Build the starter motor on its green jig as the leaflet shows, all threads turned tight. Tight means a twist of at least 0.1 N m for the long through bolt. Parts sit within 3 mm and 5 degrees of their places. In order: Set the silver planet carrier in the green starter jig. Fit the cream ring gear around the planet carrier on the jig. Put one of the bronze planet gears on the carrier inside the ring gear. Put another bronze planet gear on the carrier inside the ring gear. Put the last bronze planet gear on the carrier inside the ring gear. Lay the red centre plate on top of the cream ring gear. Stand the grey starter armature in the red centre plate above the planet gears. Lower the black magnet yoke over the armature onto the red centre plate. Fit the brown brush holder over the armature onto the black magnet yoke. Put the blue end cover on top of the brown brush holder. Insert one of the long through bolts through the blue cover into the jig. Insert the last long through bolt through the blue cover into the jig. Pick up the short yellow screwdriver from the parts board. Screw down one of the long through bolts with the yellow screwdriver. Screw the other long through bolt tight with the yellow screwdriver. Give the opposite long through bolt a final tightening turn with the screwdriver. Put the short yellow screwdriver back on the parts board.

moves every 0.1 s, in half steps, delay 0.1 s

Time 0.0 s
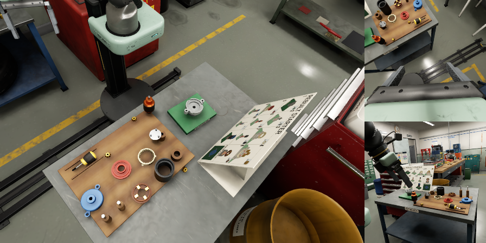C559 R398637401518588456406502466110e448545479

hold
R501502496
R507506485498498500500
R518516467498496502500
R534526449495492503500
R549534432493490503500
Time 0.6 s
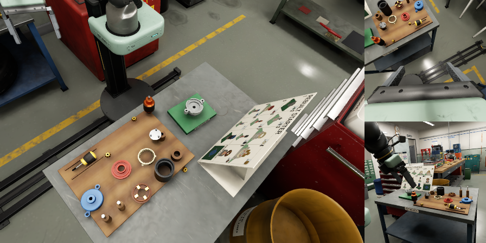C559 R401639395518587455407501464110e447545478

R566544419492488500500
R586552412492486500500e472508456
R602556413490486500500e468510455
R615554420490488498500e468512451
R629554429490488498500e469514449
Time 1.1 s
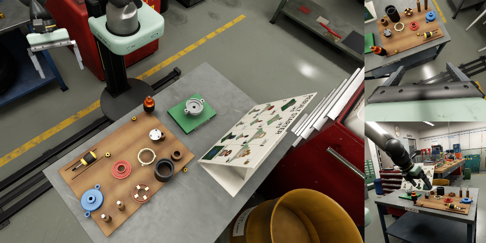C559 R423653373523584451412497453110e440547467

R637550444491490496500e469516449
R638544461493492495500e470518452
R637536475495492495500e472520454
R628528489497492495500e473520458
R613518503499494496500
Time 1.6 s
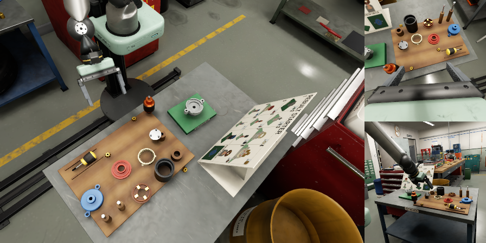C559 R460665361531580448416497446110e432551453

R598512508499496496500
R579506513501496496500
R557502513
R541500510500498498500
R517500505
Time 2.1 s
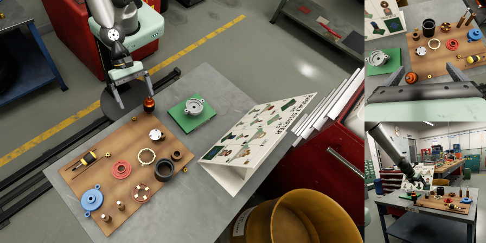C559 R483668363535579450418499443110e428555445

R506500501
hold
hold
R505494493500502500500
R513486484502504500490
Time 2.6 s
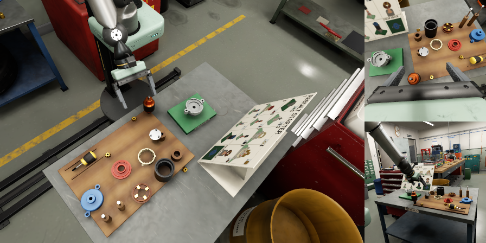C559 R484668363535579450418500443110e427556444

R518490481502512502500
R520504479504522503484e555496490
R513522474506530501500e533510467
R521526473504532503491e514518458
R517524475502534502500e505524454
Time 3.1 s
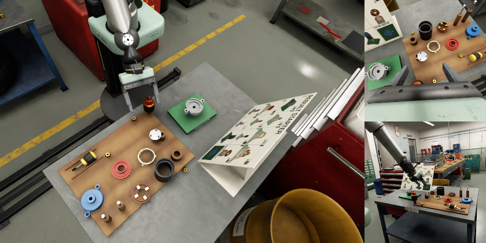C559 R489669357524581447409501459081e443554442

R517524475502534500490
R519526475502532500500
R519526475500532502491
R519524475498534502500
R519524475496532501492
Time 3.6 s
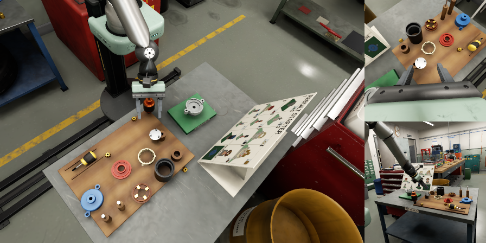C559 R494676350506582443400500490062e446561429

R517524477496530501500
R517522477494530501500
R516522481496522499500
R515524483498510500500
R508518489498504500500
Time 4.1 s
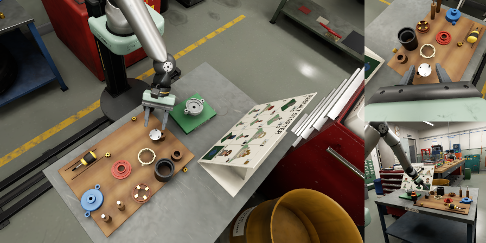C559 R499683344491580440401500515054e454570418

R505508497498502500497
R500500500500500500497
hold
hold
hold
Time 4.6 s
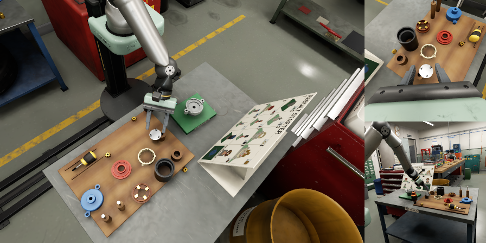C559 R499684343490580440401500516051e455572415

R500512492
R497524483
R497532485
R498530491e496524479
R500522498
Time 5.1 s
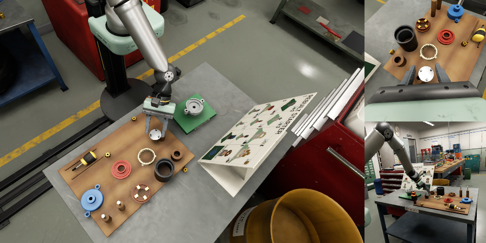C559 R499690341490580440401500516051e455575412

R500512500
R500506500
R498504500
hold
hold
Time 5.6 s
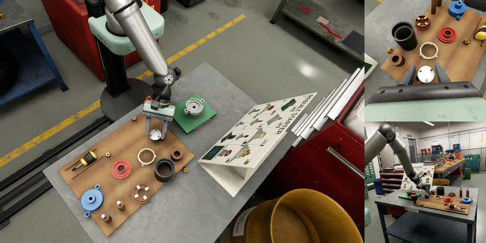C559 R499692340490580440401500516051e455578410

R500500500500498500478
hold
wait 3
R502500500500500500492
hold
hold
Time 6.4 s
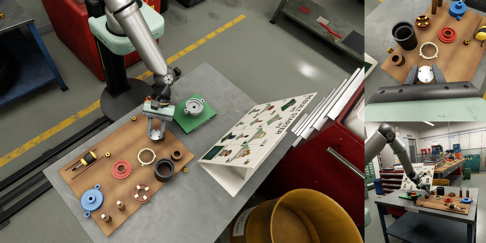C559 R499692340490580440401500515036e455578410

R500500500
R500498500
R500482500
R500464498
R500450500
R502442502
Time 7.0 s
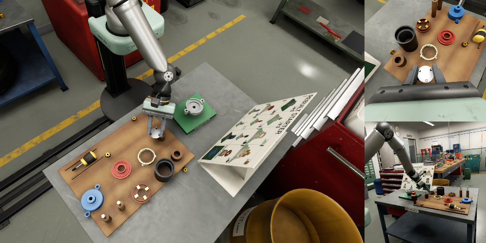C559 R499687340491580440401500515036e455576412

R515448515502496500500
R532462526504488501500
R546478537510470502500
R556488547516452503500e481488513
R558494550516444503500e475494505
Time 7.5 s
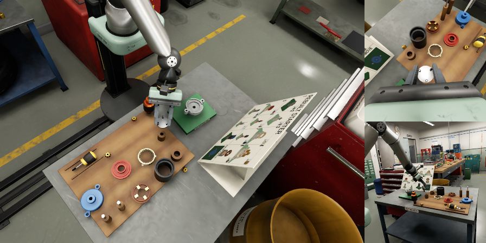C559 R507677347499583444400498499036e454568420

R560494550512442500500e473496503
R562494550509440498500
R560494550505440497500
R560492550503440496500
R559492552499440494500
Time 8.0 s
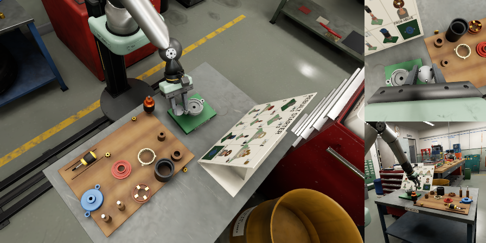C559 R524675361527587459416500445036e447567421

R559492552496442491500
R560492550492444488500
R556498547490448488500e467540467
R551506544490454488500e478540465
R535518531493472493500
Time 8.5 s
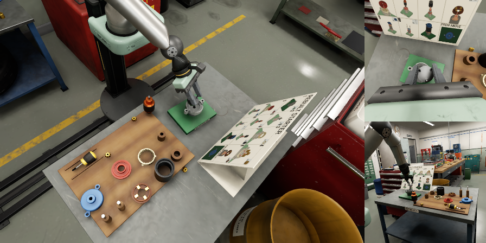C559 R540674375553581475455501410036e438574415

R517526515498490498500
R505518505
R500506500
hold
hold
R498502500
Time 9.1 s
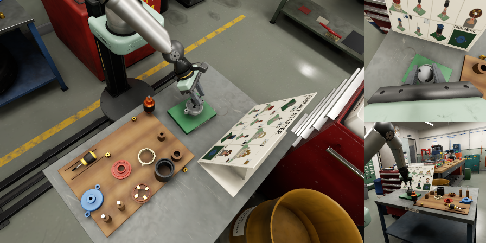C559 R543678378556580478463500407036e440577411

R498506502
R498510502
R498510500
R498510500
R500512502
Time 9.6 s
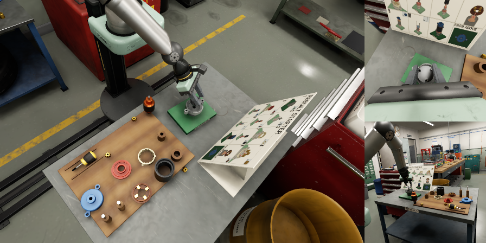C559 R543680378556580478463500407036e441577411

R500512500
R498514500
R498500500
hold
hold
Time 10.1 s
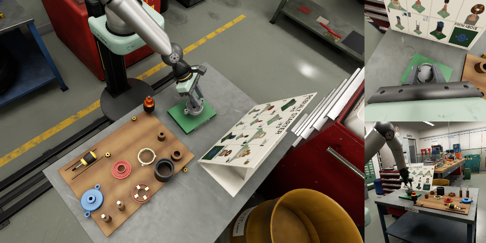C559 R543680378557579478463500407036e442577411

hold
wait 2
R498496502494502501500e510488510
R498494502487502502500e515480517
R499496504485502503500
R498498500487502504500
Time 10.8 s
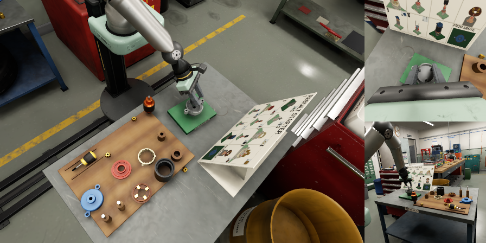C559 R543680378556579474462496407036e444574413

R498496500492500500500e495506495
hold
hold
hold
R500502498
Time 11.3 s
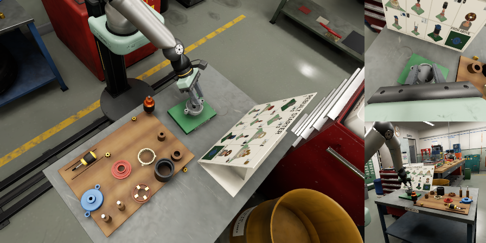C559 R542679378555578468462489408036e443576412

R500506498500500502500
R502510498
R502512500
R498512500
R500500500500500500500
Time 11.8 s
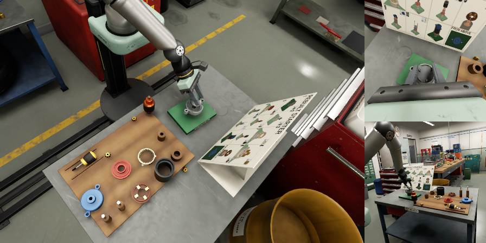C559 R543681378554578468462488408036e443577411

R498498498502502502500
hold
hold
R498500500
hold
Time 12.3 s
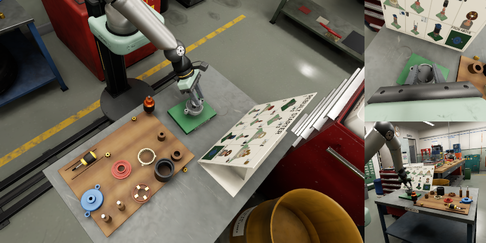C559 R543681378554578468462489408036e444576411

R498500502
R496500501501500496500
R498500502501500492500
R498504502
R500510502500500498500
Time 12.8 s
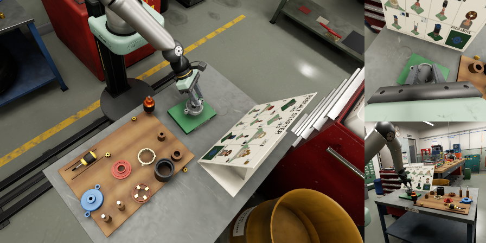C559 R543681378556577468461490408036e441578410

R500514502
R498498500
hold
hold
hold
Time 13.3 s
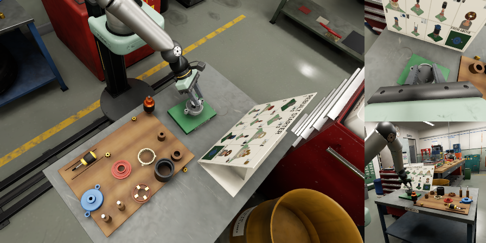C559 R542680378557576469461491408036e440579410

hold
hold
R500498502498498491500
R499496504497498485500
R498494500496500489500
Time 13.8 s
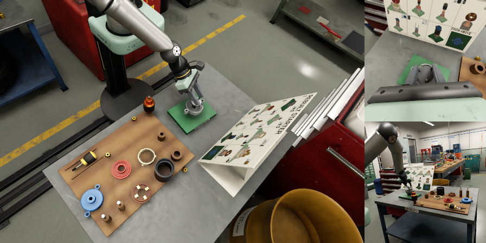C559 R542680378560574468462491408036e437581408

R502496500499500496500
hold
hold
hold
R498500500
hold
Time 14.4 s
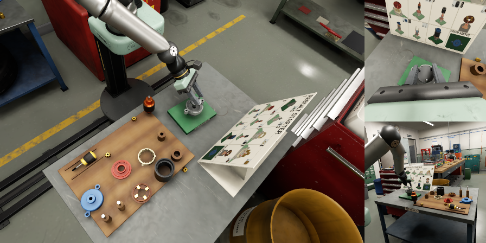C559 R542680378562571468461492408036e432586406

R498502500
hold
R500502500
R500504500
R500506500
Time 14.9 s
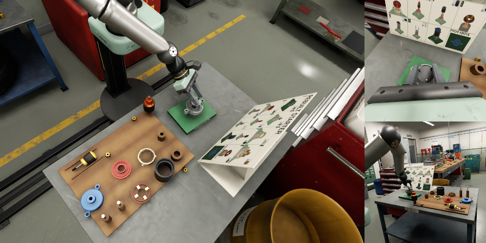C559 R542680378562571468461492408036e432587406

R500508500
R500512500
R498500500
hold
hold
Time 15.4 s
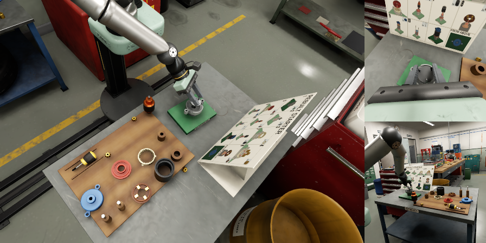C559 R542681378562571468461492408036e431588405

hold
hold
hold
R502498500497500493500
R504494501496500487500
hold
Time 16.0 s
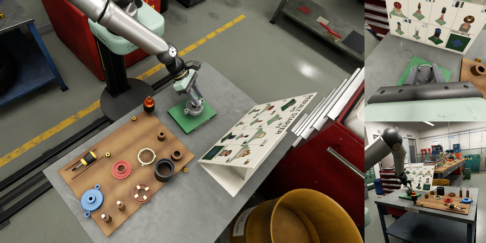C559 R543681378564569467461492408036e430589404

R500498500499500496500
hold
hold
hold
R500498502
hold
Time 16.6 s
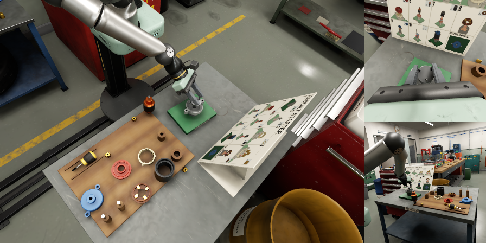C559 R543680378567566466461493408036e426594402

hold
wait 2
R500502500
hold
R500502500
R500504500
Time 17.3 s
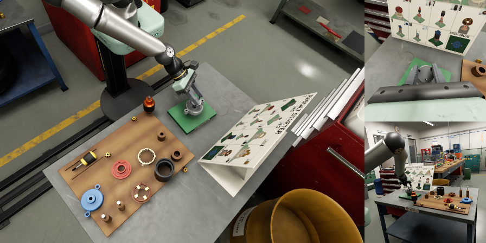C559 R543680378567566466461493408036e426594402

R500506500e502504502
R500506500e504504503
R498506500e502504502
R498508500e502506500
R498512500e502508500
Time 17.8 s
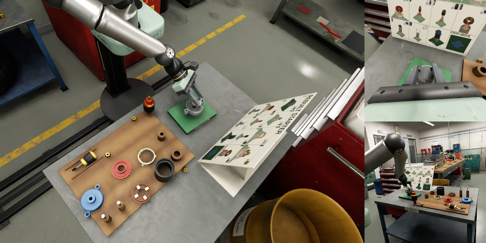C559 R543681379567566467461493408036e426596402

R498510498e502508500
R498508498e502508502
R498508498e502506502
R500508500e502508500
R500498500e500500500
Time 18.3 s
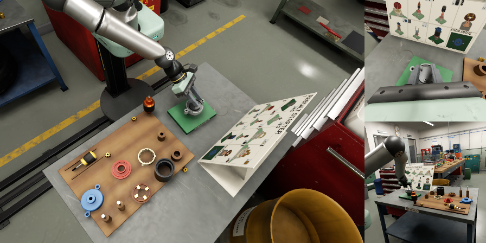C559 R542684378567566466461493408028e426598403

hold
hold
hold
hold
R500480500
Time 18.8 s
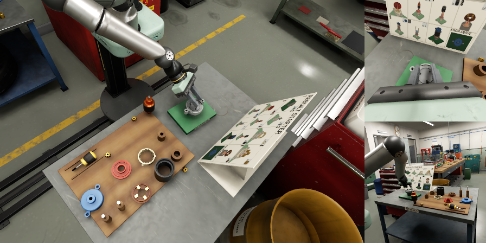C559 R542684378567566466461493408028e426598403

R495464495500502500506
R471472472502508500500
R446492443506514503510
R430508428507520503500
R427518425506526503509
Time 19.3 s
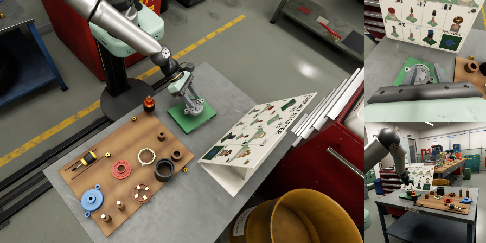C559 R536679372564568464455494411045e425589409

R423524420506530503500
R425524423506530501510
R425522423504528501500
R423524422504530501510
R425524423504530501500e477524492
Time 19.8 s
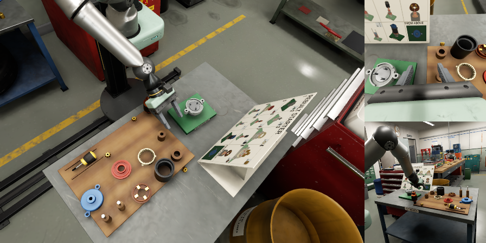C559 R515685350552571452434498425064e419590411

R425524423502530500509e476528489
R429522426500528498500
R435522433500524498500
R450522452500518500500
R473520472498508500500
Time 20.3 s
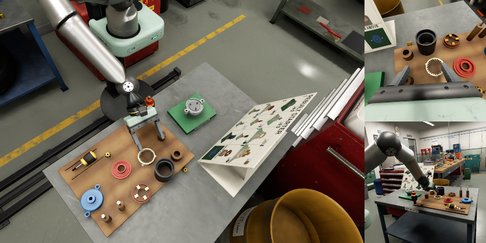C559 R495691330538572442416500445083e414597408

R488514488
hold
hold
hold
R500500500
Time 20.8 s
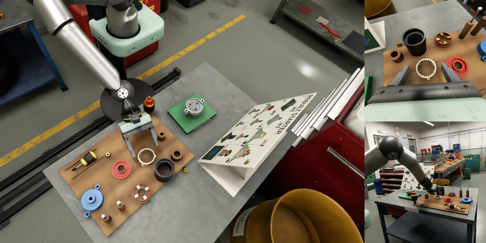C559 R491694326536571440414500448083e412600407

R503506494500502500500
R507518485
R509530483
R507534487
R503528493
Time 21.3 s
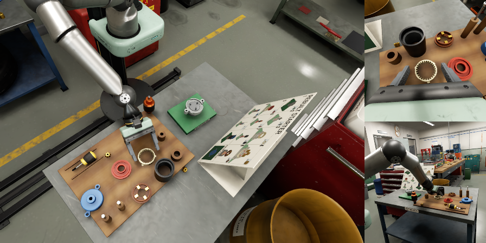C559 R493699323536571440414500449083e413604405

R503518496
R502508498
R500504500
hold
hold
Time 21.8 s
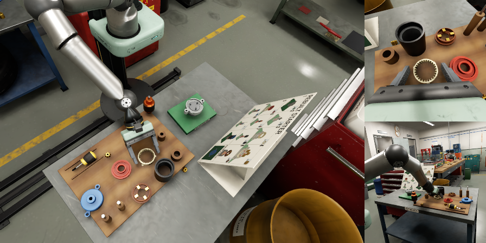C559 R493703323536571440414500449083e413609402

R502500500502500500478
hold
R500500500
hold
R498498500
R500482500
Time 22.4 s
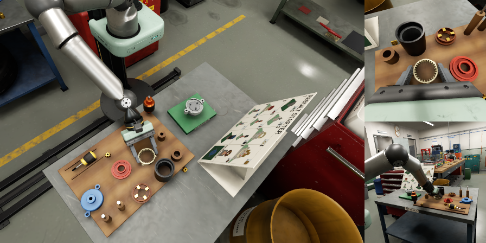C559 R493703323536572440414500449065e413608402

R502460502
R508442512
R520436524e514446525
R542452549
R558472568
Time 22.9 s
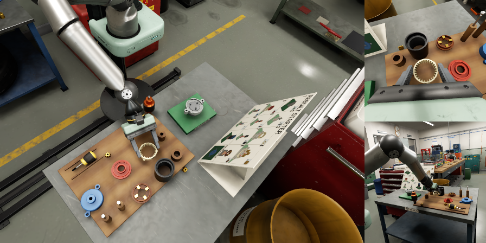C559 R495691325535572440414500449065e416598407

R567482578
R568484580
R568484580
R568484580500500500500e532492492
R567482578e538492491
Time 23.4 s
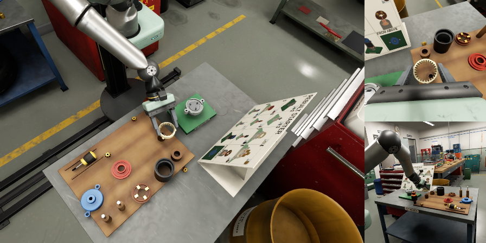C559 R513685346535572440414500449065e421593407

R567482578e546488492
R566484580e554486494
R566484580e558488495
R563486575e562490495
R556490568e560492495
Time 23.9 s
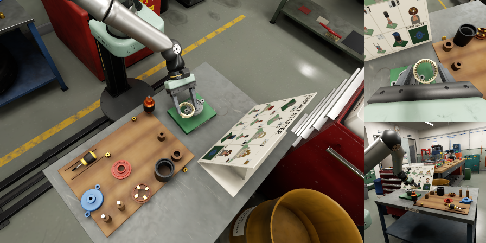C559 R531680368535572440414500450065e434590405

R537508544e543508488
R515524517
R504522503500500500500
hold
hold
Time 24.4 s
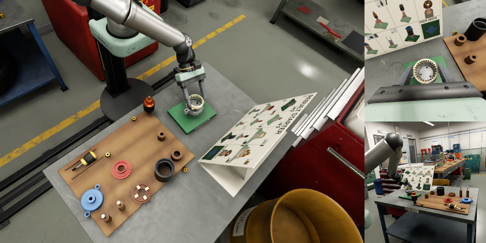C559 R540683378535572440414500450065e444592402

hold
R500502498
R500506498
R500510498
R500510500
R500510500
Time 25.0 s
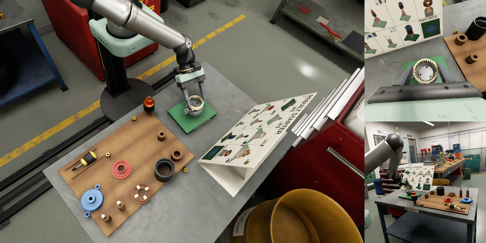C559 R540684378535572440414500450065e444593402

R500512500
R500512500
R500510500
R498510500
R498512500
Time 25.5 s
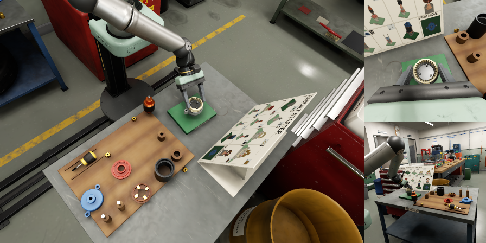C559 R540687378535572440414500450065e445595400

R500510500
hold
hold
R498502500500500500511
R498496500
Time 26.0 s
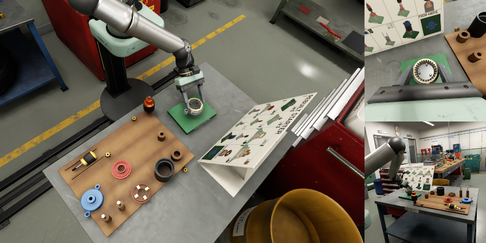C559 R540689378535572440414500449066e445596400

R500478500
R500456500
R500430500e483452535
R494412499500500500495e473440548
R469418494e453438556
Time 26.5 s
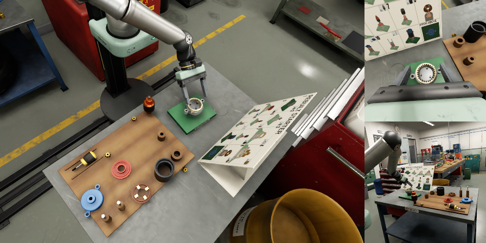C559 R540677378535572440414500450074e443589404

R439438489500498500493e430448558
R413468486502498500500e414466555
R399494483502498502492e409482552
R395504482502496502500e409492552
R393504482502496500493
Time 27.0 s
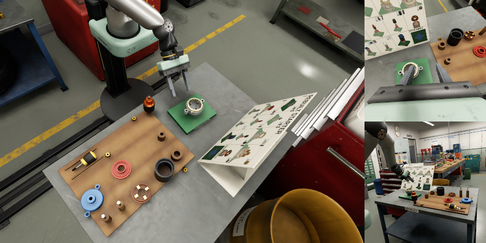C559 R519666374536573441415500448056e424577420

R393504482502498500500
R395508482502498502493
R397518483502498502500e437504555
R401530483502498500495e437518543
R413552486502498500500e438538517
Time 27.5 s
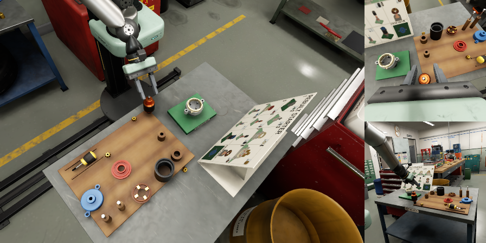C559 R490669370536574443416500446037e402576437

R429570489502498500500e438562492
R451584491502498500500e440586472
R471588494
R488572498
R496548499
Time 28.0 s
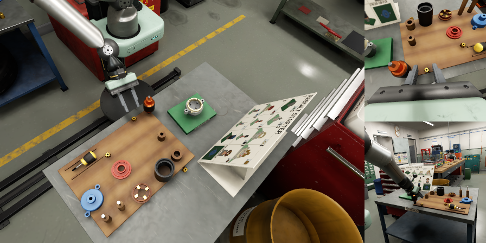C559 R475690367537574445417501444037e386595434

R500522500
R500506500
hold
hold
R505512493
R511526486
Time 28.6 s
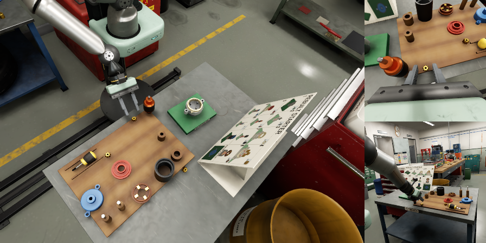C559 R475694367537575445417500445037e383602431

R509534485500498502500
R506534491
R505524497500500500500
R500514498
hold
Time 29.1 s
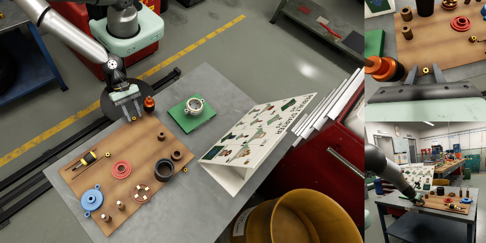C559 R477702364537575445417500444037e383611425

R500502500
R500502500500500500480
hold
hold
hold
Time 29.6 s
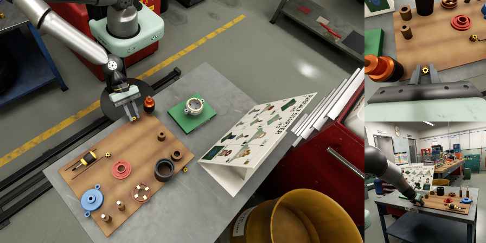C559 R477703364537575445417500444020e383612425

R500496500
R500482500
R500462500
R500440500
R500422500e523412539
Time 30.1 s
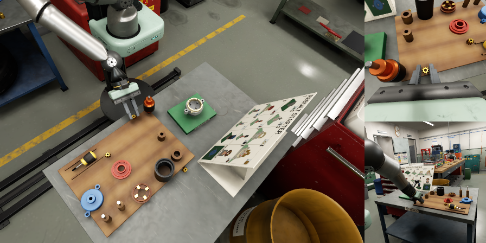C559 R477697364537575445417500444020e384607426

R504410503e535398549
R509406504e552390557
R533414508e563404542
R559430513
R580460519
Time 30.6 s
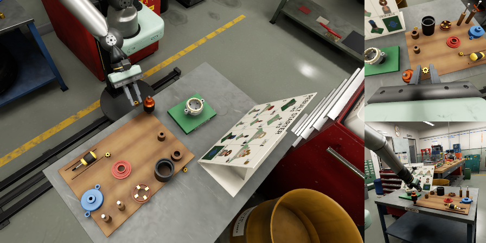C559 R482673366537575445417500444020e396580439

R593486524
R597500524
R599504525
R599504525500502500500e563516437
R597502524e570516440
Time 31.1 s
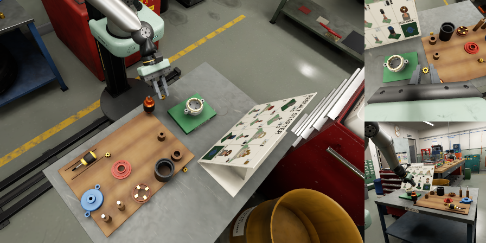C559 R508670372537575445417500444020e411577427

R597502526e577512447
R597504526e582512452
R597502524e585514457
R591506523
R568530519
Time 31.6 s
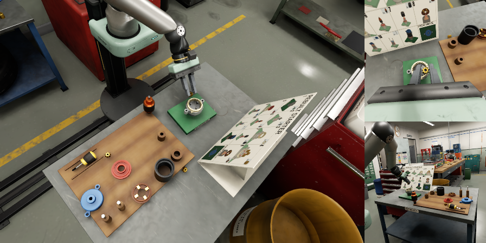C559 R535671379536575445416500445020e433581413

R543552512
R519552506
R506540501
R500520500
R498506500
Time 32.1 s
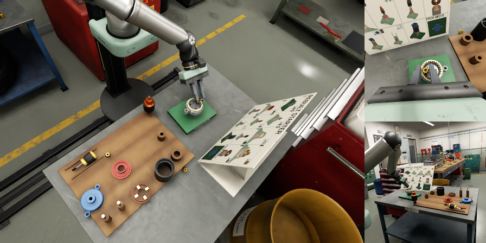C559 R543682381536575444417500445020e446589404

hold
hold
R500500500
R500504500500502500500
R500510500
R502512500
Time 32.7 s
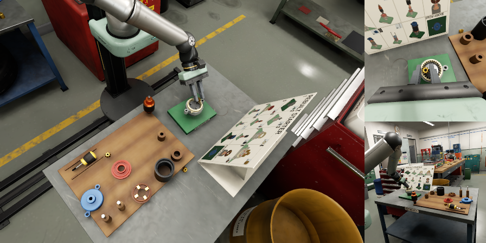C559 R543683381536575444416500446020e446590403

R500510500
R500510500e498518489
R500512500e498516489
R500510500500500498500e501508496
Re500502498
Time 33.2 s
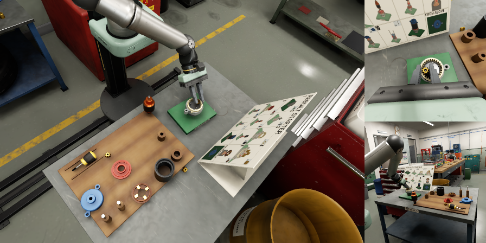C559 R543686381536575444416500446020e447593401

hold
hold
hold
R502500500500486500500
R502500498502472502500
R502500498502470500500
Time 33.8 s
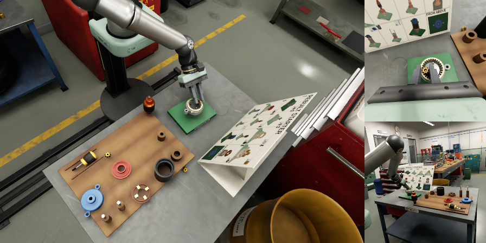C559 R543687381539575446418500442020e446593401

R504498499500470500500
R502498500498470500500
R502498500498472498500
R500500500500482498500
hold
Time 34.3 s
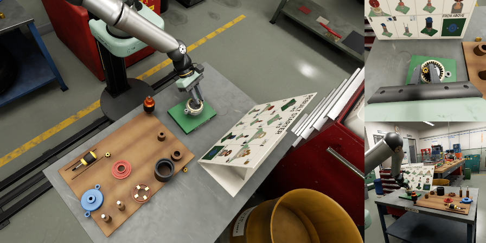C559 R544686381552575459438500422020e438592403

hold
R500502500500500500510
R500500500500500500508
hold
hold
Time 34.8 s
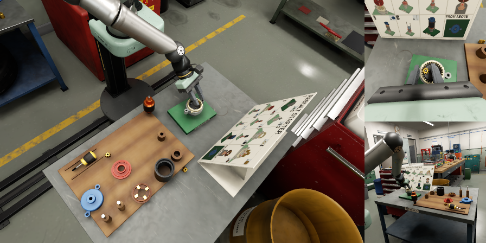C559 R544687381554575461440500420029e438592403

R500498500
R500482500e496488509
R495466495500502500500
R467468480502508502500
R438480462502514502500
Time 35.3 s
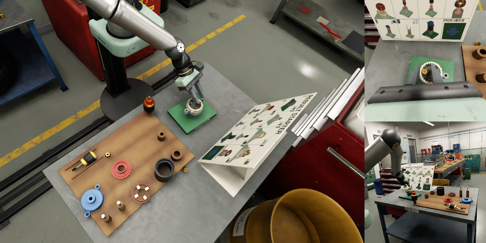C559 R543682380553575460439500421028e437589406

R418494448504522503500
R413502445505528505503e461484525
R411504445503530505500
R407504442502530502500
R409506442502530502500
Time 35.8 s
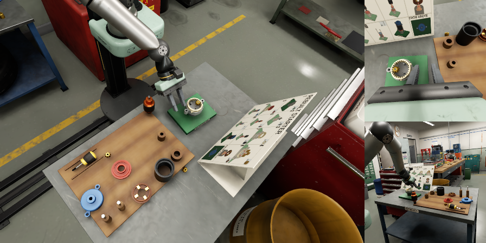C559 R520681366540578451422500437031e427582414

R409506442500532502500
R409504442498532502500e467502512
R407504444498532502503e468506510
R409504444498530502500e470508511
R409502442496530501500e470510509
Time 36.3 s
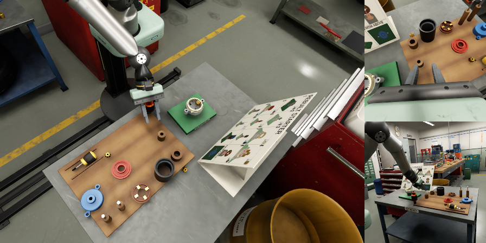C559 R494682350523578441407499463034e418582418

R409502444494532499500e469514504
R409504444492530499500
R411512445492528499500
R414522447493524497500
R425536453494518497500
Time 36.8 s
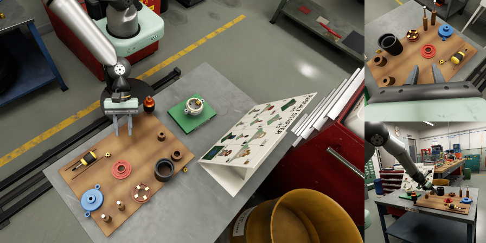C559 R469684335506574433400499490034e409586419

R436546462496512499500e465552483
R458542472
R474532485
R489516494
hold
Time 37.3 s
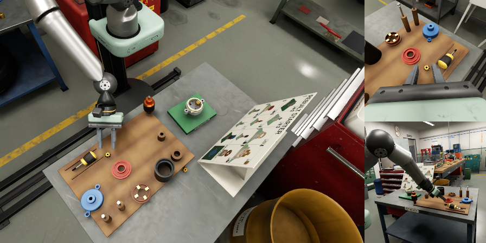C559 R456694327502572431400500497034e402597416

hold
hold
R502512488500502500500
R502524480498504500500
R502532480
R500530488
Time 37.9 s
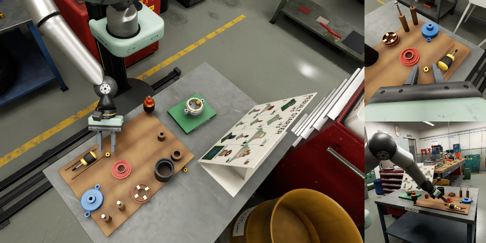C559 R456697324501572430400500499034e402600414

R501522494
R500514500
R500506500
R500504500
hold
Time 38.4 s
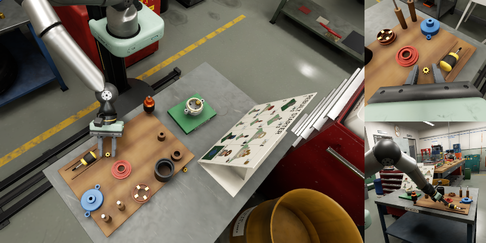C559 R456702323501572430400500499034e401605411

hold
R500500500500500500483
hold
hold
hold
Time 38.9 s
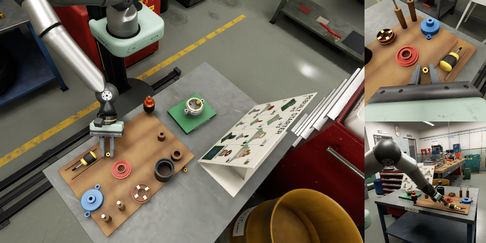C559 R456703323501571430400500499020e401606411

R500496500
R500480500500500500496
R505462505
R521446516
R538436527e521448520
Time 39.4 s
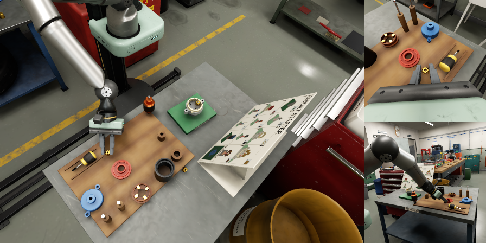C559 R457697324501571430400500499020e402602412

R552434536e527446521
R563438544502498500500e533446520
R574454552502492500500
R579472558502490500500
R585488559502488500500
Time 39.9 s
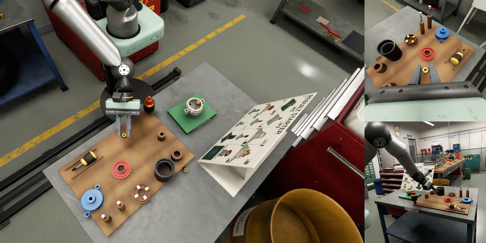C559 R474681336503572431400500495020e410588418

R589494559502486500500e530490489
R584496561500486500500e529496487
R584496561500486500500e535496486
R586498561500484500500e539496485
R586496561500484498500e544496484
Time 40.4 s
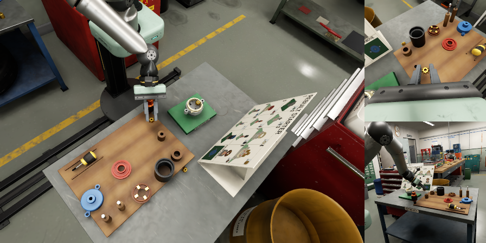C559 R498680352512572432402500482020e420584415

R586496561500486498500e546498482
R586496561500486500500e552500481
R586496561500486500500e554502482
R584496561500486500500e556504482
R581500558500486500500
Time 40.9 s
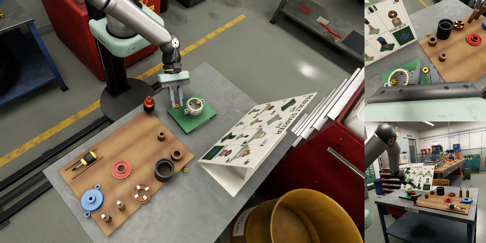C559 R522678369522572434405500469020e433584410

R572506552498488500500
R550518536498492500500
R527524517
R509516506
R502506502
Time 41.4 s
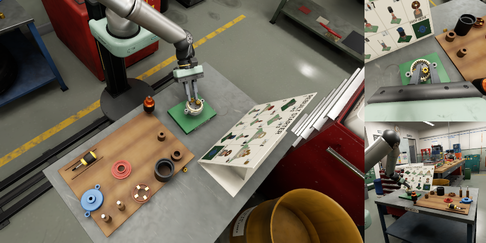C559 R536682379526572435408500462020e447587405

hold
hold
R500502500500502500500
R498506500502506498500
R498510498502508500500
R498512498
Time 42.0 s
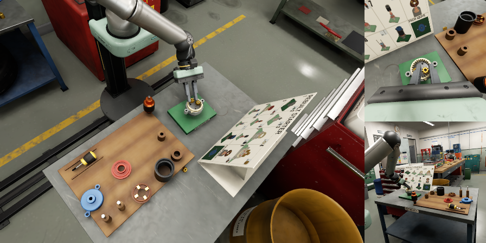C559 R535683379525572435407500464020e448588405

R500512500500502500500
R498512500
R500510500
R500506500
hold
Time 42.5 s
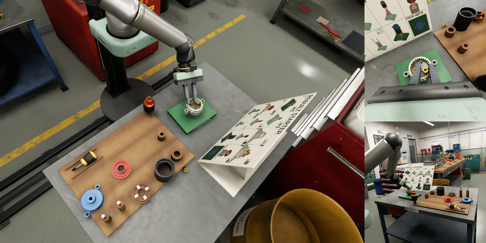C559 R535686379524572435406500466020e450590403

hold
R500500500500500500510
R500500500500500500508
hold
hold
R500494500
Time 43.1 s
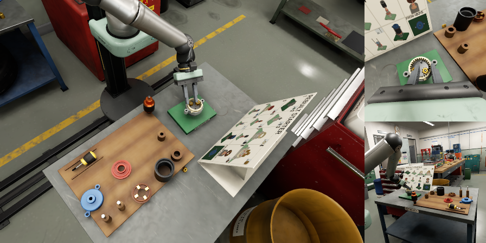C559 R535687379524572435406500466028e450591403

R500478500e488488508
R500464492e481480515
R496476457505496505500e475486512
R496494424512490510503e473500501
R493512405518486514500
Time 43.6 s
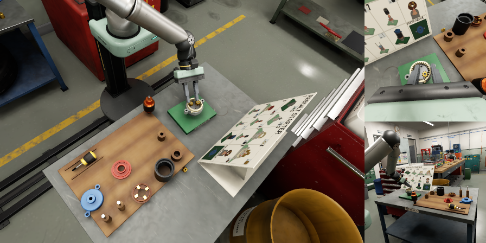C559 R535681375523574436406499465028e446588405

R494520403522484514500
R494524401521482516500e493540474
R494524401521480516500e496556467
R492524401522480514500e503568462
R494522403522480512503e511576461
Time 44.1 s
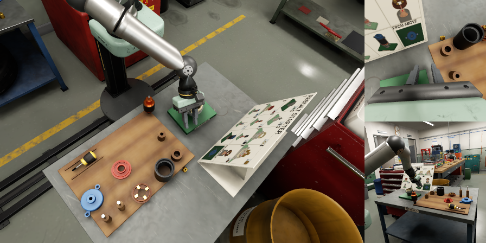C559 R533686348520587456413495450031e443597400

R494522401520480512500e523586462
R492522403520480512500
R493522409521480510500
R495520418517484507500
R495522438511490506500
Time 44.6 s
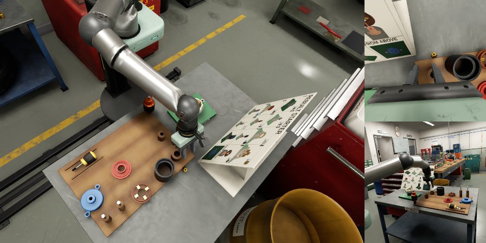C559 R531692322516596479425499434034e452620390

R495520460504494503500
R498510479
hold
hold
R500500500
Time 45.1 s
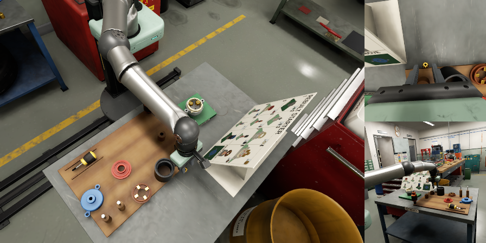C559 R531697312515598486428501430034e462629388

R500502498
R503514496500500502500
R505528495
R505536495
R503534496
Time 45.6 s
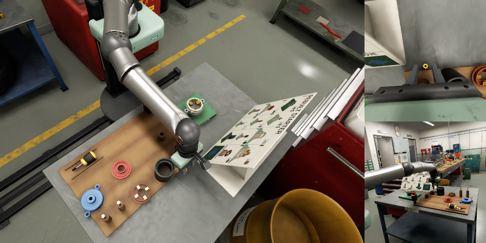C559 R531700312514598485428500430034e464631388

R502522498
R500512500
R498506500
R500504500
hold
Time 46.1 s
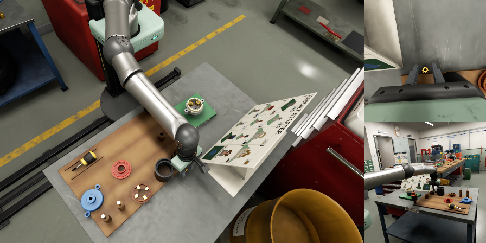C559 R531705311514598485428500430034e465635388

R500500500500500500483
hold
hold
hold
R500490500
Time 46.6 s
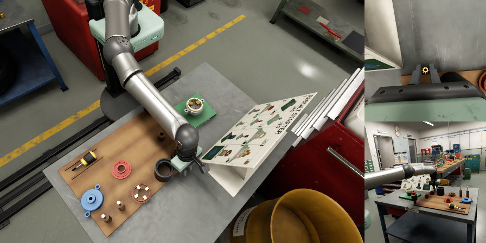C559 R531706311514598485428500430020e465635388

R500472500
R501454504
R502438513498502500500
R504440531493504497500
R508460556485508491500
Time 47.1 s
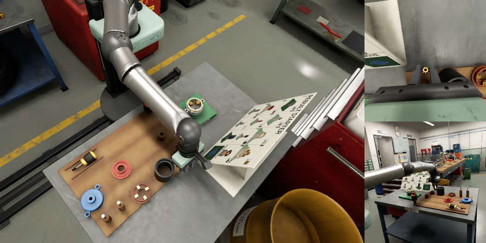C559 R532696312514598484428499431020e463629389

R510476575482510488500
R512480586480512486500e435424522
R513480592480512486500e450424529
R513480594480512486500e469422535
R515480594481512484500e483422537
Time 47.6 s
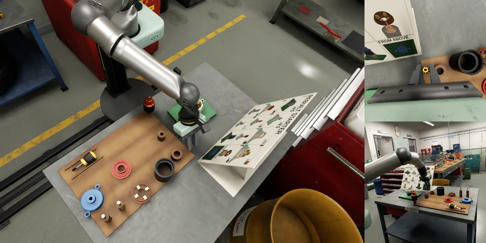C559 R535688332522591465421495439020e446608394

R515478594481510484500e493430537
R513478594481510484500e500442535
R513478594481512484500e503456529
R514478590481512482500e505472519
R513482584483510483500e506486509
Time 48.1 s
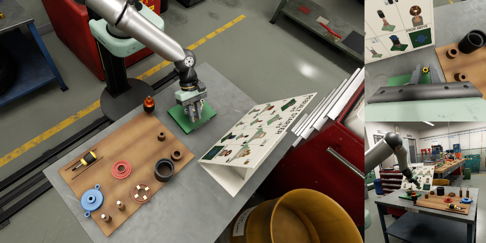C559 R538682359530578446415496448020e444590404

R511490571486508485500e510498500
R507510540491504492500
R502524513
R500518500
hold
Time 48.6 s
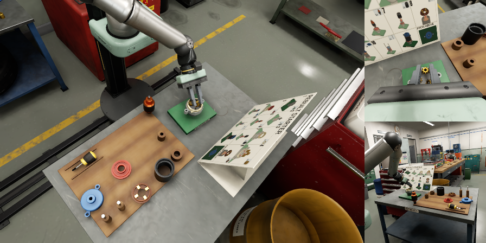C559 R541682373534569436412500453020e446590403

hold
hold
R500504500500504500500
R500508500498508500500
R500510500498506500500
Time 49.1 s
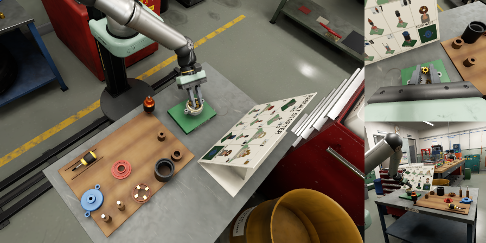C559 R541683373533569435411500455020e447591403

R500512500
R500512500500502500500
R500510498
R500508500
R500506500
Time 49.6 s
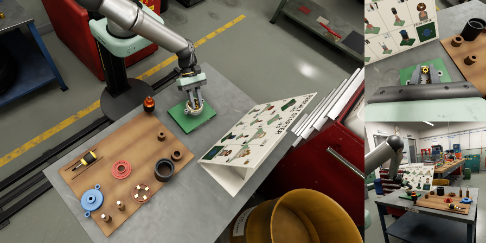C559 R541686373531568434410500457020e449594401

hold
hold
R500500500500498500500
R500500500500486500500
R500500502502474500500
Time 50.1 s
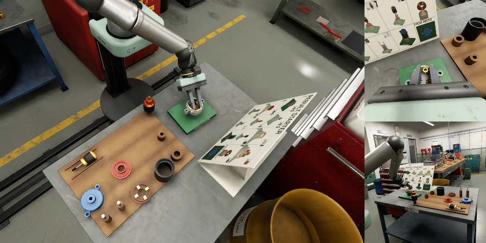C559 R541687373533568434411500455020e449594401

R498500502500470500500
R498500502500472498500
R498500500500484500500
hold
R502500500500500500500
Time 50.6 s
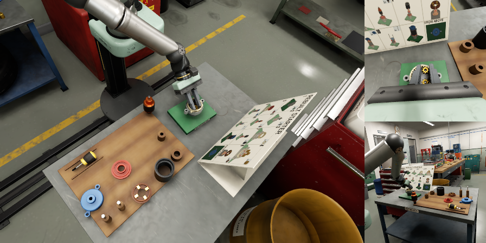C559 R540687373546568443422500437020e441593402

hold
hold
R500500500500506500500
R500498500500514500500
R502500498500516500500e518508493
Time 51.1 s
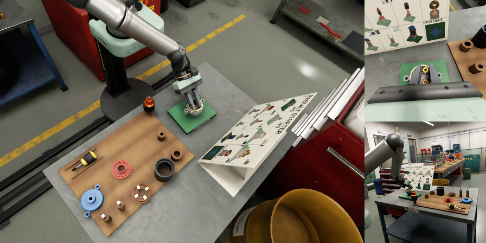C559 R540687374544568441420500440020e441593402

R500500498500518500500
R500500500500516500500
R500500502500512500500
hold
R500500500500502500500
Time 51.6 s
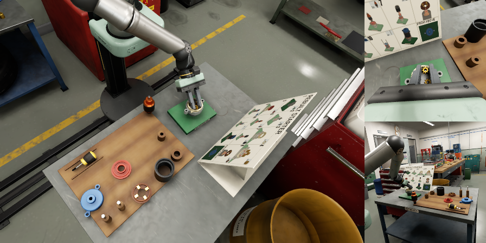C559 R541686373536568436413500452020e446594401

hold
hold
R500500500500500500510
R500500500500500500508
hold
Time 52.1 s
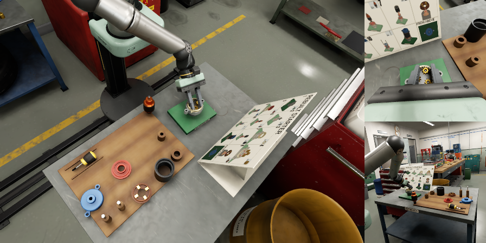C559 R541686373535568436412500452030e447594401

hold
R500498500
R500482500
R495466495500500500504
R470470474500502500500
R444484451502506500509
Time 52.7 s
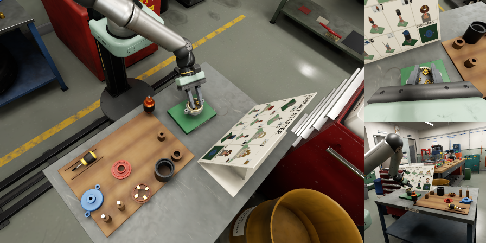C559 R540683373535568436412500452033e446591403

R426498437502508500500e441496513
R421510432502512500508e440506507
R420514430502512500500e448508506
R421514432502512500509e451506509
R419514432502512500500e455508510
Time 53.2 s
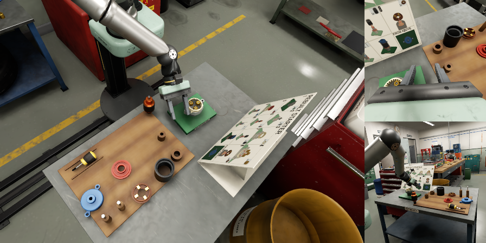C559 R521682356529569434408500460050e431589407

R419514432502512500508e460508509
R419512432500512502500e464508507
R421512432500512502509e466512506
R421512432502512500500
R419512432500512500508
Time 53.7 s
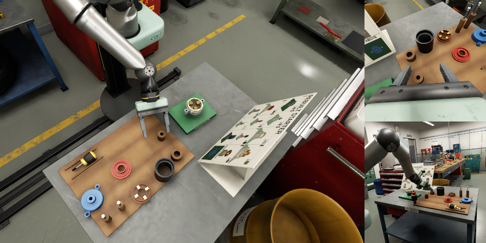C559 R499686338521571432404500470076e420592409

R419514432500512500500
R421516432500512500506
R428520438500512500500e481524492
R435526445500510500500e481530490
R452530461e486530489
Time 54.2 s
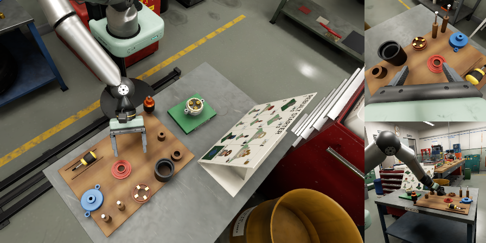C559 R477690319513571431402500481090e414596409

R473526479e490526490
R489514492
R496504497
hold
hold
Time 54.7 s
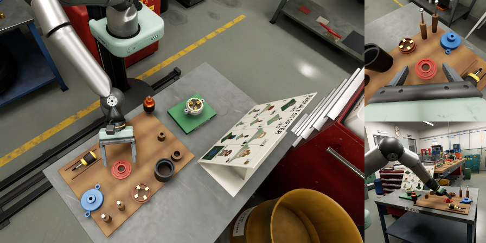C559 R470696313512571430401500484090e411602407

R504512491
R506524481500502502500
R504532480
R502532488
R501524494
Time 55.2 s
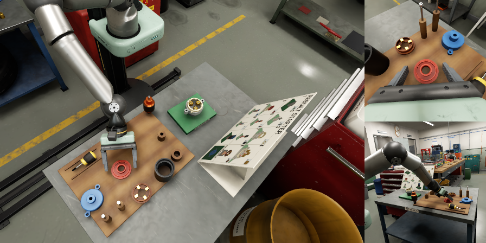C559 R470701310511571430401499484090e413606404

R500514498
R498506500
R498504500
hold
hold
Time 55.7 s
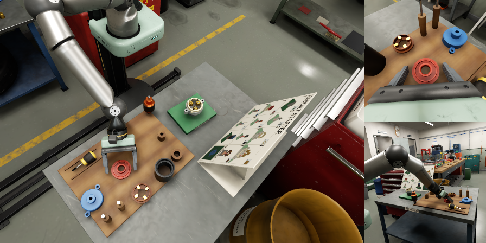C559 R470704309511571430401499484090e413609402

R500500500500500500476
hold
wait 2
R502498500
R502482502
R505464505
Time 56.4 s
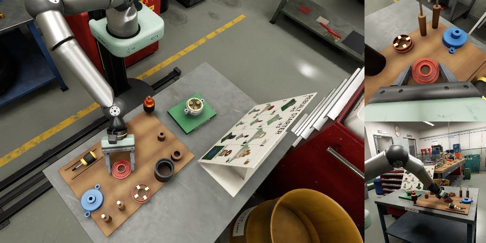C559 R470704309511571430401499484073e413609402

R519450520
R536446535500498500500
R553454553502494500500e511458518
R565468565502488500500
R570480570502484500500
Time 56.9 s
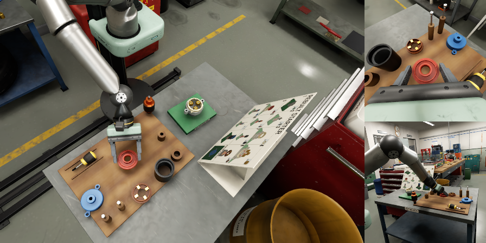C559 R478692317512571431402499482073e415598407

R574484571502482500500
R574486571502484500500
R572486571502484500500
R572486571502482500500e520484504
R572486571502482500500e520488502
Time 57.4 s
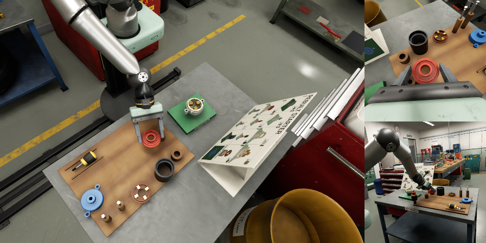C559 R498687337522572435405499467073e421591409

R572486573500484500500
R574486573500482500500
R572486571500482498500
R574484571500484498500
R572484571498484500500e534494494
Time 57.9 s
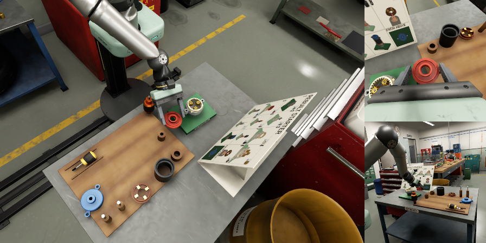C559 R518683356533572439412500452073e428587409

R572486571498482500500
R567492566498484498500
R560498560498486498500
R543510543
R522520522500496500500
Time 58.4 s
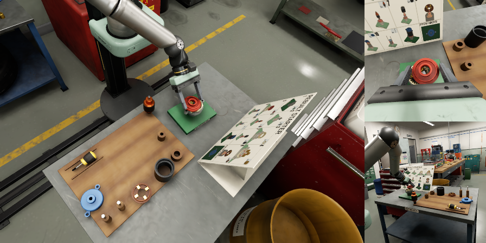C559 R537681375542571444420500439073e439586407

R509516508
hold
hold
R500502500
R498506500
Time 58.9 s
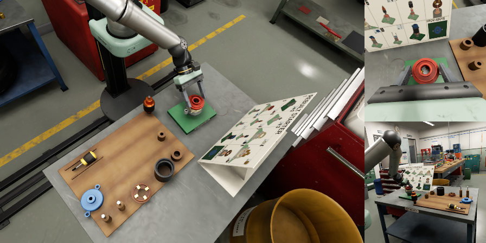C559 R540684378543571445422500438073e442589405

R498510500
R498510500500500498500
R500510500
R500510500
R502510500
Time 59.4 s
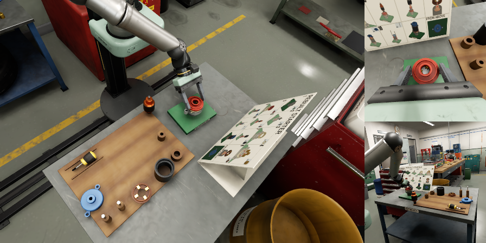C559 R540686378544571445421500438073e441591403

R500510500
hold
hold
R500500500
hold
hold
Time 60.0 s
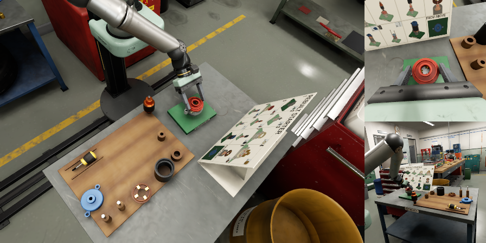C559 R540687378544571444422500438073e442592402

hold
hold
hold
R498500500500500500510
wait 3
R500492500
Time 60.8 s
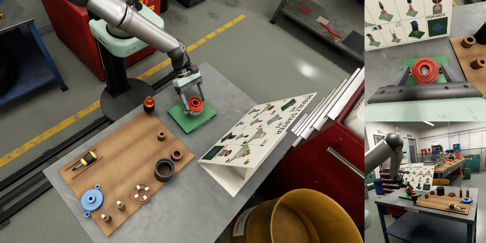C559 R540687378544571445422500438083e442592402

R500476500
R490462500
R469454500
R443458499502502502495
R420472501502504502500
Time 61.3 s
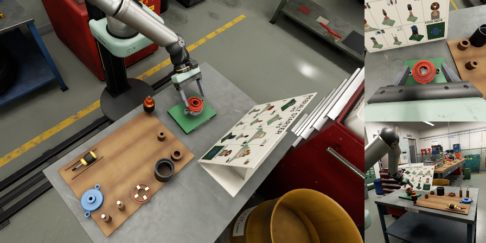C559 R537680378544571445421500438083e438585408

R408482501502504502496e428464556
R403484498504504503500e429466562
R405484498504504503496
R404484500504504503500
R406486501504504503497
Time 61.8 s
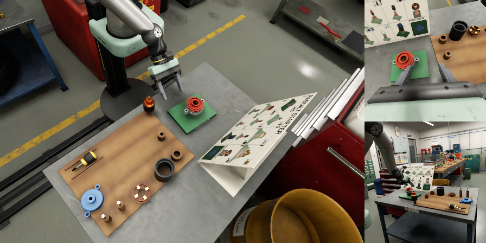C559 R512674378540573445419500441070e420573426

R413488500504504503500
R429496499502504502500
R453508499
R474512499
hold
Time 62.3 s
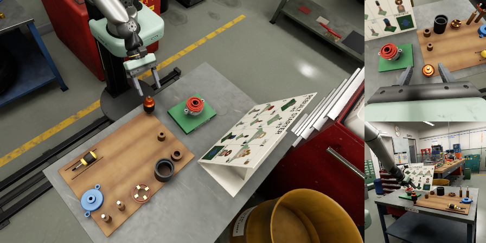C559 R491672378537575445417500444067e411567442

R498502500
hold
R500500500
R503506496
R506520489
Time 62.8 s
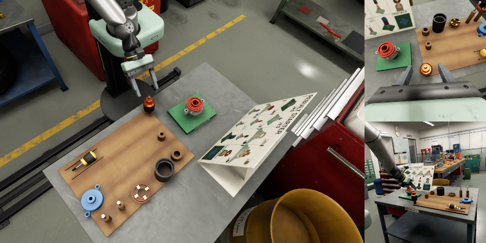C559 R490673378537575445417499444067e409568442

R509536483502500498500
R508548487
R505554493
R503554496
R500552500
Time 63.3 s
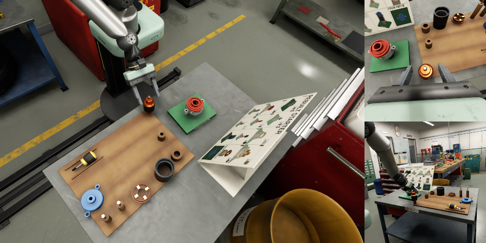C559 R492683375537575446417501444067e405580429

R500548500
R500538500
R500524500
R500512502
hold
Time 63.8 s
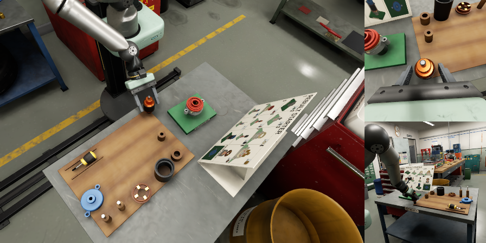C559 R492695375537575446417501444067e401593419

R500502500
R500500500500502500469
R500500500
R500500500
hold
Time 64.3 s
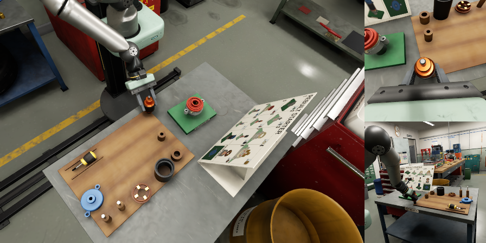C559 R492695375537575445417500444047e401594419

R500498500
R500484500
R504468501
R528456501498498500500
R556452504
R576452506500496500500e563466491
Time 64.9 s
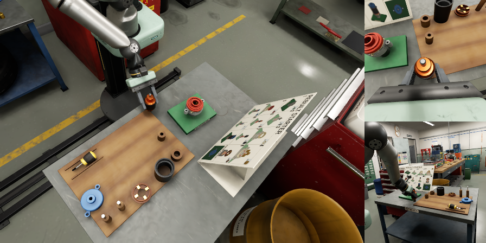C559 R494690375537575446417500444047e404588421

R584452506498496500500e565470488
R588452506498496498500
R588450506498496498500
R588450506498494500500
R586452506
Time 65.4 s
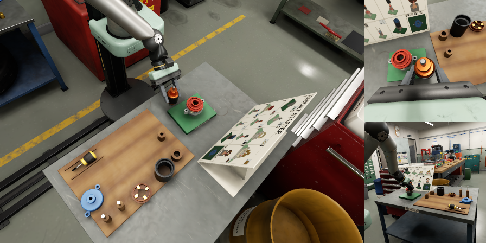C559 R517678377539575447419501441047e423579418

R584458508500496500500
R576468506500496498500e552496492
R554490504e537514478
R528510501
R510512502
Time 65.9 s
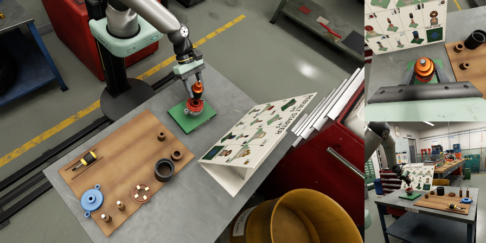C559 R539670378541575448421501439047e439576416

hold
R500496502
hold
hold
R500500502
R500506502498498502500
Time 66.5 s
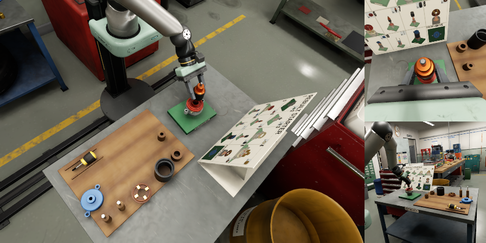C559 R540672378541575448421501438047e441578414

R500508500
R500508500
R498506500
R498506502
R500508502
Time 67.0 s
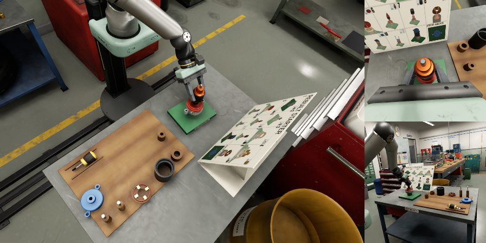C559 R540675378541575448422500438047e442579412

R500508502
R500506502
R498506502
R500508502
R500508502
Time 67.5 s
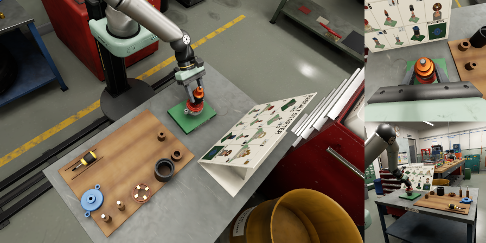C559 R540678378541575448422500438047e442582410

R498512502
R498516502
R500496500
hold
hold
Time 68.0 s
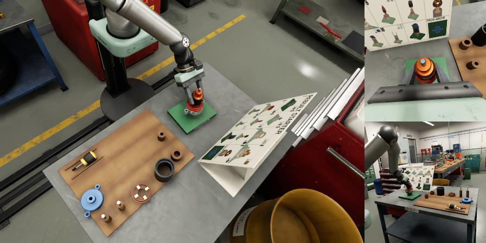C559 R540679378541575448422500438047e442583409

hold
hold
R500494502498500500500
R498494500500496500500
R498492502500486500500
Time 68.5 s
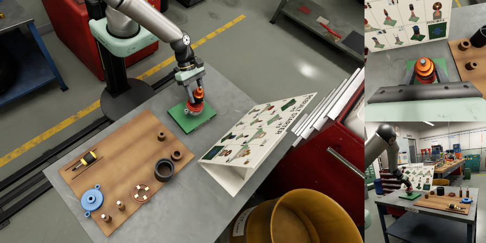C559 R540678378541575448422499438047e443582410

R498490502500476498500
R499492504500470498500
R500494502498474498500
hold
hold
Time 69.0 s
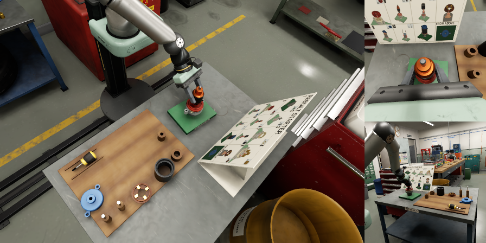C559 R540677378551575458436500423047e437581412

R500496502500500500500
hold
hold
R500498500
R500504500
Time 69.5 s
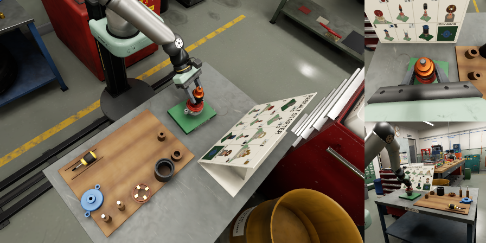C559 R540677378552575458437500422047e437580412

R500508500500500500500
R500508502
R500506502
R498506500
R498508500
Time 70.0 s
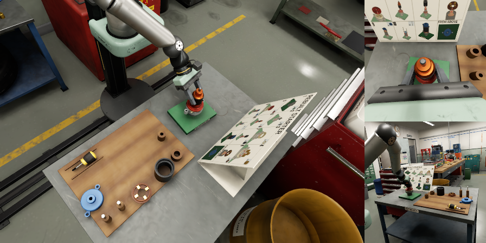C559 R541680378552575459437500422047e437583410

R498506500
hold
hold
R500504500500500500510
R500498500
R500482500e499484514
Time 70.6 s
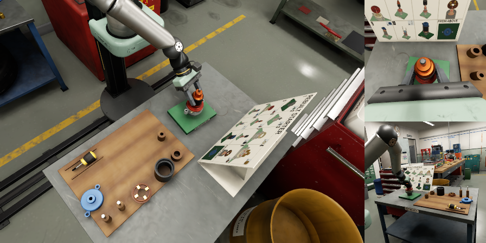C559 R541681378552575458437500422055e437584409

R500458502e502462533
R500434500e507436558
R499416496500500502503e512422578
R492414480500504502500e508432577
R481426460502510500505e496458554
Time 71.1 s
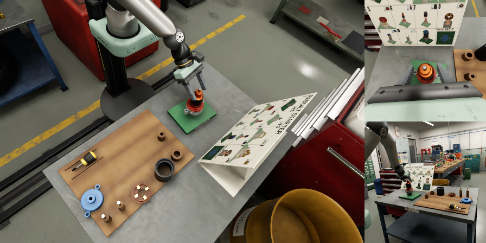C559 R540668378551575458437500422060e439571421

R470458433502516500500
R458488411500522500505
R453502402498524500500
R455504404498524500505e491524472
R455504402498524500500
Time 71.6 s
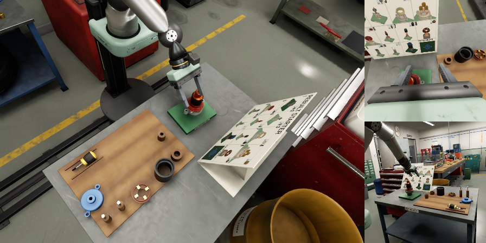C559 R531658359544575451425500433070e437568425

R453504402498524500506
R455502404496524499500
R455504404494522499504
R455516406494522497500e500536465
R458532411494522497504e501542460
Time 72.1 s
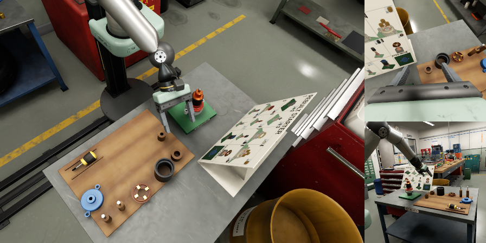C559 R519659332532574440412499452085e436576417

R464554422496518497500
R471570438496514497500
R479580459496510497500
R490582478496506499500
R496566491498504500500e499546471
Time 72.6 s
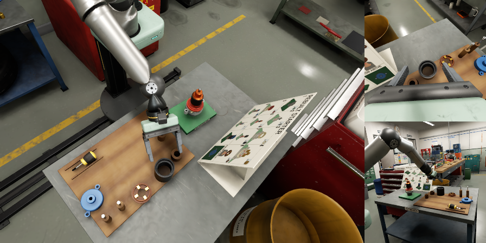C559 R509675312524571434406500466089e437589405

R500546498
R500522500
hold
hold
R504516491
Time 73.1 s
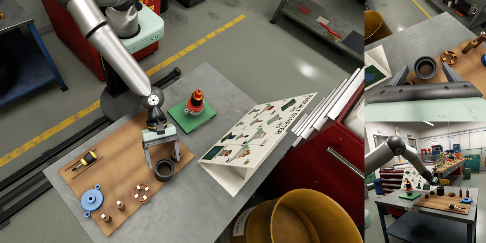C559 R509685311523570433405500468089e437596401

R506534481
R505544483
R504542491
R503530496
R500518500500498500500
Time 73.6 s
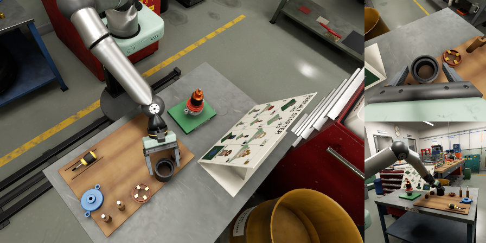C559 R510694308523570433405500468089e439603397

R500508500
hold
hold
R498500500500500500473
hold
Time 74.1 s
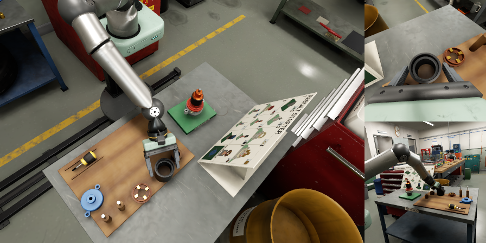C559 R510696308524570433406500467089e439605396

R500500500
hold
R500496500
R500480500
R500456500
R502426500e500454522
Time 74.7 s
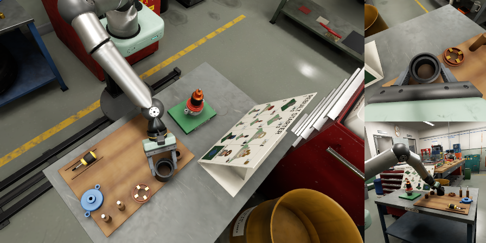C559 R510696308524571433406500467071e439604396

R500406502e499444528
R500394502e500440535
R503390507e497442536
R508394522498498500500
R517404542498494500500
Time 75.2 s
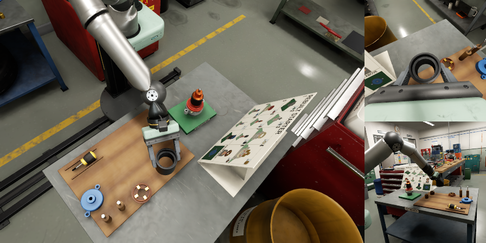C559 R510671308524571433406500467071e439590405

R530428567500490500500
R537450584500490500500
R541470595500488500500
R542480600500486500500e504458543
R540486599500486500500
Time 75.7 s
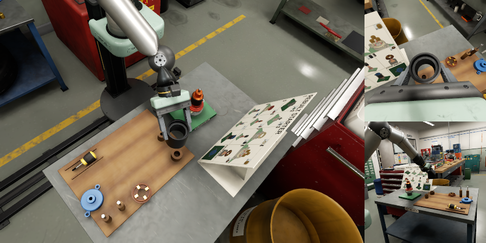C559 R519654327529571436409500459071e439574418

R542486600500486500500
R542486601500486500500
R542486601500486500500
R542486601498486498500e515470548
R542486601498486498500
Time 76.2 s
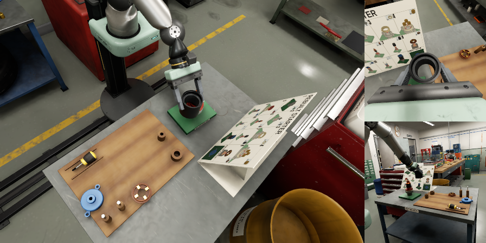C559 R530651355537571440415500447071e442563431

R541490597500488500500
R538502591500488500500
R524540555498492498500e508512479
R507572518
R500570498
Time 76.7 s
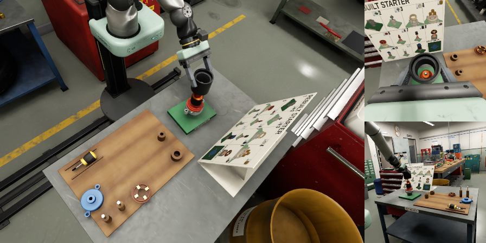C559 R540653378543570444421499438071e446559438

R500546502
R497520504
hold
hold
hold
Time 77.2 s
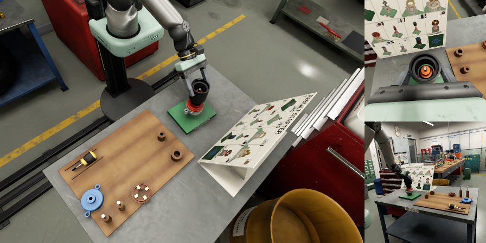C559 R540665378544570444421500438071e446566426

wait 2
R500498500
R500504500
R500506500
R500506502
R500508502
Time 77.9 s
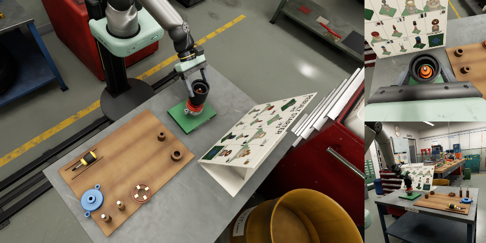C559 R540666378544570444421500438071e446567425

R500508502
R498508502
R498506502
R500508500
R500508500
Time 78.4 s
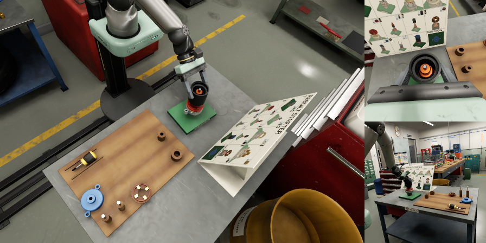C559 R540669378544570444421500438071e446570422

R498508502
R498506502
R500506502
R500508502
R500508502
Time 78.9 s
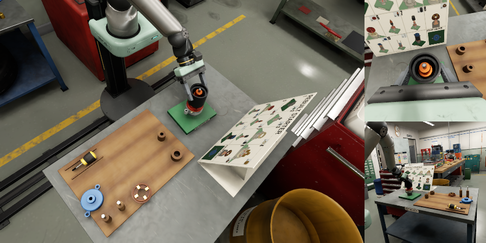C559 R540672378544570444421500438071e446572419

R500506500
R500506500
R498508502
R498508502
R500506502
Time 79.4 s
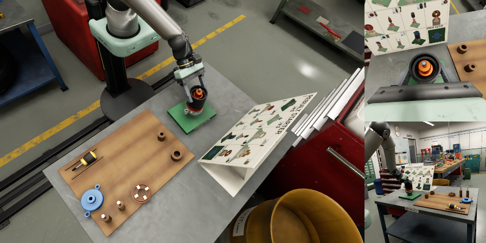C559 R540676378544570444421500438071e446575416

R500508500
R500508500
hold
R500500502
hold
hold
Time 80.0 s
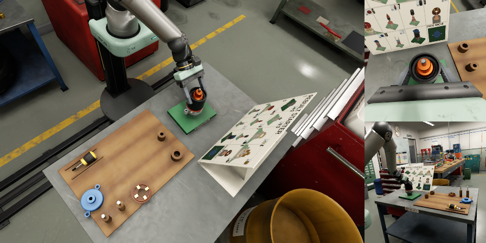C559 R540678378544570444421500438071e446577414

R500502500500500500511
R500496500
R500476500
R500454502
R500430502e496444564
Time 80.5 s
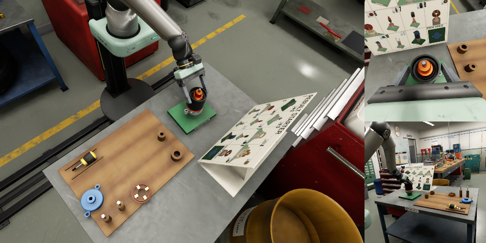C559 R540674378544570444421500438082e446575416

R497412493e496434585
R483424470500502500500e494448576
R468448443500504500500e489472549
R452476420500504500500e481494513
R446494408500506500500e478510488
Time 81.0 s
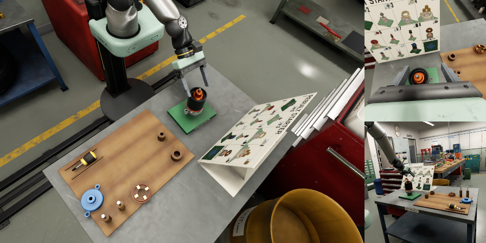C559 R535656369543570443420500440082e445562434

R443502402500506500500e478518476
R445502404500506500500e479520474
R444502406498506500500e479524470
R443502404498506500497e476528467
R443502404500506500500e471536462
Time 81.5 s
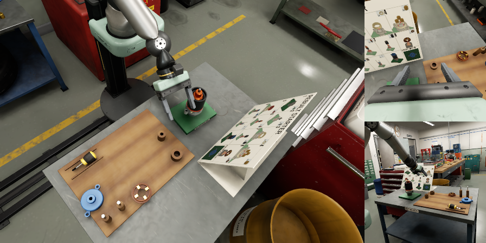C559 R520657343540570441417500444082e439566428

R445502404500506500500e463544456
R445502404498506500500e458552453
R445504404498506500500
R444512406500506500500
R446522408500506500500
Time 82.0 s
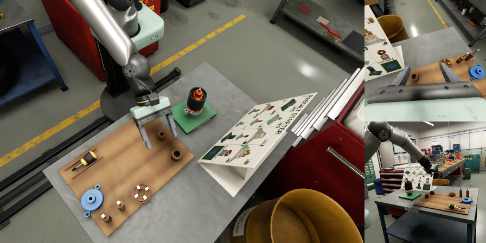C559 R504658316537570439414500449079e428579416

R449540413498506500500
R456558422498506500500
R465576436
R472588452498502500500
R482596468498502502500
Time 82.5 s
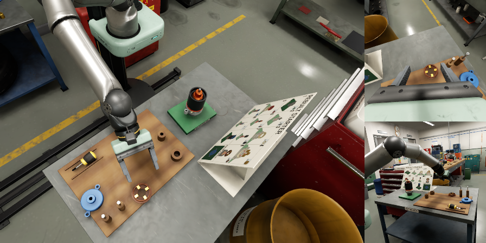C559 R492673295534570437412501453079e423599403

R491592482
R497572493
R498548498
R500522500
R500508500
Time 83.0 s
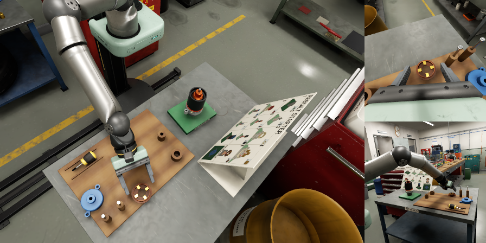C559 R490693292533570436411499453079e427609397

hold
hold
R506512491500502498500
R509526483
R509534483
R504532489
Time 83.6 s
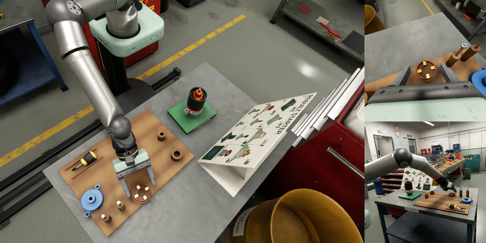C559 R491696290533570436411500454079e428613395

R503524494
R500514498
R498504500500502500500
R500502500
hold
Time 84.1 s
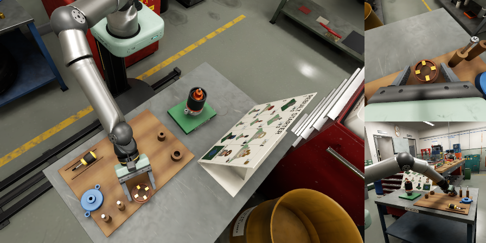C559 R491702288533569436411500455079e431617393

hold
R498502500500500500475
hold
R500500500
hold
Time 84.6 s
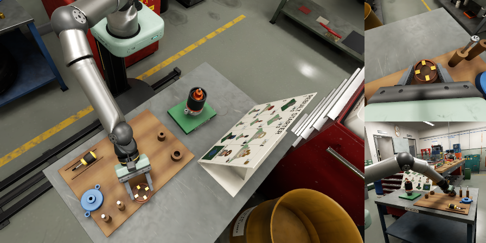C559 R491702288533569436411500455060e431617393

R500496500
R500480500500500500494
R500460500
R500436500
R500416502
R504404509
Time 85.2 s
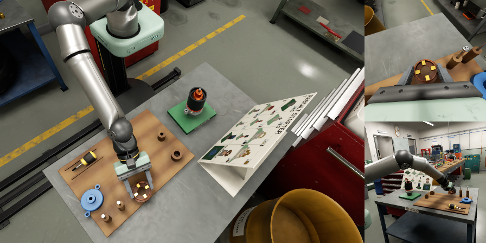C559 R491694288532569436411500455060e429613395

R509404518
R523418541
R536438566e505426538
R546460582500498500500e519422540
R548476588e534420545
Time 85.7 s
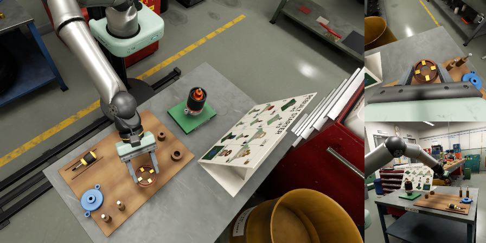C559 R496670298533569436411500455060e427596403

R550482591e542424547
R550484593e540432546
R550484593e533444543
R550484591e523454541
R550484591e519462538
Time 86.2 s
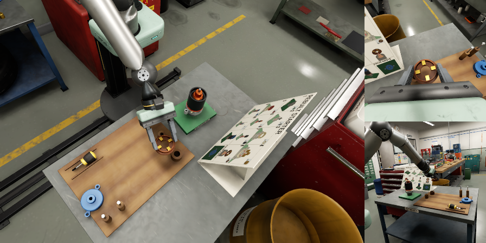C559 R510665323533569436411500454060e437576416

R550482593e518466536
R550482593
R550484591502498500500
R548484590
R548482590
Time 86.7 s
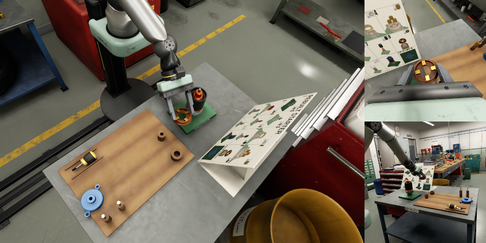C559 R524660348533570436411500454060e443566426

R550482591e526476535
R550484589e525480531
R546492582
R538504570500498500500
R521520541
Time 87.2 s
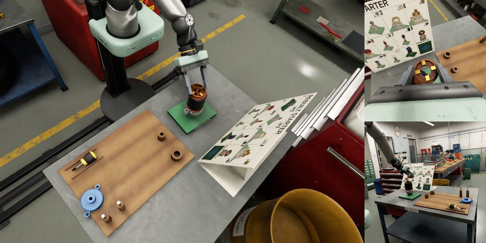C559 R537656373533570437411500454060e450560436

R508530514
R502522500
hold
hold
hold
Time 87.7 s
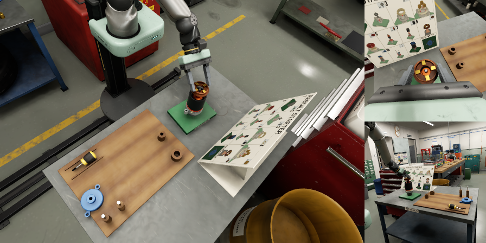C559 R540660378534570437412500453060e453561433

R500502500
R500506498
R498510498
R498510498500498500500
R500510500
R500510500
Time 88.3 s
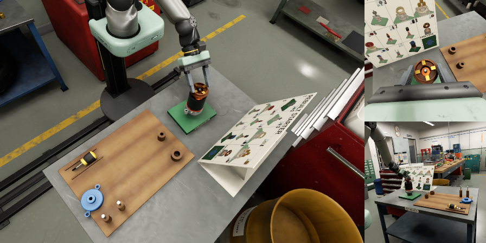C559 R540662378534570437412500452060e453563431

R500512500
R500512500
R500510500
R500510500
R500512500
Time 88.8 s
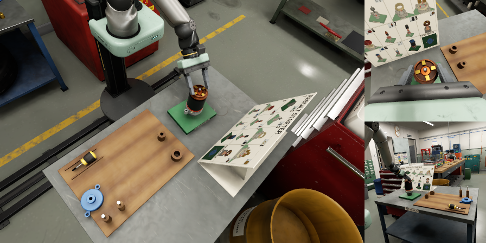C559 R540665378535570437412500452060e453564429

R500512500
R500510500
R500508500
hold
R500500500
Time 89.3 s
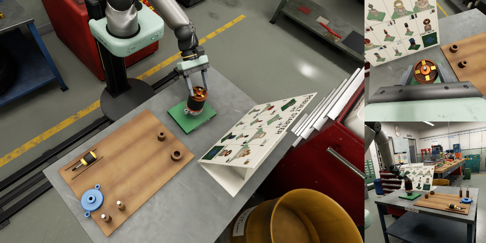C559 R540667378535569437412500452060e454566426

hold
hold
hold
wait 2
R500500498500500500510
hold
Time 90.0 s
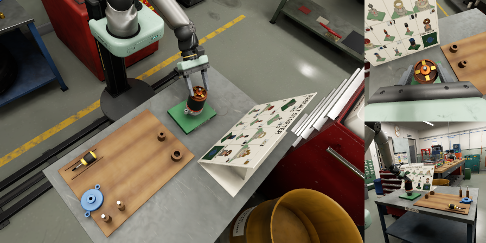C559 R540667378535570437412500452060e454566427

hold
hold
R500498500
R500482500
R496462497
R484450487
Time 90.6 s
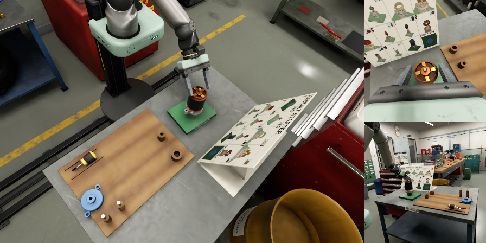C559 R540664377535570437412500452070e453565428

R469454470500498500497
R450482450
R435512433500496500500e458510486
R429526426e451520468
R428526427500496500496e451524468
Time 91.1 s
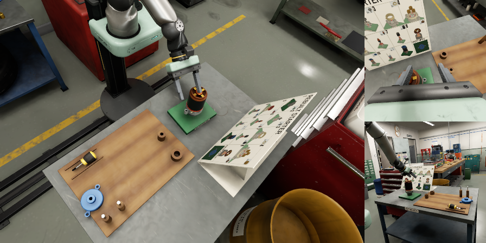C559 R527660365536570438413500450067e447560436

R430526430500494500500e451526470
R430526428500494500500e453528471
R430526428500496500500e458528472
R430524430500496500495e462528475
R430524430500496500500
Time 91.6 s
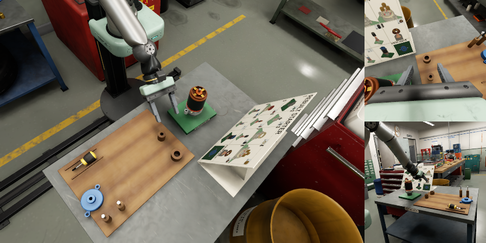C559 R508667345539570440416500446058e434567427

R430524428500496500500
R430526428500496502500
R430526430500496502496
R430524428498496500500
R430524428498496500497
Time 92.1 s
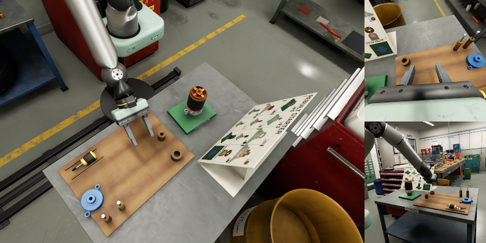C559 R488674325541570442418500443054e429574421

R428526427500496500500
R432524428500496500500
R430524430500496500500
R428526429500496500496
R430526428498496500500
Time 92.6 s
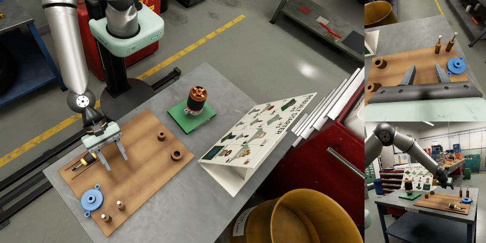C559 R468681305544570444421500439047e430584411

R432526428498496500500
R433524433500496500500
R440524440
R456524455498498500500
R473522472498500500497
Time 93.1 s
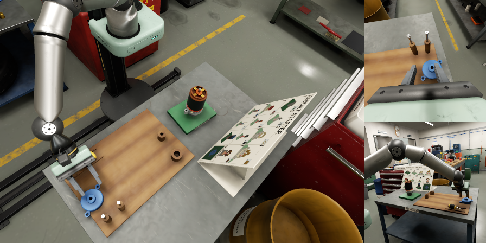C559 R450688287546570445423500436047e428602400

R486512487
hold
hold
hold
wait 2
R508512491
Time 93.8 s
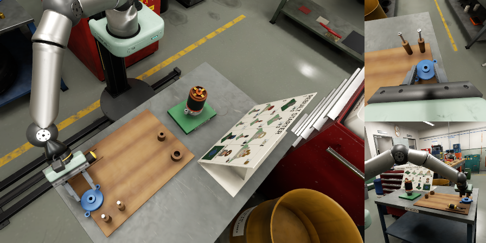C559 R448690285546570445423500436044e427607397

R513526484
R515534485
R508532489
R503524494
R500514500
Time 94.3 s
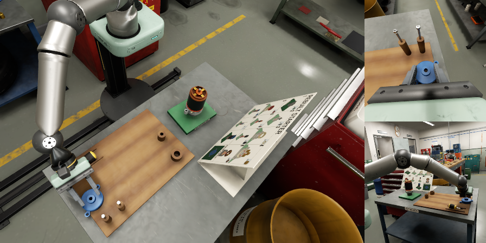C559 R450696282546570445423500436044e429614394

R500506502
R500504500
hold
hold
R500500500500500500473
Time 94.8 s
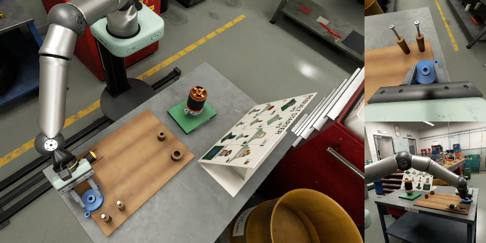C559 R451699282546570445423500436044e429615394

hold
hold
hold
R500498500
R500482500
R500458500e498474510
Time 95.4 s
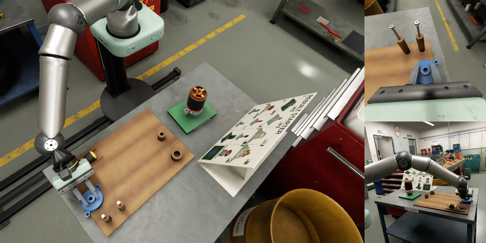C559 R451699282546570445423500436027e429615394

R500432502
R500414500
R502400500
R503396505
R515400517502504500500
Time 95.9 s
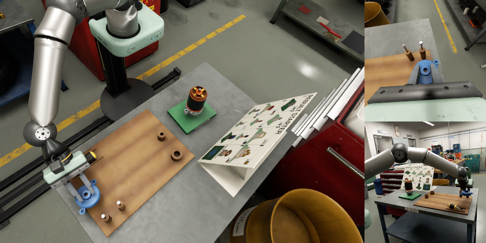C559 R451679282546570445423500436027e431604398

R533410533502508500500
R549434552502510502500
R561460566504514503500
R568480574504516501500
R571490576504516501500
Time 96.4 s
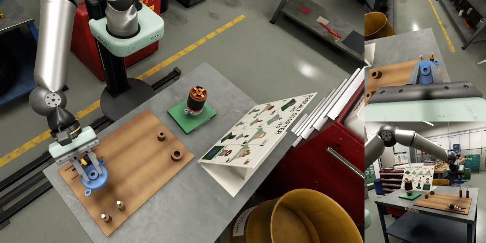C559 R461659293540571442418500443027e440582410

R571494576504516501500
R571494576502516502500
R569494576502516502500
R569494576502516500500
R571494576502516500500
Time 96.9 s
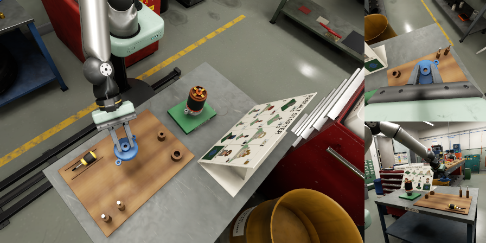C559 R480657314530573438410500456027e452566426

R568492574502516502500
R563494565502514502500
R552496557500512500500
R547496552500512500500
R546496549500512500500
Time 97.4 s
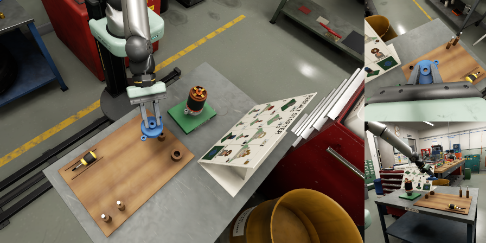C559 R498655333521573435405500470027e470558442

R548496550500510500500
R544496549500510502500
R546496547498510502500
R550496548498510500500
R546494549498512500500
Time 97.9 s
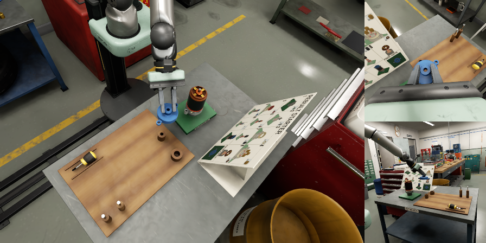C559 R511654347514573433402500480027e488558458

R552494557498512502500
R559494564498512502500
R558494562498514500500
R552494557498514500500e605590611
R549494552498512502500e606616609
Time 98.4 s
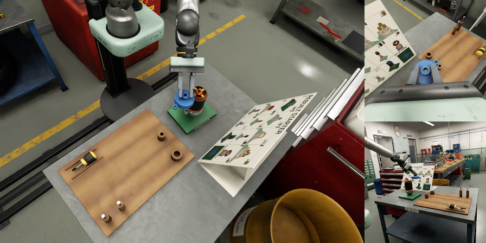C559 R525652362505572431400500492027e512568483

R541494542496508501500e587618590
R529498528496504499500e558594558
R517502517500504500500e542576534
R515502515500504500500e538578527
R515502515498504500500e538590525
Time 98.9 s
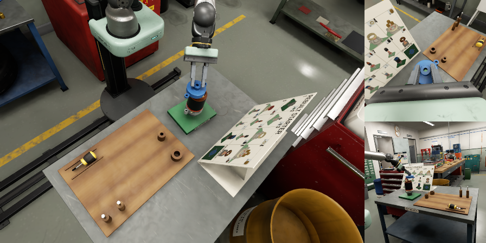C559 R535652373500570429400500499027e532596504

R513502517498504500500e540610524
R512502514500504500500e545642510
R514506515e540662493
R512520510e522618492
R504530503e507554497
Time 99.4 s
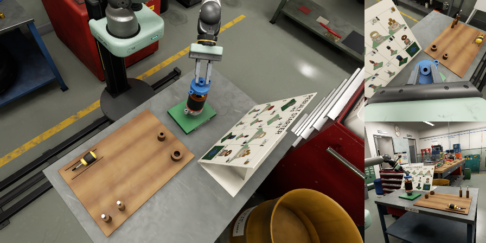C559 R539652377498570429400500503027e543630507

R498522500
hold
hold
hold
hold
R498502500498502500500e506546491
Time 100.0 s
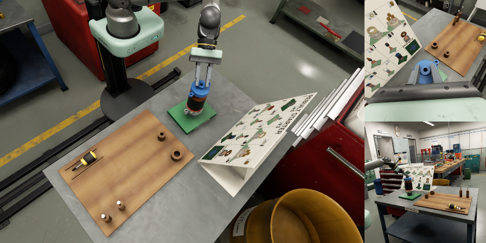C559 R539657378498570429400500503027e544637507

R500506500e506578479
Re503558482
R500502500
hold
hold
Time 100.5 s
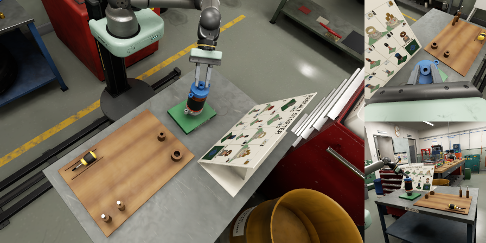C559 R539658378497569428400500504027e545649504

hold
R500500500
R500502500
R500504500
R500506500e500506500
R500508500e500508500
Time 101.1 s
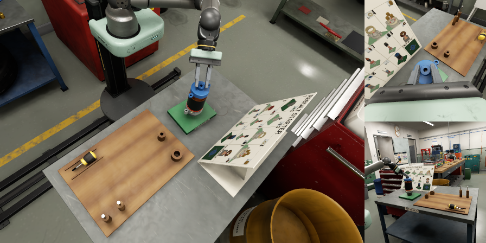C559 R539658377497569428400500504027e545649505

R500508500e500508500
R500506500e500510498
R500508500
R500508500e500506502
R500508500e500506502
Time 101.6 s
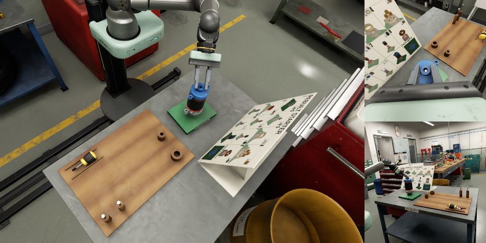C559 R539661377497569428400500504027e545651504

R500506500e500508500
R500504500
R500504500e500504500
hold
hold
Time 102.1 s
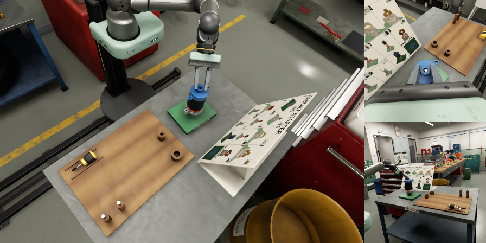C559 R539662377497569428400500504027e545653504

hold
R500500500500500500500
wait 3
R500500500500500500510
R500500500500500500509
hold
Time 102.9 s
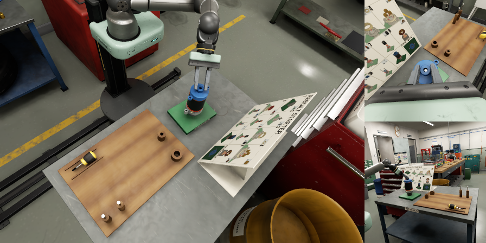C559 R539662377497569428400500504031e545653505

hold
R500494500
R500478500
R494466491502498500500
R474472463e512468459
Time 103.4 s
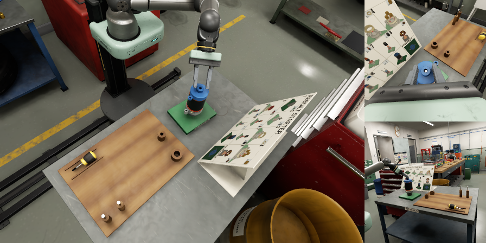C559 R539659377498569428400500503036e545651504

R457484435500496500500e512470435
R448500419500494500500e511472421
R443510416500492500497e507476410
R441514412500492500500e503482407
R441514412500492500500e496480400
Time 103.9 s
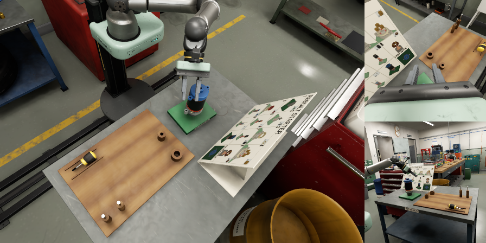C559 R526657358501570429400500498033e547643486

R441516412500492500500e492482403
R441516414500492500500e484482399
R443514414500492500500e478488398
R443512414500492500497e472490399
R443514414500492500500e466492400
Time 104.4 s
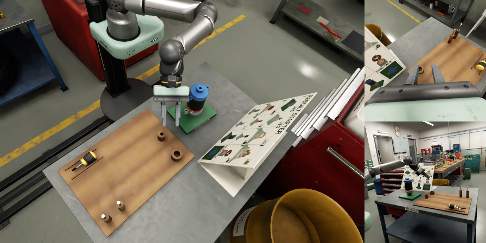C559 R510661333506570429400499491032e544638458

R441514414500492498500e460496401
R441516412498492498500e455498406
R441514412498492500500e448496409
R443512414500492500500e442502410
R443514414500492500497e435502412
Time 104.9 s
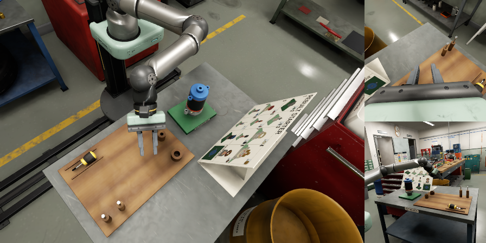C559 R494665309512570430401500483030e532637431

R443516412498492500500e428504415
R443514414498494500500e423502420
R446514419500494500500e422504430
R452514428498494500500e423510435
R467518449498496500500
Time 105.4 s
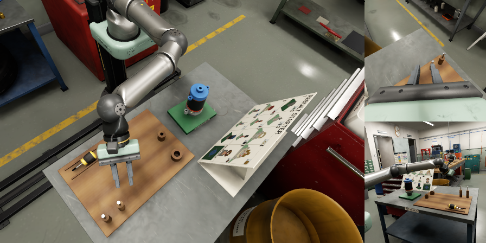C559 R478669286517570431403500476027e511638408

R481520470
R494512487
hold
hold
hold
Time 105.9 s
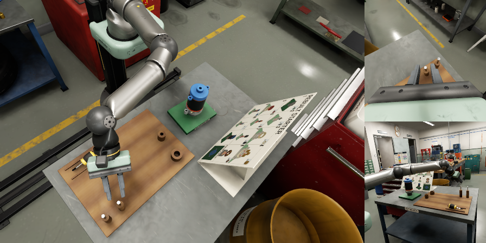C559 R474672280517570431403500475027e503639402

R502500498506500501500
R503500496514500503500
R502508490520500504500
R505516485520500504500
R503528482514500503500
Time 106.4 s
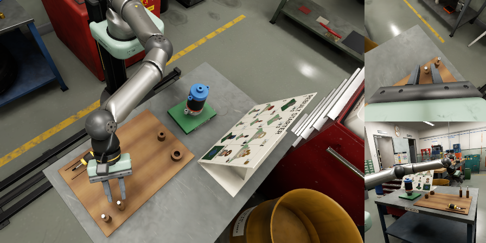C559 R475674278516578439403500475027e498638399

R503536486e478522488
R503530493
R503518496
hold
R500504500
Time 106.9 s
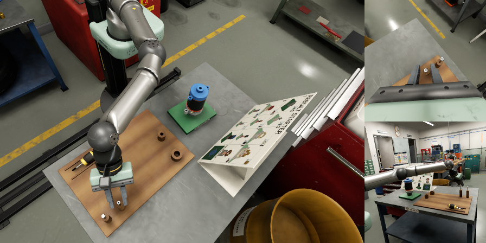C559 R475680276515580442403501475027e492641396

hold
R500500500500500500473
hold
hold
hold
R500490502
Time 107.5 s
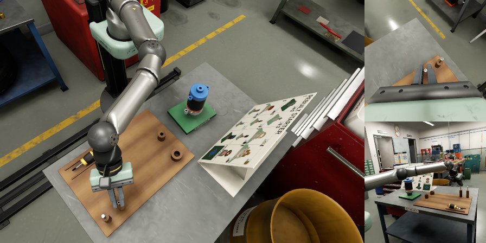C559 R475681275515580442403501475010e492642396

R500472502
R500452500
R500440500
R500436500e488474498
R500436500
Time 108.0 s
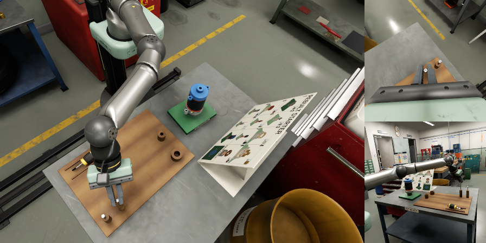C559 R475671276515580442403501475010e491636396

R505436507
R513432519
R524428533e532468524
R532424547e547468533
R538420556500498502500e552462538
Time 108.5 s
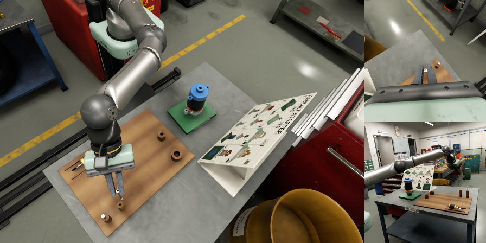C559 R477655279515580442403501475010e493627398

R540422560e551460542
R543428563504494503500e543462541
R548436568505486505500e539464542
R548454572509480508500e535468541
R548472572511472508500e531476538
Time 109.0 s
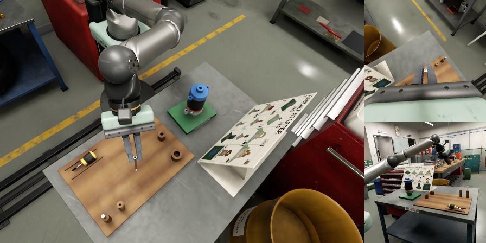C559 R490632297517581444405499470010e507617410

R545488565511468508500e527482531
R542500561511466508500e523488527
R540504558511466508500e520490524
R538504558511466508500e518490524
R540502560509466506500e520490526
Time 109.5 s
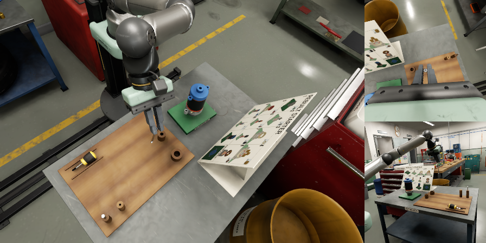C559 R502629315525587458418496443010e515612419

R540502558507466503500e518476534
R540502558508464501500e511458541
R538502560508464501500e506452542
R538502560506466501500e506458542
R540500558506466501500e502460541
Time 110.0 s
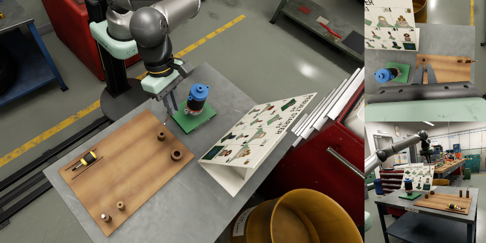C559 R513629332533591474442498419010e519604429

R540500558506464499500e499458540
R538500558505464497500e497458540
R538502560503464494500e494458542
R540502560503466494500e489458539
R540500558503466494500e491466535
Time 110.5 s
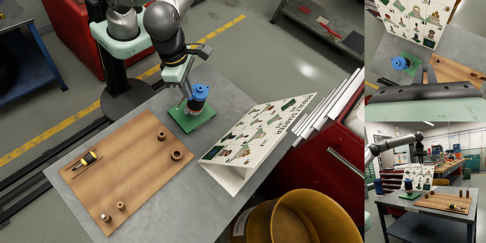C559 R524630348541591490473502404010e519593441

R538498558503466494500e488464532
R538500558501466492500e484462534
R538498560500466490500e488472530
R540500560500466488500e495482528
R538500558500466488500e493480525
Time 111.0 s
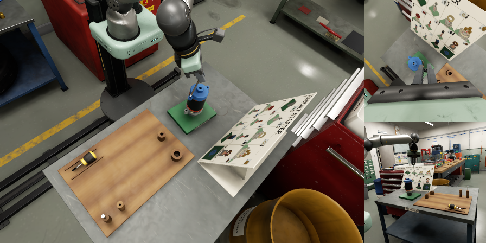C559 R535630365548587506505504400010e516583451

R538498558500466488500e479468525
R540498558501468486500e475470524
R538512558500474488500e489482528
R540532560500482492500e506492536
R532544549499490494500e513500531
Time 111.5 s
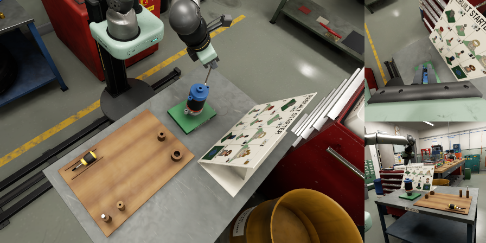C559 R546631381554581522535502406010e512577458

R514544523
R503532505
hold
hold
hold
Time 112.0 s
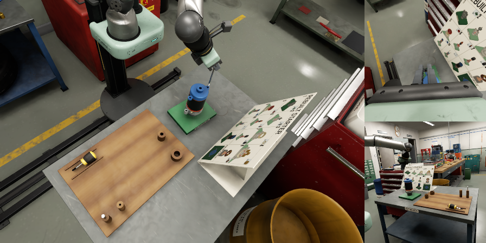C559 R550640387555580524540500408010e514577462

R500500500
hold
R500504500
R500510500
R500512500
R500510498
R500510498
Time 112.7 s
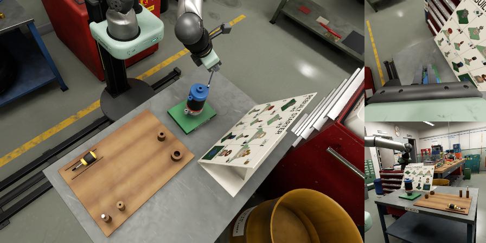C559 R550641387555580524540500408010e515578462

R500510500
hold
hold
hold
R500516500
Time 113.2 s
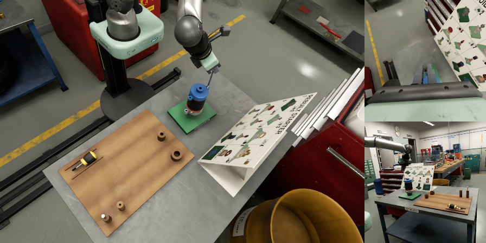C559 R550643387555580524539500408010e515578462

R500532500
R500544500e517518495
R500548500e520522493
R500550500498498502500e518520493
R498550500e516518491
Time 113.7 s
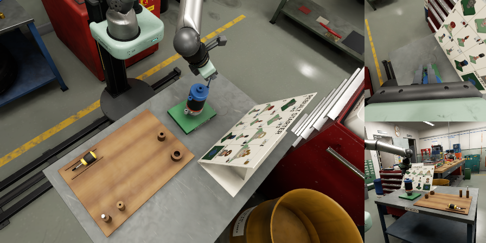C559 R550654387555580524540500408010e518582461

R498546500500500500500e514518490
R498542500
R500528500
R500518500
R500512500
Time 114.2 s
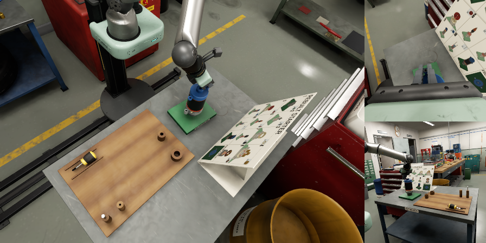C559 R550664387555580524540500408010e521586458

R500510500
R500506500
hold
hold
R500500502500500500510
hold
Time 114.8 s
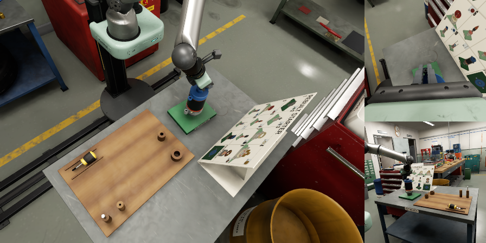C559 R550666387555580524540500408010e522587458

R500500500
hold
R500490500
R500472500
R490454488
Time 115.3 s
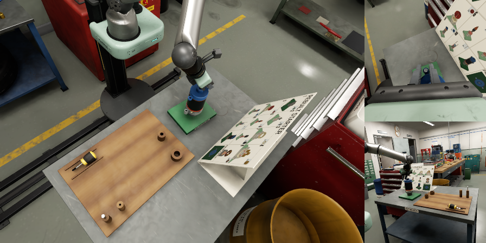C559 R550664387555580524540500408020e522586458

R476442467500502500500e483488485
R459450446500508502500e486496469
R447476427499518506500e488506457
R441496416497526506500e491514451
R439502413497530506500e491518450
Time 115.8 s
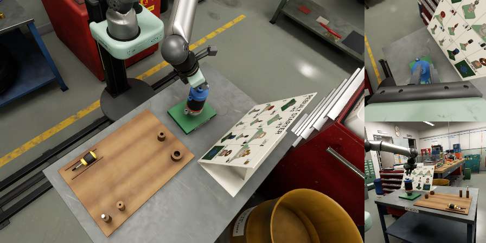C559 R540654374555582518531500405020e517584452

R437502413497530504503e487518449
R437502413497530504500e485518448
R437502413498532502500e483518448
R439502413496532501500e481520448
R437502413496530499500e477522447
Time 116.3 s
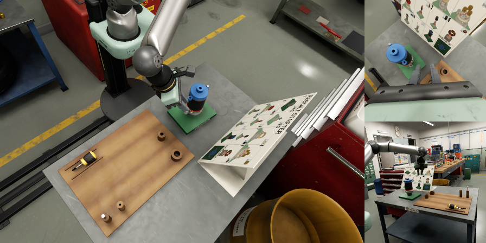C559 R522654350555584500502498400023e514589437

R439502415496530499500e473522446
R437502413496530497500e469520447
R437502413497530495500e467524447
R437502413495530495500e465524449
R439502415495530495500e461524450
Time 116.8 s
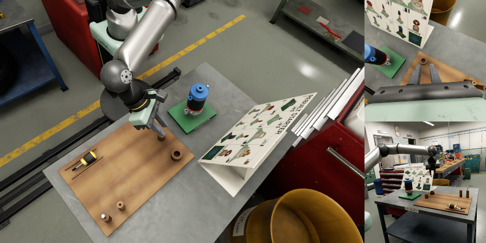C559 R505655325554582482473496404023e506596422

R439500413495530493503e457526449
R437500413496530491500e453528448
R437500415496530491500e448528450
R437500415496528489500e444530453
R439504413496528489500e440536452
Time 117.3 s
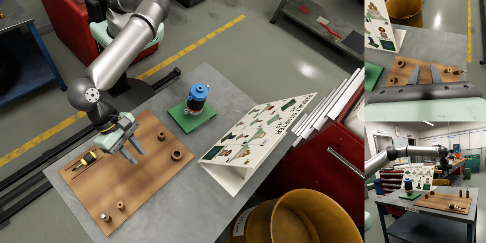C559 R487655302552577464447496415026e493603408

R439510413494526489500e436540453
R440522418494522489500e431550455
R441536422496518491500e425560453
R448550429497512493500
R457556439497508495500
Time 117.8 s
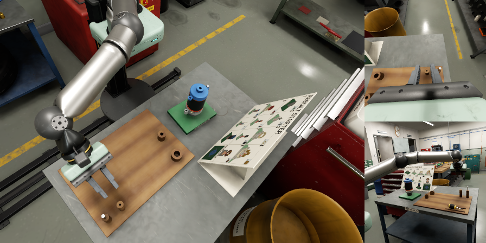C559 R470661279550571451431499428026e473617394

R466554455499506496500
R479542470
R489524484
R495510493
R500502498
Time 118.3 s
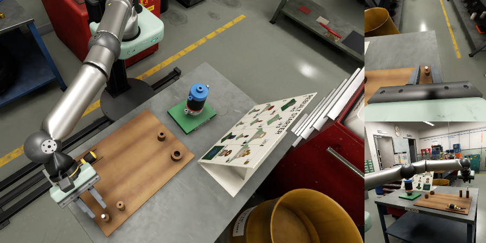C559 R463672270550570449428501430026e454632388

hold
hold
R500500500500506500500
R502500500500512502500
R504500499500520502500
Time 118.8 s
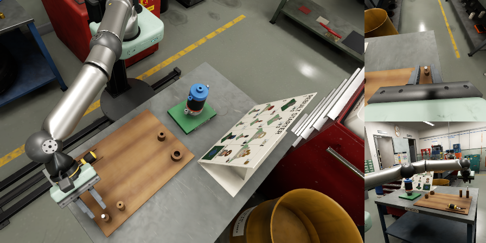C559 R463672270549570447426501433026e456631388

R502500498500526502500
R505510495500528500500
R510518488498524500500e546506507
R509532483498514500500
R507536485
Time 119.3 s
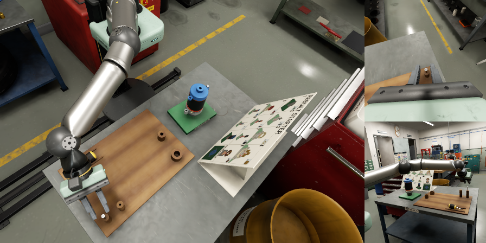C559 R465675268536569438413500450026e471627391

R501528492500502500500
R502516498
R502506500
hold
R500502500500500500474
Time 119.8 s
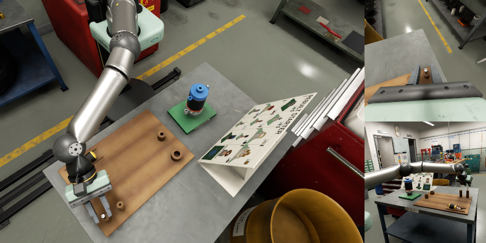C559 R466680266535569437413500451026e471631390

hold
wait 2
R500498500
R500482500
R500460500
R500444500
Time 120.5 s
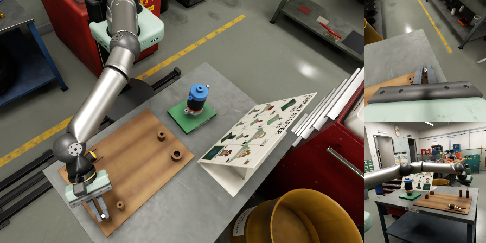C559 R466679266535569437413500451010e470631390

R500438500
R498436500
R502436502500498502500e491480502
R508448514501494504500e505480505
R519460528505488507500
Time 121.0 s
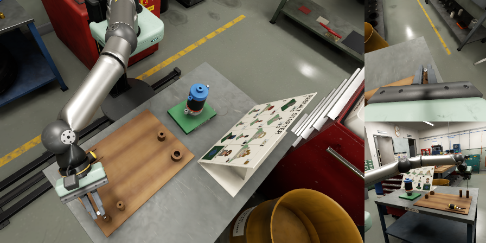C559 R466662267535570437413499451010e468624391

R530472546508480510500
R539484562510472512500
R546488572510470514500
R545488574510468514500e552468528
R545488574510466512500
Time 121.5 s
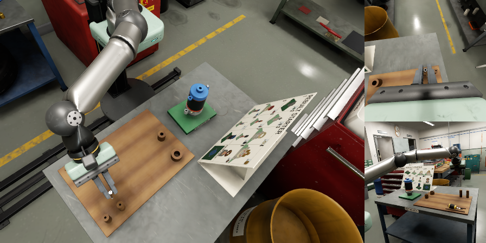C559 R475655280539577449425495434010e478614396

R544488571510466512500
R543486573508466510500
R545486574509466508500e535474529
R546488572509466506500e532480526
R544488571507464505500e527478528
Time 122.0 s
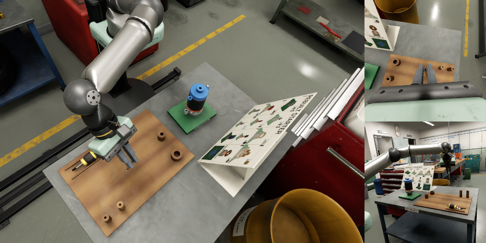C559 R487651300544584469450495414010e489606404

R543486573507464503500e525476529
R545484574508464501500e525476529
R544486571506464499500e523478529
R544486571506464499500e521478528
R545486574507466497500e521478530
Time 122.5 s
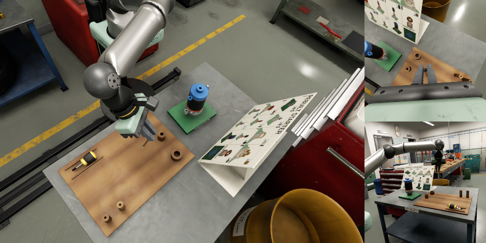C559 R499647320549586490482499402010e497599413

R545484574507466495500
R543484573505464493500e506466532
R542484571505464493500e498460532
R544482571506466491500e492458533
R544482571504468491500e492462533
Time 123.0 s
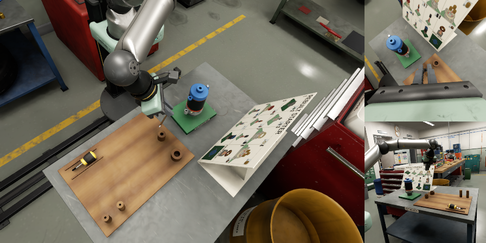C559 R511643341553584512516504401010e500590422

R543482573504466489500e485460534
R543482573505466487500e486464530
R542482569505468485500e491470529
R544484569505470485500e485470526
R540484567503470484500
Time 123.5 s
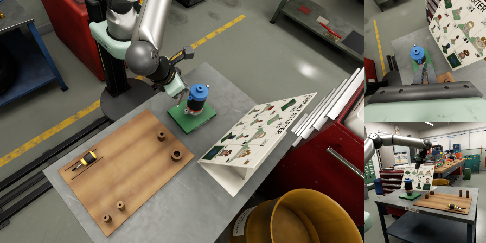C559 R524638361556577532546504411010e497580431

R534486559503474484500
R523508539502484490500
R509526516501494496500
R502520502
hold
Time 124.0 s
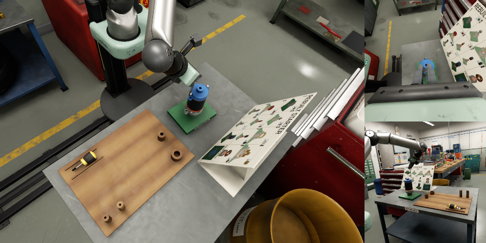C559 R531639373556570544562499422010e496576435

hold
hold
R500502500
R500508498
R503510496
R501510496502500500500
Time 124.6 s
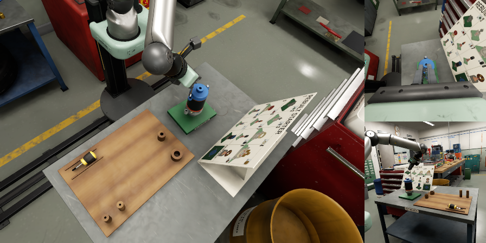C559 R531640373556570544562500422010e496577435

R500510500
R500512500
R500508500
hold
hold
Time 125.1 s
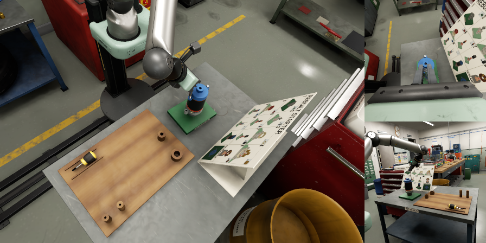C559 R532643373556569545562500422010e497578434

R500516500
R500534500
R500544502
R498548502498500500500
R498550502
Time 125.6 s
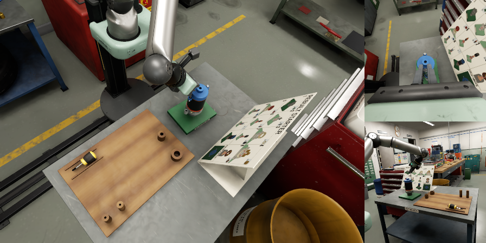C559 R532649373556569545562500422010e498580433

R498550502e516520491
R500546500
R500540502
R498528502
R500518500
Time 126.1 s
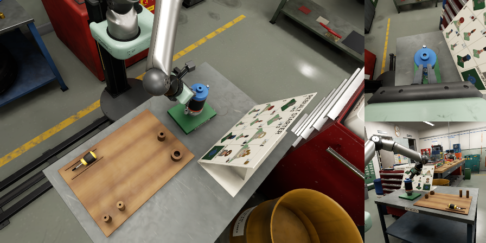C559 R531662373556570544562500422010e501584430

R500512500
R500510500
R500506500
hold
hold
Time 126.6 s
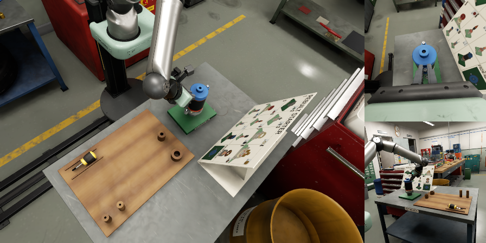C559 R531666373557570544562499421010e502585429

R500500500500500500500
hold
hold
hold
R500500500500500500510
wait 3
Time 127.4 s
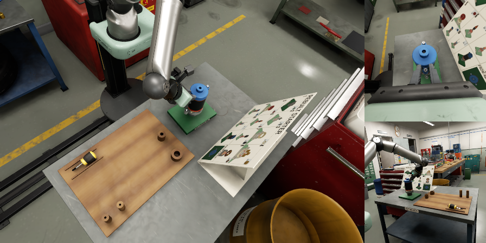C559 R531666373557570544562499421020e502585429

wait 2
R500480502502500502500
R496464501500498502500
R478466490490490500500
R458480476480482500503
R450500472467472500500
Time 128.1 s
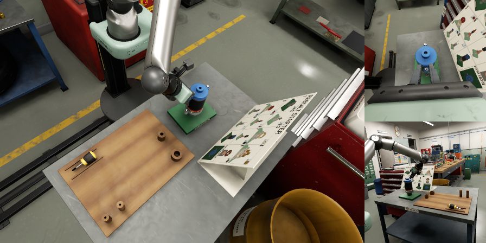C559 R528660372554572543566496425020e500583430

R452516475457464500503
R454524473455458502500e502494509
R452524473458456504500
R454524473460454509500
R452524473460452509504
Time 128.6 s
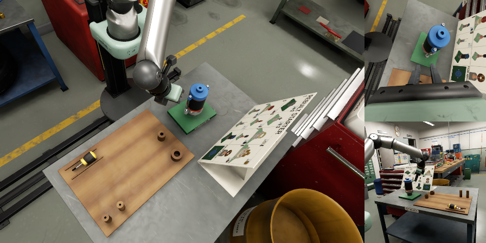C559 R515664364539587529588474460025e498581431

R453524471464452509500
R451522470465452512500
R452520473467450514500
R454520473468448516504e506498509
R452522473472448517500e507500507
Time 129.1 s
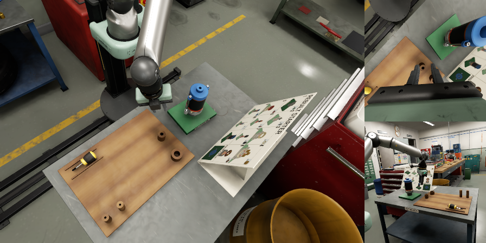C559 R501670356519598511597480514033e497579433

R452522473474448520500
R453520471476448522500
R454520473479448525504
R452520473481448525500
R450520472483448527500
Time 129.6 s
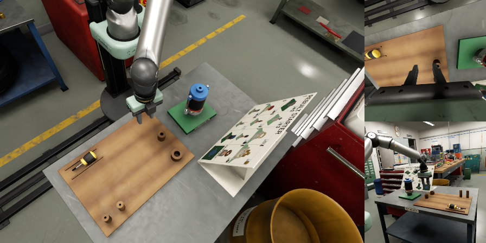C559 R488676349498600493578506562037e498579434

R450518472484448530500
R454518473488448530504e513510498
R454518473490448533500
R452518473491450535500
R452516473493452537500
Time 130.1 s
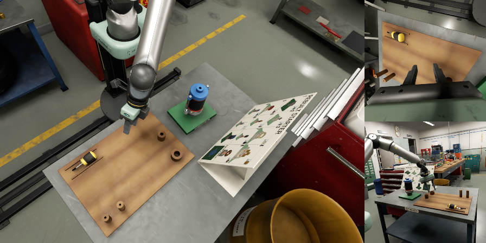C559 R475682341478594474533532589041e500581433

R452516473495454538505
R454516473499454540500
R452516473500454543500
R454516473502456543500
R452514475504460543504
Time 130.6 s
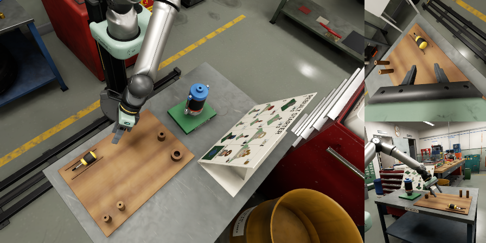C559 R461686333459581458478535591046e505587430

R454514473506462546500
R454514473505462548500
R456514475507466548500
R459514478508472544500
R469518482505480529500
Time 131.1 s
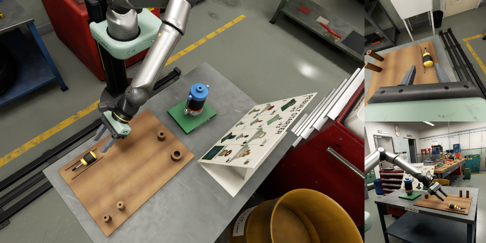C559 R449690326444563446437510577050e515602426

R474522487503490515500
R485514493
R496506497500500502500
hold
hold
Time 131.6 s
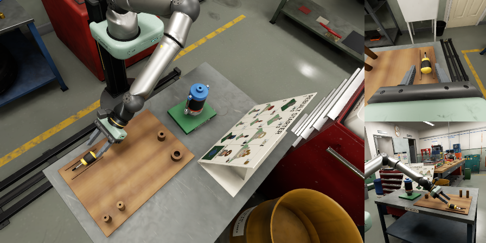C559 R444694324441557443431501572050e518612423

R491512494
R482524486
R485534485
R490534490
R494524497
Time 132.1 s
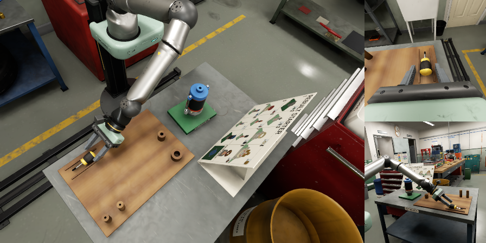C559 R441699321441557443431501572050e517616420

R498512500
R500506500502500500500
R500504500
R500502500
R500500500500500500460
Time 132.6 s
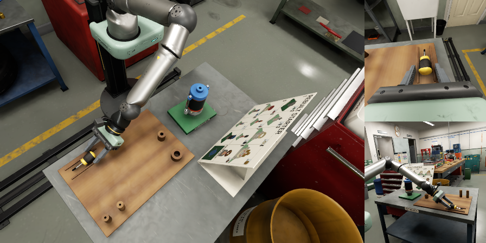C559 R441702321441558444431500572050e517619418

R500500500500500500460
R500500500500500500461
hold
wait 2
R500480500
R506462503
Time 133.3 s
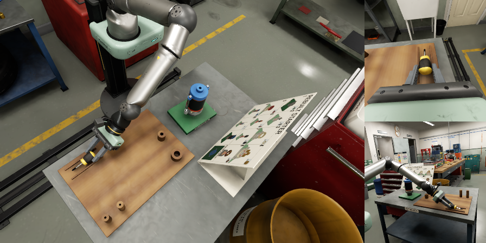C559 R441702321441558444431500572035e517619418

R527456517505500495500
R552458528510500488500
R564456537518500481500e465398536
R570456540522500478500e445390534
R573456542525500474500e429394531
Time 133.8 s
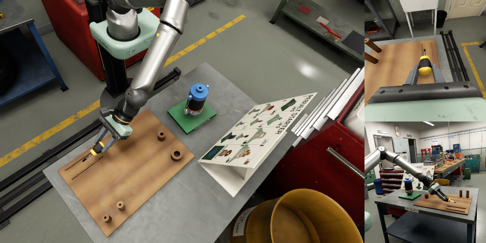C559 R452690328448569450431500572035e512601425

R571454542525500474500
R571454542525500474500
R574454540526500472500
R573452542526500472500
R573452542525500474500
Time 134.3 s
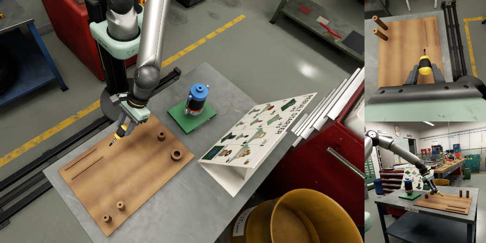C559 R473677339468589468431501572035e494577433

R573452542525500474500
R575452543528502473500
R575452543528502473500e480486508
R575452543525500474500
R575450543525500474500
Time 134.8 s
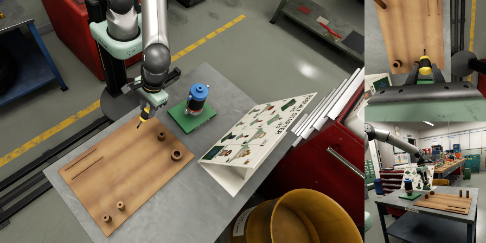C559 R491665350489599489431500573035e484569437

R573450542526500472500
R573450542526500472500
R575448543526500472500
R575448543526500472500
R573450542527500475500
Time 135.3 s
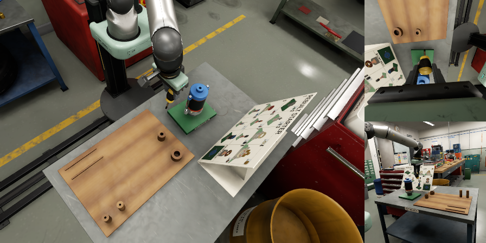C559 R514650363516598515431501572035e480567438

R572456540525500476500
R566470537522500478500
R544498525513502486500
R521522510505502495500
R509520506
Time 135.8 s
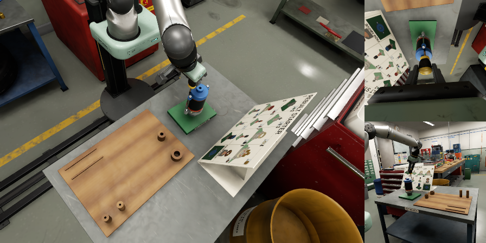C559 R529643372533589531431500573035e480568436

hold
R500500500
hold
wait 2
R500502500500500500506
R500508498
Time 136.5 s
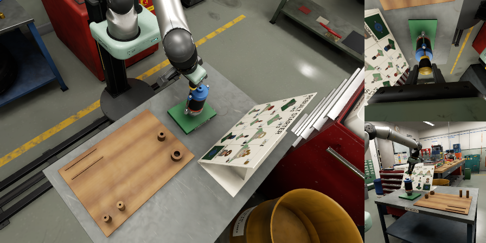C559 R530645372533589531431500573035e481569436

R500510498e509504498
R498510500
R500510500
R500512500
hold
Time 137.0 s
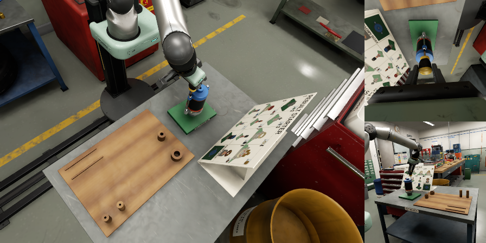C559 R530647372534589531432500573035e482569436

R500500500
hold
hold
hold
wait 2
R498502502492500509500
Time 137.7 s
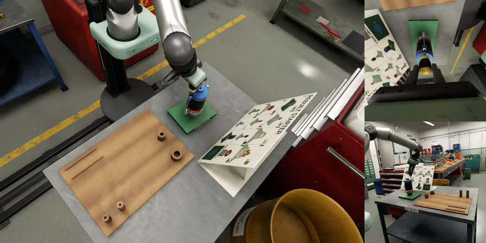C559 R530647372533589531431500573035e482569435

R498502502482500519500
R500504500477500524506
R500504498479500525500
R498504498479500523500
R500502500478500522500
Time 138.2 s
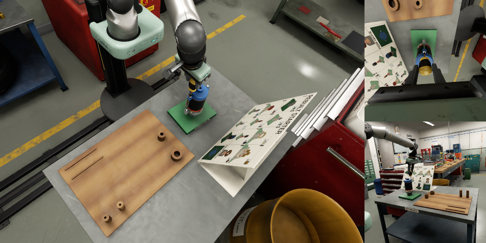C559 R530647372519597518431499573035e484567442

R500502500478500522500
R500502498480500521500
R500502498485500514500
R500502498
hold
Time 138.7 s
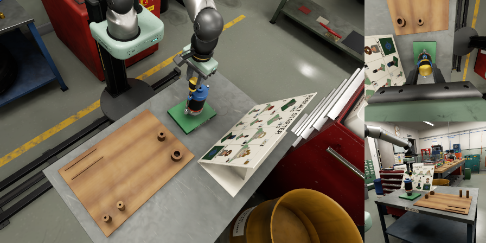C559 R530647373500600501431500573035e488565449

hold
R500506498500500500490
R500508498500508500500
R500508500500548500500
R500508500500592500500
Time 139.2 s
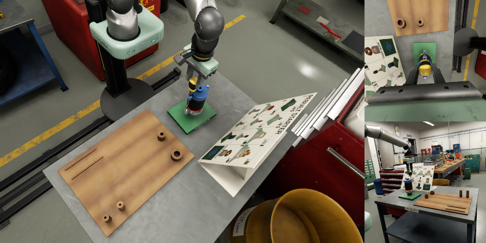C559 R530647372500600500433500574034e488565449

R500508498500614500500e524506513
R500508498500618500500e528508513
R500508498500618502500e526508513
R498508498500616502500e524508513
R498508498500616500500e526508513
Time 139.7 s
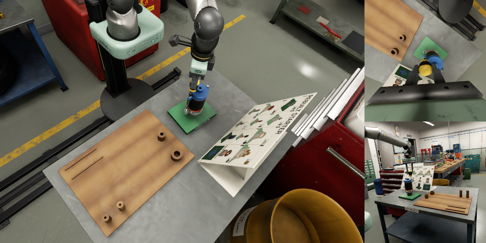C559 R530647373500600500527500596034e493566452

R498508498500618502500
R498508498500618502500
R496508497500618502500
R496508499502618502500
R498508500502616502500e538520513
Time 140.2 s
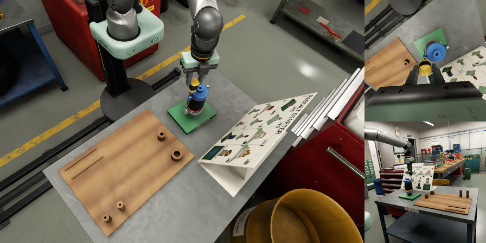C559 R530647372501600499598499519034e499568455

R498508502502616502500e542524516
R498508502502618502500
R498508502502618502500
R500508502502616500500
R500508502502616500500e541530510
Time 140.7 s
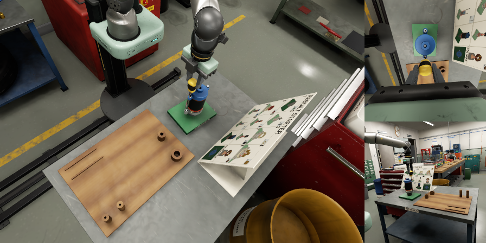C559 R530647372500600499561499421034e508573459

R502508502502618500500e543534508
R502508500502618500500e541536508
R502506500500608500500e535532507
R502498500500568500500
R502492500500516500500
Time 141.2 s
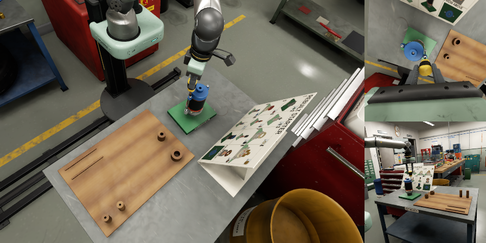C559 R530648372499600500458500409034e518581462

R500490498500456498500
R500496498500410498500
R500498500500392500500e471474494
R500500500500388500500
R500500500500388500500
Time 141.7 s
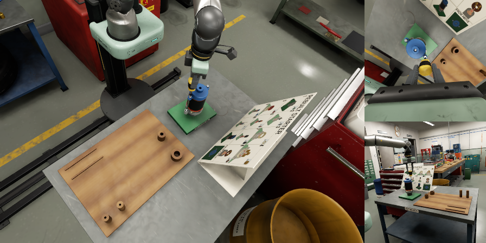C559 R530646372500600500504500400034e514577461

R500498500500388500500
R502498502500388500500e469480490
R500500500500388500500
R500500500500388500500
R498498500500388500500
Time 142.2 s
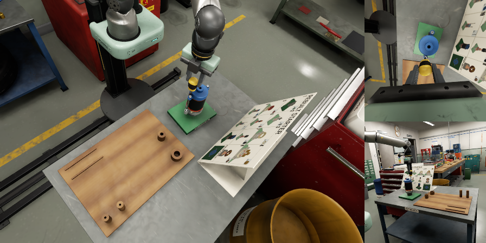C559 R530646372500600500590500456034e504571458

R500500500500388500500
R500500500500388500500e478492488
R500500500502388500500
R500500500500388500500
R500498500500388500500
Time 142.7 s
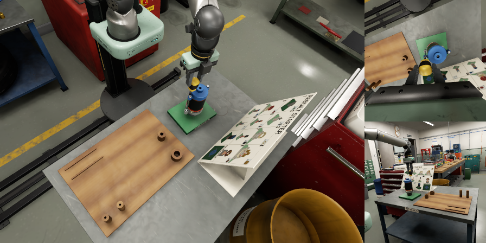C559 R530646372500600500581500558034e497568454

R500498500500388500500
R500500500500388500500
R500500500500388500500e485494491
R500500500500388500500
R500502500500388500500
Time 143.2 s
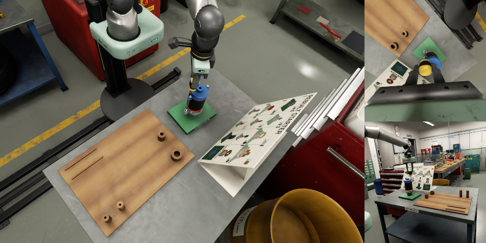C559 R530646372500600500487500599034e490566451

R498500500500388500500
R500500500500396500500
R500508500500434500500
R500514500
R500514500
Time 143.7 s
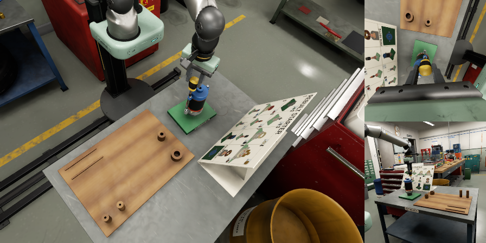C559 R530647372500600500413500550034e486565448

R500514500500500500500
hold
hold
R502506500
R502500500
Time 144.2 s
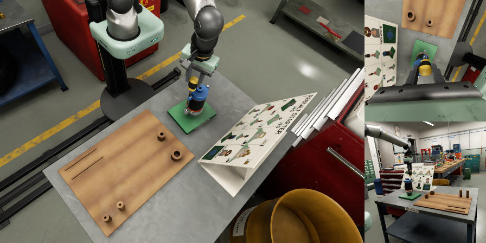C559 R530647372500600500412500548034e486565448

R502498500
R504498501
R502506498
R502514500
hold
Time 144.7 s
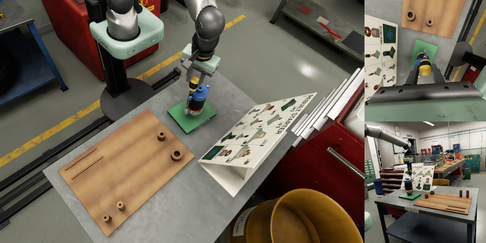C559 R530647372500600500412500548034e486565448

R500508498
hold
hold
hold
R498508498500508500500
R498508498500548500500e515504507
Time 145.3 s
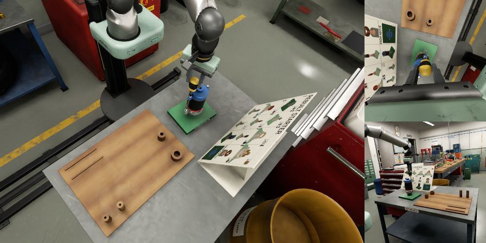C559 R530648372500600500412500548034e486565447

R498508498500592500500
R500508498500610502500
R500508498500614502500
R500508500500614502500
R500508500500614500500
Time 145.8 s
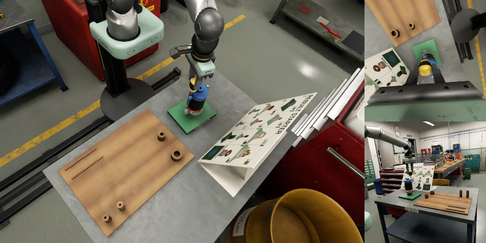C559 R530648372500600501472499596034e490566450

R498508500500614500500e528508515
R500508500500616502500
R500508500500616502500
R498508500502614500500
R498508500502614500500
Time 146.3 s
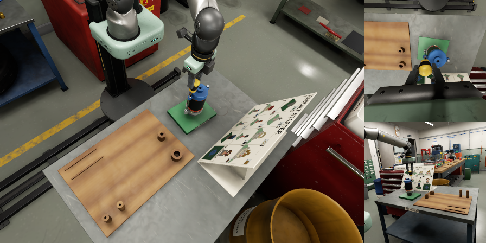C559 R530648372501600499571500570034e496567454

R500506500502614502500e534516515
R500506500500614502500
R500506500500614502500
R500506500500614500500
R500506500500614500500e538524513
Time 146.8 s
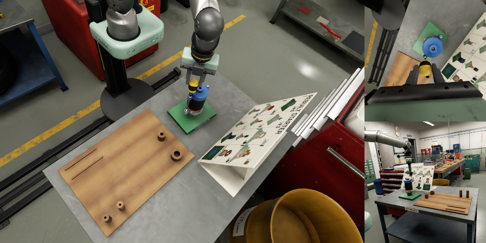C559 R530648372500600499596500470034e504571457

R500506500500614500500
R500506500500614500500
R500506500500614500500
R502506500500616500500e541532512
R502506500500616502500
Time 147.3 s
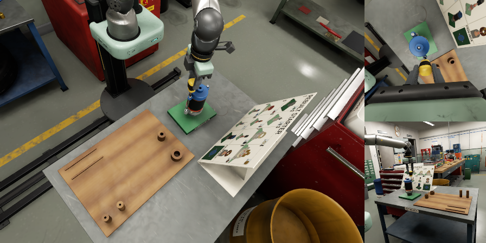C559 R530648372500600500519500402034e512577460

R502504500500606502500
R500498500500566500500
R500490500500516500500
R500490500500458500500
R500496500500410500500e476476498
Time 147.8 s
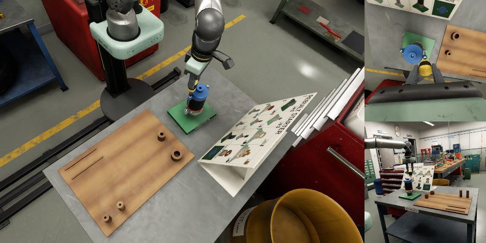C559 R530647372500600500451500413034e519582461

R500498500500392500500
R500500500500388500500
R498500500500388498500
R500498500500388500500e467478490
R500498500500388500500
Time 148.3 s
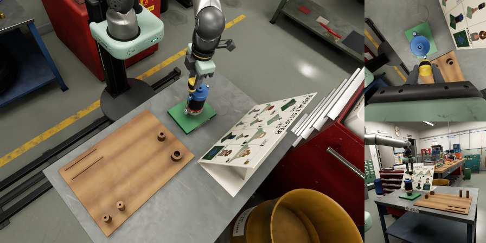C559 R530647372500600500545500411034e510575459

R500500500500388500500
R500500500500388500500
R502500500500388500500e476486489
R500500500500388500500
R500498500500388500500
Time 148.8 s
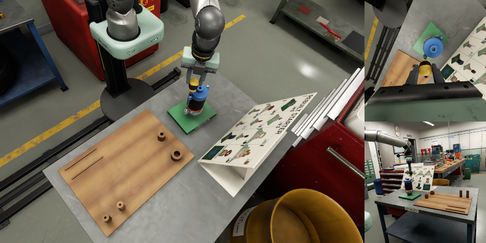C559 R530647372500600500600500497034e501570456

R500498500500388500500
R500500500500388500500
R498500500500388500500e481494490
R500500500500388500500
R502500502500388500500
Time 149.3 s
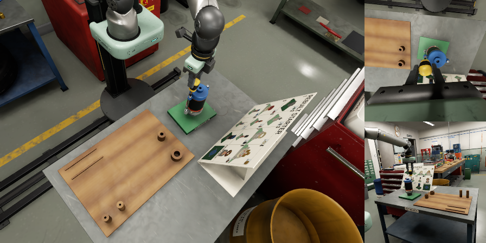C559 R530646372500600500550500587034e494567453

R500500500500388500500
R500498500500388500500
R500500500500386500500
R498500500500386500500
R500502500500396500500e489498494
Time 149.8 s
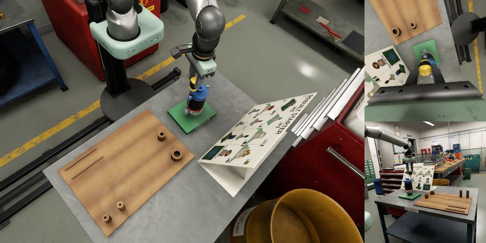C559 R530646372500600500447500585034e488565449

R500508500500436500500
R502514502500478500500
R500512500
hold
hold
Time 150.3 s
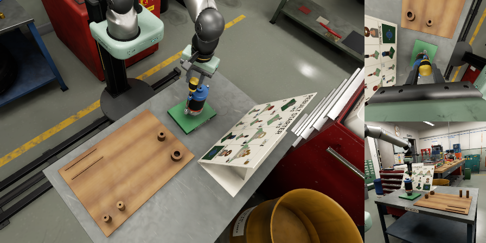C559 R530648372500600500412500548034e487565448

R500508500500548500500
R500508500500596500500
R500508500500614500500
R500508498500616500500
R500508498500616500500e528508513
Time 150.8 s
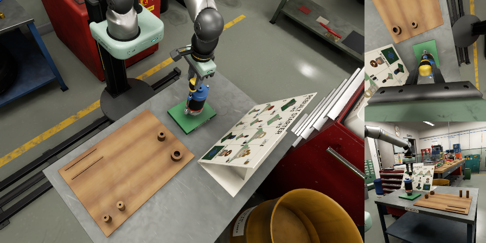C559 R530648372501600500462500592034e489566449

R500508498500614502500
R500508500500614502500
R500508500500616500500
R500508500500616500500
R500506498500616502500e532514514
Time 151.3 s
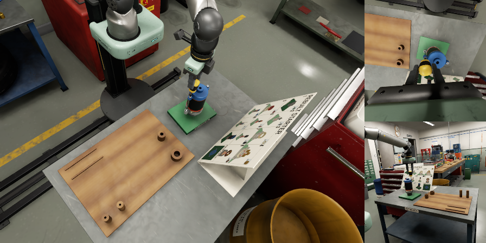C559 R530648372501600500563499578034e495567453

R500506498500616502500
R500506500500616500500
R498506500500614500500
R500506500500614500500e536518513
R500506500502616502500
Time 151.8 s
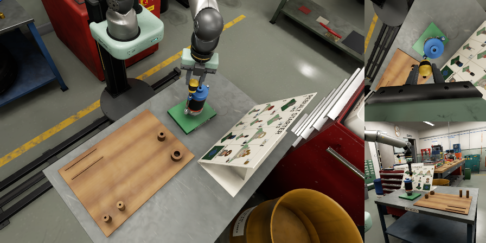C559 R530648372501600500598499481033e502570456

R500506500500616502500
R500506500500614500500
R500506500500614500500e540528514
R500506500500616500500
R502506500500616502500
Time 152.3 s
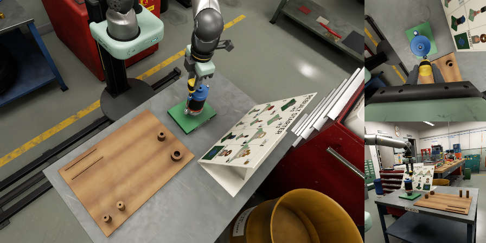C559 R530648372500600500530500404033e511576460

R500506500500614500500
R500504500500606500500e537534509
R500498500500568500500
R502490500500518502500
R502490500500458500500
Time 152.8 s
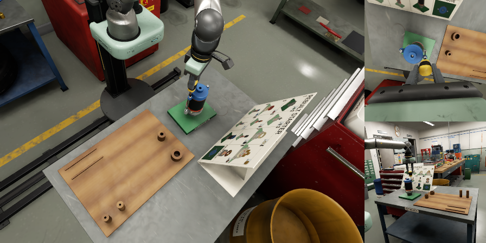C559 R530648372500600500450500413033e520583462

R500496500500410500500
R498498500500392500500
R500498500500388500500
R500500500500388500500e469476492
R500500500500388500500
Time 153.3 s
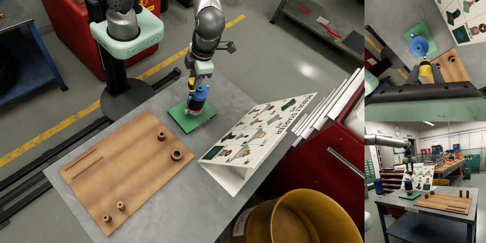C559 R530647372500600500535500406033e512576460

R500500500500388500500
R500498500500388500500
R500498500500388500500e472484489
R500498500500388500500
R500500500500388500500
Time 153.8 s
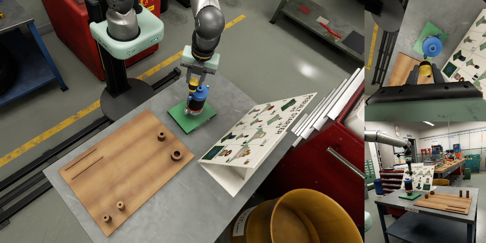C559 R530647372500600499599500486033e503571457

R500500500500388500500
R500500500502388500500
R500500500500388500500e480492488
R500500500500388500500
R500498502500386500500
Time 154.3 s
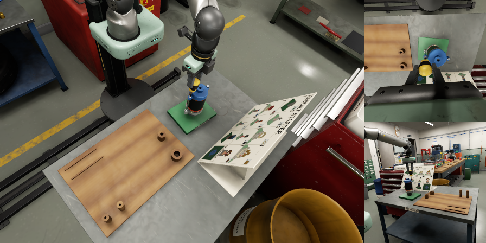C559 R530647372500600500559500581033e496567453

R500498500500386500500
R500500500500388500500
R500500500500388500500e485496491
R500500500500388500500
R502500500500388500500
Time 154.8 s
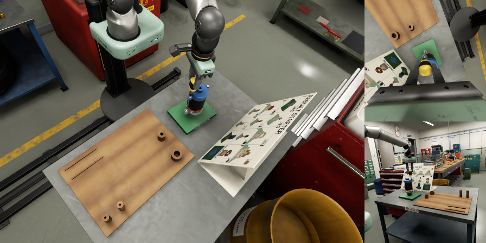C559 R530647372500600500456500590033e490566450

R498502500500396500500
R498508500500436500500
R500514500500478500500
R502512500
hold
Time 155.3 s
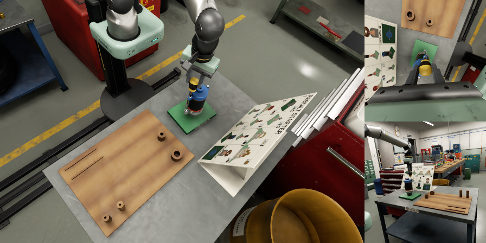C559 R530648372500600500412500548033e487565448

hold
R500508500500548500500
R500508500500598500500
R500508500500614500500e524506513
R500508498500614500500e528508513
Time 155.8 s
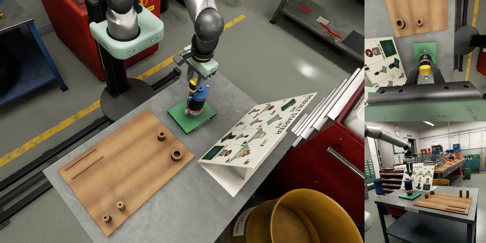C559 R530648372500600500443500582033e488565449

R500508500500614500500
R500508500500616500500
R500508500500616500500
R500506498502614502500
R500506498502614502500e532512512
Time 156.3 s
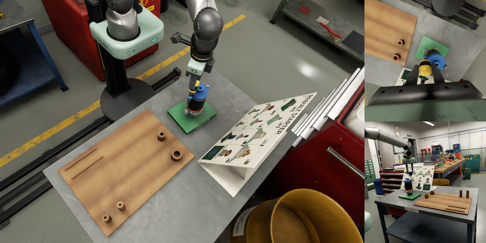C559 R530648372501600500545500589033e493567452

R500506500500616500500
R500506500500616500500
R500506500500616500500e534516515
R500506500500614502500
R500506500500614502500
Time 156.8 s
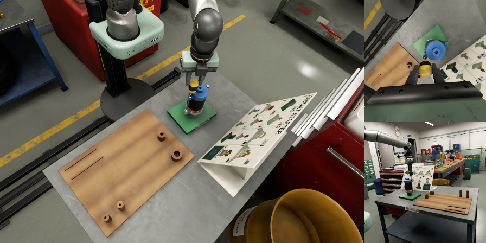C559 R530648372501600500600499502033e501569456

R500506500500616500500
R500506500500616500500e538524513
R500506500500614500500
R502506500500614500500
R502506500500616500500
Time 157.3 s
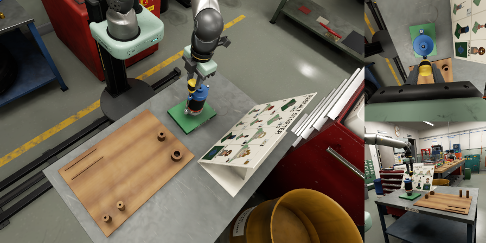C559 R530648372501600500550499413033e510575459

R502506500500616502500e543534510
R502506500500614500500
R502504500500606500500
R500498500500568500500
R502490500500518502500
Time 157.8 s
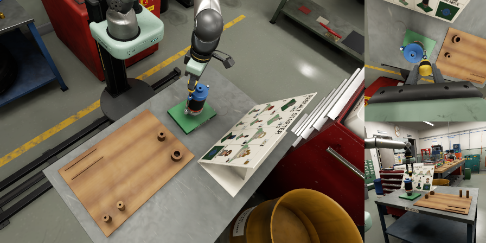C559 R530648372500600500453500412033e519582461

R500490500500458500500e490490500
R500496500500410500500e476478496
R500498500500390500500
R500498500500388500500
R500498498500388500500
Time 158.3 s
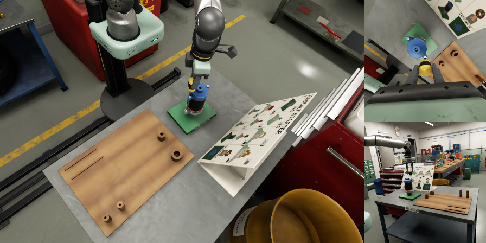C559 R530647372500600500515500401033e515578461

R500500500500388500500e469478490
R500500502500388500500
R500500500500388500500
R500498500500388500500
R500498500500388500500e472486487
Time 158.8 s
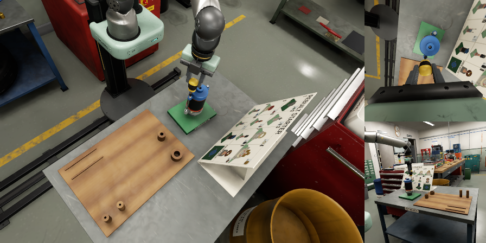C559 R530647372500600499594500466033e505572458

R500500500500388500500
R500500500500388500500
R500500500500388500500
R500500500500388500500e480492488
R500500500500388500500
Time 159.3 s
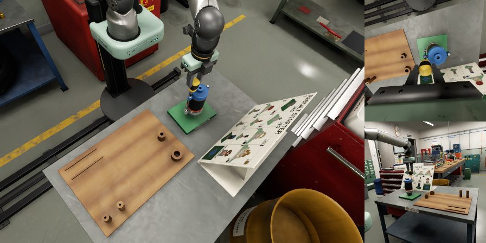C559 R530647372500600500575500566033e497568454

R500498500500386500500
R498498500500388500500
R500500500500388500500
R500500500500388500500
R500500500500388500500e487496492
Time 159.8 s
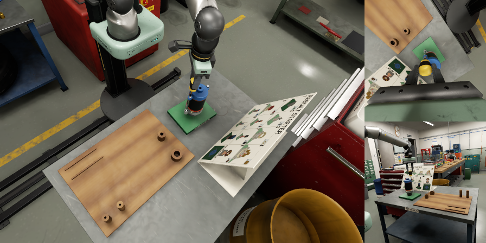C559 R530647372500600500476500597033e491566451

R500500500500388500500
R502502502500394500500
R500508500500436500500
R500514500500478500500
R500512500
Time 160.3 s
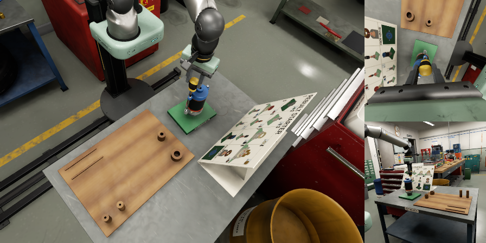C559 R530648372500600501413500549033e487565448

hold
hold
R500508500500550500500
R500508500500598500500
R500508500500612502500
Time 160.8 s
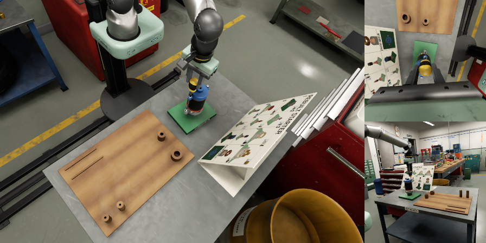C559 R530648372501600500427500568033e487565448

R500508500500614502500e528508513
R500508500500616500500e530510514
R500508500500616500500
R500508498502614500500
R500508498502614500500
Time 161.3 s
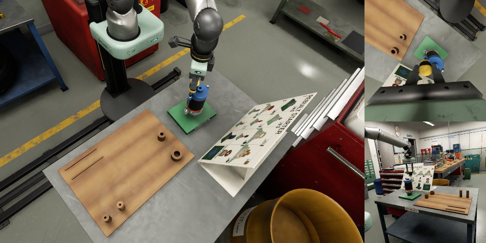C559 R530648372501600500525500597033e493567452

R500508500500616502500
R500506500500616502500e532512516
R500506500500616500500
R500506500500614500500
R500506500500614500500
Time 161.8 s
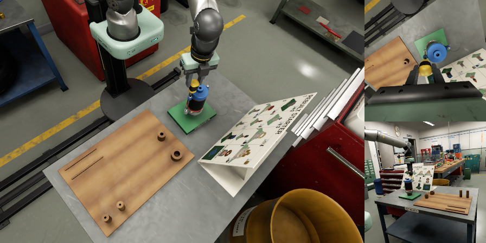C559 R530648372501600500597499524033e500569455

R500506500502616500500e538520513
R500506500502616500500
R502506500500614502500
R502506500500614502500
R500506500500616500500e540530514
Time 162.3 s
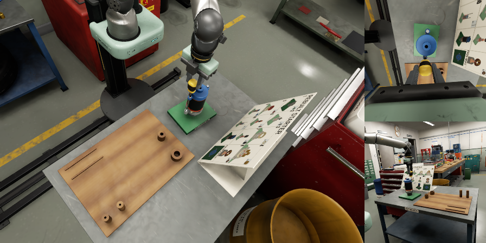C559 R530648372500600500567500426033e508574458

R500506500500616500500
R502506500500614502500
R502506500500614502500
R500504500500608500500
R500498500500568500500e523522506
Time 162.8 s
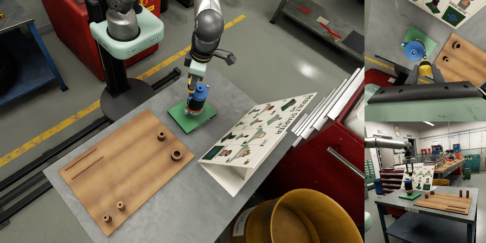C559 R530648372500600500467500406033e517581461

R502488500500516502500
R502476500498460502500
R500470500500416500500
R500474500500398500500
R504480501500394498500e466470496
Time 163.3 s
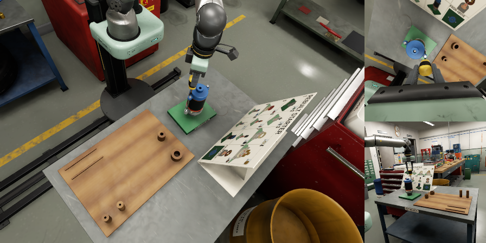C559 R530644372499600500490500400033e516580461

R507484507500394500500
R510488510500394500500
R514490511500392500500
R516490513500392500500
R521492516500394500500e476484499
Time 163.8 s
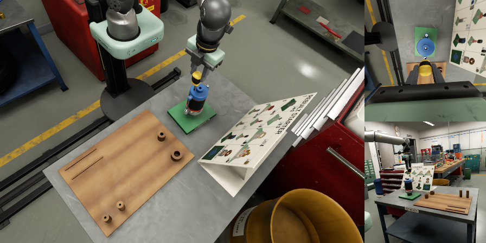C559 R533640374500600500580500440033e507572460

R523494519500394500500e482488501
R525496519500394500500
R523496519500394500500
R525498519500394500500
R525500519500394500500
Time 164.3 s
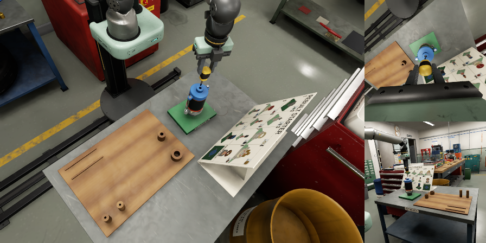C559 R539639379500600500593500537033e500568460

R523500521500394500500
R523502519500394500500e492496499
R521506516500394500500
R519506516500392500500
R514506513500392500500
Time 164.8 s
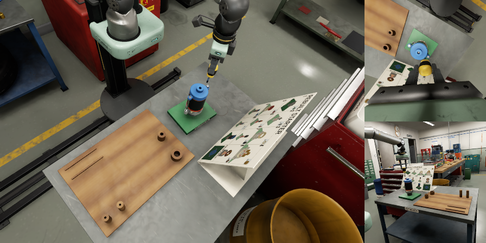C559 R546640384500600500517500599033e496566459

R512510510500394500500
R509514506500394500500
R504514503500394500500
R500520500500394500500e494500491
R500528500500402500500e498502491
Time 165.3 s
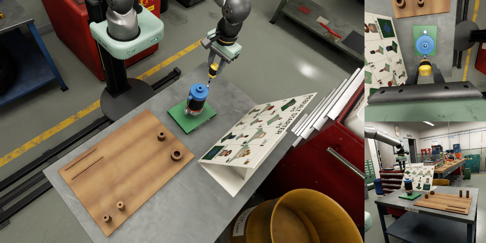C559 R548643386500600500424500565033e493565455

R502528502500438500500
R500522500
hold
R500510500500500500500
hold
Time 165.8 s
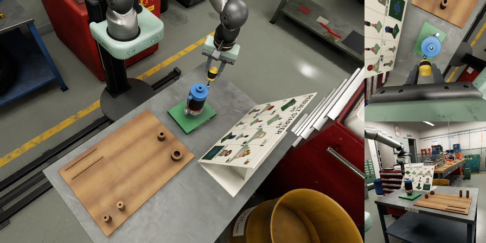C559 R548647387500600500405500533033e493566454

hold
R500508498500550500500
R500508498500598500500
R500508500500614500500
R500506500500614500500
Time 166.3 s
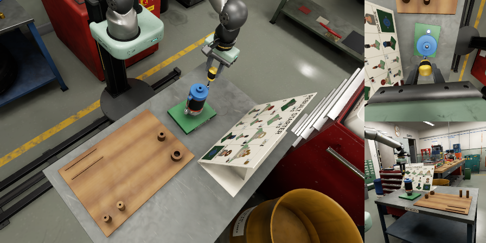C559 R548647386500600500430500571033e494566455

R500506500500614500500e525506517
R500506500500614502500
R502506500500614502500
R500506500500616500500
R500506500500616500500
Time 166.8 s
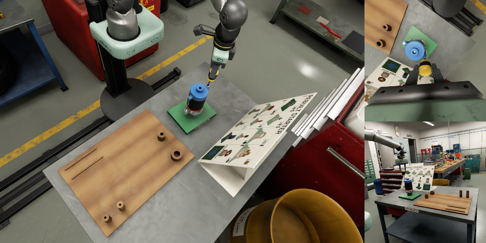C559 R548648386500600500529500596033e499567459

R500506500500614500500e527512519
R500506498500614500500
R500506500500614500500
R500506500500616500500
R500506500500616500500e533520520
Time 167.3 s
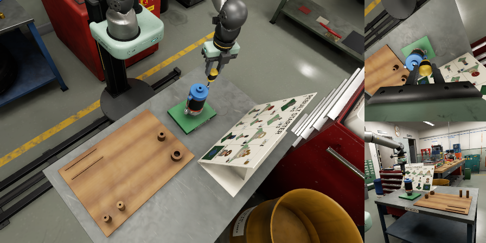C559 R548648386501600500598500519033e505570464

R500506500500614500500
R502506500500614502500
R502506500500614500500
R500506500500614500500e535526519
R500506500500614500500
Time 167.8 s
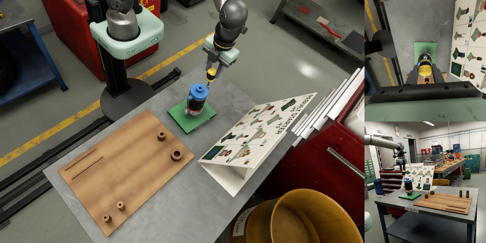C559 R548648386500600500563500423033e512575468

R502506500500616502500
R502506500500616502500
R500504500498606500500e535532517
R500496500498566500500
R502490500498516502500
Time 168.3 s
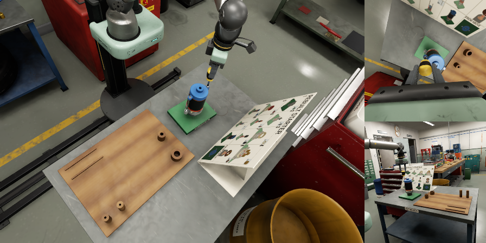C559 R548648386500600500469500405033e521582472

R500490498500458500500
R500494500500410500500
R500498500500392500500
R500498502500388500500e470474486
R500500500500388500500
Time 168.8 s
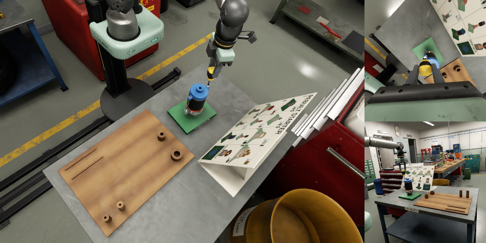C559 R548646386500600500531500405033e517578471

R500500500500388500500
R500498500500388500500
R500498500500388500500
R500500500502388500500e477486483
R500500500500388500500
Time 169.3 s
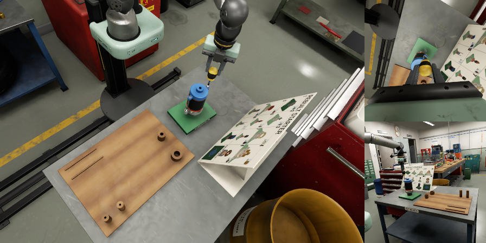C559 R548646386500600500598500482033e508572466

R500500500500388500500
R500498500500388500500
R500500498500388500500
R500500500500388500500e482492486
R500498500500388500500
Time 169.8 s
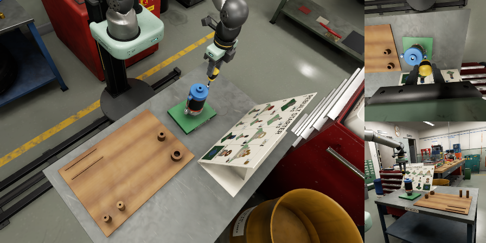C559 R548646386500600500562500578033e501568461

R502500500500388500500
R498500500500386500500
R498500500500386500500
R500498500500388500500e486496489
R500498500500388500500
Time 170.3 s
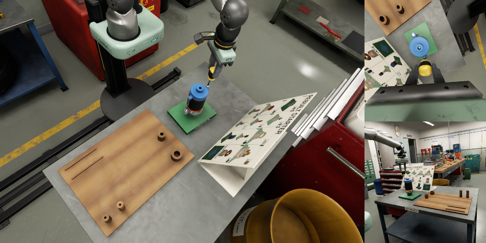C559 R548646386500600501460499592033e496566457

R502500502500388500500
R500502500498396500500
R500508500500436500500
R500514500500478500500
R500512500
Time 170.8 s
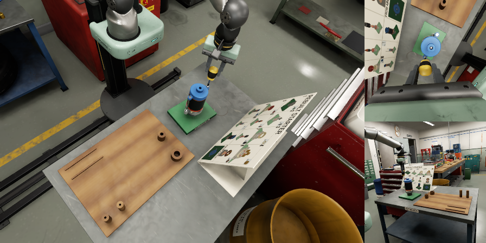C559 R548647386500600500406500533033e492565454

hold
hold
R500506500500548500500
R500508500500596500500e520506514
R500508500500614500500e523508517
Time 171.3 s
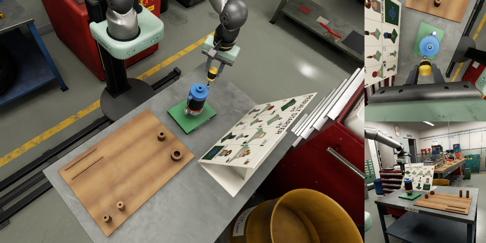C559 R548648386500600500416500554033e493565454

R500508500500616500500e522506514
R500508500500614500500e522506514
R500508500500614500500e522508514
R500508500500616500500e522508514
R500508500500616500500e524510515
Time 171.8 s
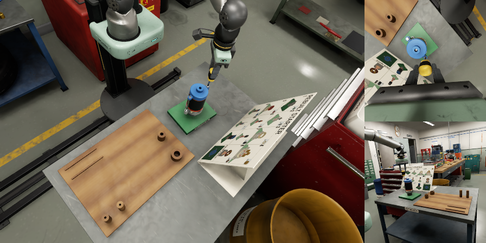C559 R548648386500600500508500600033e498567459

R502506500500616500500e525510517
R502506500500616500500
R500506500500614500500
R500506498500614500500
R500506498500616500500e531518520
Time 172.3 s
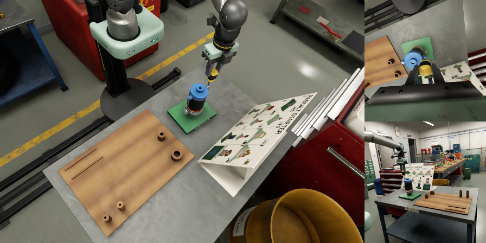C559 R548648386500600500592500540033e504569463

R500506500500616500500
R502506500498616500500
R500506500500614500500
R500506498500614500500e537526519
R500506500500616500500
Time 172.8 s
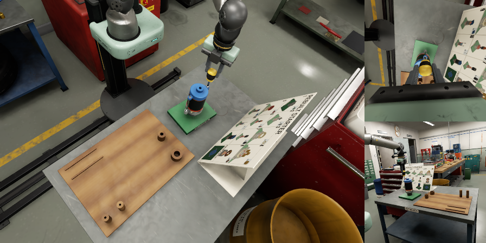C559 R548648386500600501579500438033e511574467

R502506500498616502500
R502506500498614502500
R500506498500614500500e537534517
R500504498500608500500
R500498500498568502500
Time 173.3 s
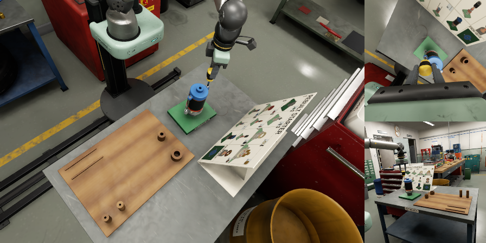C559 R548648386501600501483501401033e520581472

R500490500498516502500
R500490500498458500500
R500496498500412500500
R500498500500392500500
R500498500500388500500e470474486
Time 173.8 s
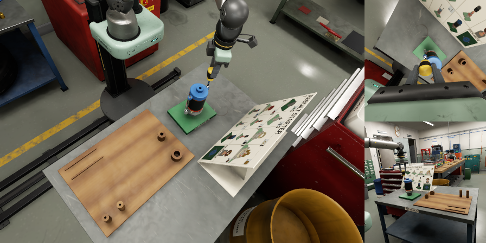C559 R548647386500600500510500400033e519580472

R500498500500388500500
R502500500500388500500
R500498500500388500500
R500500500500388500500e475482483
R500500500502388500500
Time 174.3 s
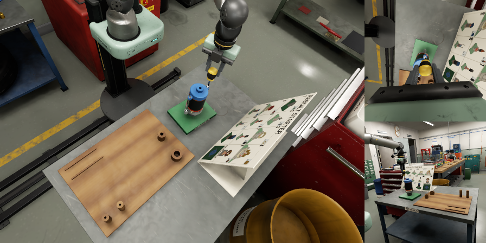C559 R548646386500600499592500461033e510573467

R500500500500386500500
R500498500500388500500
R500500502500388500500e478490486
R500500500500388500500
R500498500500388500500
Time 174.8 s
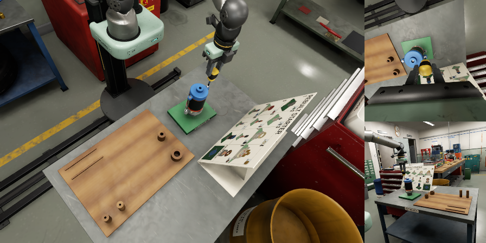C559 R548647386500600500578500563033e503569463

R500498500500388500500
R500500500500386500500
R500500500500388500500e484494487
R500500500500388500500
R500500500500388500500
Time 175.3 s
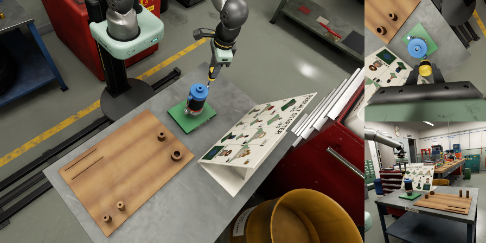C559 R548647386500600500481500598033e497567458

R500498500500388500500
R500498500500388500500
R500502500500396500500e489498492
R500510500500436498500
R500516500500478500500
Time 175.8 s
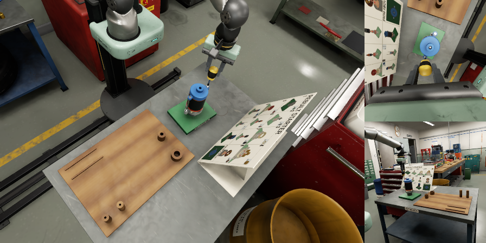C559 R548647386500600500407500537033e493566454

R498512500500496500500
hold
hold
R500508500500550502500
R500508500500598502500
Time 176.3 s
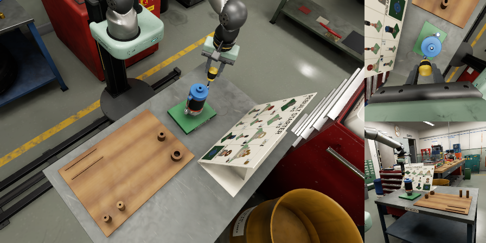C559 R548648386501600500407500537033e493566454

R500508500500612500500
R500508500500614500500
R500508500500616500500e525508517
R500508500502616500500e527510519
R500508500500614500500
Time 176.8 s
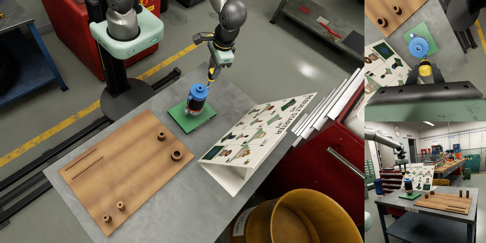C559 R548648386501600500487500599033e497567458

R502508500500614502500
R502506500500616502500
R500506500500616500500
R500506500500614498500e529512520
R500506500500616500500
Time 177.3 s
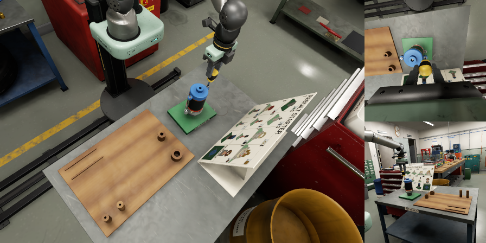C559 R548648386500600500581500559033e502569462

R502506500500616500500
R502506500500614500500
R502506500500614500500e533522520
R502506500500616500500
R500506500498616500500
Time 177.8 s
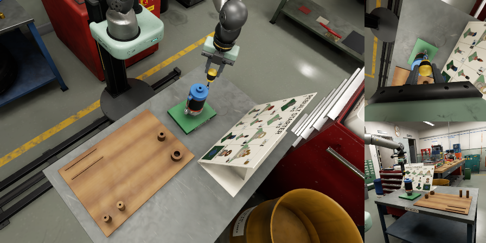C559 R548648386500600500590500456033e510573467

R500506500498614500500
R502506498500614500500e537530519
R502506498500616500500
R502506500498616502500
R500504500498606502500
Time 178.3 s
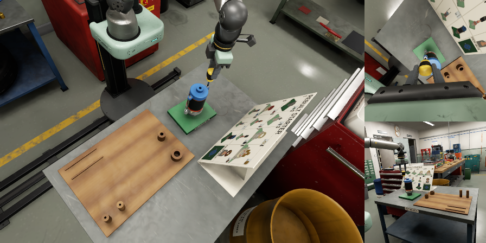C559 R548648386500600501504501400033e519580471

R500498498498566500500
R500490498498518500500
R500490500498458500500e492490499
R500496500500410500500e479480492
R500500500500392500500
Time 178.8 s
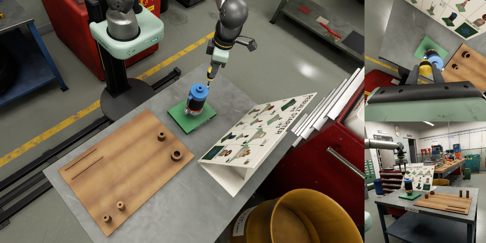C559 R548647386500600500489500401033e521582473

R500498500500388500500
R500498500500388500500
R500498500500388500500e472478485
R500498500500388500500
R502500500500388500500
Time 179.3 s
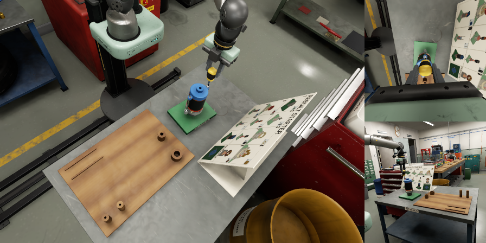C559 R548647386500600500582500443033e513575469

R498500500500388500500
R500498500500388500500
R500498500500388500500e478488486
R500500500500388500500
R500500500500388500500
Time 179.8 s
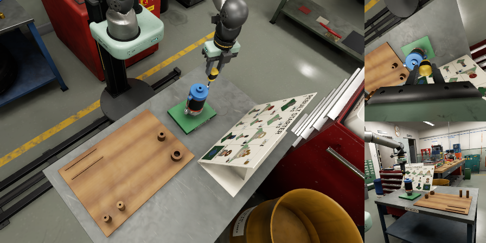C559 R548647386500600500589500545033e505570464

R500500500500388500500
R500500500500388500500
R500500500500388500500e484492487
R500498500500388500500
R500500500500388500500
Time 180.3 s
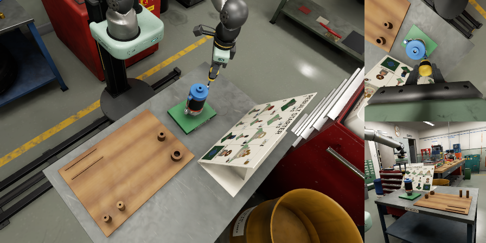C559 R548647386500600500503500600033e499567459

R500500500500388500500
R500500500500388500500
R500498500500388500500e486498489
R500500500500396500500
R500508502500434500500
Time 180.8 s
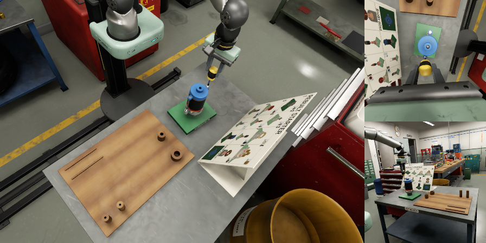C559 R548647386500600500414500550033e494566455

R500516500
R500512500
R500508500500500500500
hold
hold
R500508500500548500500
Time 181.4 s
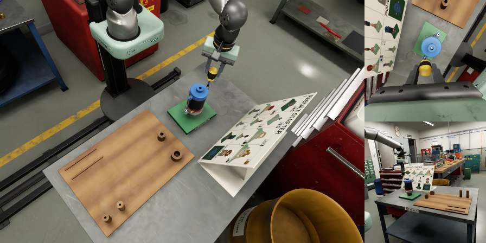C559 R548648386500600500405500532033e493566454

R500508500500596500500
R500508500500614500500e523506517
R500508500500616500500
R500508500500614500500
R500508500500614500500
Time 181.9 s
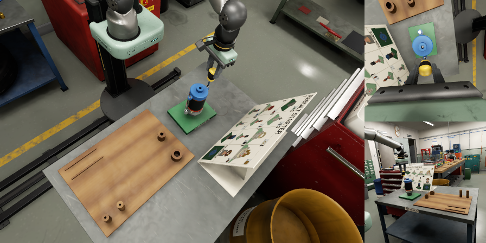C559 R548648386501600500456500590033e496566457

R502508500502616500500
R502508500502616500500e529512518
R502508500500614500500
R502508500500614502500
R502506500500616500500
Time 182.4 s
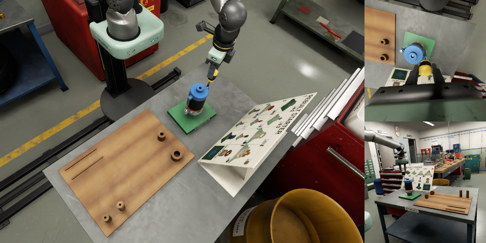C559 R548648386500600500558500581033e502568461

R502506500500616500500
R500506500500614500500e530518522
R500506500500614500500
R502506500498616500500
R502506500498616500500
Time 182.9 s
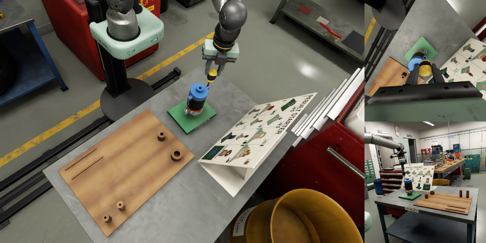C559 R548648386500600500599500487033e509572466

R500506498500614500500e537526519
R500506498500614500500
R502506498498616502500
R500506500498616502500
R500506500498614500500e535534519
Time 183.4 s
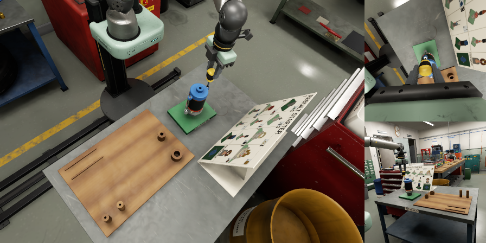C559 R548648386500600501535501406033e517578470

R500504500498606500500
R500498498500568502500
R500490498500518502500
R500490500498458500500
R500494500498410500500
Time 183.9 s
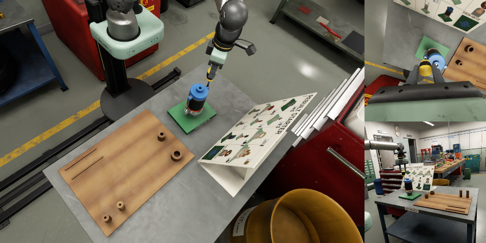C559 R548648386500600501466501406033e523584473

R500498500500392500500e472472489
R500500500500388500500
R500500500500388500500
R500498500500388500500
R500498500500388500500e472478485
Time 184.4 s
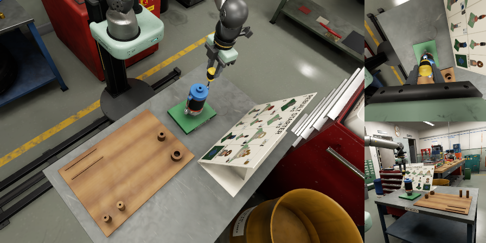C559 R548647386500600500559500420033e515576470

R500500500500388500500
R500502500500388500500
R500498500500388500500
R500498502500388500500e477488483
R500500500500386500500
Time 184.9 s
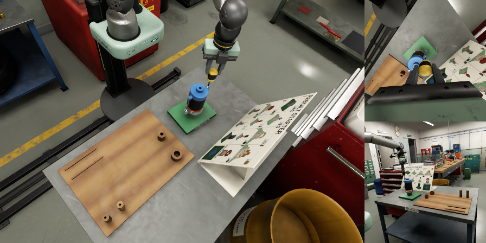C559 R548647386500600500599500514033e506570465

R500500500500386500500
R500498500500388500500
R500500500500388500500
R500500500500388500500e484494487
R500498500500388500500
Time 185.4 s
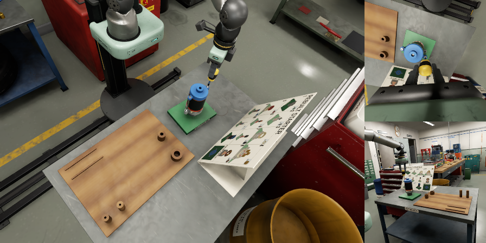C559 R548647386500600500534500594033e499567460

R502500500500388500500
R500500500500388500500
R500500500500388500500
R500498500500388500500
R500500500500396500500e489496492
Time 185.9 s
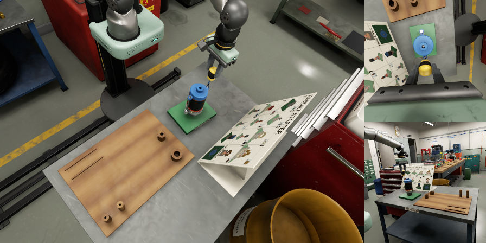C559 R548647386500600501433499574033e495566455

R500508500500436500500
R500516500500478500500
R498514500
hold
hold
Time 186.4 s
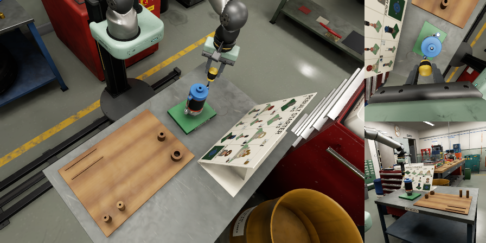C559 R548648386500600500405500532033e493566454

R500508500500548500500
R500508500500596500500
R500508500500614500500
R500508500500616500500e523508517
R500508500500614500500e525510517
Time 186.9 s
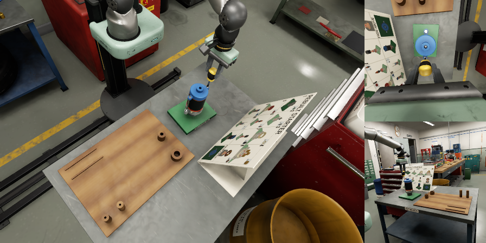C559 R548648386501600500438500578033e495566456

R502508500502614502500e523510517
R502508500502616500500e524510515
R500508500500616500500e523508517
R500508500500616500500e523510519
R502506500500614500500e525512517
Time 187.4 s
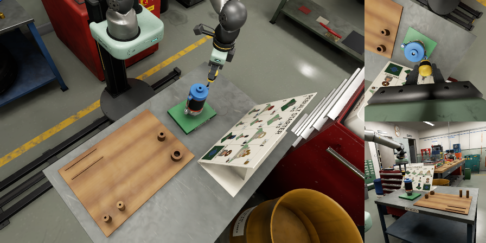C559 R548648386500600500540500592033e501568460

R502506500500614500500
R502506500500616500500
R502506500500616500500
R502506500500614500500e532520522
R502506500498614500500
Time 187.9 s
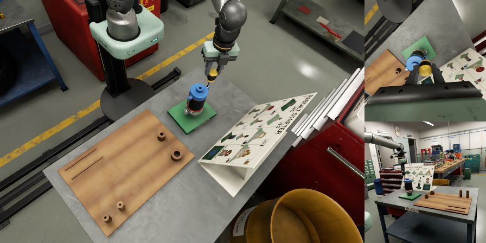C559 R548648386500600500600500508033e507571465

R502506500498616500500
R500506498500616500500
R500506498500616500500e537528519
R500506498498614500500
R502506500498614502500
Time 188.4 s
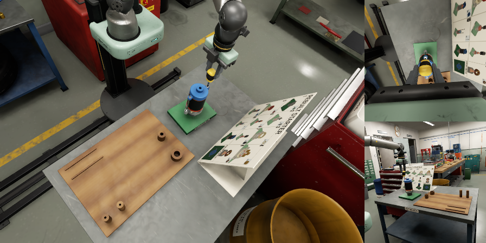C559 R548648386500600501554501416033e516577470

R500506498498616502500
R500504498498608502500e535534517
R500498500498566500500
R500490500498516502500
R500490498498458500500
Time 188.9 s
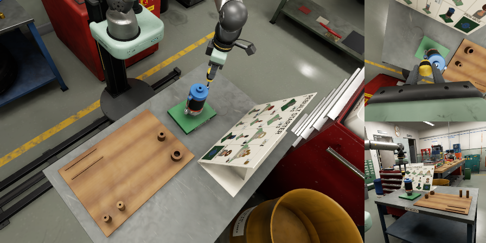C559 R548648387500600501466500406033e523584473

R500496500500412500500
R498498500500392500500e470472488
R500498500500388500500
R502500500500388500500
R500498500500388500500
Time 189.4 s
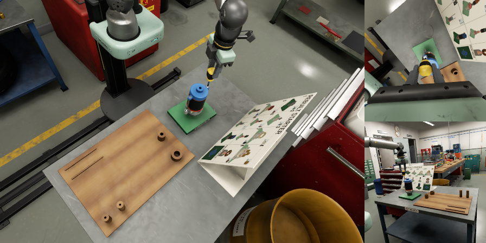C559 R548647386500600500541500409033e517578471

R500498500500388500500e472480485
R500500500500388500500
R500500500502388500500
R500498500500388500500
R500500500500388500500
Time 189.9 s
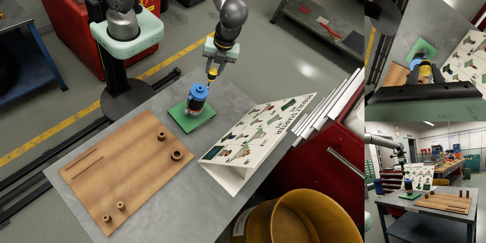C559 R548647386500600500600500493033e508572466

R500500502500388500500e480488486
R500500500500388500500
R500500500500388500500
R500498500500386500500
R500498500500386500500
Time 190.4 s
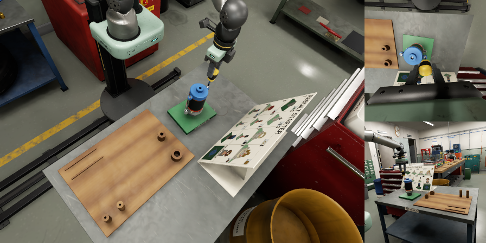C559 R548647386500600500554500584033e501568461

R500500500500388500500e484494487
R500500500500388500500
R500500500500388500500
R500500500500388500500
R500500500500388500500
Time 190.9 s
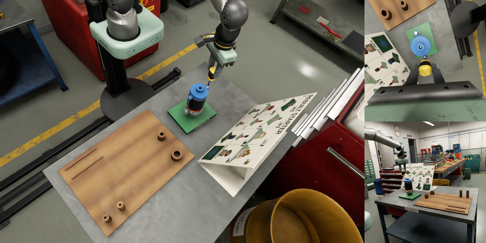C559 R548647386500600500450500587033e496566457

R500500500500396500500e487498492
R500508500500436498500
R502516500500478500500
R500512500
hold
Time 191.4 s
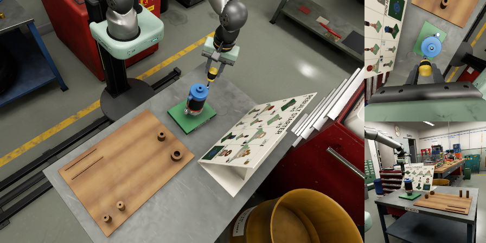C559 R548648386500600500405500533033e493566454

hold
R498508500500550500500
R498508500500598500500
R500508500500612500500
R500508500502614500500e523508517
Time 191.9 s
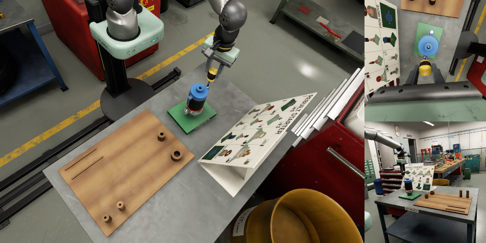C559 R548649386501600500423500564033e494566455

R500508500502616500500
R500508500500610502500
R500506500500582502500
R500506500500554500500
R500506500500542500500
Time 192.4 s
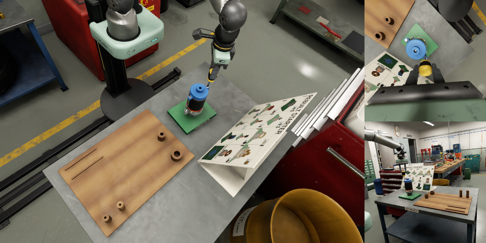C559 R548649386500600500508500600033e499567459

R500506500500540500500
R502506500500540500500
R502506500500544500500
R502506500500570500500e522510514
R500506500500600500500
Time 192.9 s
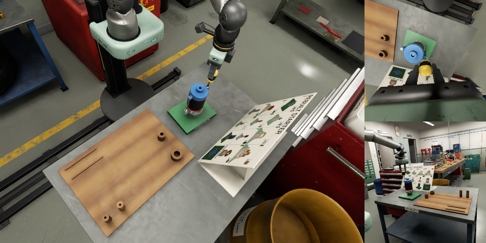C559 R548649386500600500545500589033e501568460

R502506500500612500500
R500506500500616500500
R502506500500616500500e531516520
R502506500500616500500
R502506500500616500500
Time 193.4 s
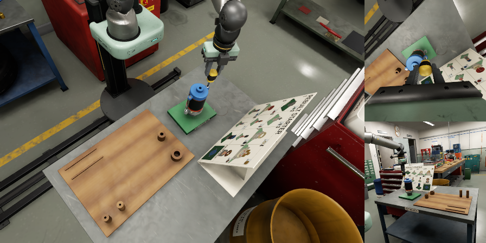C559 R548649386500600500600500509033e508571465

R500506500498612500500e533522520
R500506500498586500500
R500500500500460500500
hold
hold
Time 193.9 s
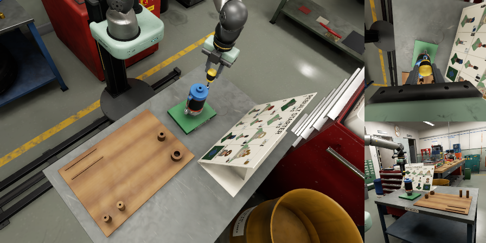C559 R548649387499600500590501457033e512574468

R502500500
hold
R500502500500508500500
R502504500500524498500
R502506500500534498500
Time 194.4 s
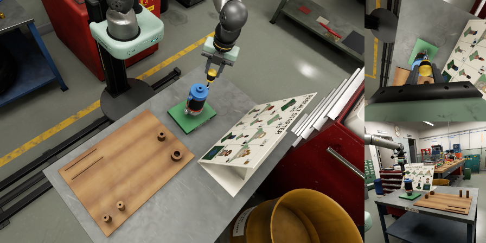C559 R548649386499600500593501463033e511574467

R502506500500538500500
R502506500500532500500
hold
hold
hold
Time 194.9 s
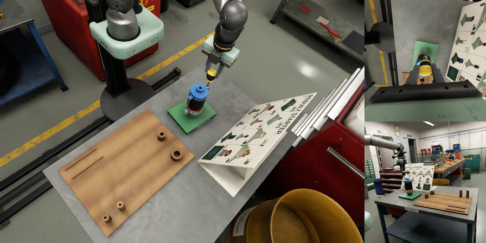C559 R548649386500600500581500442033e513575468

R502502500
R502496500
R502492500
R500486500500496498500
R500472500500458498500
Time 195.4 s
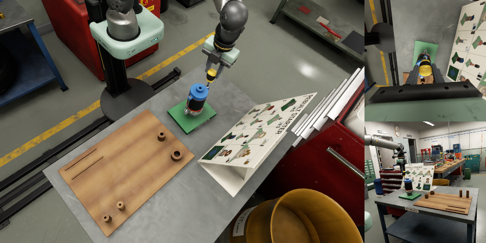C559 R548649386499600500581501441033e513575468

R498464498500416498500
R493470493500396500500e470480484
R486478489500394502500e473484483
R481484484500394500500e470484478
R473488479500392500500
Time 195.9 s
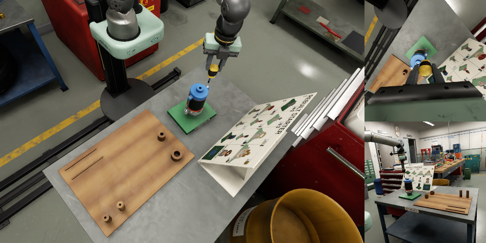C559 R547641385500600500599500510033e506570465

R466492473500392500500
R465496471500394500500
R463500471500394500500
R464502473500392500500
R466504473500392500500e479496480
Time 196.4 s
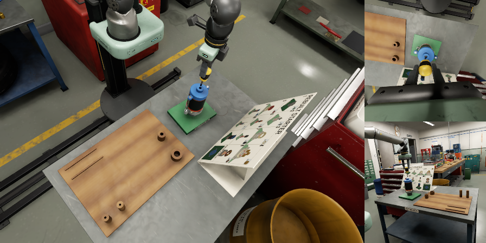C559 R538639378500600500543500590033e496566457

R470508476498392500500
R479514482498394500500
R484518487500394502500
R491528494500392502500
R496534499500400500500
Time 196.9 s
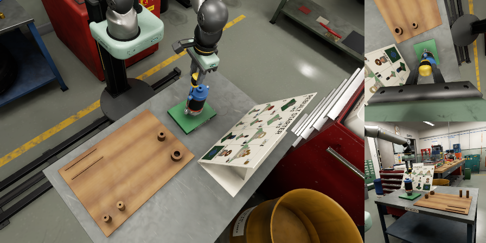C559 R531642372500600500445500583033e490565451

R500530500500438498500
R502522500
R500512500
hold
R500506500500500502500
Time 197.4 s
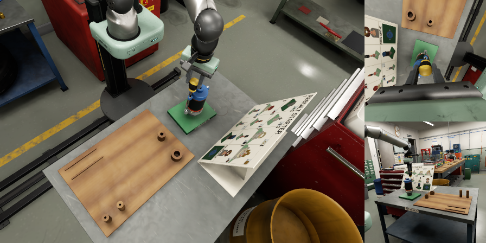C559 R530649372501600500412501548033e488565449

hold
hold
R500508500500550500500e515506507
R500508500500598500500e524508511
R500508500500614500500e526508511
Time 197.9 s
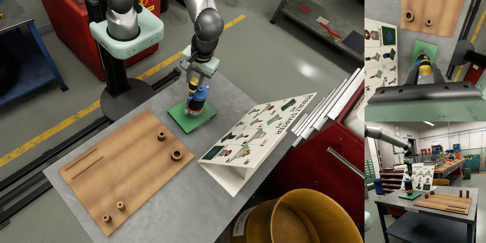C559 R530649372501600499420501560033e489566449

R500508500500614500500e526508511
R500508500500616500500e526510511
R500508500502616500500e527510509
R500508500502616500500e529510509
R500508500500616500500e530512512
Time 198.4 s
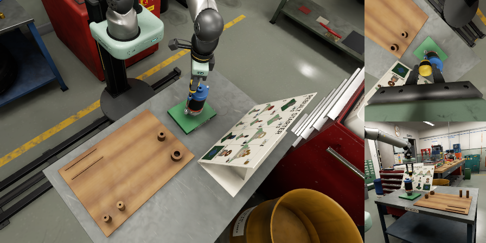C559 R530649372500600500514500599033e495567453

R502508500500616502500
R502508500500616502500
R502508500500616500500
R500508500500618500500e534518513
R500500498500492500490
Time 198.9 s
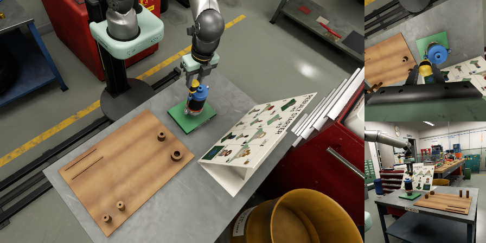C559 R530649372500600500593501537035e503570456

R500500500500440502490
R500500500500480500490
R500500500500502500500
R500500500
R500500500500502500500
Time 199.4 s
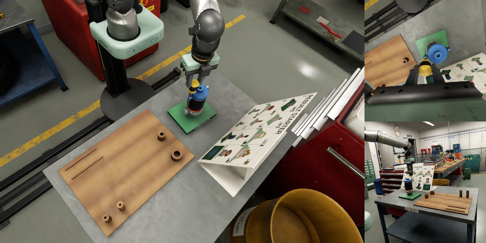C559 R530649372499600500591501541033e502570456

R500502502500516500500
R500506502500534500500
R500506502500544500500
R500508502500548500500
R500508502502550498500
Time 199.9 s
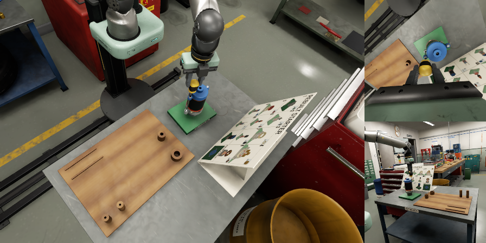C559 R530649372500600499598500521033e503571457

R500508502502550498500
R502508502502534500500
R502506500502518500500
R500506500
hold
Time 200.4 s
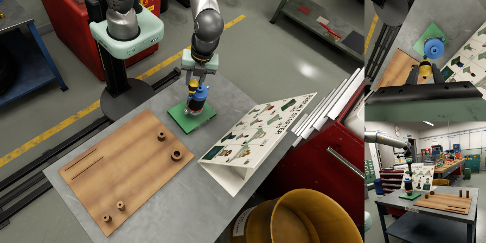C559 R530649372500600500600500491034e505572457

hold
R500492500
R500478500e501500504
R494462497e497496506
R487450493498502500500
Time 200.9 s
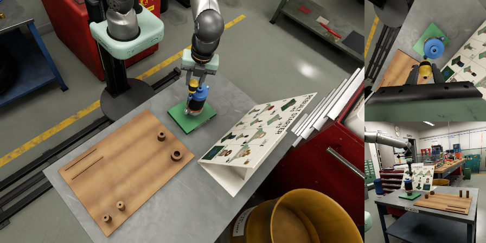C559 R530649372500600501599500490034e506572458

R465462481493488505500
R451510470492470511500
R440532464488458518500
R432538463488450522500
R432544461489446524500
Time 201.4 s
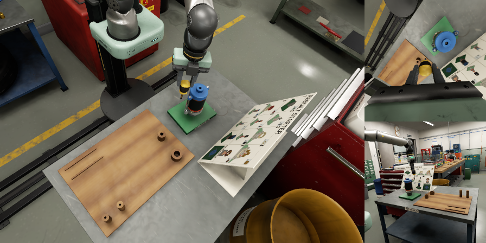C559 R520645366493600494599507508034e503570457

R430544458489444526500
R432540461491446529500e506508491
R434540461492448531500e510512490
R432540459496448534500e509512483
R430538460498448534500e508512481
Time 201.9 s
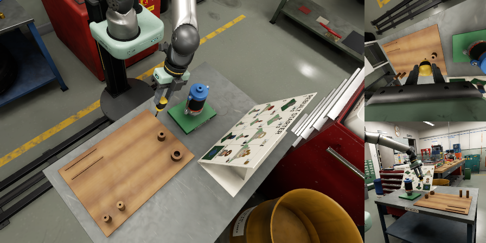C559 R501657355475594477577534554034e503572453

R432540461499450536500
R434540461501452539500
R434540461503452539500
R432538461505454540500
R432538461506458542500
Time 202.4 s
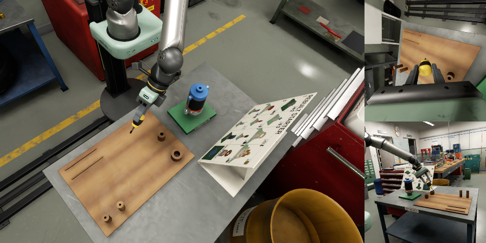C559 R482668344459582461528552581034e506577447

R434538461508458544500
R434538461508460546500
R432538463510462547500
R434536461512464547500
R432536461513466549500
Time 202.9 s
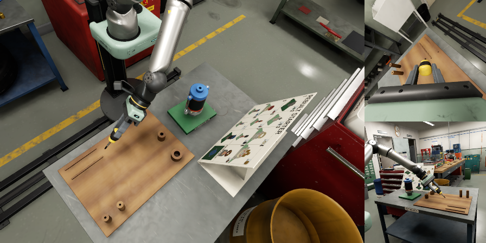C559 R463679333445566448473544585034e514590437

R434538463515468552500
R436536463515472552500
R440538464513476547500
R445542467511480541500
R461542478505488525500
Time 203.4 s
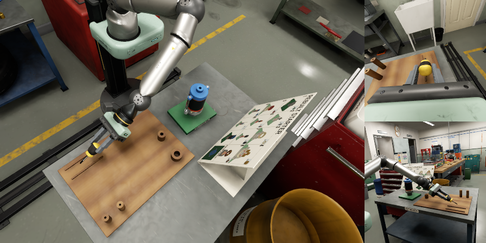C559 R445689323435546439436510576034e524619427

R482536488
R494526497500500502500
R500520502
R503518505
R506516503
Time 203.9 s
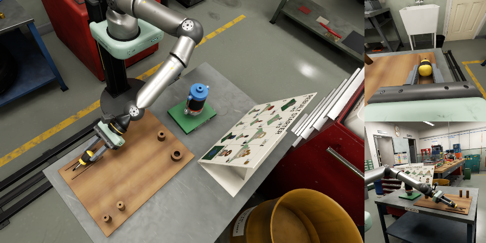C559 R440698320434540437431500573034e526636423

R504510503
hold
hold
R500502500
R500502500502500498512
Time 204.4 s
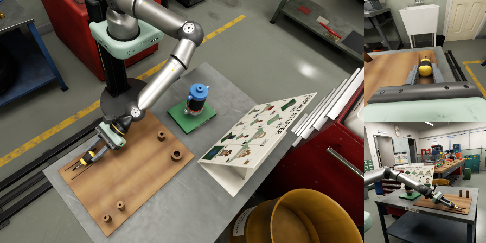C559 R440700321433540437431500572033e527639424

hold
hold
hold
R500498500
R500482500
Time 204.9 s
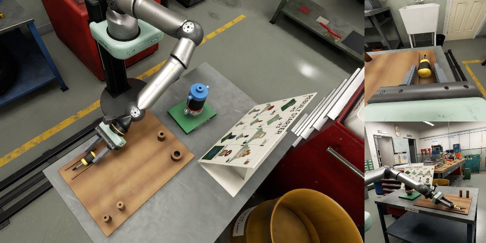C559 R440701321434541437431499572045e527638424

R500464500500498498507
R504448503507492495500
R507442505514486492508
R511448506518482489500
R513460507521478488509
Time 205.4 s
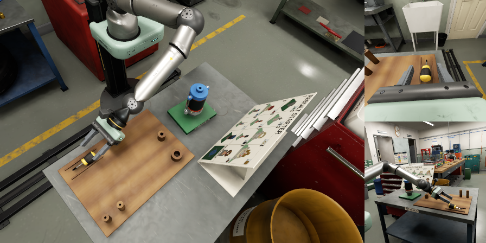C559 R441690321439546436427498568061e524622425

R513464507519476485500
R513464507517476485507
R513464507517476487500
R513466507514476488503
R509474506510480490500
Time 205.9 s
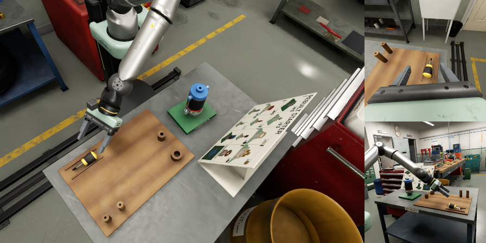C559 R445680323461564434413498550077e504590426

R507482503505486493500
hold
R502498500
hold
hold
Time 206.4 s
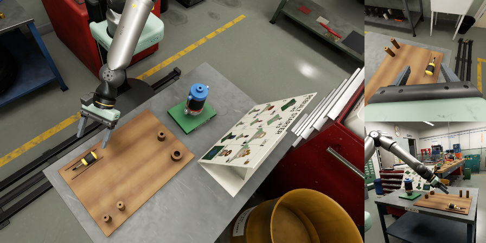C559 R447675324471569434408500540080e491579428

hold
hold
hold
hold
hold
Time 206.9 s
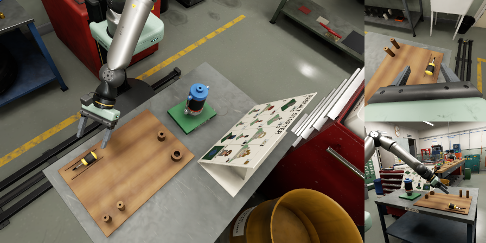C559 R447675324471569434408500540080e491579428

hold
hold
hold
hold
hold
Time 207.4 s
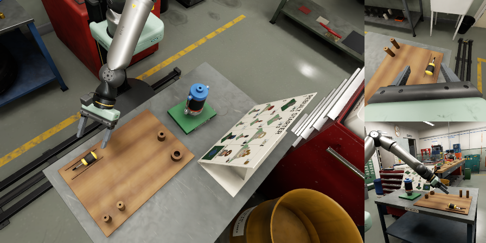C559 R447675324471569434408500540080e491579428

done
